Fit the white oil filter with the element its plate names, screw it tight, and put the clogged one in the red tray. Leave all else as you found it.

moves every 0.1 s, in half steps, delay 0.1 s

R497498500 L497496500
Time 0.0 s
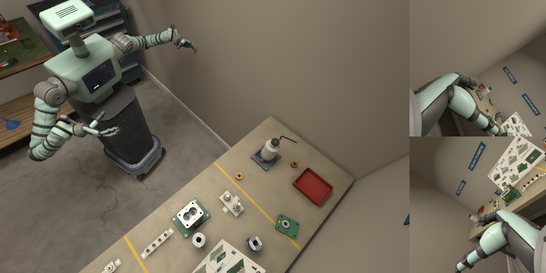C557 R403673384573485566568523430081t513490603i518589604m503590605e299723370 L480675518505485401402479498081t513510603i518411604m503411605e397712590

R496490501e494486497 L496490501e498484507
R496474501e485460492 L496474501e494458517
R494458503499500499500e481438491 L494458503499500499500e494436520
R494450503e483430491 L494450503e496430520
R497452500e486434491 L499452501e501432516
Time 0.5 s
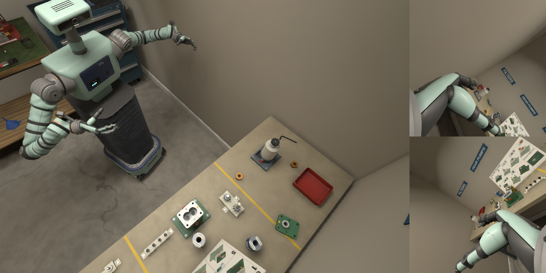C557 R403665384573485566568522430081t513490603i518589604m503590605e295711368 L480667518505485401402480498081t513510603i518411604m503411605e396699594

R501462499e487440495 L501462499e501442513
R503478497501500501500e487454501 L501478499e498458507
R501494499e490476501 L501492499501500501500e498478504
hold
hold
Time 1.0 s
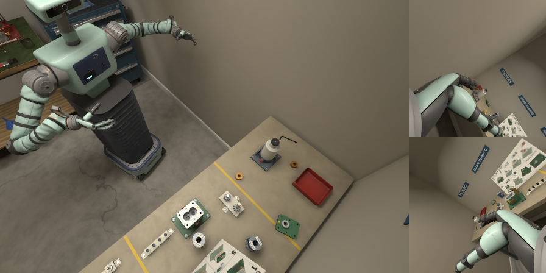C557 R403661384573485566568523430081t513490603i518589604m503590605e293701368 L480662518505485401402479498081t513510603i518411604m503411605e396690596

hold
hold
hold
R497494503507498499500
R498490507518494499500e503500497
R500484511533488497500e504496496
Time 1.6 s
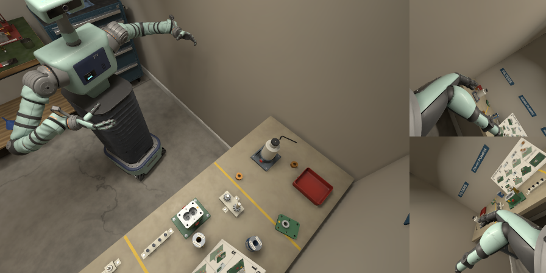C557 R403660385572482566569525432081t513490603i518589604m503590605e293701367 L480662518505485401402479498081t513510603i518411604m503411605e396690596

R501478516548482496500e506500497
R501472516565478497500e509500497
R501468510581474499500e510500496
R501466504595470502500e513502496
R504464496607468504500e516502496
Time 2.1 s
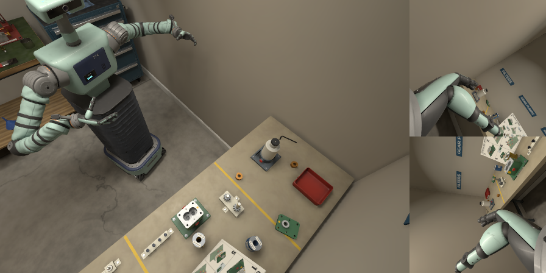C557 R404652387559442556580553472081t513490603i518589604m503590605e296701366 L480662518505485401402479498081t513510603i518411604m503411605e396690596

R509466483620464506500e517502495
R512474469631460509500e517502495
R520486457641458514500
R527504447647458517500
R533524445652460520500
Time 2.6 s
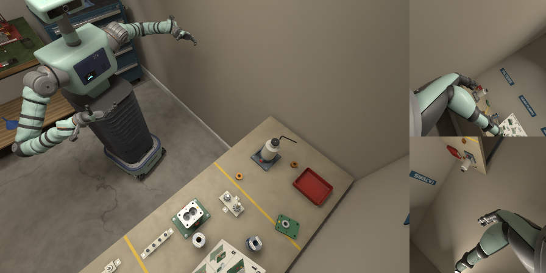C557 R408646377557420481568533565081t513490603i518589604m503590605e301703365 L480662518505485401402479498081t513510603i518411604m503411605e396690596

R540546446656462522500
R544564454658464523500
R544582465656468524500e520498495
R540596479653476527500e516494494
R534602493650484530500e519494494
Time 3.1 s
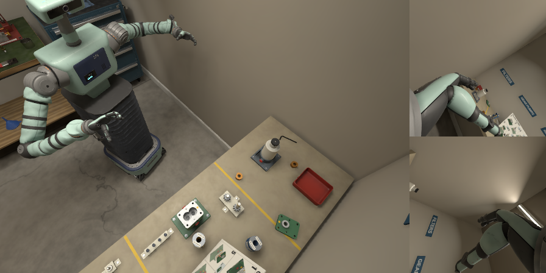C557 R421666363581508442547432556081t513490603i518589604m503590605e307702364 L480662518505485401402479498081t513510603i518411604m503411605e396690596

R526604511643490531500e519494494
R517602525630496532500e516494494
R509594530619502534500e516494494
R501584537606506535500e516496494
R494574541592508535500e514496495
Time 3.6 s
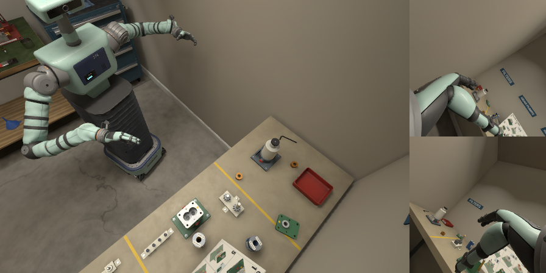C557 R427697370570572503567437461081t513490603i518589604m503590605e312702363 L480662518505485401402479498081t513510603i518411604m503411605e396690596

R490560539579510533500e513494496
R489546535565510529500e510494496
R488536531550508525500e509496497
R489526524535506520500e507496496
R491514514521504514500
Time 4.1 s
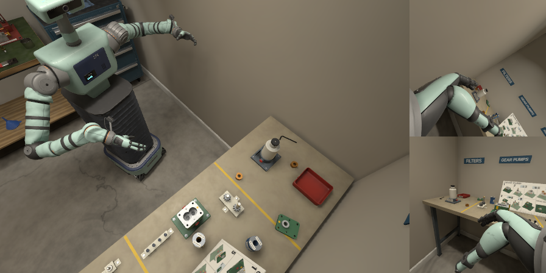C557 R424712381553572546571492430081t513490603i518589604m503590605e314701362 L480662518505485401402479498081t513510603i518411604m503411605e396690596

R494504505511502506500
hold
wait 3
R497496500
R497494500
hold
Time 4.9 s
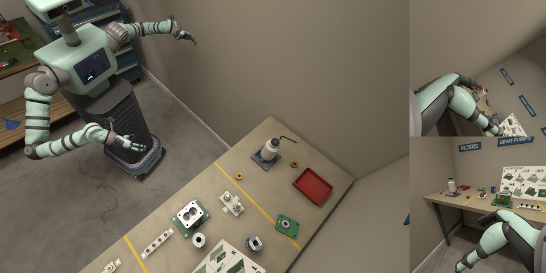C557 R424714382550570550571500429081t513490603i518589604m503590605e314701362 L480662518505485401402479498081t513510603i518411604m503411605e396690596

hold
hold
L497498500501500499500
L496496496502500496500
L495494488505502490500
L495492480508506482500e516506494
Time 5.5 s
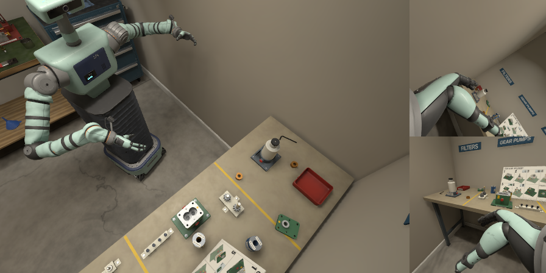C557 R424713382550571550571500429081t513490603i518589604m503590605e314701362 L480662517504487401401483498081t513510603i518411604m503411605e397691596

L494488470511508474500e523508490
L490486463515510467500e529512487
L487484457519512458500e533514483
L486480450520512451500e539514480
L485476443521510443500e546512476
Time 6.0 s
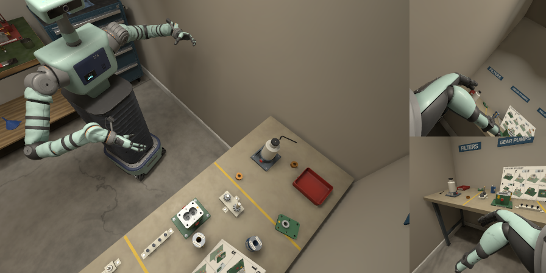C557 R424713382550571550571500429081t513490603i518589604m503590605e314701362 L478659506492503400402518508081t513510603i518411604m503411605e405694592

L484476439521510434500e551514472
L483472434523510427500e556514467
L481466430521508420500e561512460
L481460430519506414500e564508454
L482452427516502406500e569504447
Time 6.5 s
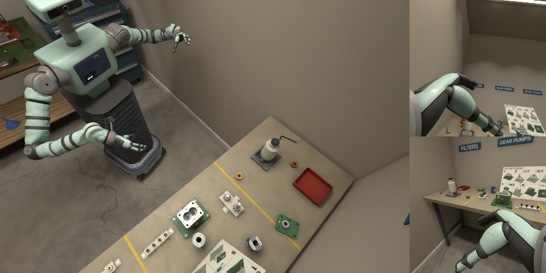C557 R424713382550571550570500429081t513490603i518589604m503590605e314701362 L473652487496527404438575524081t513510603i518411604m503411605e421696582

L482446424512498399500e574502439
L486438420510494393500e578496431
L493432416508490391500e584490414
R497496500 L508436408508492400500e585488394
L531464395514502424500e580490369
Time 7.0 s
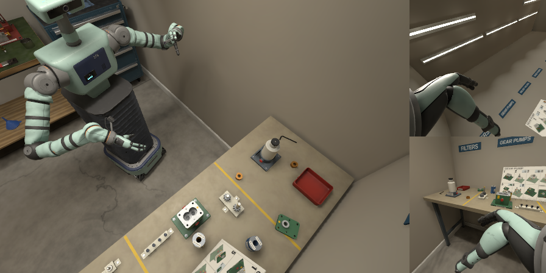C557 R424713382550571550570500429081t513490603i518589604m503590605e314701362 L473637464528524407526591531081t513510603i518411604m503411605e442695560

L548508379526516460500e568492347
L546552367540526493500e550490339
L524578364552532512500e530482344
L495588365559536516500e516472349
L465590374562536514500e503464356
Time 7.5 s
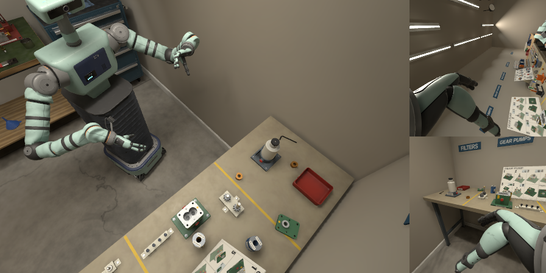C557 R424713382550571550570500429081t513490603i518589604m503590605e314701362 L480652428507554416547572551081t513510603i518411604m503410605e454690517

L442586385565536508500e491456367
L429580400564536501500e481448376
L424572421561536495500e473446389
L423560440558534489500e468446401
L431550458553528486500e465450415
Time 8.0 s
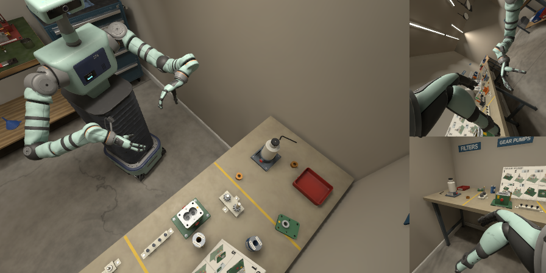C557 R423713382550570550570500429081t513490603i518589604m503590605e314701362 L461674404487591462569536563081t513510603i518411604m503410605e448677485

L439540472546524485500e463456428
L450530484539522483500e465460442
L461524493530518483500e472468455
L473514498523514487500e474474466
L482506501516510491500e481478477
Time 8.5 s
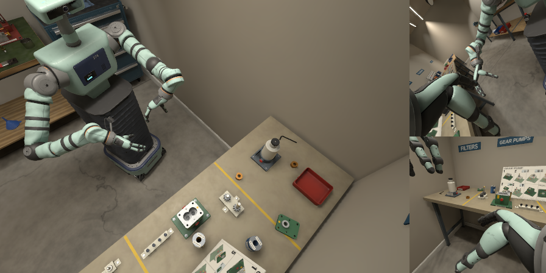C557 R423713382550570550571500429081t513490603i518589604m503590605e314701362 L449683400497600494583506556081t513510603i518411604m503410605e440669473

L489502502
L496498504501500499500
hold
hold
hold
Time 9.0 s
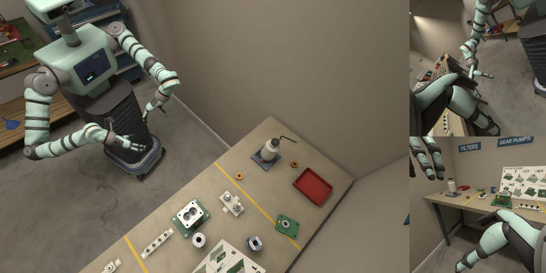C557 R423713382550570550571500429081t513490603i518589604m503590605e314701362 L448684400500600500584500554081t513510603i518411604m503410605e438667470

hold
hold
L497496506
L497494508
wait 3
B501500500
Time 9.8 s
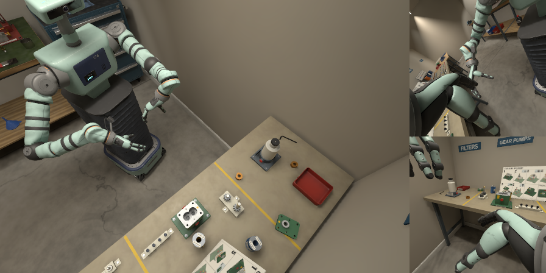C557 R423713382550570550571500429081t513490603i518589604m503590605e314701362 L447684401500600500584500554081t513510603i518411604m503410605e438668470

B505501501
B511502502
B518504503
B525506503
B532507504
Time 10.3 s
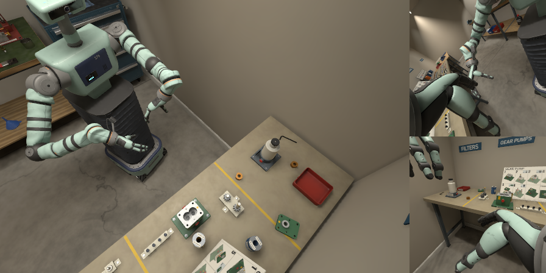C557 R427713381550570550571500429081t513490603i518589604m503590605e319701360 L451684400500600500584500554081t513510603i518411604m503410605e443667469

B538508506
B543509507
B547510507
B552511507
B556512508
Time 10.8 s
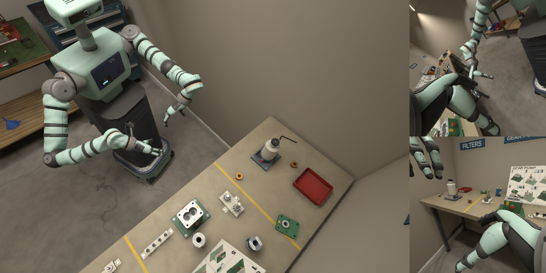C557 R451713375549570552572500431081t513490603i518589604m503590605e342701352 L475684394500600500583500556081t513510603i518411604m503410605e464667463

B559513509
B562513509
B564514509
B565514510
B565514510
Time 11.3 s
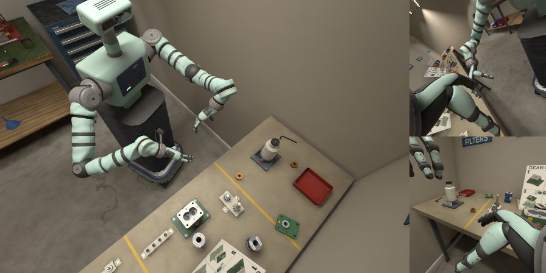C557 R491713366547570553575500434081t513490603i518589604m503590605e386701338 L513684386500600500581500559081t513510603i518411604m503410605e503667454

B565514510
B564514509
B563514509
B560513509
B557512509
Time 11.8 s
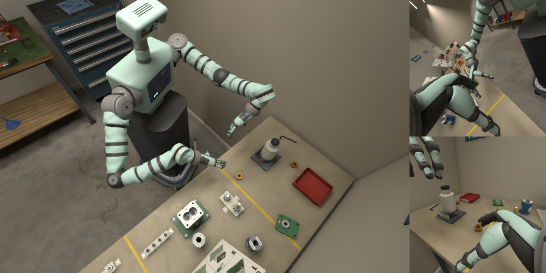C557 R529713359545570555577500437081t513490603i518589604m503590605e425701327 L551684380500600500578500562081t513510603i518411604m503410605e538668448

B553511508
B550511507
B545510506
B539508506
B533507505
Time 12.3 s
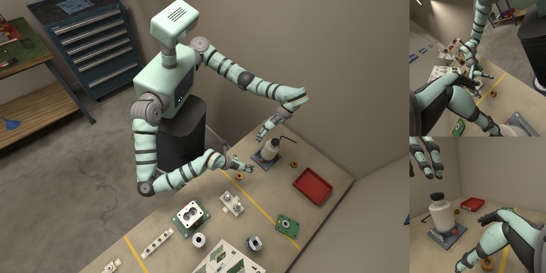C557 R559714354543570556579500439081t513490603i518589604m503590605e454701320 L581684376500600500577500564081t513510603i518411604m503410605e564668444

B527506504
B521504503
B514503502
B507502501
hold
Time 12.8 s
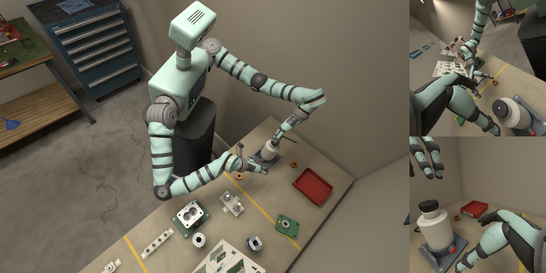C557 R572714353543570557580500440081t513490603i518589604m503590605e466701318 L593684375500600500576500565081t513510603i518411604m503410605e574668443

hold
hold
hold
hold
hold
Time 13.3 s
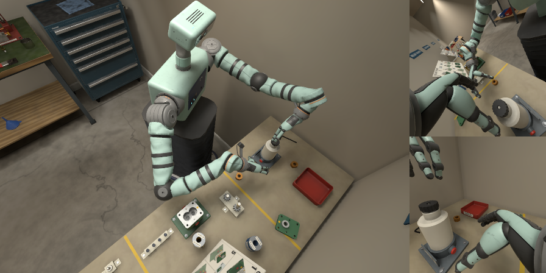C557 R571713353543570557580500440081t513490603i518589604m503590605e466701318 L593684375500600500576500565081t513510603i518411604m503410605e574667443

hold
hold
L494512508t500498501i500502501m500503500
L494528508t500492501i500508501m500508500e506520516
L495534507t500489501i500511501m500512500e509518519
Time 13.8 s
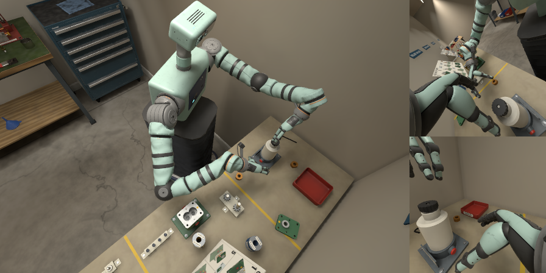C557 R572713353543570557580500440081t513490603i518589604m503590605e466701318 L593685375500600500576500565081t513510603i518411604m503411605e574669443

L498534507t500488500i500512500m500512500e505518514
L497534506t500489500i500510500m500511500e500518508
L497534506t500487500i500508500m500505500e496520504
L497532506t500497500i500501500m500501500e494520500
L497532503t500492500i500504500m500503500e494520500
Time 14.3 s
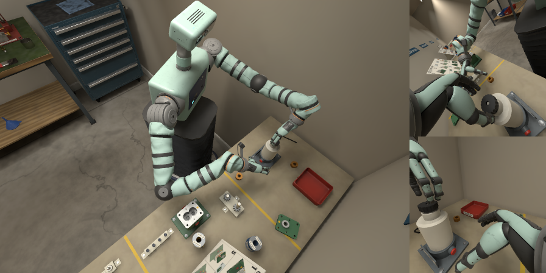C557 R572713353543570557580500440081t513490603i518589604m503590605e466701318 L592697376500600500576500565050t513491605i518429606m504427605e575676447

L499522501t500502500i500501500m500502500
L498510504i500501500m500502500
L498500504
hold
hold
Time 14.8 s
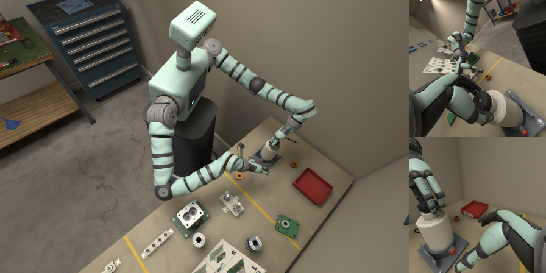C557 R572713353543570557580500440081t513490603i518589604m503590605e466701318 L592701376500600500576500565050t513492605i518430606m504429605e574678447

hold
L497496503500498500500t500495500i500505500m500506500
L497496503500496500500t500489500i500511500m500511500
L497498506500496500500t500495500i500505500m500506500
L497498506500494500500t501487498i500508499m500504499
L497496503500494500500t503470491i499517495m500507497
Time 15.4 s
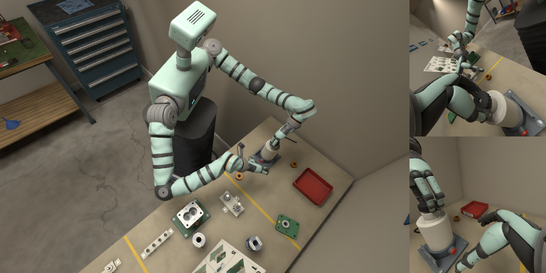C557 R572713353543570557580500440081t513490603i518589604m503590605e466701318 L592701376500600500574500567037t513486605i518437606m504437605e575680448

L497496503499496499500t505455478i499529488m500514494
L497496503499496499500t506453475i499530487m500515495
L499496501500490500500t506452473i500534485m501518494
L497494500500464500500e513514532
L496496501500440500500t505456478i498530488m501516495e519526553
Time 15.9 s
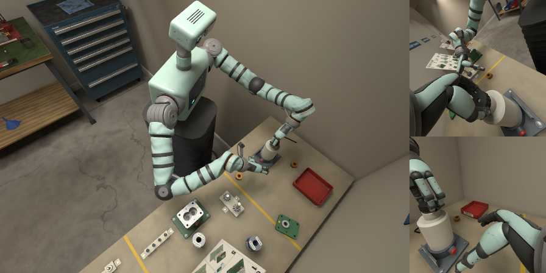C557 R572713353543570557580500440081t513490603i518589604m503590605e466701318 L592701376500600500570500572031t513482604i518439605m503439604e575681449

L497496503499430501500t504461482i498525491m500513496
L497496503499428501500t505467487i497519494m500511497
L499498501500428500500t506474492i495513496m500508498
L500498503500428500500t506482496i496509498m499506499
L500498503499426501500t505489498i497505499m499504499e498516515
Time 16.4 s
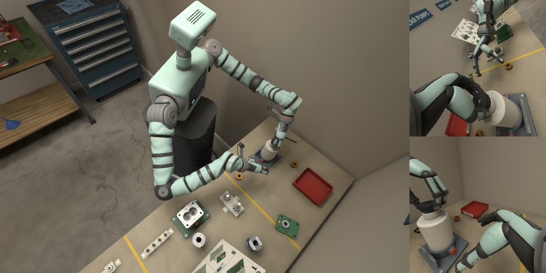C557 R572713353543570557580500440081t513490603i518589604m503590605e466701318 L592701376500600500506500600032t511483604i519440605m504438605e578689463

L500498503499426501500t504492499i498505499m500503499
L498498504500428500500t502492499i499505499
L498498504500430500500t502486497i499509498m501505499
L498498504500444500500t502474492i499518495m501510497
L498498504500460500500t504461483i499527490m500515495
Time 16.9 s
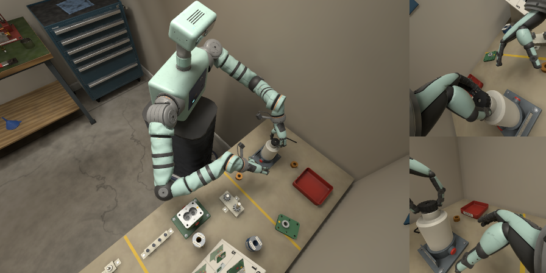C557 R572713353543570557580500440081t513490603i518589604m503590605e466701318 L592701376500600500447500585033t514483604i518438605m503437605e578690463

L498498504500478500500t505456478i499532487m500518494
hold
Lt505458479i499530488
Lt504462483i499526491m502515495
L499498501t502473491i499519495m501510497
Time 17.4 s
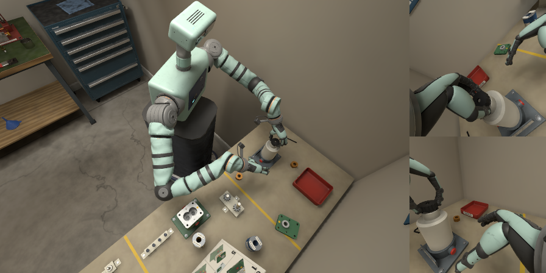C557 R572713353543570557580500440081t513490603i518589604m503590605e466701318 L592701376501600499432501573031t514482604i518439605m502438605e577689461

L495500483t500490498i499507499m500504499
L492502461t499500500i499499500m499500500
L507500452t501499499i500496500m500498500
L531500454t500499499i501493500m500496500e502462473
L546498476t499498499i500495500m500496500e510464490
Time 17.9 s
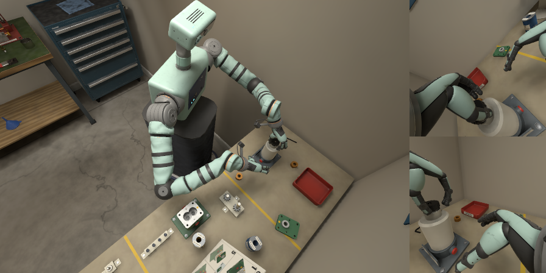C557 R571713353543570557580500440081t513490603i518589604m503590605e466701318 L592702368500600500432500573036t516487605i518439605m502438605e576684454

L552496503t497504499i500494500m500494500
L541494530500506500500t495511500i500489500m500489500
L522496545500512500500t492516500i500490500m501490500
L497498547497514500500t490521500i500495500m501495500
L472500540497514500500t492525500
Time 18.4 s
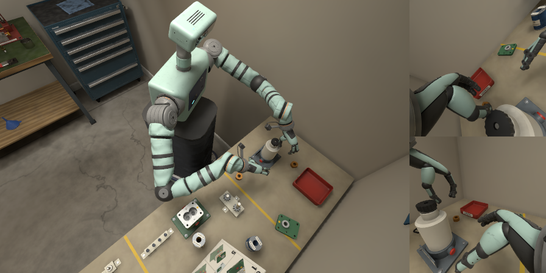C557 R572714352543570557580500440081t513490603i518589604m503590605e466701318 L602701369500600501435499576039t516479603i518427605m503427605e579682457

L453498519499514499500t499522498
L449496495501514499500t501512498
L461496473501512501500t504497501
L476498459500512500500t504491502
L496498457500512500500t503490502
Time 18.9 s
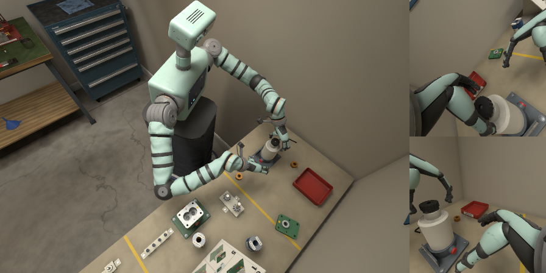C557 R571713353543570557580500440081t513490603i518589604m503590605e466701318 L593701371500600500444500583066t509505603i518426605m503426605e579685460

L514498465500512500500t502492501
L530496480497512500500t499492500
L541496497497512500500t498493500
L540496520500514500500t494496500
L530496538500514500500t493500500
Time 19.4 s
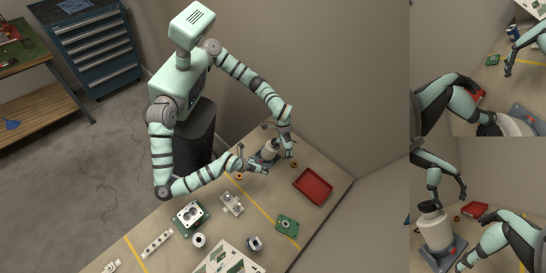C557 R571713353543570557580500440081t513490603i518589604m503590605e466701318 L598701363500600500455500589051t518490605i518426605m503426605e578681454

L508498550499512499500t492505499
L484498550499512499500t494510499
L460498537500514500500t499514500
L447496516500512500500t502513500
L449496490499512501500t506510500
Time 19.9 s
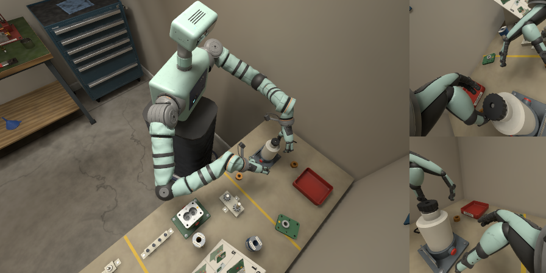C557 R572713353543571557580500440081t513490603i518589604m503590605e466701318 L596701373500600500466500594055t505494603i518426605m503426605e580685462

L460496469500512500500t508504501
L482498457500512500500t507500501
L503498456500512500500t505497501
L524498470500512500500t502495500
L537496487499512501500t499494500
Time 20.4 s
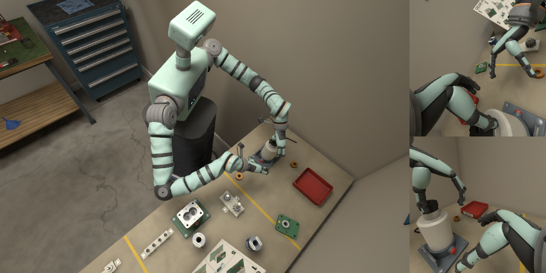C557 R571713353543570557580500440081t513490603i518589604m503590605e466701318 L590701364500600500476500597063t516502604i518426605m503426605e577683455

L541496511497512500500t495495500
L537498531499512499500t491498500
L519500547499512499500t489504500
L499500555500514500500t489511500
L474500549500514500500t495517500
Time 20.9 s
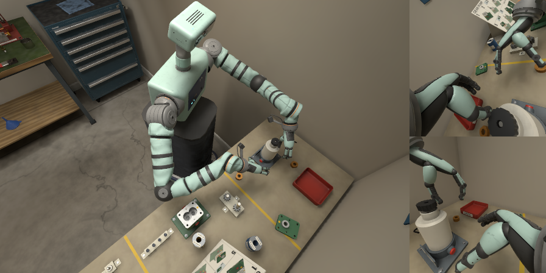C557 R572714352543570557580500440081t513490603i518589604m503590605e466701318 L598701367500600500488500599042t509481603i518426605m503426605e579682458

L453498532499512499500t501517500
L446496506500512500500t506512500
L450496481500512500500t507506500
L469496463500512500500t506501500
L492498459501512501500t504498500
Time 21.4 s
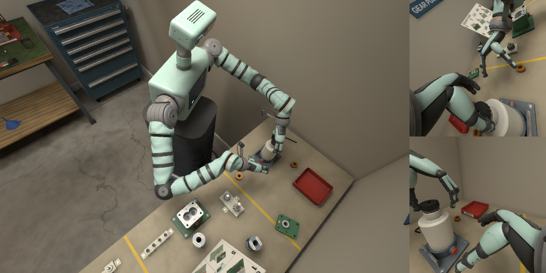C557 R571713353543570557580500440081t513490603i518589604m503590605e466701318 L587701369501600500501500600064t511503604i518426605m503426605e578684458

L514498465500512500500t502495501
L531498477497512500500t499494501
L540496499497512500500t494494501
L543498520500512500500t491497500
L531500539500512500500t489502499
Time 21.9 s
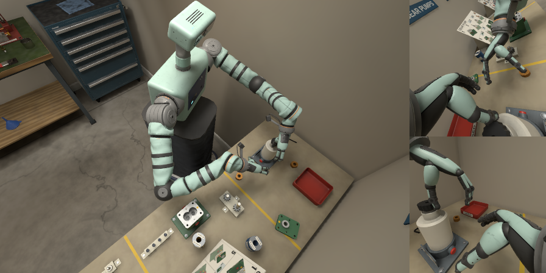C557 R571713353543570557580500440081t513490603i518589604m503590605e466701318 L592700362500600500512500599051t520489605i518426605m503426605e577679451

L515500554499512499500t490509499
L488500555499514499500t495515500
L463498545500514500500t501516500
L448496521500512500500t506511500
L446496495500512500500t509505500
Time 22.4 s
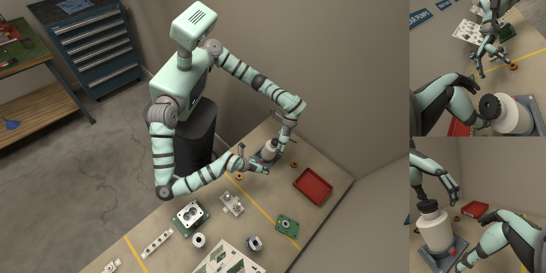C557 R572713353542571557580500440081t513490603i518589604m503590605e466701318 L593701372500600500523500597058t504497603i518426605m503426605e579683459

L460496474500512500500t507500501
L477498461500512500500t505496501
L503498459500512500500t502494501
L522496468500512500500t499492500
L536496489499512501500t494494500
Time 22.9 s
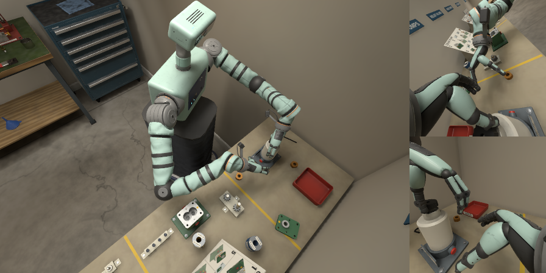C557 R571713353543570557580500440081t513490603i518589604m503590605e466701318 L584701365500600500534500594062t519500604i518426605m503426605e576681452

L544498509499512501500t492498500
L537500531499512499500t491502500
L524500549499512499500t492507499
L502500555499512499500t497512500
L481498553500512500500t502514500
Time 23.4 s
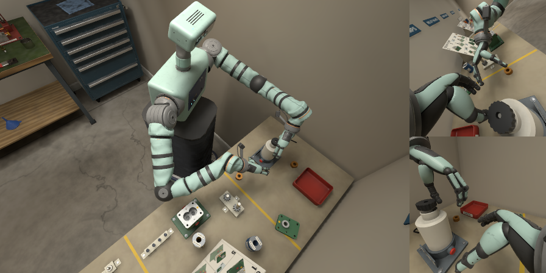C557 R572714352543570557580500440081t513490603i518589604m503590605e466701318 L593701367500600500545500589048t505487603i518426605m503426605e578678453

L477496535t508510500
Lt510505501
Lt508501500
Lt506498501
Lt504496500
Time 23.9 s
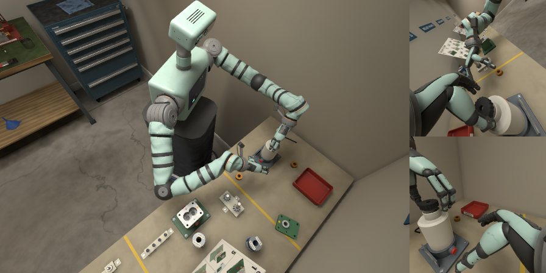C557 R571713353543570557580500440081t513490603i518589604m503590605e466701318 L590700373500600500549500587062t512501604i518426605m503426605e579680456

Lt502495500
L487498504t500494500
L465498503t499494500e493518501
L455496490t498494500
L462496470t498493500
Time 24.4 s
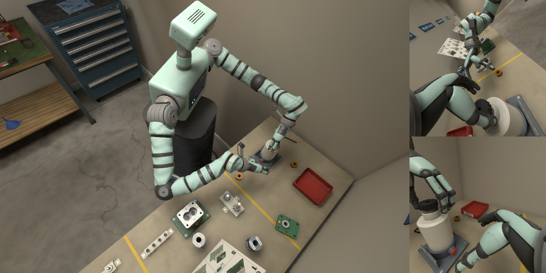C557 R572713353543570557580500440081t513490603i518589604m503590605e466701318 L587701373500600500549500587060t516498604i518426605m503426605e578682456

L485498460
L507498458t497496500
L529496470t496498500
L543496490t496500500
L543496514t496502500
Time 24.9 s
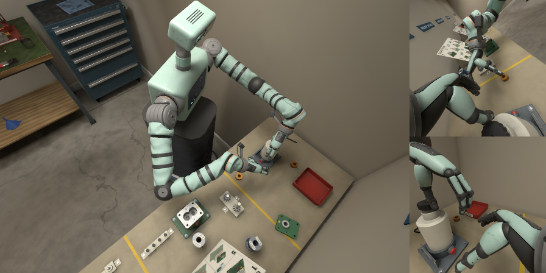C557 R572713353543570557580500440081t513490603i518589604m503590605e466701318 L586701363500600501549500587050t514489604i518426605m503426605e574676446

L534496537t497506501
L515498549t500508501
L491498552t503510501
L467498541t507509500
L450496522t511505501
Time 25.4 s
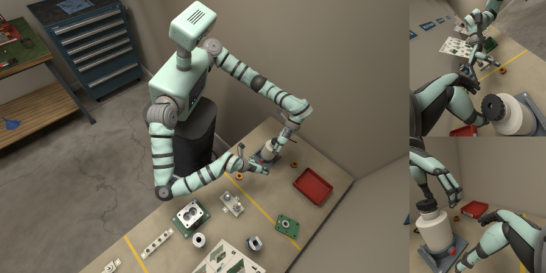C557 R572714353542570557580500440081t513490603i518589604m503590605e466701318 L591701371500600500549500587057t503496604i518426605m503426605e578681455

L448496497t512499501
L457496471t510495501
L480498458t505493500e493480469
L509498456t502494500e493466463
L531498471t497497500e490466466
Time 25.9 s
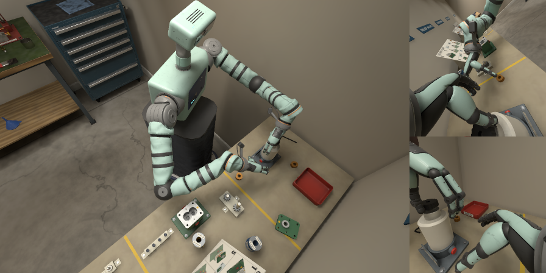C557 R571713353543570557580500440081t513490603i518589604m503590605e466701318 L582701366500600501549499587058t519496604i518426605m503426605e576679450

L541496492t494500500
L543498514t491503500
L537500537t491507500
L521500552t494512499
L495500556t501515500
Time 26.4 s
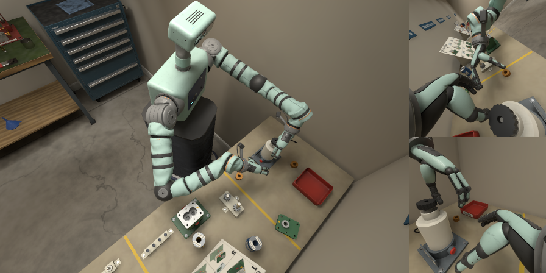C557 R572714352543570557580500440081t513490603i518589604m503590605e466701318 L592700366500600501549499587047t507486604i518426605m503426605e577676451

L481498545t505512500
L482496522t508506500
Lt505500500
Lt503496500
Lt501495500
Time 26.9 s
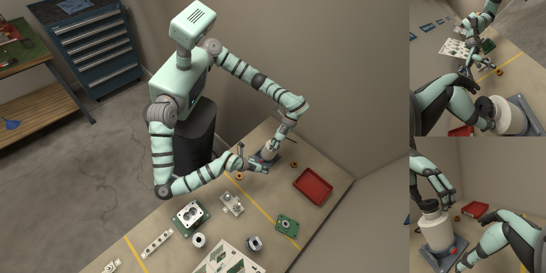C557 R571713353543570557580500440081t513490603i518589604m503590605e466701318 L590700373500600500549500587062t512500604i518426605m503426605e579679456

Lt500494500
Lt500494500
Lt499494501e489516488
Lt499494501e478530477
Lt499493501e473532471
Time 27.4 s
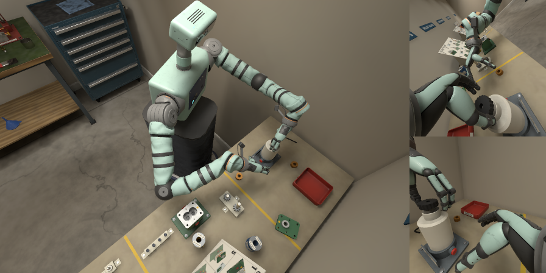C557 R572713353543571557580500440081t513490603i518589604m503590605e466701318 L590700373500600500549500587059t513498604i518426605m503426605e577683454

Le470526471
Lt499492500
Lt499491500
Lt499490500
hold
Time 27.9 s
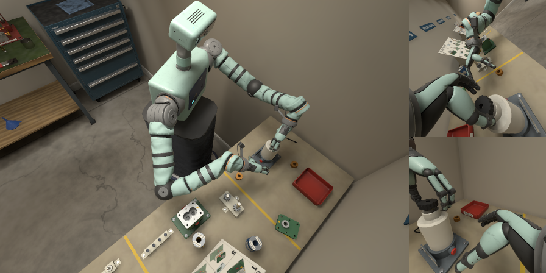C557 R572713353543570557580500440081t513490603i518589604m503590605e466701318 L590700373500600500549500587058t513497604i518426605m503426605e573686451

Lt500490500
Lt500495500i500503500m500502500
L500496506t500498500i500509500m500508500
L504496513500496500500t500499500i500513500m500512500
L505494517500494500500t500498500i500508500m500509500
L505494517499494499500t500485499i499506499m500502499e512500519
L504496513t502465493i499516496m500506498e512496519
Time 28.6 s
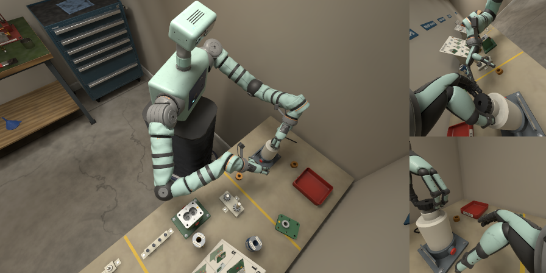C557 R572713353543570557580500440081t513490603i518589604m503590605e466701318 L591700375500600500546500589043t513493604i518438605m503437605e575687454

L501496507499496501500t500498500i500502500m500503500e508494512
L498496504499494501500t501494499i500506499m500502500e507494507
L499496501500490500500t502474493i499520494m500508498e505496509
L500498503500466500500t505455480i499530488m500514495
L498498504500438500500t506452476i499532485m501515494
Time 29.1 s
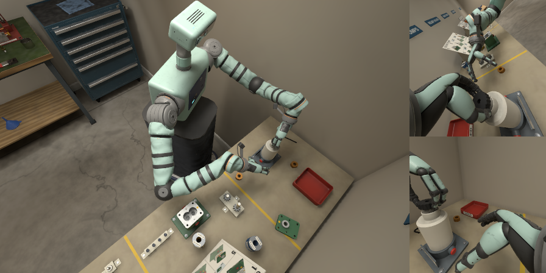C557 R572713353543570557580500440081t513490603i518589604m503590605e466701318 L592700376500600500533500595032t513484604i517440605m503440604e577687458

L498496504500422500500i499534485m501516495
L498496504500420500500t506457479i499531487m501515495
L498498504500420500500t505462484i498527490m500513496e497514506
L497498503500418500500t504469490i498523493m500511497
L498498504500418500500t503476494i501518495m501509498
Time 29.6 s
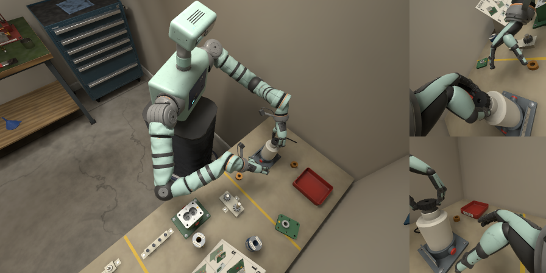C557 R572713353543570557580500440081t513490603i518589604m503590605e466701318 L592700376500600500458500591032t513483604i514439605m502439605e577691462

L500498506500422500500t501484497i503514497m502506499
L498498504500438500500t500490498i501510498m501504499
L496498504500456500500t499493499i500508499m500503499
L497496506500476500500t500492499
L497492506t501487498i499513497m500506499e502488496
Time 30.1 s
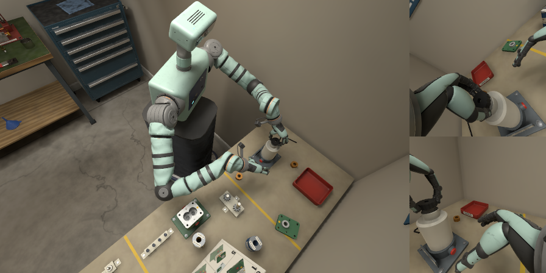C557 R572713353543570557580500440081t513490603i518589604m503590605e466701318 L592700376500600499419501559034t513485604i518438606m503438605e575690457

L497490506503500500500t502478495i499519495m501509498e503488497
L497490506t502474492i499522493m501510497
Lt502476493
Lt501478494i499519495m500509497
Lt501479494i498517495
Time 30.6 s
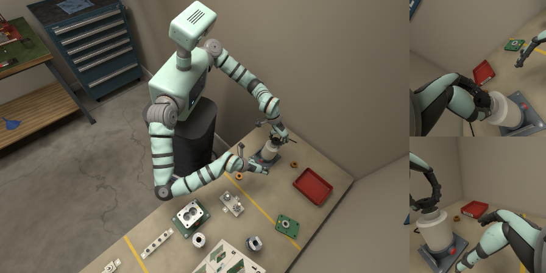C557 R572713353543570557580500440081t513490603i518589604m503590605e466701318 L592699376500600500419500559032t513484604i519439606m504439605e576689457

Lt501481496i498516496m500508498
Lt501484497i499514497m500507498
L496494504t501485497i499513497e484518485
Lt501487497i499512497m500506498e463540472
Lt501488497e452546466
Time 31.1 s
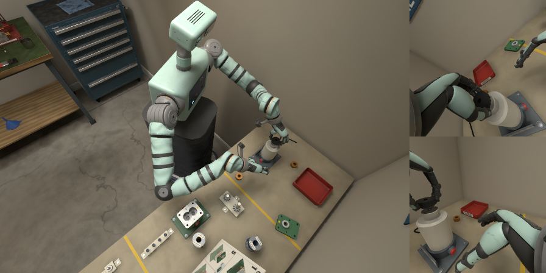C557 R572713353543570557580500440081t513490603i518589604m503590605e466701318 L592698376500600499419500559033t513484605i518438606m503439605e572693454

Lt501487497i499514496e450540464
L496498504t501481495i499518495m501508497e467524476
Lt502474493i499522494m501510497e486508491
Lt503471491i500524493m501511497
Lt503470490i500524492
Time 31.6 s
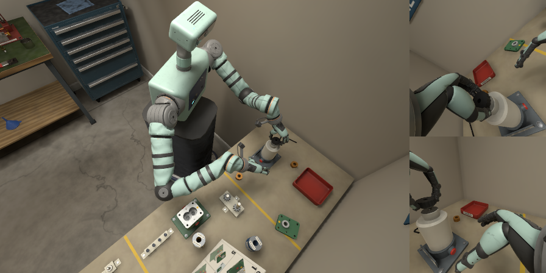C557 R572713353543570557580500440081t513490603i518589604m503590605e466701318 L592698376500600499419500558032t513484604i517439606m503439605e565699449

Lt502472492i499522493
L496494504500502500500t502476493i498519494m500509497
L497472506496502501500t502481495i499516495m500508497e518482505
L497452511490502504500t501485497i500513497m500506498e533470515
L495466524481502509500t501490498i500509498m501504499e534488540
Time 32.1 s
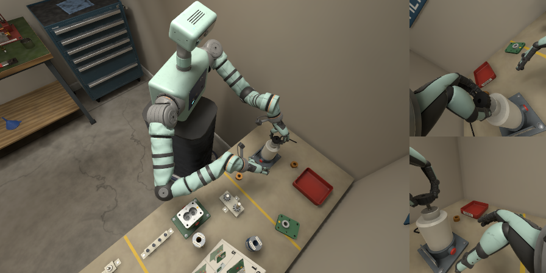C557 R572713353543570557580500440081t513490603i518589604m503590605e466701318 L592693376499600495419502559033t513485605i518440605m503440605e568696451

R503494506 L496492534473500512500t501491499i499508499m501503500e526516563
R518478516500498500500 L497514541468500513500t501488498i499510498m501503499e514536577
R534458531500494500500 L497528544468502513500t501482496i499514496m500505498e497552579
R546450544499492501500 L495534545468502513500t502476494i499517495m500507498e477562576
R555452553499494499500 L494538544467500511500t502474493i500518495m500507498e465568574
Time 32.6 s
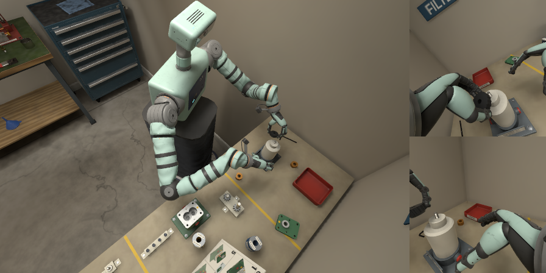C557 R577708357541570558582500442081t513490603i518589604m503590605e472700318 L591697385489595470419509558033t513486605i517440605m503440605e571703467

R552472556499494499500 L493540542467500511500t503471492i500519494m500508498
R542494554 L494540541468500513500t502479495i500515496m500505498
R524502535500498500500 L495532532470500512500t502481496i499513496
R508502514 L496526525473500509500t502483497i499511497m501504499
R500500503 L497514514484500506500t502485497
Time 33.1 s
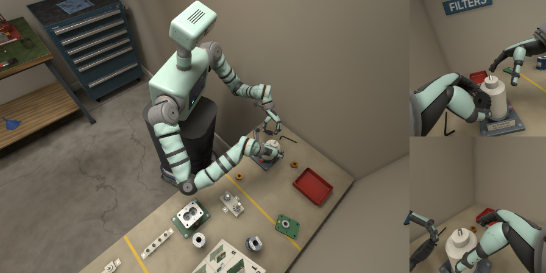C557 R588704369538571559584500446081t513490603i518589604m503590605e490700323 L590707394478578442417517554033t512486605i518440605m503440605e557722488

L497502503494500503500m500503499
Lm500504499
L499498501t502483497i499512497
Lt502481496i499514496m500505498
Lt502480496
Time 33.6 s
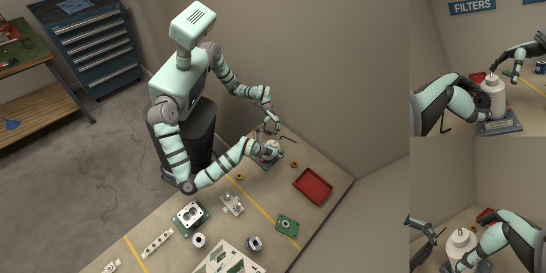C557 R589704369538571559584500445081t513490603i518589604m503590605e490700323 L589708395477577440417517553033t513486604i518440605m503440605e555723489

hold
Lt503479496
L499496499t503479495i499515496m501505499
hold
hold
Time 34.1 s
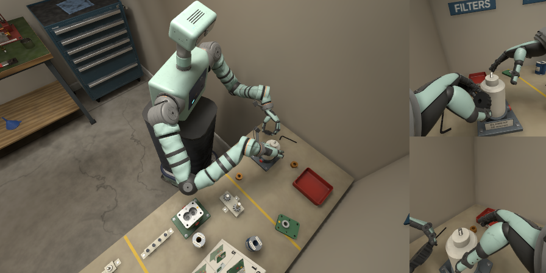C557 R588704369539571559584500445081t513490603i518589604m503590605e490700323 L589708394477577440417517553033t513486605i518440605m504440605e555723488

R498496504
Lt501480496i499515496
hold
R503506509 Lt501482496i499514496
R509520522 Li500513497m500505499
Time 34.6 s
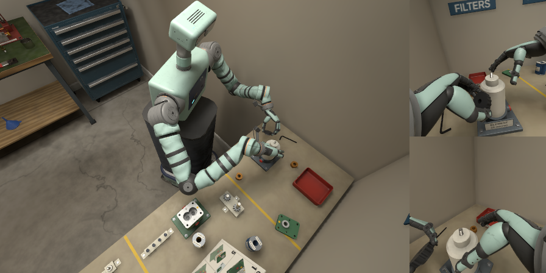C557 R589705370539571559584500445081t513490603i518589604m503590605e491700323 L589708394477577440417517553033t513486605i517440605m504440605e555723488

R513530532 Lt502482497m500504499
R516532535
R515526527 Lt501483497
R506512516
R501502507
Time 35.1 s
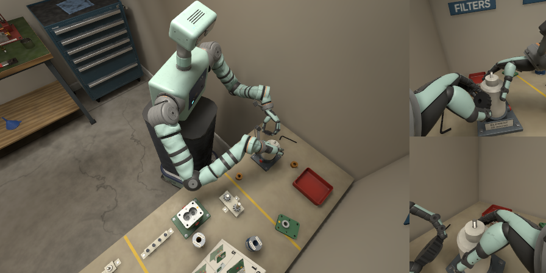C557 R593713377538571559584500445081t513490603i518589604m503590605e494705329 L589708395477577440417517553033t513486605i518440605m504440605e555723488

Lt502484497i499512497
R499498501
hold
hold
Rt500505501i500495501m500494500
Rt500511501i500489501m500489500
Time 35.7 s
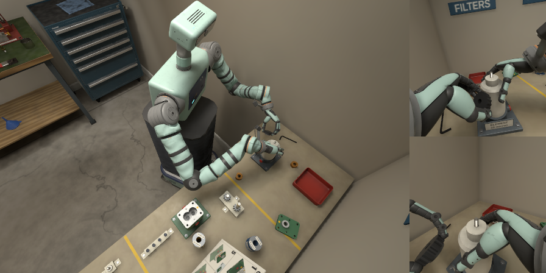C557 R593713377539571559584500445081t513490603i518589604m503589605e494706330 L589708394477577440417517553033t513486605i518440605m504440605e555723488

Rt500511501i500488501m500488500
Rt500505500i500496500m500495500
Rt499500500m500499500
Rt500509501i500496500m500498500
Rt501518501i500490501m500495500
Rt501524500i500486501m500492500
R499478501
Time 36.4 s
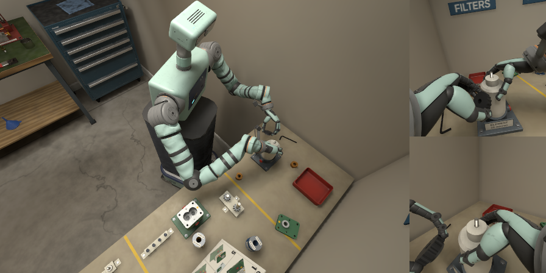C557 R593713377539571559584500445065t513501605i518578606m503580605e494706330 L589708395477577440417517553033t513486605i518440605m504440605e555723488

R499444501t501523499i499485500m500490499
R497416500t502522499
R497400500
R496394501
R497392503
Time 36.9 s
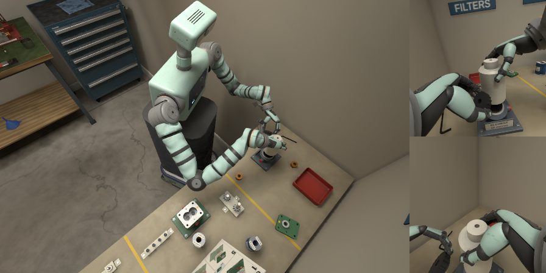C557 R593695377539571559584500445064t512501605i518576606m503579605e501695326 L589708394477577440417517553033t513486605i518440605m504440605e555723488

R489406488499502499500
R476428465499506499500
R461462443500508500500
R452498427500508500500
R451530423500508500500
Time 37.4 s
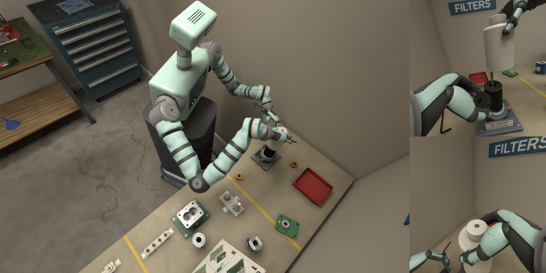C557 R587677368542571557581500442064t513501605i518576606m503579605e495685317 L590708395477577440417517553033t513486605i518440605m504440605e555723488

R453550429500508500500
R460564439500508500500
R468574451500506500500
R475584461500506500500
R480590470
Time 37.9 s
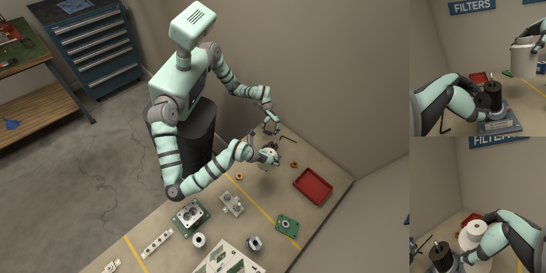C557 R576694350546570555577500436064t513501605i517576606m503579605e473696315 L589708394477577440417517553033t513486605i518440605m504440605e555723488

R484590480499504501500
R489588488
R494568497500502500500
R497532500
R499506501
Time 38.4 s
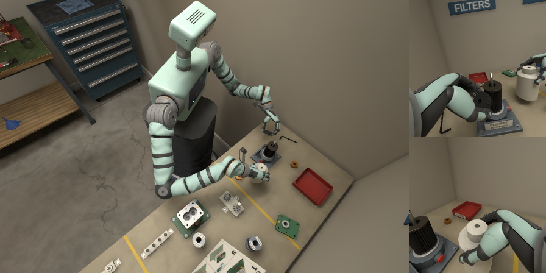C557 R573717346547570554575500434064t513501605i517576606m503579605e465706321 L589708394477577440417517553033t513486605i518440605m504440605e555723488

hold
R498496504
hold
hold
hold
R498508504497500500500
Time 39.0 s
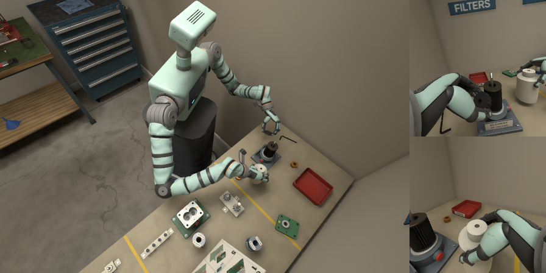C557 R574718346547570553575500434064t513501605i517576606m503579605e465706321 L589708394477577440417517553033t513486605i518440605m504440605e555723488

R500520506496500501500
R498520504
R500516503
R500510503
R497504503
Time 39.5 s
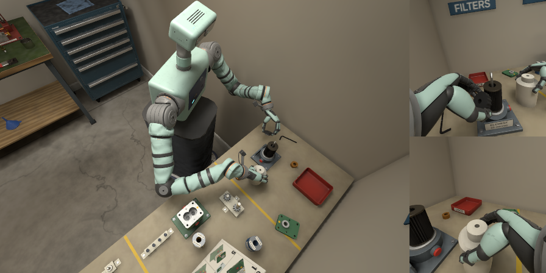C557 R574723346546571552575499434064t513501605i517576606m503579605e465709323 L589708394477577440417517553033t513486605i518440605m504440605e555723488

R497500503
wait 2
R499498501t501512500i500493500m500496500
Rt499500500i500500501m500500501
Rt500499500i500501500m500501500
Rt500499500i500501500m500502500
Rt500499501i500501500m500502500
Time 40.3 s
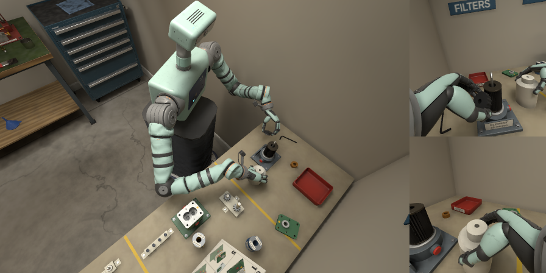C557 R574724346546572552575499434068t513498604i518578606m503580605e464709323 L589708394477577440417517553033t513486605i518440605m504440605e555722488

Rt500498500i500503500m500503499
Rt500492499i500508499m500508500
Rt500491498i500511498m500508500 Lt500484497
Ri500508498
R499496501t500498499i500503499
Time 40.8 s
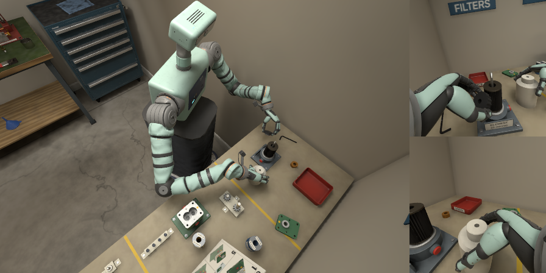C557 R574724346546572552575499434081t513489603i518590604m503589605e464709323 L589708394477577440417517553033t512486605i518440605m504440605e555722488

hold
Rt500501500
hold
hold
Lt502485497
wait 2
Lt502483497
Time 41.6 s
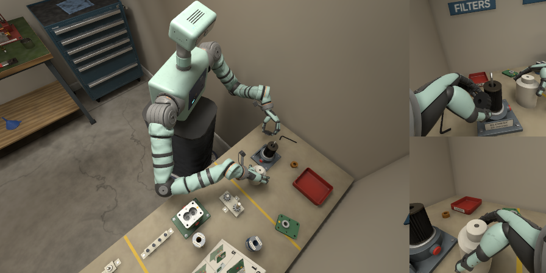C557 R574724346546572552575499434081t513490603i518590604m503589605e464709323 L589708394477577440417517553033t512486605i518440605m504440605e555722488

R499496501 Li499513496m500505498
Lt502482496
R489482491
R474460475 Lt502480496i499514497
R467438468 Lt503478495i500515496m501505499
R467420468500496500500 Lt503477495
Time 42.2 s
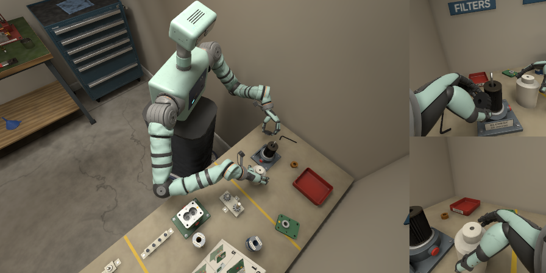C557 R570718342546572552575499434081t513490603i518590604m503589605e460703319 L589708394477577440417517553033t513486605i517440605m503440604e555723488

R486416491500492500500 Lt502478495
R515422527501490499500 Lt502479495
R539438560501488499500e571490497 Lt502480496i499514496
R552462577500488500500e587508512 Lt502481496
R558484583500488500500 Lt502482496m500505498
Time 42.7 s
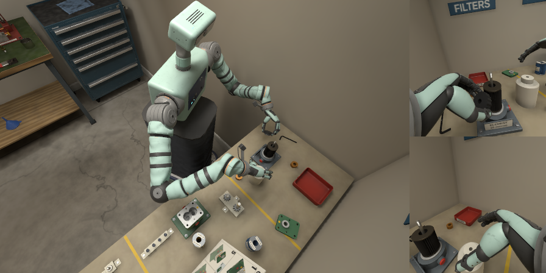C557 R573700347542571556580499440081t513490603i518590604m503589605e472695315 L589708394477577440417517553033t513486605i518440605m504440605e555722488

R558502583501490499500 Li499513496
R551518578501492499500 Lt502483497m500504499
R541534568501492499500 Lt502482497m500504499
R528534548 Lt502480496i499514497
R513518523500498500500 Lt502479495i499514496m500505498
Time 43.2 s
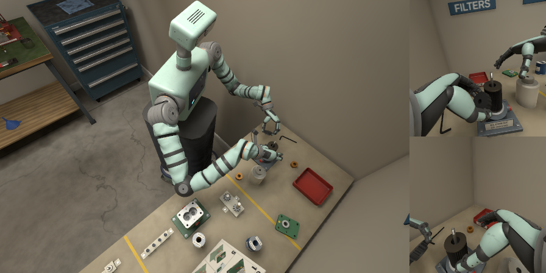C557 R586704366537571560585500447081t513490603i518590604m503589605e487700322 L589708394477577440417517553033t513486605i518441605m504441605e555722488

R503506506
Lt502480496
hold
hold
hold
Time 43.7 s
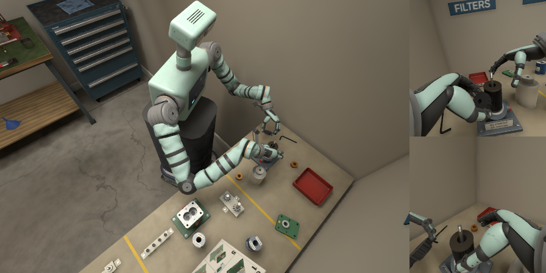C557 R588706369537571560585500448081t513490603i518590604m503589605e489702324 L589708394477577440417517553033t513486605i518441605m504441604e555722488

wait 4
R506512516t500503501i500496501m501496500
R514526530
R516532535i500497501
R514532533m500499500
R510520523
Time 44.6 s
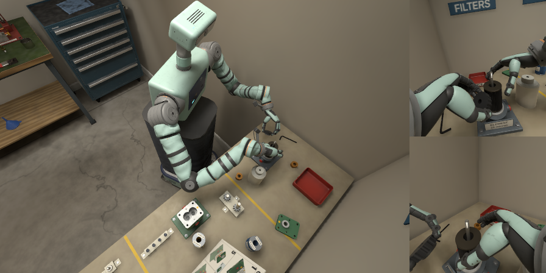C557 R591712374537571561585500448081t513492604i518586605m504586605e492706328 L589708394477577440417517553033t513486605i518441605m504441604e555722488

R504506510
R500500503
hold
hold
Rt500505500i500496500m500497500
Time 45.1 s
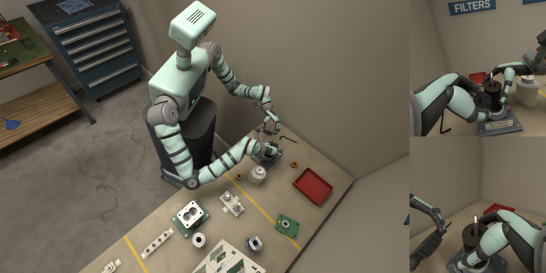C557 R593715377537571560585500448080t513493604i518586605m504586605e493708331 L589708394477577440417517553033t513486605i518441605m504441604e555722488

Rt500511500i500490500m500492500 Lt502481496i499513496m500504499
Rt500514500i500487500m500488500
Rt500513500i500488500m500488500
Rt500506500i500494500m500489500
Rt500505500i500495500m500495500 Lt502479496i500514496
Rt500502500i500499500m499500500
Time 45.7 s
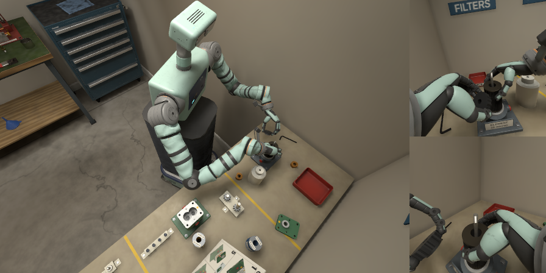C557 R593715377537571560585500448050t513508604i518570605m504570605e493708331 L589708394477577440417517553033t513486605i517441605m503441604e555722488

Rt500510500i500495500m500499500
Rt501517498i500490499m500496499
Rt501521497i500487499m500493499
R499492501
R499460501t501520497i499486498m500491499 Lt502480496
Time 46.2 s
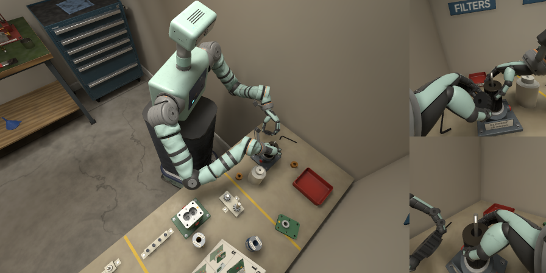C557 R593715377537571560585500448046t513511604i518568605m503571605e493708331 L589708395477577440417517553033t513486605i518441605m503440604e555722488

R499426501t501518497i499488498
R499406501t501516498i499491499m501493499
R499394501t501513498i499493499m501495499
R497392503t500511499i500495499m501496499
R503398497500504500500t500509499m501497499
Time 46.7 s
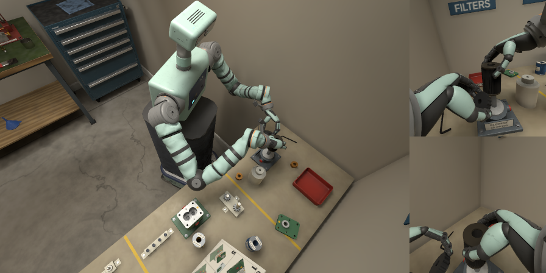C557 R593696377537571560585500448046t513510604i518567605m503570605e500698327 L589708394477577440417517553033t513486605i518441605m503441604e555722488

R529428476500516500500i500495500
R556460451501528499500t501511499i499494500m500495500 Lt501481496
R570486440501530499500t501513499i499493500
R576504438499528499500t501514498i499492499m500494499
R576516438499528499500t501513499
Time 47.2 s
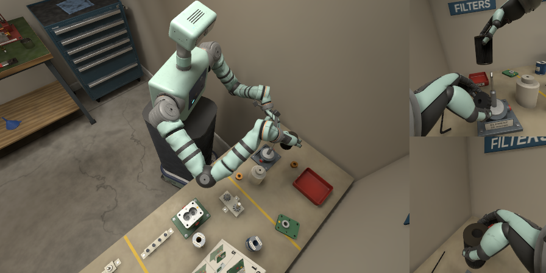C557 R604680367546570554576501434046t513510604i518568605m503570605e509687327 L589708395477577440417517553033t513486605i518441605m503440604e555722488

R574524439499528499500t501512499i500493499
R570534440499526499500t501511499m501495499
R567544443499526499500i500494500
R564554446499524499500
R558564451499524499500
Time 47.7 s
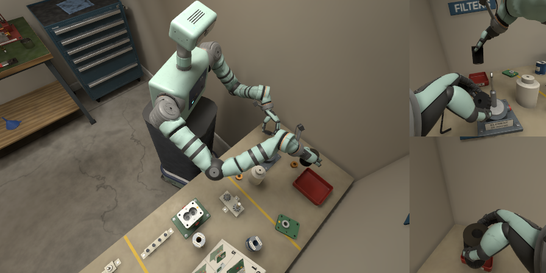C557 R627690348559570540556500417046t513510604i518567605m504570605e520685336 L589708394477577440417517553033t513486605i518441605m503440605e555723488

R550574459499522499500
R541586468499520499500
R528590477499516499500
R515584486497512500500
R503556494497508500500
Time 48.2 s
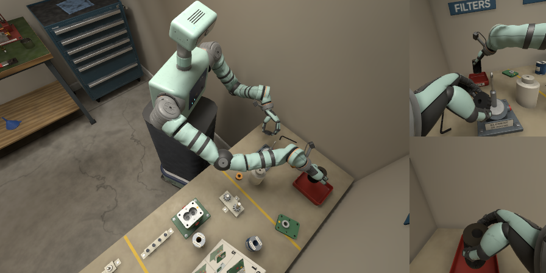C557 R639712338565570529540500409046t513510604i518567606m504570605e526686347 L590708395477577440417517553033t513486605i518441605m503440605e555723488

R497524500
hold
R496500501
hold
hold
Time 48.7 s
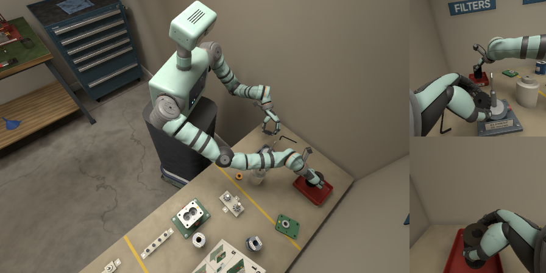C557 R639718337566570527538499408046t513510604i518567606m504570605e526687349 L589708395477577440417517553033t513486605i518441605m503440605e555723489

R500500503498500507500
R503506503498500513500
R500520503498500510500
R497532503
R494530500
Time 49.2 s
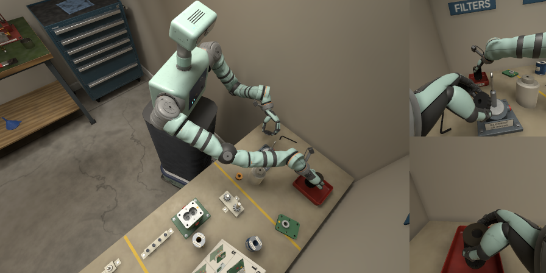C557 R640722338561575526538501408046t513510604i518567606m504570605e530685353 L590708395477577440417517553033t513486605i518441605m503440605e555723488

R494520500
R496512501
R496506501
hold
Rt501511499m500496500
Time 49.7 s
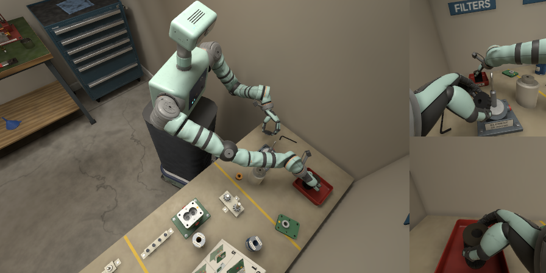C557 R640727338561575526538501408046t513510605i518567606m504570605e530685355 L589708395477577440417517553033t513486605i518441605m503440605e555722488

hold
Ri499495499
Rt500511499
hold
Ri499494499
R496498501t500507500i500496500m500497500
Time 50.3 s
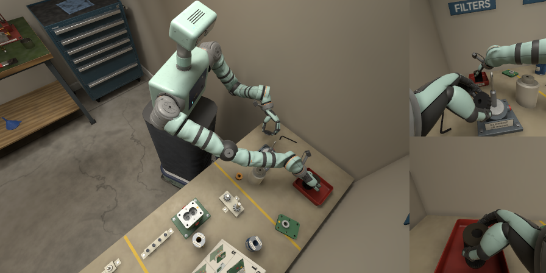C557 R640727338561575526538501408046t513510605i518567605m504570605e530685355 L589708395477577440417517553033t513486605i518441605m503440605e555723488

Rt500501500i500499500m500499500
Rt500499500i500501500m500501500
Rt500499500i500502500m500502500
R496496501t500498500i500503500m500503500
Rt500498500i500503500m500503500
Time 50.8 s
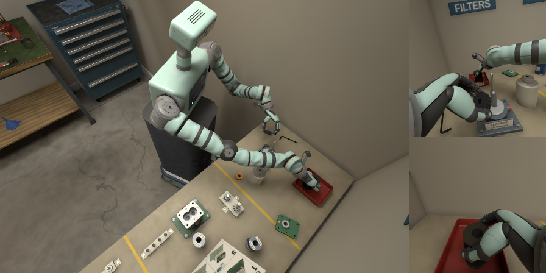C557 R640727338561575526538501408050t514508605i518569605m504572605e530685355 L590708395477577440417517553033t513486605i518441605m503440605e555723488

Rt500493500i500508500m500507500
Rt499489500i500513500m500512500
Rt499485499i500516499m500515500
Rt499488499i500512499
hold
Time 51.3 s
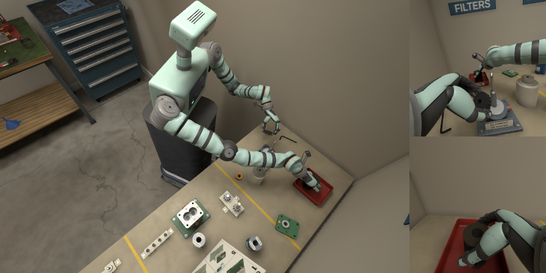C557 R640727338561575526538501408081t513492604i518587605m504588606e530685355 L589708395477577440417517553033t513486605i518441605m503440605e555723488

hold
hold
hold
R494494500
hold
R486486497
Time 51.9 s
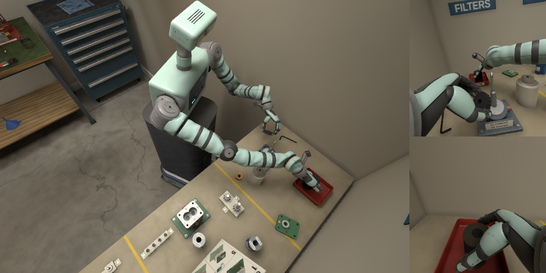C557 R640727337561575526538501408081t512490603i518588605m504589605e530685355 L589708395477577440417517553033t513486605i518441605m503440605e555723488

R465462489e467520444
R443444479501504501500
R423446470500512503500
R411458465500518506500
R404472464500520506500
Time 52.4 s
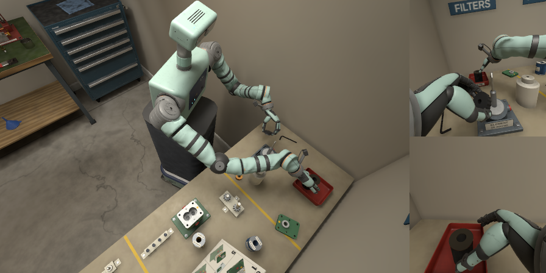C557 R627717332562576522532501405081t512490603i518588605m504590605e516694338 L589708394477577440417517553033t513486605i518441605m503440605e555722489

R400482462500520506500
R398486461500520506500e435530462
R398486461501520504500e435524465
R398488461501520504500e435524471
R398490461501518507500e434522476
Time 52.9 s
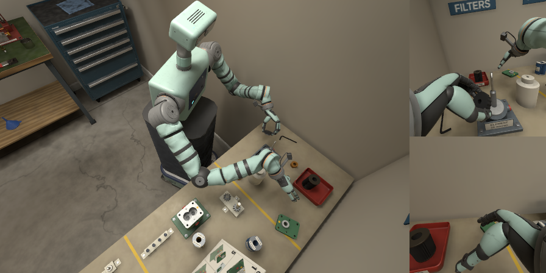C557 R599712321562578511514503401081t512490603i518588605m504590605e497702328 L589708394477577440417517553033t513486605i518441605m503440605e555722488

R398490461501518507500e434520479
R398490461500518506500e434516482
R398492461500518506500e431514485 Lt503481496m501504499
R398492461500518506500e431512487
R398492461500518506500e430510489
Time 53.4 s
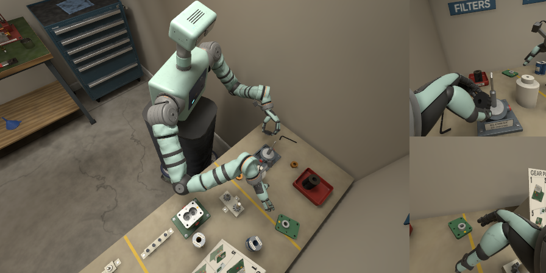C557 R574711311559580502499503400081t512490603i518588605m504590605e481706324 L589708394477577440417517553033t513486605i518441605m503440605e555722488

R398492461500518506500e430506492
R398492461501518507500e428502493
R400492459501518507500
R400494459500518506500
R397494459500520506500
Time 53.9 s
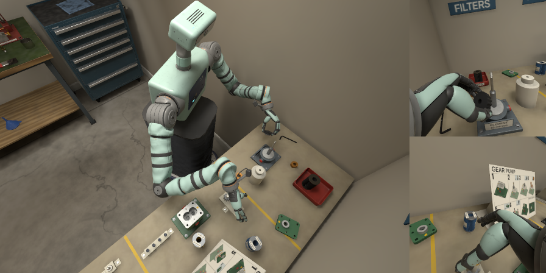C557 R543709299555583492481503402081t512490603i518588605m504590605e456707322 L589708394477577440417517553033t514486605i518441605m504440605e555722488

R398494461500520506500
R398494461500520506500
R400494459500520506500e425486510
R398494458500520506500
R400496459501522507500
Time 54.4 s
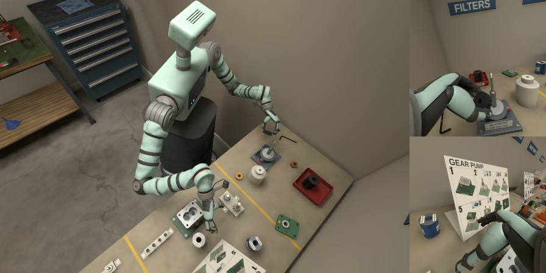C557 R518708289550585484465502406081t512490603i518588605m504590605e439705325 L589708394477577440417517553033t514486605i518441605m504440605e555722488

R404498461501524507500
R412500464500526506500
R432500473498522507500 Lt501480495
R464500487500514506500
R489500497
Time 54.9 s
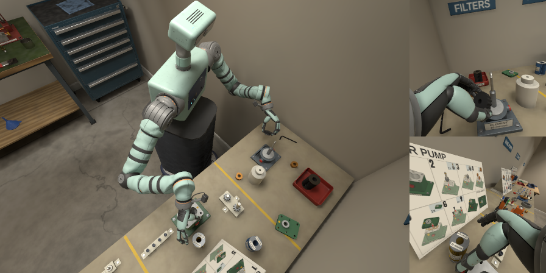C557 R493708279540588475446500416081t512490603i518588605m504590605e425704330 L589708394477577440417517553033t513486605i518441605m504440605e555722488

hold
Lt502479495i499515496
R499496501
hold
hold
hold
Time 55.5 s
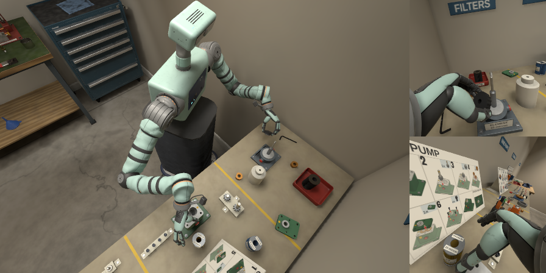C557 R493709278539588474445500417081t512490603i518588605m504590605e425704330 L589708394477577440417517553033t513486605i517440605m504440605e555722488

hold
hold
hold
hold
hold
hold
Lt502480496
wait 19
R509520495t500503501i500498501m500496500
R519544488
R525554485t500503501e510508502
R526554487e511506498
R526552487e514508498
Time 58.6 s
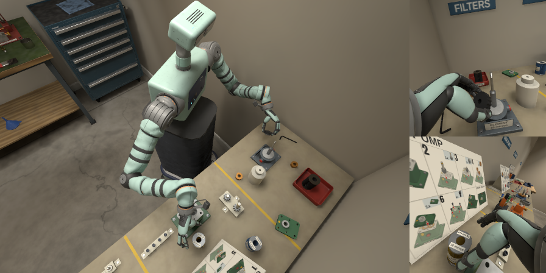C557 R497719275539588474445500417081t513492604i518586605m504586605e428706331 L589708394477577440417517553033t513486605i517440605m504440605e555722488

R522548488e516510499
R513530493e511506500
R504512499e506502500
Re501500499 Lt502481496i499514496
hold
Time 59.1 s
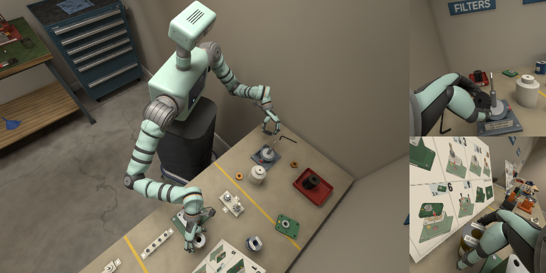C557 R502728272539588474445500417080t513493604i518586605m504586605e430707331 L589708394477577440417517553033t513486605i517440605m504440605e555722488

hold
hold
hold
Lt501480496
R500496503
hold
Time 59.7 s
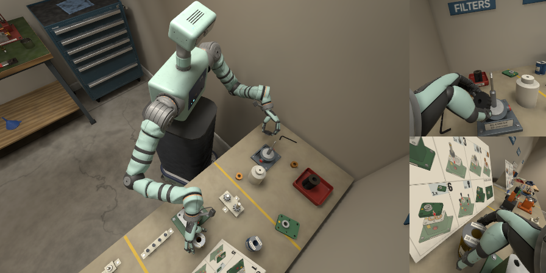C557 R501728272539588474445500417080t513493604i518586605m504586605e430707331 L589708394477577440417517553033t513486605i517440605m504440605e556723488

R500496503
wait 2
Rt500506500i500495500m500495500
Rt500512500i500490500m500489500
Rt500512500i500489500m500488500
Rt500510500i500490500m500488500
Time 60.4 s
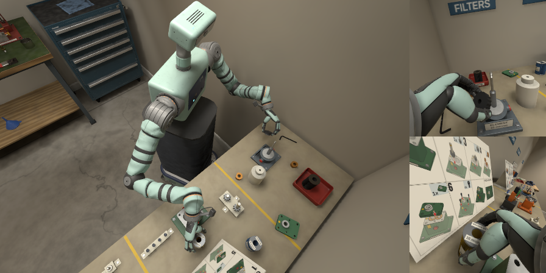C557 R502728272539588474445500417060t513503605i518576606m504576605e430707331 L589708394477577440417517553033t513486605i517440605m504440605e556723488

Rt500501500i500499500m500499500
Rt500509500i500495500m500497500
Rt500504500i500497500m500496500
Rt500499500
Rt500502500m500499500
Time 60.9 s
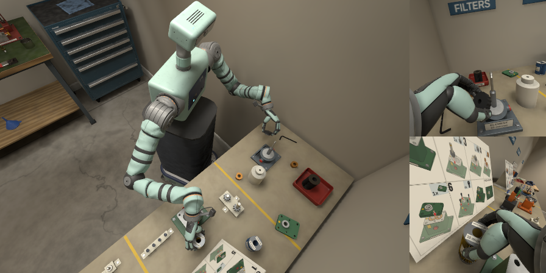C557 R502728272539588474445500417050t513508605i518570606m504570606e430707330 L589708394477577440417517553033t513486605i517440605m504440605e556723488

Rt500512499i500495500m500498500
Rt501521497i500490499m500496499
Rt501521496i500488498m500494498
R500476503500498500500t501521496i499486498m500491498
R506442503500494500500m500490498
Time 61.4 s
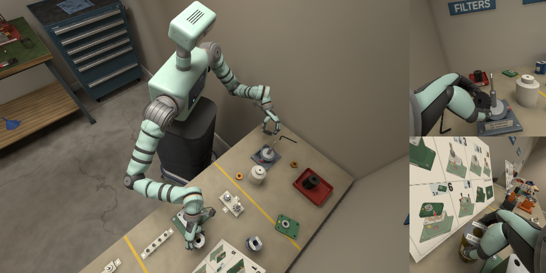C557 R502728272539588474445500417046t513512605i518569605m504571605e430707330 L589708394477577440417517553033t513486605i517440605m504440605e556723488

R518416508499486499500t501518497i499488499m500491499e514476474
R533404518499478499500t501516497i500490499m500492499e518468467
R545406534500472500500t501514498i500491499m500493499e528468466
R556416546500468500500t501513498i500492499m501494499
R563428556500468500500t501512498i499493499
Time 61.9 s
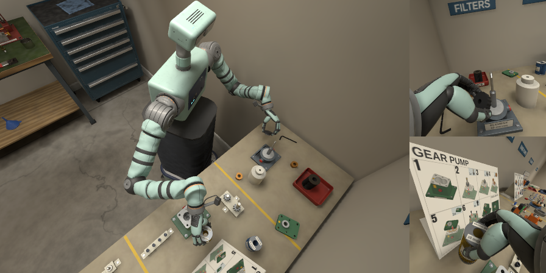C557 R512704279544588483464500407046t512511604i518569605m503570605e436699322 L589708394477577440417517553033t513486605i517440605m504440605e555722488

R566438562500468500500t501511499m500495500
R570444566500466500500t501512499
R571450571500466500500t501514498i500492499m500494499
R572456575500468500500
R574460576501468499500e565476478
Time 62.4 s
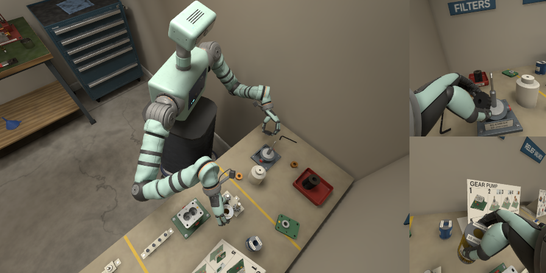C557 R532690297546589497494499400046t513510604i518568605m503570605e449690313 L589708394477577440417517553033t513486605i517440605m504440605e555722488

R572464578501468499500i500493500e571484486
R573468579501466499500t501513499m500495499e575488490
R572470581501466499500e579490497
R573472582501468499500e585494503
R572474583501468499500t501514498i499492499m501494499e589500510
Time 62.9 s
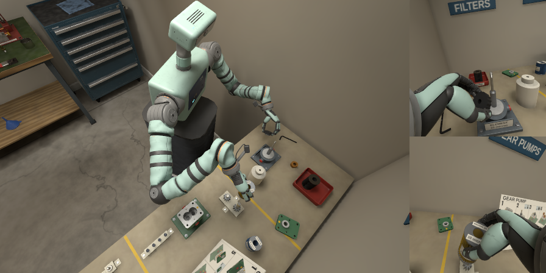C557 R552682318545589511524500403046t513510604i518569605m503570605e470685310 L589708394477577440417517553033t513486605i517440605m504440605e555722488

R572480586501466499500t501515498
R572482586501466499500i499491499
R572482586501468499500e588510533
R570484588500466497500i500492499e588514542
R570488590500466497500e582514547
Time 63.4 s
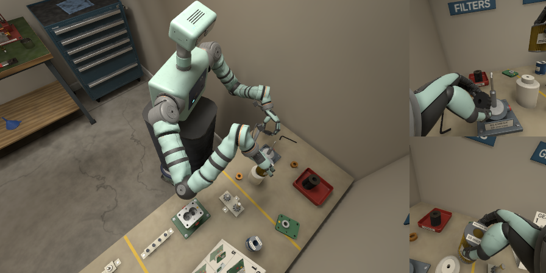C557 R572678340539589524553500415046t513510604i518568605m504570605e494686317 L589708394477577440417517553033t513486605i517440605m504440605e555723488

R567492590501466499500e577512551
R566494592501464499500e573512555
R562498593501462499500e564512558
R554502594500462500500e556512557
R541508588500464497500
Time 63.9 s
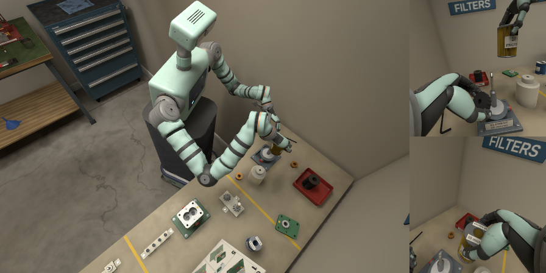C557 R588677362530589536576500435046t513510604i518568605m504570605e510687328 L589708394477577440417517553033t513486605i517440605m504440605e555723488

R524514576500466497500
R509514554501474499500t501514498
R500508527501486499500
R497502508
hold
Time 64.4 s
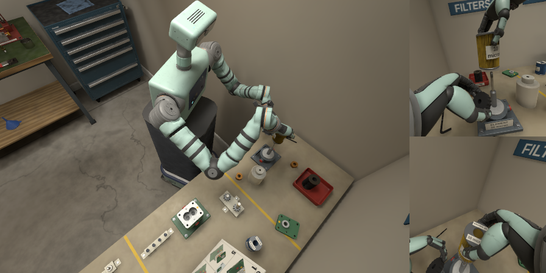C557 R593681377522588541589500454046t513510604i518568605m504570605e516690336 L589708395477577440417517553033t513486605i517440605m504440605e555722488

hold
R497496503500498500500
hold
R496504501499500501500
R494516500495502507500
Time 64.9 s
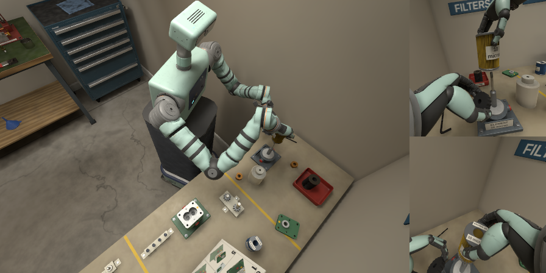C557 R593682377521589541589500455046t513510604i518568605m504570605e516691336 L589708395477577440417517553033t513486605i517440605m504440605e555722488

R494530500494500508500
R496544501
R497554500
R497558500
R499556501
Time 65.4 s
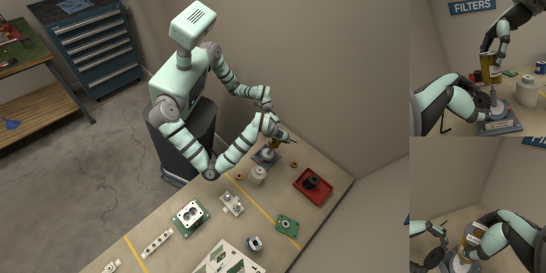C557 R592693377518590539589502455046t513510604i518568605m504570605e513696337 L589708395477577440417517553033t513486605i517440605m504440605e555722488

R497556503
R496556501
R497556500
R497550500
R499540501
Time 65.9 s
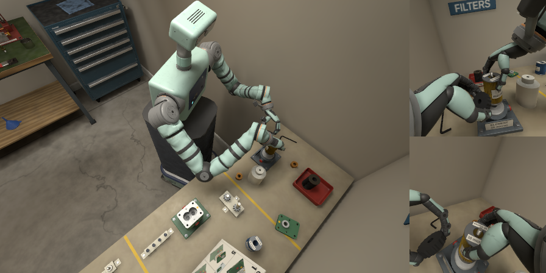C557 R592711377518590539589502455046t512511604i518569605m504570605e505706339 L589708394477577440417517553033t513486605i517440605m504440605e555722488

R497524503
R496512501 Lt502480496i501514496m499505499
R499504501
hold
hold
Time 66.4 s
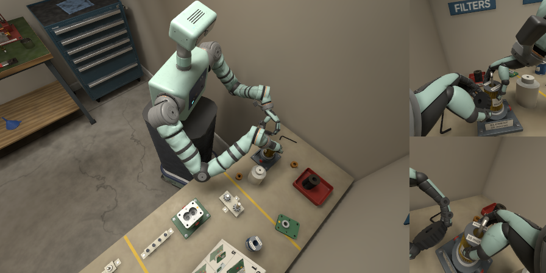C557 R592715377518590539589502455046t512511604i518569605m504570605e504708340 L589708395477577440417517553033t513486605i519441605m503441605e555722488

Rt502510499i499494500m500495499 Lt502482497i499513497m500504499
Rt501503500i500498500m500498500
Rt500499500i500501500m500501500 Li499512497m500503499
Rt500499500i500501500m500501500 Lt502483497
Rt500498500i500502500m500502500 Lt502484497
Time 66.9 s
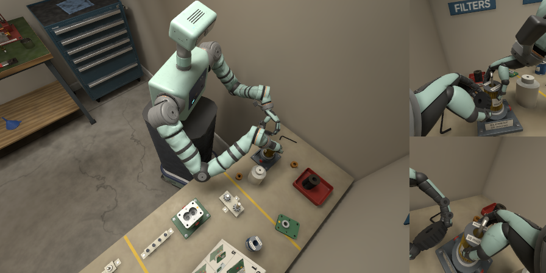C557 R592715377518590539589502455049t513509604i518570605m504571605e504708340 L589708394477577440417517553033t513486605i519440605m502440605e555722488

Rt500498500i500502500m500503500 Li499511497
Rt500494500i500505500m500506500
Rt500489500i500510500m500510500 Lt502485497
Rt500485500i500514500m500514500
Rt500486499i500512499m500512500
Ri500508499 Lt502483497i499513497
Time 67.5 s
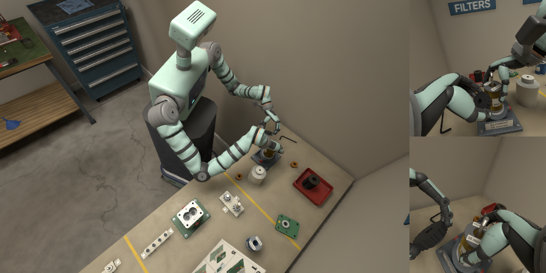C557 R592715377518590539589502455077t512495605i518584606m504585606e504708340 L589708395477577440417517553033t513486605i519440605m502440605e555722488

Lt502481496
Lm501504499
hold
Lt502482496
hold
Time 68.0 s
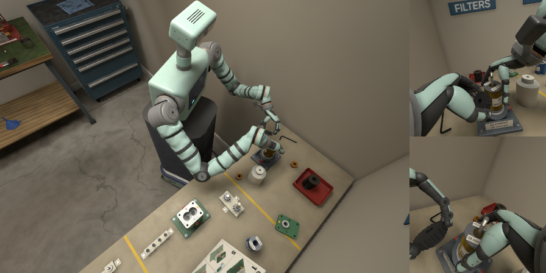C557 R592715377518590539589502455081t512489603i518589604m504590605e504708340 L589708395477577440417517553033t513486605i519440605m503440605e555722488

hold
R497496500 Lt502483497
hold
R497496500
R496490498
R492466488
R485444475e505482485 Lt502484497i498512497
R475438458504504496500
R465446442510506493500
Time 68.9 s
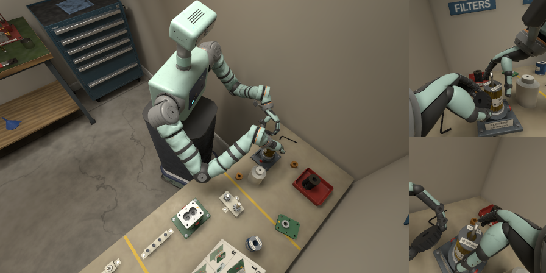C557 R591709374518590539589502455081t512489603i518589604m504590605e504706338 L589708395477577440417517553033t513486605i519440605m503440605e555722488

R453468429513506491500
R446488419515506489500
R445502417516508491500e416524474
R444508419514508492500e416524483
R445512420513508491500e414522490
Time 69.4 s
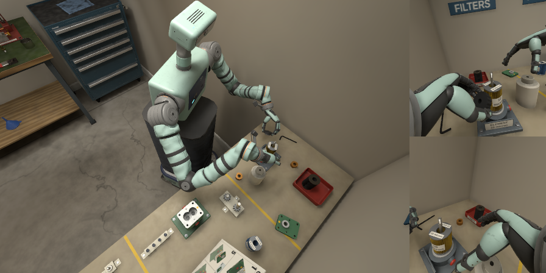C557 R577702352529582549586500448081t513489603i518589604m504590605e482709327 L589708394477577440417517553033t514486605i518440605m503440605e555722488

R446514422515508489500e417522498
R453520429515508489500e428524507
R461522443513508491500e444522513 Lt501483497i500513497
R477516469510504493500
R493508493
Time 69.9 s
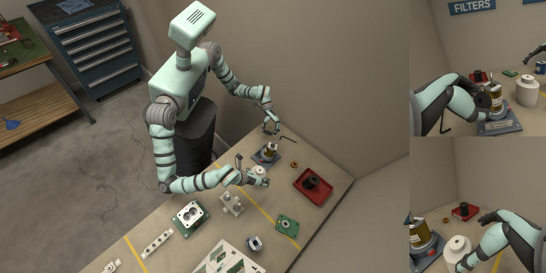C557 R565707333540572557582499443081t512489603i518589604m504590605e464715329 L589708394477577440417517553033t514486605i518440605m503440605e555722488

hold
hold
R499496501500502500500
Lt501484497
hold
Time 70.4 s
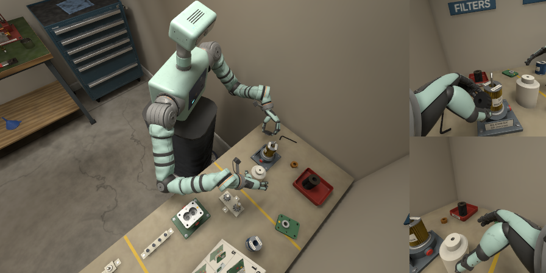C557 R565708333541570558581500442081t512489603i518589604m504590605e464715330 L589708394477577440417517553033t513486605i519440605m503440605e555722488

hold
hold
hold
R508516520
R518534537
R524540543
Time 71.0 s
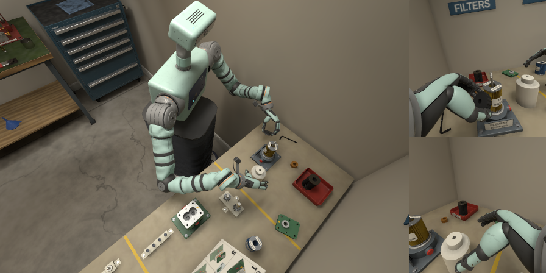C557 R567712337541570558581500442081t512489603i518589604m504590605e465718332 L589708394477577440417517553033t513486605i519440605m503440605e555722488

R525542542
R525544539
R523540536
R513524526
R505508512
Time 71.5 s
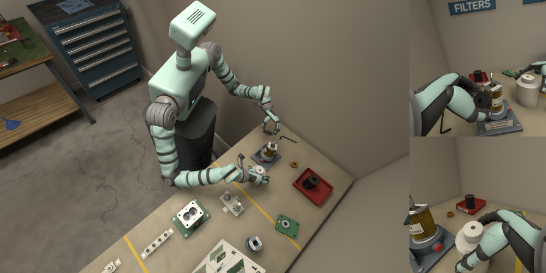C557 R573723346541571558581500442081t512489603i518589604m504590605e469724341 L589708394477577440417517553033t513486605i519440605m503440605e555722488

hold
R499498501
Re504502504
hold
hold
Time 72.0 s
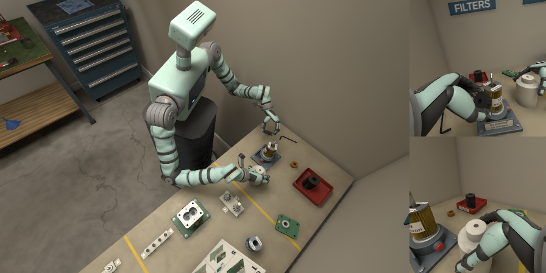C557 R574724346541571558581500442081t512489603i518589604m504590605e469724341 L589708394477577440417517553033t513486605i519440605m503440605e555722488

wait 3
Rt500508501i499493501m500497500
Rt500510501i499488501m500491500
Rt500509501i500487501m500488500
Rt500507501i500495500m500488500
Rt500502500m500495500
Rt500503501i500499500m500501500
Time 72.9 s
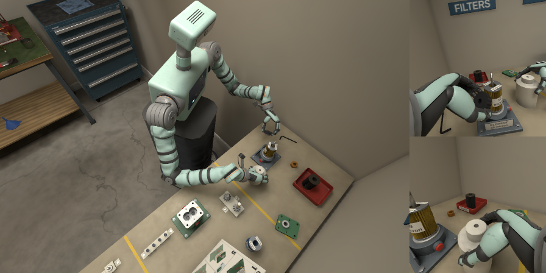C557 R574724346541571558581500442066t513499605i518577605m504579605e469724342 L589708394477577440417517553033t513486605i519440605m503440605e555722488

Rt500512501i500493501m500498500
Rt501521500i500488500m500494499
R499490501t501525499i499484500m500492499
R499462501m500492500
R500430503i499484500m500491500
R501410507500498500500
R504400513e545462464
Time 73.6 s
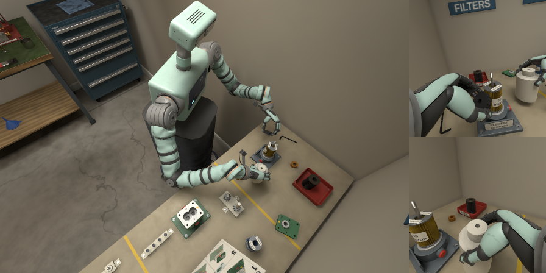C557 R574712347541571558582500442063t512502605i517576605m503579605e473720336 L589708394477577440417517553033t513486605i519440605m503440605e555722488

R509400522500498500500e555460468
R514402530
R520408536500498500500
R525412545500496500500
R531420554500496500500
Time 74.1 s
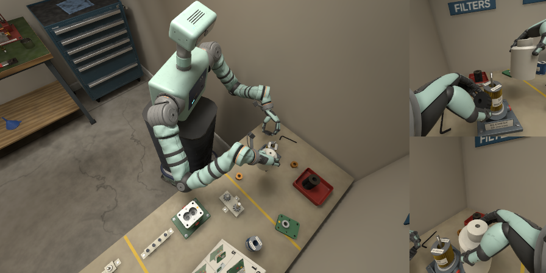C557 R579687355540571559583500444063t512502605i517576605m503579605e489706328 L589708394477577440417517553033t513486605i519440605m503440605e555723488

R536428562499496499500e577454510
R540442572500496497500e577464524
R541460574501496499500e570470531
R538486568500496500500
R532508555500496500500
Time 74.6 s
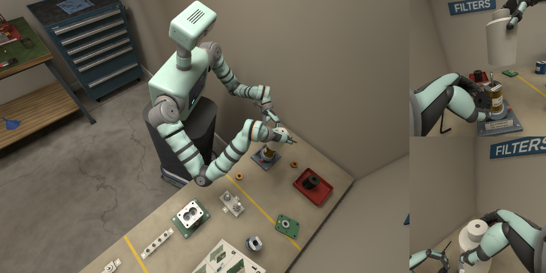C557 R591675373537571560585500447063t512502605i517576605m503579605e508697333 L589708395477577440417517553033t513486605i519440605m503440605e555722488

R514512530
R501506510
hold
R496498498
hold
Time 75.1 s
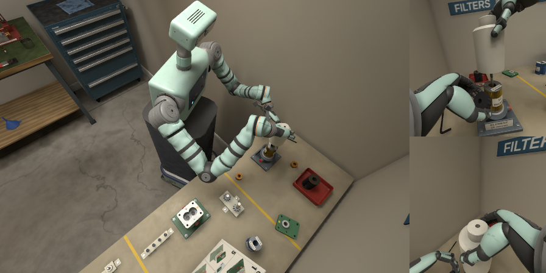C557 R593677377537571561585500448063t512502605i517576605m503579605e510698336 L589708394477577440417517553033t513486605i519440605m503440605e555722488

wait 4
R497496500
hold
hold
R496514504496500501500
R496532504493498501500
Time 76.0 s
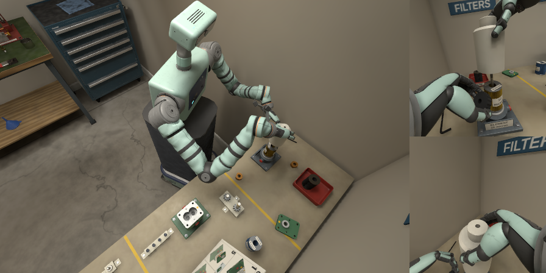C557 R593678377537571560585500448063t512502605i517576605m503579605e509699336 L589708394477577440417517553033t513486605i519440605m503440605e555722488

R497544503
R497552503497500500500
R497556503
R497556503
R497554500
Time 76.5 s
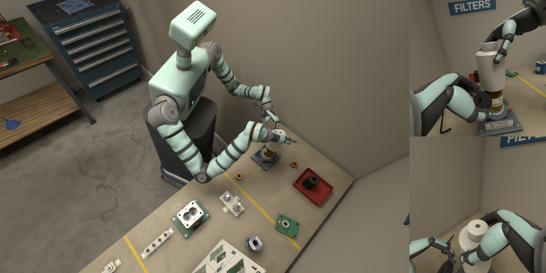C557 R593693377536573558586499449063t512502605i517576605m503579605e503708338 L589708394477577440417517553033t513486605i519440605m503440605e555722488

R497556500
R497556500
R497552500
R499542501
R499530501
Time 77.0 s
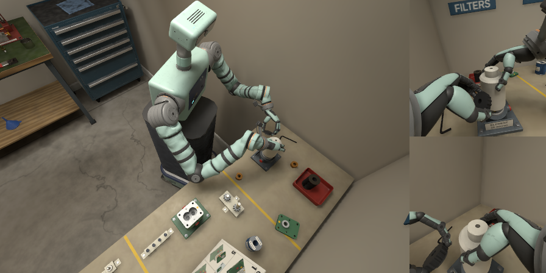C557 R593707377536573558586499449063t512502605i517576605m503579605e497714341 L589708394477577440417517553033t513486605i519440605m503440605e555722488

R497518500
R497506500
hold
R499498501
hold
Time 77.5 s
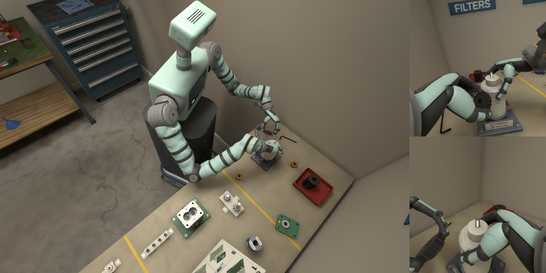C557 R593713377536573558586499449063t513502605i517576605m503579605e494716342 L589708394477577440417517553033t513486605i519440605m503440605e555722488

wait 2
Le481512477
Le459524453
Le453524446
Lt502483497i498513496m501504498e457516447
Lt502484497
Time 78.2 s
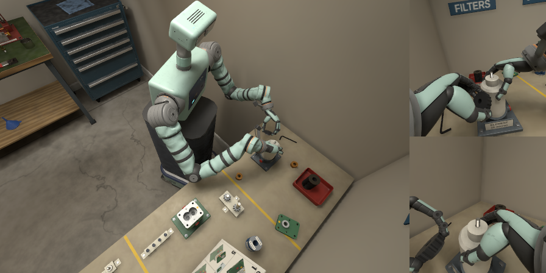C557 R593713377536573558586499449063t513502605i518576605m503578605e495716342 L589708395477577440417517553033t513486605i519440605m503440605e546727478

Li498512497
Lt502482496i499513496
Lt502479496i500515496m501505499
Lt501478495
R497498503t500517500i500488500m500493500 Lt501477495i500516496
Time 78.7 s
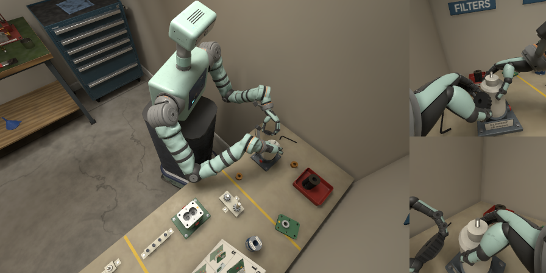C557 R593713377536573558586499449063t513502605i518576605m503578605e495716342 L589708395477577440417517553033t514486605i517441605m504441604e545727477

Rt500506500i500496500m500498500 Lt501478495
R497498500t500499500i500501500m500501500 Lt502479495i499515495
Rt500499500i500501500m500501500 Lt502480496i499515496
Rt500499500i500501500m500502500 Lt502481496i499514496m500504498
Rt500498500i500502500m500502500 Li499513496
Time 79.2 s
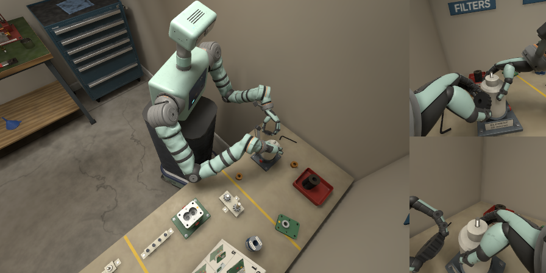C557 R593713377536573558586499449068t513499604i518579605m503580605e494716342 L589708395477577440417517553033t513486605i518441605m504441605e545727477

Rt500495500i500506500m500505500 Lt502482497m500504499
Rt500490499i500511499m500509500 Lt502481496
Ri500508499m500507500 Lt503480496i499514496m500505499
Rt500496499
hold
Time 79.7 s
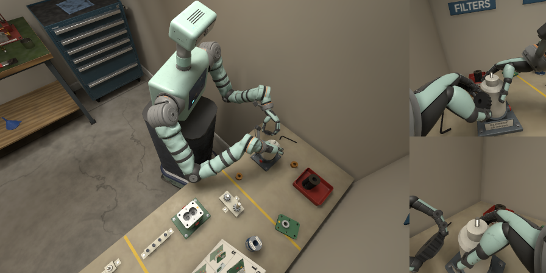C557 R593713377536573558586499449081t513490603i518590604m503589606e494716342 L589708394477577440417517553033t513486605i518441605m504441605e545727477

hold
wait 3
Lt501480496
hold
hold
R499496501 L499496499501500499500
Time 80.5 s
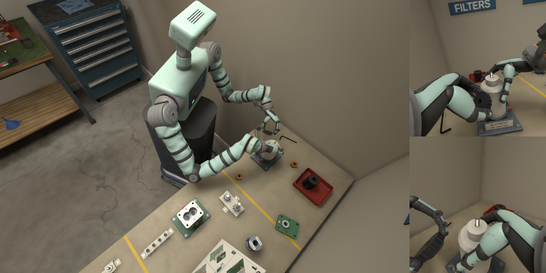C557 R593713377536573558586499449081t513490603i518590604m503589606e494716342 L589708395477577440417517553033t514486605i517441605m504441605e545727477

L499488493510500496500e524486494
R496492498 L499478484519500494500e553470495
R487472483 L500470476526500490500e571454489
R474454464 L501464469530500488500t501479496e576440476
R462448448500502500500e480484467 L501460466529500490500t501476494i499516495m501505498e575430466
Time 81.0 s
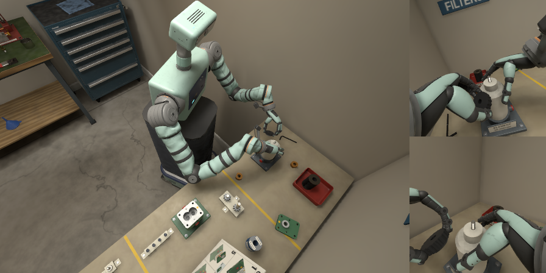C557 R591709374536573558586499448081t513490603i518589604m503589606e494715340 L590704390482586453418514556033t513486605i517441605m504441605e555721475

R453456440503504500500e466488463 L503458465529500490500t501474493i499518494m501506498e568426462
R443490441503508500500 L503460465530500488500t502473493e553428451
R437522444503510500500 L501464463530500488500e543424449
R442538455504510499500 L500470465530500488500t502474493e537422455
R453542467503508497500 L501476469529500490500t502475494i500517495e531422460
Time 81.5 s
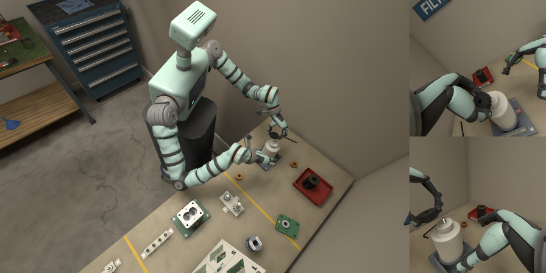C557 R575708357541571557582500442081t513490603i518589604m503589606e476716332 L591694380494598483419505559033t513486605i517441605m504441604e573697461

R472528482500506500500 L502492476526500490500t502477494i500516495e522436468
R490510495 L501506483522500491500t502478495i500516496m500505499e509460475
R499502501500502500500 L502508493514500495500t501479495i500515496
L500504500t501481496i500513496m500504499
L497500503t501486498i500510498m500503499
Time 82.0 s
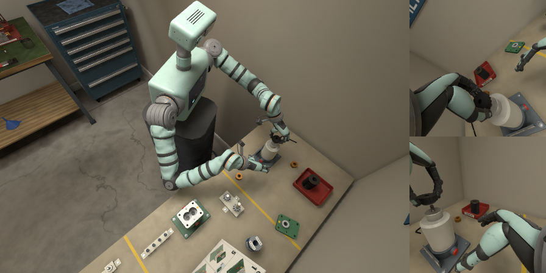C557 R572712354543571556580500439081t513490603i518589604m503589606e470718333 L592695376500600500419500559033t513486605i517440605m504440605e576687455

Lt501487498
hold
hold
Lt502486497i499511497
Lt502485497
R498496504 Lt502484497i499512497
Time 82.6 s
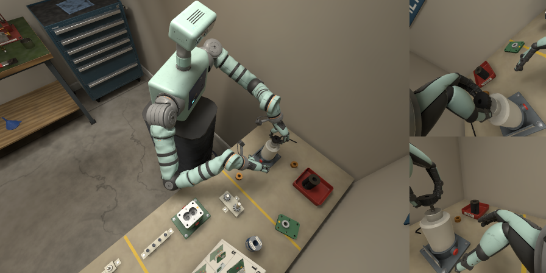C557 R572712354543571556580500439081t513490603i518589604m503589606e470718333 L592696376500600500419500559033t513486605i518440605m504440605e576687455

R500496506 L500496506t502480496i499514496m501505499
Lt502478495i499515495m501505498
hold
hold
L504502502t502477495i500516496
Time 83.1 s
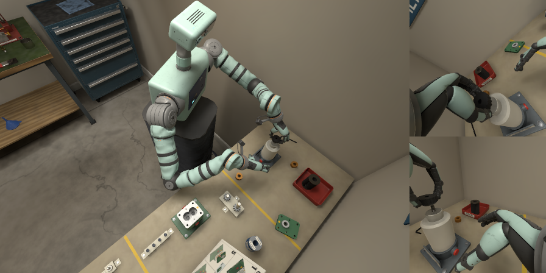C557 R572712355543571556580500439081t513490603i518589604m503589606e470718334 L592695376500600500419500559033t513486605i517441605m504441604e576688456

L508506503t502475494i500517495m500506498
L507510505
L501510504m500506499
L498506504t502477495i499516496m500505499
L499506501t503475494i499517495m500506499
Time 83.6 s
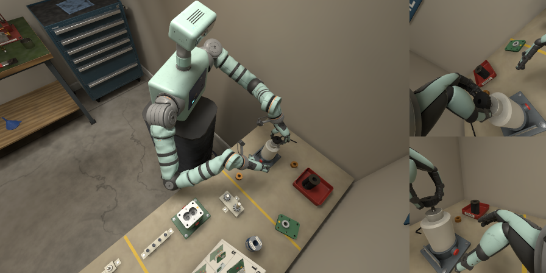C557 R572712355543571556580499439081t513490603i518589604m503589606e470718334 L593697376500600499419500559033t512486605i518441605m504440605e576688456

Lt503473493i499519494m500507498
Lt504472492m500508497
Lt504473493m500507498
Lt504474493i499518494
Lt503475494
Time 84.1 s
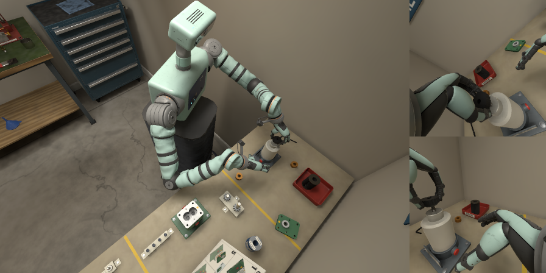C557 R572712355543571556580500439081t513490603i518589604m503589606e470718334 L593697376500600499419500559032t512486605i518441605m503441605e576688456

L500500503t503476494i499516495m501506498
L500494503t503477495i500515496
L499490501t503478495m501505499
L497488503t502482496i500513496m500504499
Lt501486497i499511497m500503499
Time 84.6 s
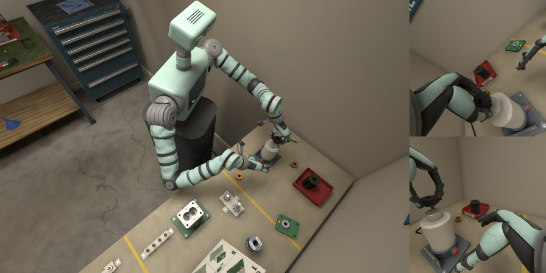C557 R572712355543571556580500439081t513490603i518589604m503589606e470718334 L594697376500600500419500559033t513486605i518441605m504441605e576688456

Lt501486498m500503499
Lt502484497
Lt502480496i499514496m500504499
Lt502477495i499515496m500505498
L499502501i500516496
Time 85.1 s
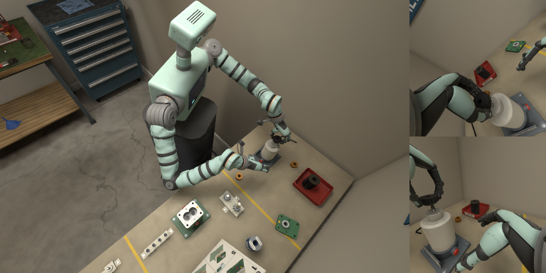C557 R572712355543571556580500439081t513490603i518589604m503589606e470718334 L593696376500600500419500559033t513486605i517441605m504441605e576688456

L497506503
L497508503
L497506503
L497506503
Lt503475493i499518494m501507498
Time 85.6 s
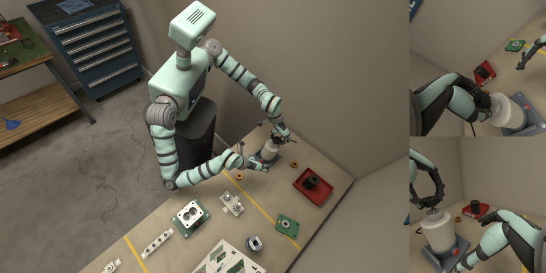C557 R572712355543571556580499439081t513490603i518589604m503589606e470718334 L593697376500600499419500559033t513485605i518440605m504440604e576688456

Lt503473493i499520494
hold
Li498519494
Lt503475493m500507498
Lt503476494i499517495m500506498
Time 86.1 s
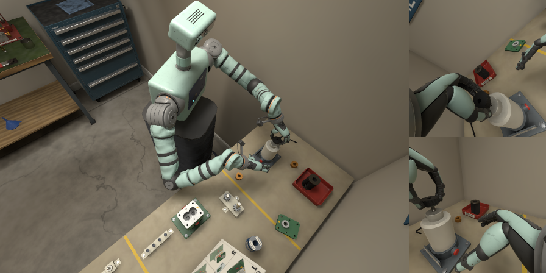C557 R572712355543571556580500439081t513490603i518589604m503589606e470718334 L593697376500600499419500559032t513485605i518440605m504440604e576688456

L500500503t503477495
L500494503
L497490503m500506499
L497488503t502481496i499513496m500504499
Lt502486497i499510497m500503499
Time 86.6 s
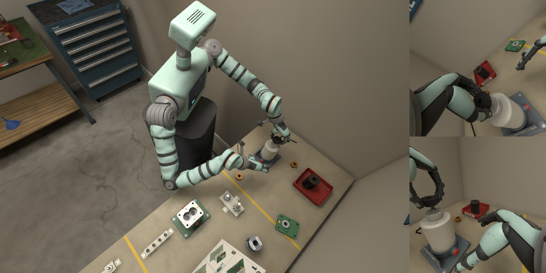C557 R572712355543571556580500439081t513490603i518589604m503589606e470718334 L593697376500600500419500559033t513486605i518441605m504440605e576688456

Lt502487498
Li499511497m500503499
Lt502480496i499515496m500504499
L500498503t502476494i499517495m500506499
L497502503t502475494
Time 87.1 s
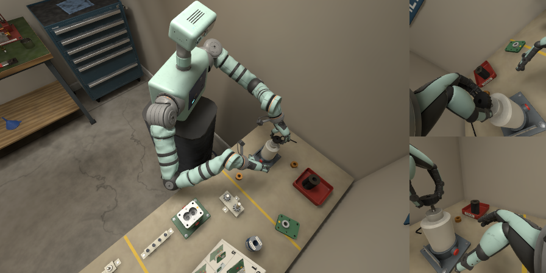C557 R572712355543571556580500439081t513490603i518589604m503589606e470718334 L593696376500600500419500559033t514486605i518441605m504441604e576688456

L494506503t502476494
L494506503t501477494i499516495
L497506503t501479495i499515496m500505498
Lt501480496
L500498503t501481496i500514496m501504498
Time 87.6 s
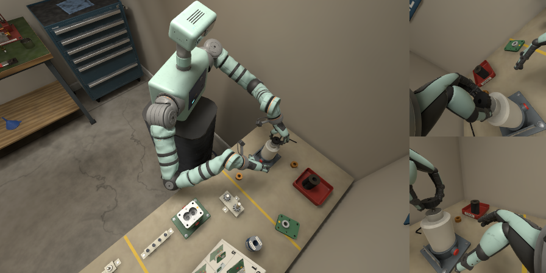C557 R572712355543571556580500439081t513490603i518589604m503589606e470718334 L593698376500600500419500559033t514486605i517440605m503441605e575689456

Lm501504499
L501496501t501482496
L501496504m500504499
Li499513497
L498498507
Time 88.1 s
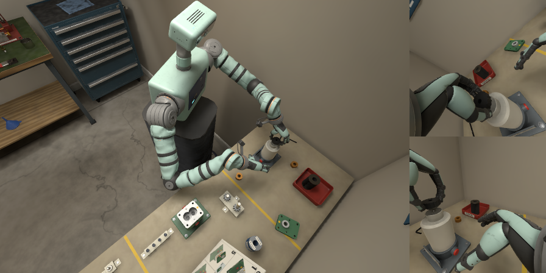C557 R572712355543571556580500439081t513490603i518589604m503589606e470718334 L593698376500600500419500559033t514486605i518441605m504441605e575689456

Lt501480496i499515496
L497496506t500478495i500516495m500505498
L496496504t500475494i500519494m500507498
L496498501t500473492i499521493
Lt501472492i499521493m501508497
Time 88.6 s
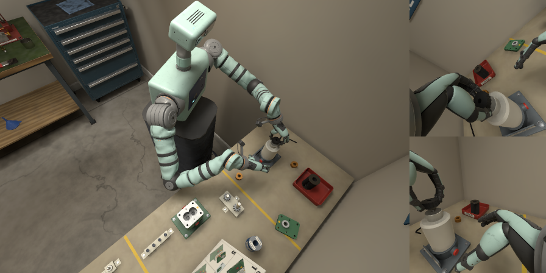C557 R572712355543571556580500439081t513490603i518589604m503589606e470718334 L593698376500600500419500559032t513485605i518440605m503440605e575689456

L499496501t502475494i499519494m501507498
L500496500t502482496i500515496m501505498
L501496501t502483497i499513497m500504499
L501496504t501484497i499511497m500503499
Lt501485497
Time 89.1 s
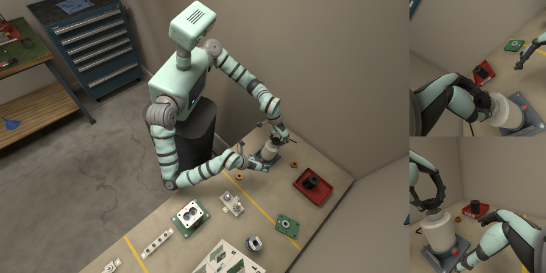C557 R572712355543571556580500439081t513490603i518589604m503589606e470718334 L593698375500600500419500559033t513486605i518440605m504440605e575689456

L498496504t501486497
Lt501485497i500512497
L498498504t502480496i500514496m500504499
Lt502476494i500516495m500506498
L498496504t502475494i499517495
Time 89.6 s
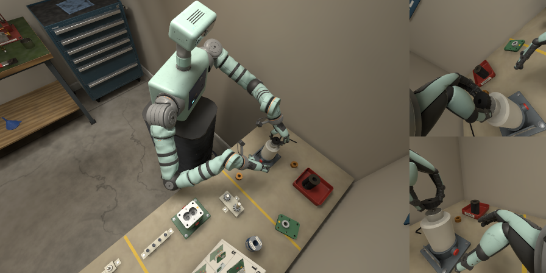C557 R572712355543571556580500439081t513490603i518589604m503589606e470718334 L593699376500600500419500559033t513486605i518441605m504440605e575689456

L498496504t502476494
L498500504500502500500
L498506504500504500500
L498508504500506500500t502478495i499516495
L498506504500510500500t502476494i499517495
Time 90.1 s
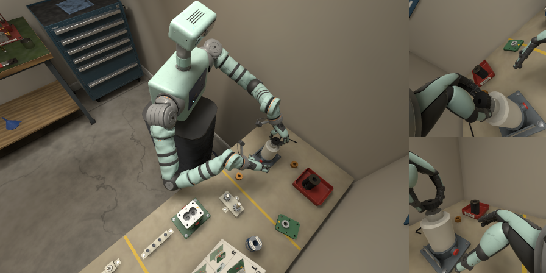C557 R572712355543571556580500439081t513490603i518589604m503589606e470718334 L593700376500600500421500561032t513485604i517440605m504441604e575690457

L498502504500532500500t501474493i500518494m500506498
L498502504500554500500t501472492i500520493m500507498
L500502503500566500500t501473493i500520494
L500500503500568500500t501474493
L498500504500568500500
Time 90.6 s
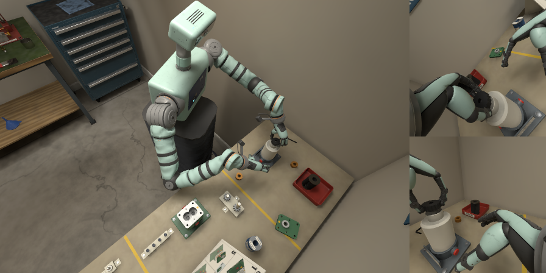C557 R572712355543571556580500439081t513490603i518589604m503589606e470718334 L593700375500600500452500588032t514485605i518440605m503441604e578690462

L499502501499568501500t500476494i499517495m501505499
L500500503499568501500t500478495i499516496
L498500504500568500500t500479495i499515496m501504499
L499500501500568500500t500480496i499514496
L499500501500566500500t500482496i499513496m500504499e494484470
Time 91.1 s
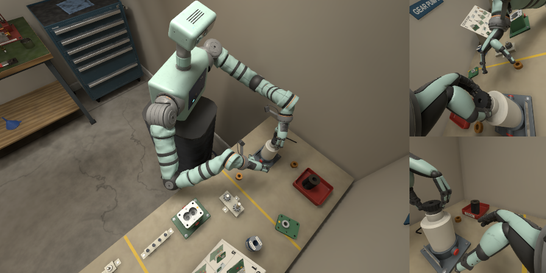C557 R572712355543571556580500439081t513490603i518589604m503589606e470718334 L592700375500600500514500599033t513485605i518440605m504441605e579686461

L499500501499554501500i499514496
L500500503499540501500t500481496
L500500503500522500500t501476494i499517495m500505499
Lt501473493i499519494m500507498
Lt501472492i499520493
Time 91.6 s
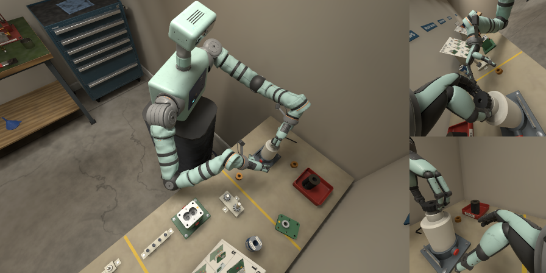C557 R572712355543571556580499439081t513490603i518589604m503589606e470718333 L592700375500600500549500587032t514486604i518441605m504441605e578683456

hold
L501500499t501479496i498515496m500505499
L509500483t500493499i499505499m500502500
L514500468t499500500i500499500m500499500
L500500453t498500499i500498500m500496500
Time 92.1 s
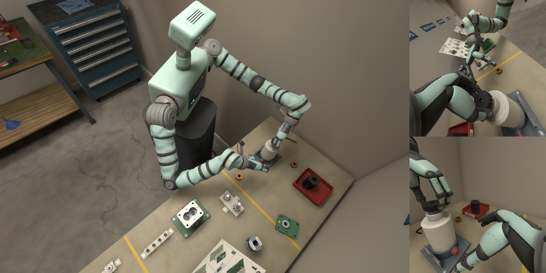C557 R572712355543571556580499439081t513490603i518589604m503589606e470718334 L594700374500600500549500587033t515488605i518442605m504443604e577680452

L477498448t499499499i501495500m500496500
L455496466t502498500i500496500m500496500
L442494488t505499500i500493500m500493500
L449494512499494499500t508505501i500489501m500488501e505524523
L465496533499486499500t513508502i500490501e517522545
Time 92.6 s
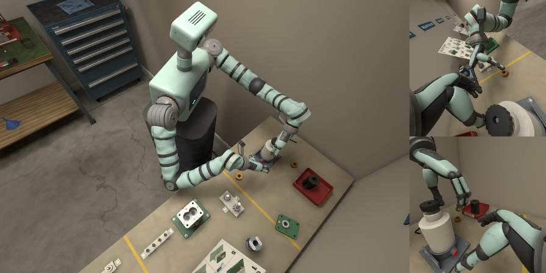C557 R572713354543570556580500439081t513490603i518589604m503589606e470718333 L586701364500600500549500587040t505488603i518435605m504435604e575681449

L491498546499484501500t511512501i499494500e519518547
L517502545500486503500t506513500
L536502527500486503500t501508499m500499500
L544498506500484500500t497500500
L540496485500486500500t495496500
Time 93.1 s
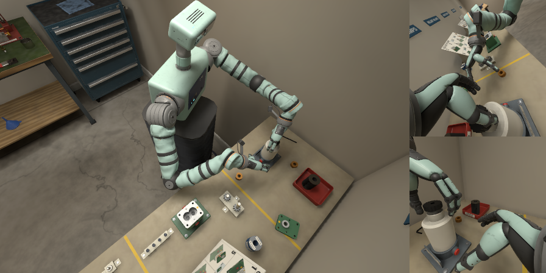C557 R572712355543571556580500439081t513490603i518589604m503589606e470718334 L587701373500600500538500593060t518499605i518427605m504427605e578684458

L531496471500486500500
L513496461499486499500t496493500
L495496456499486499500t497490500
L473498462500486500500t501489500
L458496479499486499500t504490501
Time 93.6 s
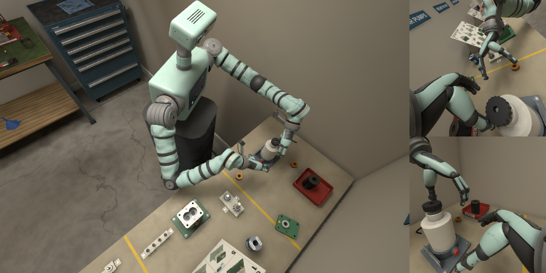C557 R572712355543571556580500439081t513490603i518589604m503589606e470718334 L595701365500600500525500597060t508500604i518427605m504427605e577679451

L455496504499486499500t507493501
L461498528500486500500t508499501e513520534
L480498543500486500500t507503500
L504500548499484501500t504505500
L525500539499486501500t501506500
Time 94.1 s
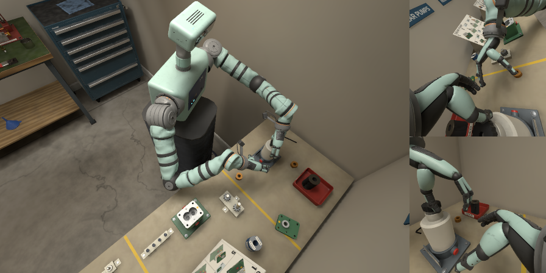C557 R572712355543571556580499439081t513490603i518589604m503589606e470718334 L586701368501600500511500599049t516488604i518427605m504427605e579684459

L540498526500486500500t498506500
L546498506501486501500t494506500
L546498488500488500500t491503500
L532498467500488500500t490497501
L513498455500486500500t490492500
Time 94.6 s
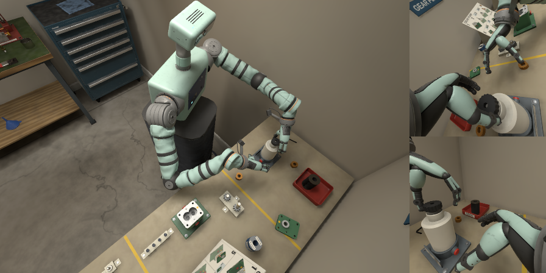C557 R572712355543571556580499439081t513490603i518589604m503589606e470718334 L595701371500600500498500600064t519503604i518427605m504427605e580682460

L486498456499486499500t495490500
L466496466499486499500t500490500
L454494488499486499500t505492501
L453496514499486499500t509496501
L468498536500484500500t509502501
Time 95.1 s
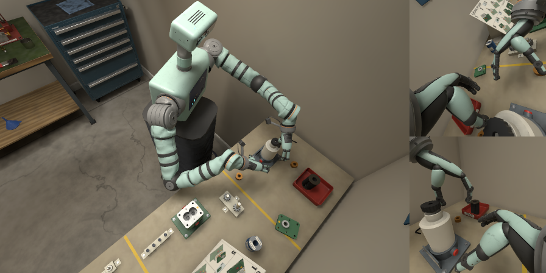C557 R572712354543570556580500439081t513490603i518589604m503589606e470718333 L592701362500600500484500599048t506487604i518427605m504427605e578681455

L488500549500484500500t507507501
L514500550500486500500t503510501
L532500541500486500500t499510500
L544498522500486500500t495508500
L550500500500488500500t492504499
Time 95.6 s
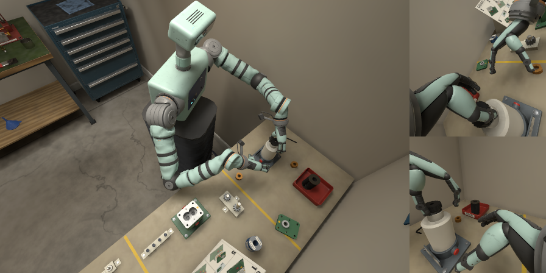C557 R572712355543571556580499439081t513490603i518589604m503589606e470718334 L593701372500600500470501595058t521497605i518427605m504427605e581683463

L540498479500488500500t491498500
L524498464500486500500t492493500
L502498458500486500500t497491500
L477496461500486500500t502491500
L460496477499486499500t505493501
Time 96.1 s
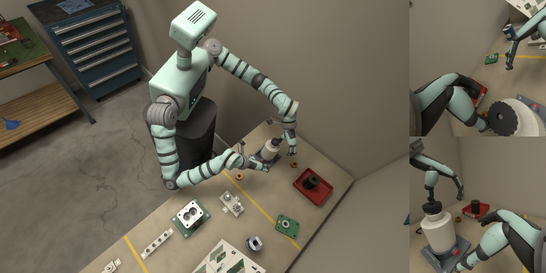C557 R573712355543571556580500439081t513490603i518589604m503589606e470718334 L601702365499600500458500591058t504497603i518427605m504427605e579680455

L452496498499486499500t509497501
L457498524499484499500t510504501
L471498543500484500500t508509501
L497500552500486500500t503511501
L518500549500486500500t499510500
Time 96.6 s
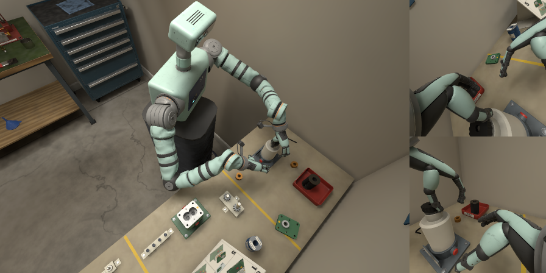C557 R572712355543570556580499439081t513490603i518589604m503589606e470718334 L592701368500600500446500584051t517490605i518427605m504427605e580683459

L537500534500486500500t496507500
L548498516500486500500t493503499
L546498493500486500500t492498500
L535498476500488500500t493493500
L514498462500486500500t498492500
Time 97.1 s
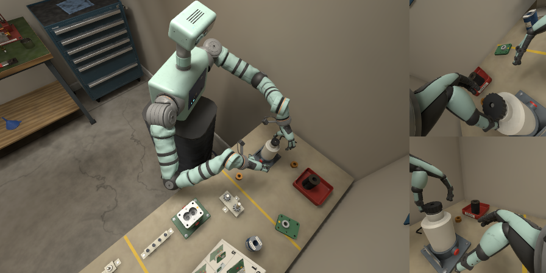C557 R572712355543571556580499439081t513490603i518589604m503589606e470718334 L601702373500600500436500577064t512503604i518427605m504427605e581682461

L492496456500486500500t502492501
L470496468500486497500t506494501
L455496484500486497500t510497501
L450498508500486500500t510503501
L458498531499484499500t508510501
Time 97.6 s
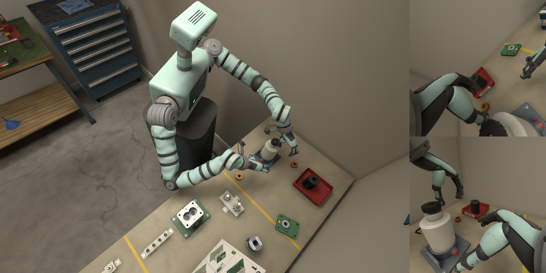C557 R572712355543571556580500439081t513490603i518589604m503589606e470718334 L599701365500600500427500569046t509485604i518427605m504427605e578679452

L480500549499484499500t503512500
L499500552500488500500t500510499e505522528
L504500534501492501500t496507499
Lt494503500
L499496501t495500500
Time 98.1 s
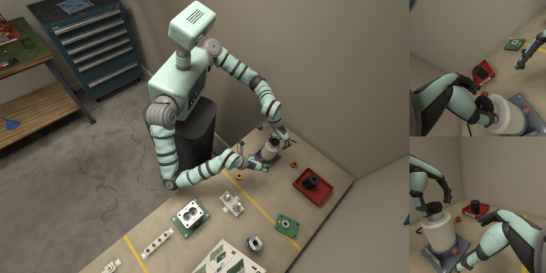C557 R572712355543571556580500439081t513490603i518589604m503589606e470718334 L595702374500600500419500559059t517498604i518427605m504427605e578684458

Lt497497500
Lt498496500
Lt499495500
L511496509
L531496515t499495501
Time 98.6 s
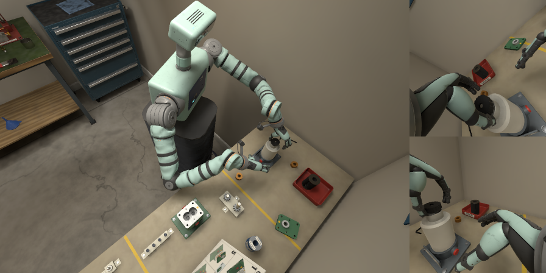C557 R572712355543571556580500439081t513490603i518589604m503589606e470718334 L595702374500600500419500559058t513498604i518427605m504427605e579684458

L542496510
L547498492t498491501
L534498472t500488501
L512498457t504489501
L485496454499500499500t506492500
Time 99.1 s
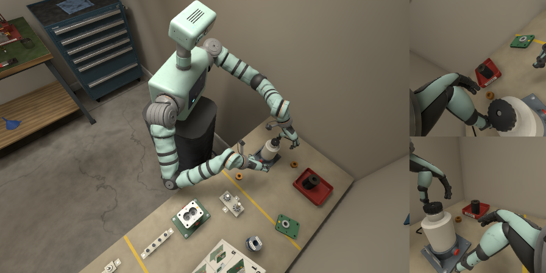C557 R572712355543571556580500439081t513490603i518589604m503589606e470718334 L605702372500600500419499559055t507494604i518427605m504427605e578680455

L462496467
L452496490t506502500
L453498514t504506500
L468500536t501508500
L488498549t499509500
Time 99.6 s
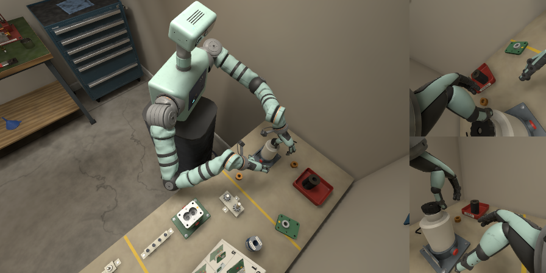C557 R572712354543570556580500439081t513490603i518589604m503589606e470718334 L596702366500600500419500559047t516487604i518427605m504427605e576682452

L511498547t496508500
L534498537t492507500
L546498517t490501500
L548498493t490495500
L536498472t492490500
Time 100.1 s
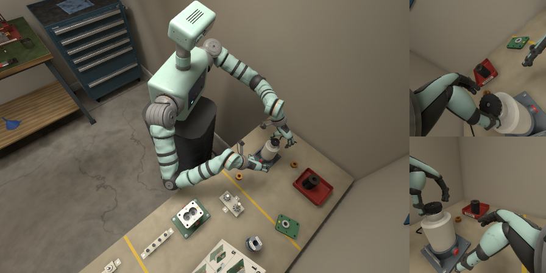C557 R572712355543571556580499439081t513490603i518589604m503589606e470718334 L601702375500600500419500559065t513505604i518427605m504427605e579683459

L514498454t499490500
L488496454t503492500
L462494467t507496501
L448496488t510501501
L446498512t511508502
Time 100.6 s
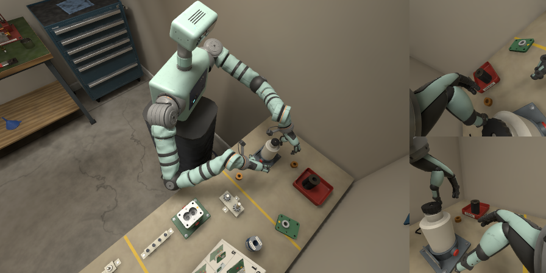C557 R573712355543571556580500439081t513490603i518589604m503589606e470718334 L601701366500600500420500559044t506483603i518427605m504427605e576681451

L460500534t509515501
L484500550t502518501
L500500547t498515500
L505500526t495510499
Lt495505499
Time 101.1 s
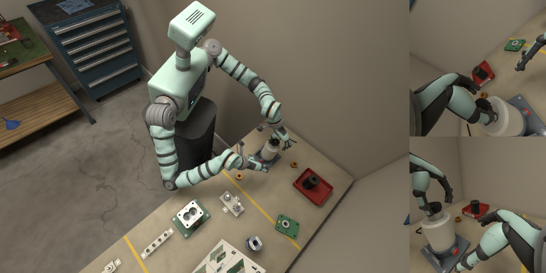C557 R572712355543571556580499439081t513490603i518589604m503589606e470718334 L595702374501600499419501559059t518499605i518427605m504427605e578686458

Lt496497500
L497496500t497494501
hold
hold
Lt500496500e485520490
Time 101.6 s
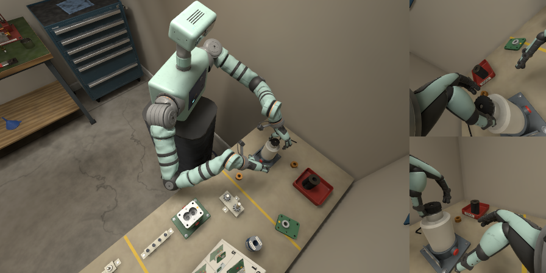C557 R572712355543571556580500439081t513490603i518589604m503589606e470718334 L595702374500600500419500559059t513498605i518427605m504427605e578685458

Lt500496500e468542478
Lt500495500e459548470
Le456544470
Lt499494500
hold
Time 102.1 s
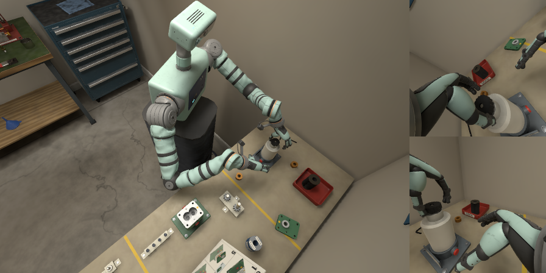C557 R572712355543571556580500439081t513490603i518589604m503589606e470718334 L595702374500600500419500559058t513497604i518427605m504427605e568696452

Lt500494500
Lt500494500
Lt500493500
L500496503t500497500i500504500m500503500
L493496507500502500500t500499500i500509500m500509500
L488494511500504500500i500512500m500512500
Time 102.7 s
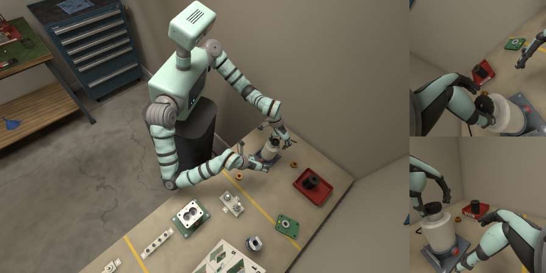C557 R572712355543571556580500439081t513490603i518589604m503589606e470718334 L594702374500600500419500559055t513496604i518429605m504428605e568696452

L487494512500506500500t500497500i500501500m499500500e511498515
L487494512500506500500t500480499i500508499m500503499e516492518
L491494508500506500500t500497500i500503500m500503500e515490513
L496496504500506500500t500496500i500505500e512490510
L497496503500506500500i500499500m500504500e512488510
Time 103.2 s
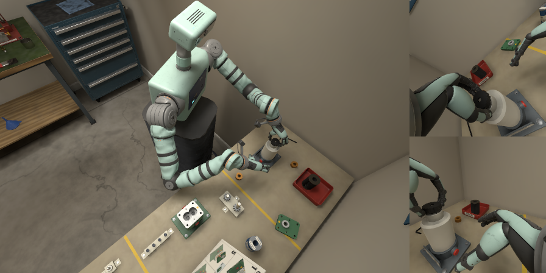C557 R572712355543571556580500439081t513490603i518589604m503589606e470718334 L592701376500600500423500563038t513487604i518436605m503437605e571695455

L497496503499512501500t501478495i500513497m500506498e519484518
L497496503499542501500t504460485i499526492m500512496e531478534
L498496504500570500500t506452474i499533486m501517493
L498496504500580500500t504455476
L497496503499584501500t499458478i500533486m501517494
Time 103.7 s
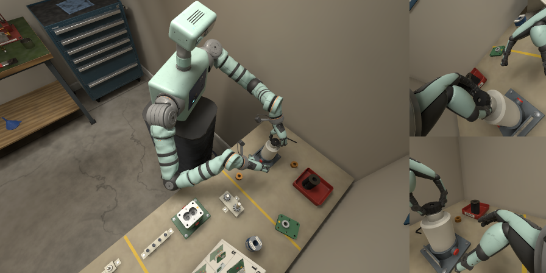C557 R572712355543571556580500439081t513490603i518589604m503589606e470718334 L592701376501600501452500587029t521480604i516438605m502440604e577691463

L496496501499586501500t492464484i501529490m501513496
L493494501500586500500t486470489i501524493m502509498
L496494504500584500500t482478492i497517495m503507498
L505496506500584500500t482488496i494505498m503506498
L515496505500584500500t491495499i498501500m501503499
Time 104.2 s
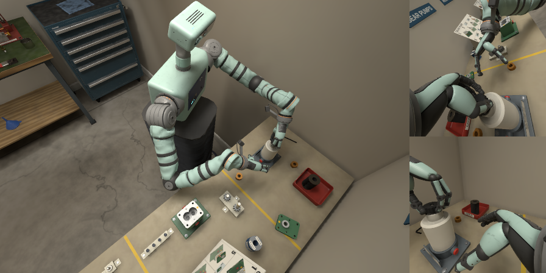C557 R571712355544570556579499439081t513490603i518589604m503589606e470718334 L590701376500600500528500596018t523474603i519447604m503440605e578686459

L518496502500580500500t491500500i499498500m500502499
L516498499500562500500t489504502i500498501m500501500
L510498499500540500500t487505501i500499500m500501500
L507498502501520499500t486505501m500500499
L506498500t485506502i499500500
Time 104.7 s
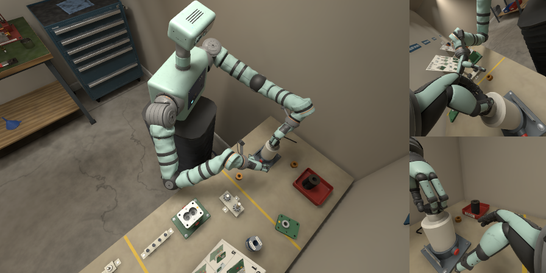C557 R572712355543571556580499439081t513490603i518589604m503589606e471718334 L591701376499600499575501566022t528474603i518441605m504439605e577677450

Lm500501500
Lt493496500i499502500m500501500
Lt499486497i500508499m500503500e493502490
Lt503477493i499513497m500505499e485510484
Lt504475492i499514496m500506498e482514478
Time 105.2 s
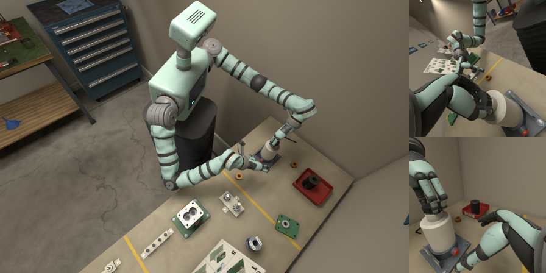C557 R572712355543571556580500439081t513490603i518589604m503589606e470718334 L592701376500600499576501565033t518484605i518438606m504438605e576677449

Li499515496m500507498e481514477
Lt504478493e482510478
Lm500506499
Lt504479494i499514497
Lt503481494i499513497m500505499
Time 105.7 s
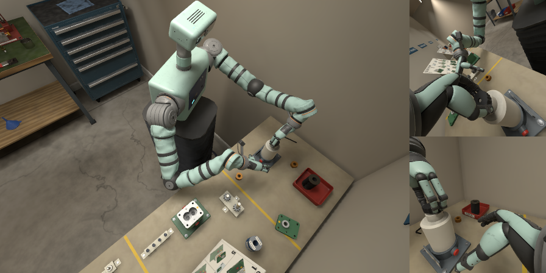C557 R572712355543571556580500439081t513490603i518589604m503589606e470718334 L592701376500600499576501565031t520482604i518439605m503439605e572680445

Lt502482495i499512497m500504499
Lt501484496i499511498
Lt501490498i499506499m500502500
L497498503500496500500t500498500i500501500m500501500
L499498501500478500500t501500500i500499500m500499500e511512520
L500498503501436499500t501501500i500498500m500498500e527530562
L500498506501404499500t501500500i500498500m500497500e528544580
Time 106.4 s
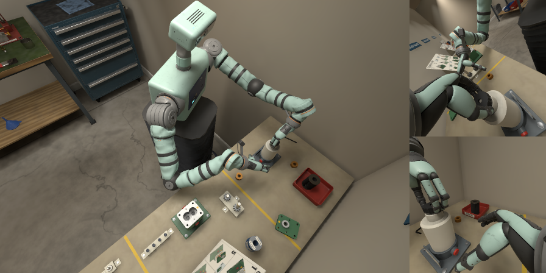C557 R572712355543570556580500439081t513490603i518589604m503589606e470718334 L592701376501600501559499581036t519486605i518437606m503438605e575684452

L497500506499394501500t501501500i500498500m500497500
L497498503499392501500t498506500i500494500m500494500
L497496503499392501500t496505500i500494500e498524524
L499498501497404500500t494503500i500496500m500497500
L499498501499432499500i500499500
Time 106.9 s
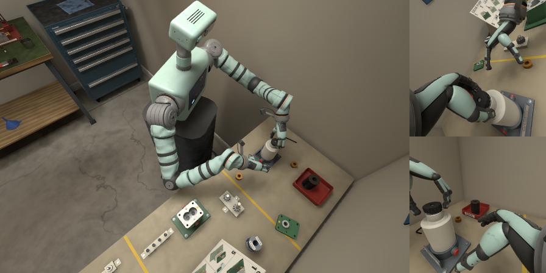C557 R572712355543571556580500439081t513490603i518589604m503589606e470718334 L592701376500600500465500594047t516490605i518430606m503431606e577692463

L499496501500462500500t497500500i500501500
L499496501499484501500
Lt499500500
L498498504500500500500
hold
Lt499496500i500504500m500505500
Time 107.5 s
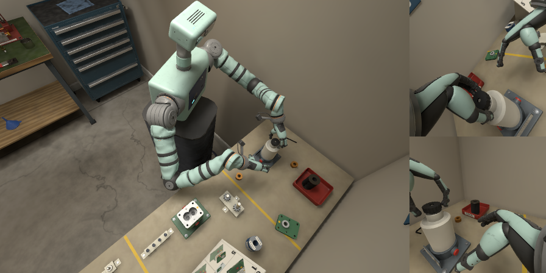C557 R572712355543571556580500439081t513490603i518589604m503589606e470718334 L592701376500600500449501586046t513490605i518431606m503431606e576692462

L500496503500504500500t499490500i500510500m500511500
Lt500489500i500512500m500513500
L497496503500504500500t500493499i500507499m500503499
L497498503500506500500t502482495i499512497m501505497
L498498504500506500500t504463485i499524492m501511495
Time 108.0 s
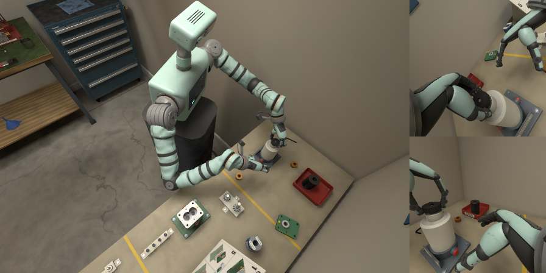C557 R572712355543571556580500439081t513490603i518589604m503589606e470718334 L592701376500600500452500588034t513484605i518438606m503438606e576692462

L497496503500506500500t506452473i499532485m501516493
L497496503500506500500t506454474
L497496503500510500500t506452472i499536483m501520492
L497494503500524500500
L499494501500536500500
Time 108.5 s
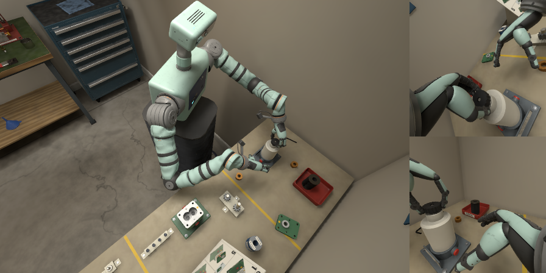C557 R572712355543571556580500439081t513490603i518589604m503589606e470718334 L592701376500600500463500593031t513482604i518438605m503439605e577692463

L497496503500538500500
L497496503500536500500
L496494501500530500500
L494494503497520500500t503453473i500535485m501518494
L493494501497510500500
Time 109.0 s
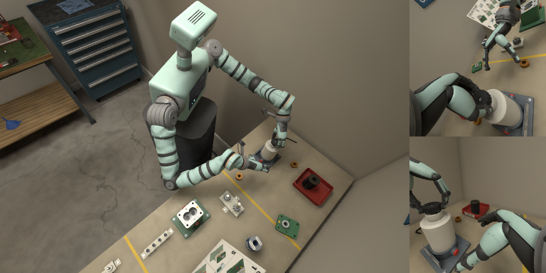C557 R572712355543571556580500439081t513490603i518589604m503589606e470718334 L593701376500600500490500600030t519482605i516438605m503441605e578691463

L493494501500504500500t499454474m501516494
Lt498455476i500534486
Lt497457477i500533486m502515494
Lt497458479i499531488m503514494e490510490
Lt497460481i498529489e474526475
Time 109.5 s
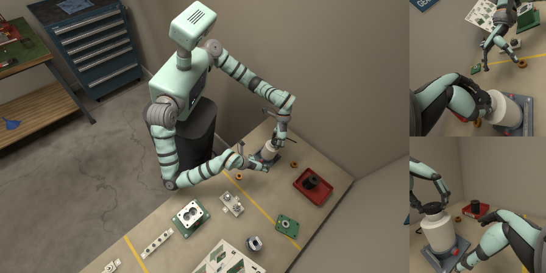C557 R572712355543571556580500439081t513490603i518589604m503589606e470718334 L592701376500600500492500600030t517482604i518439605m501441605e577691462

Lt496461481e463534463
Lt496461482i497528489e458534457
Lt495463484i492523492m502514495e459526459
Lt495465485i491521492m502513495
L496496501t495466486
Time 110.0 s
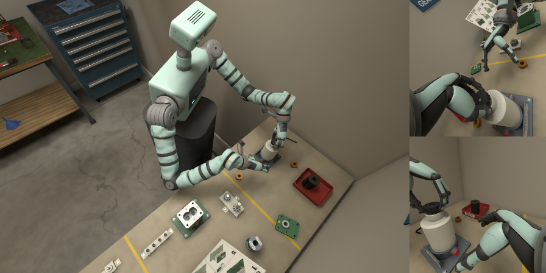C557 R572712355543571556580500439081t513490603i518589604m503589606e470718334 L592701376500600500491500600029t516482605i523441605m502440606e568699454

hold
Lt497463484i496524491m503516494
Lt500460481i497526490m502518493
R499492499 Lt499473491i498516495m501511496
R490482490 Lt500495499i499502499m499502499
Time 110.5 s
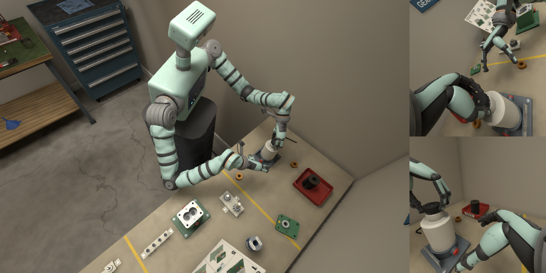C557 R572712354543571556580500439081t513490603i518589604m503589606e470718333 L592701376500600500492500600030t514483605i522442605m504439606e567699454

R484472482 L501494504t500501500i498498500m499499500e508492506
R482468481 L501494504t499501500i499498500m499498500e514490509
R482468481 L501482504t499501500i499498500m500498500e521480511
R482470481 L498450504499500499500t499501500i499498500m500498500e536456513
R482468481 L487428507499500493500t499507499i499493500m500494500e545440519
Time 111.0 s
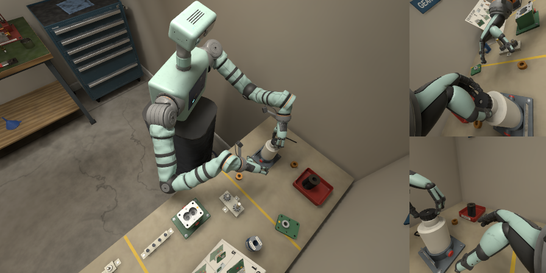C557 R567704349543571556579499439081t513490603i518589604m503589606e467713328 L592696376501600500492500600036t513486605i520438605m502436606e573694456

R482468481 L456432508498502480500t499510499i499488500m501489500e532458517
R485474484 L426446511497502467500t500513500i499484500m501485500e512482508
R490486493 L409462514497504465500t500515500i499483500m501483499e503496500
L405472515497504465500t500516499i499484499m500485499e499498493
R498496504 L405482515497502465500e495494486
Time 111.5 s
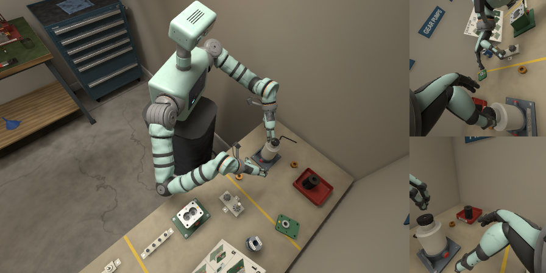C557 R564700345543571556580500439081t513490603i518589604m503589606e465710324 L576684378525597497495505600072t513502605i519417606m503418605e577688459

L413486512497502467500m500495500e494490481
L434490512498504472500
R500498503 L459494508498502480500
L480496505499500490500
hold
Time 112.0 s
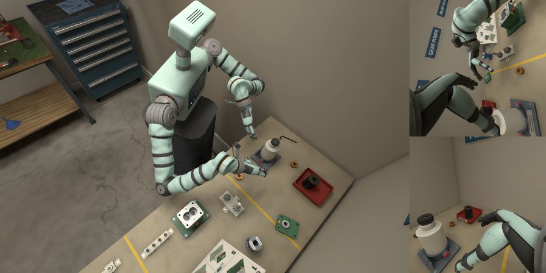C557 R564700345543571556580500439081t513490603i518589604m503589606e465710324 L559682380550586493498509600081t513511603i518411604m503410605e576685454

hold
hold
hold
hold
hold
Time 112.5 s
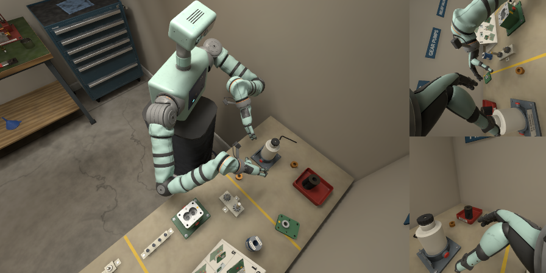C557 R565700345543571556580500439081t513490603i518589604m503589606e465710324 L559682380550587494498508600081t513511603i518411604m503410605e576685454

hold
hold
hold
hold
hold
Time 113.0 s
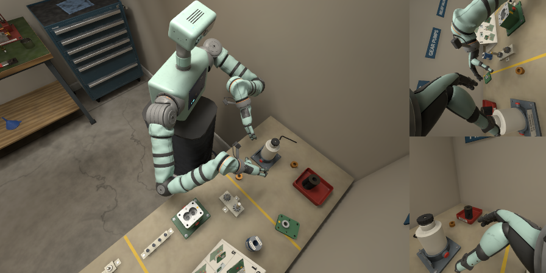C557 R565700345543571556580500439081t513490603i518589604m503589606e465710324 L559682380550587494498508600081t513511603i518411604m503410605e576685454

done
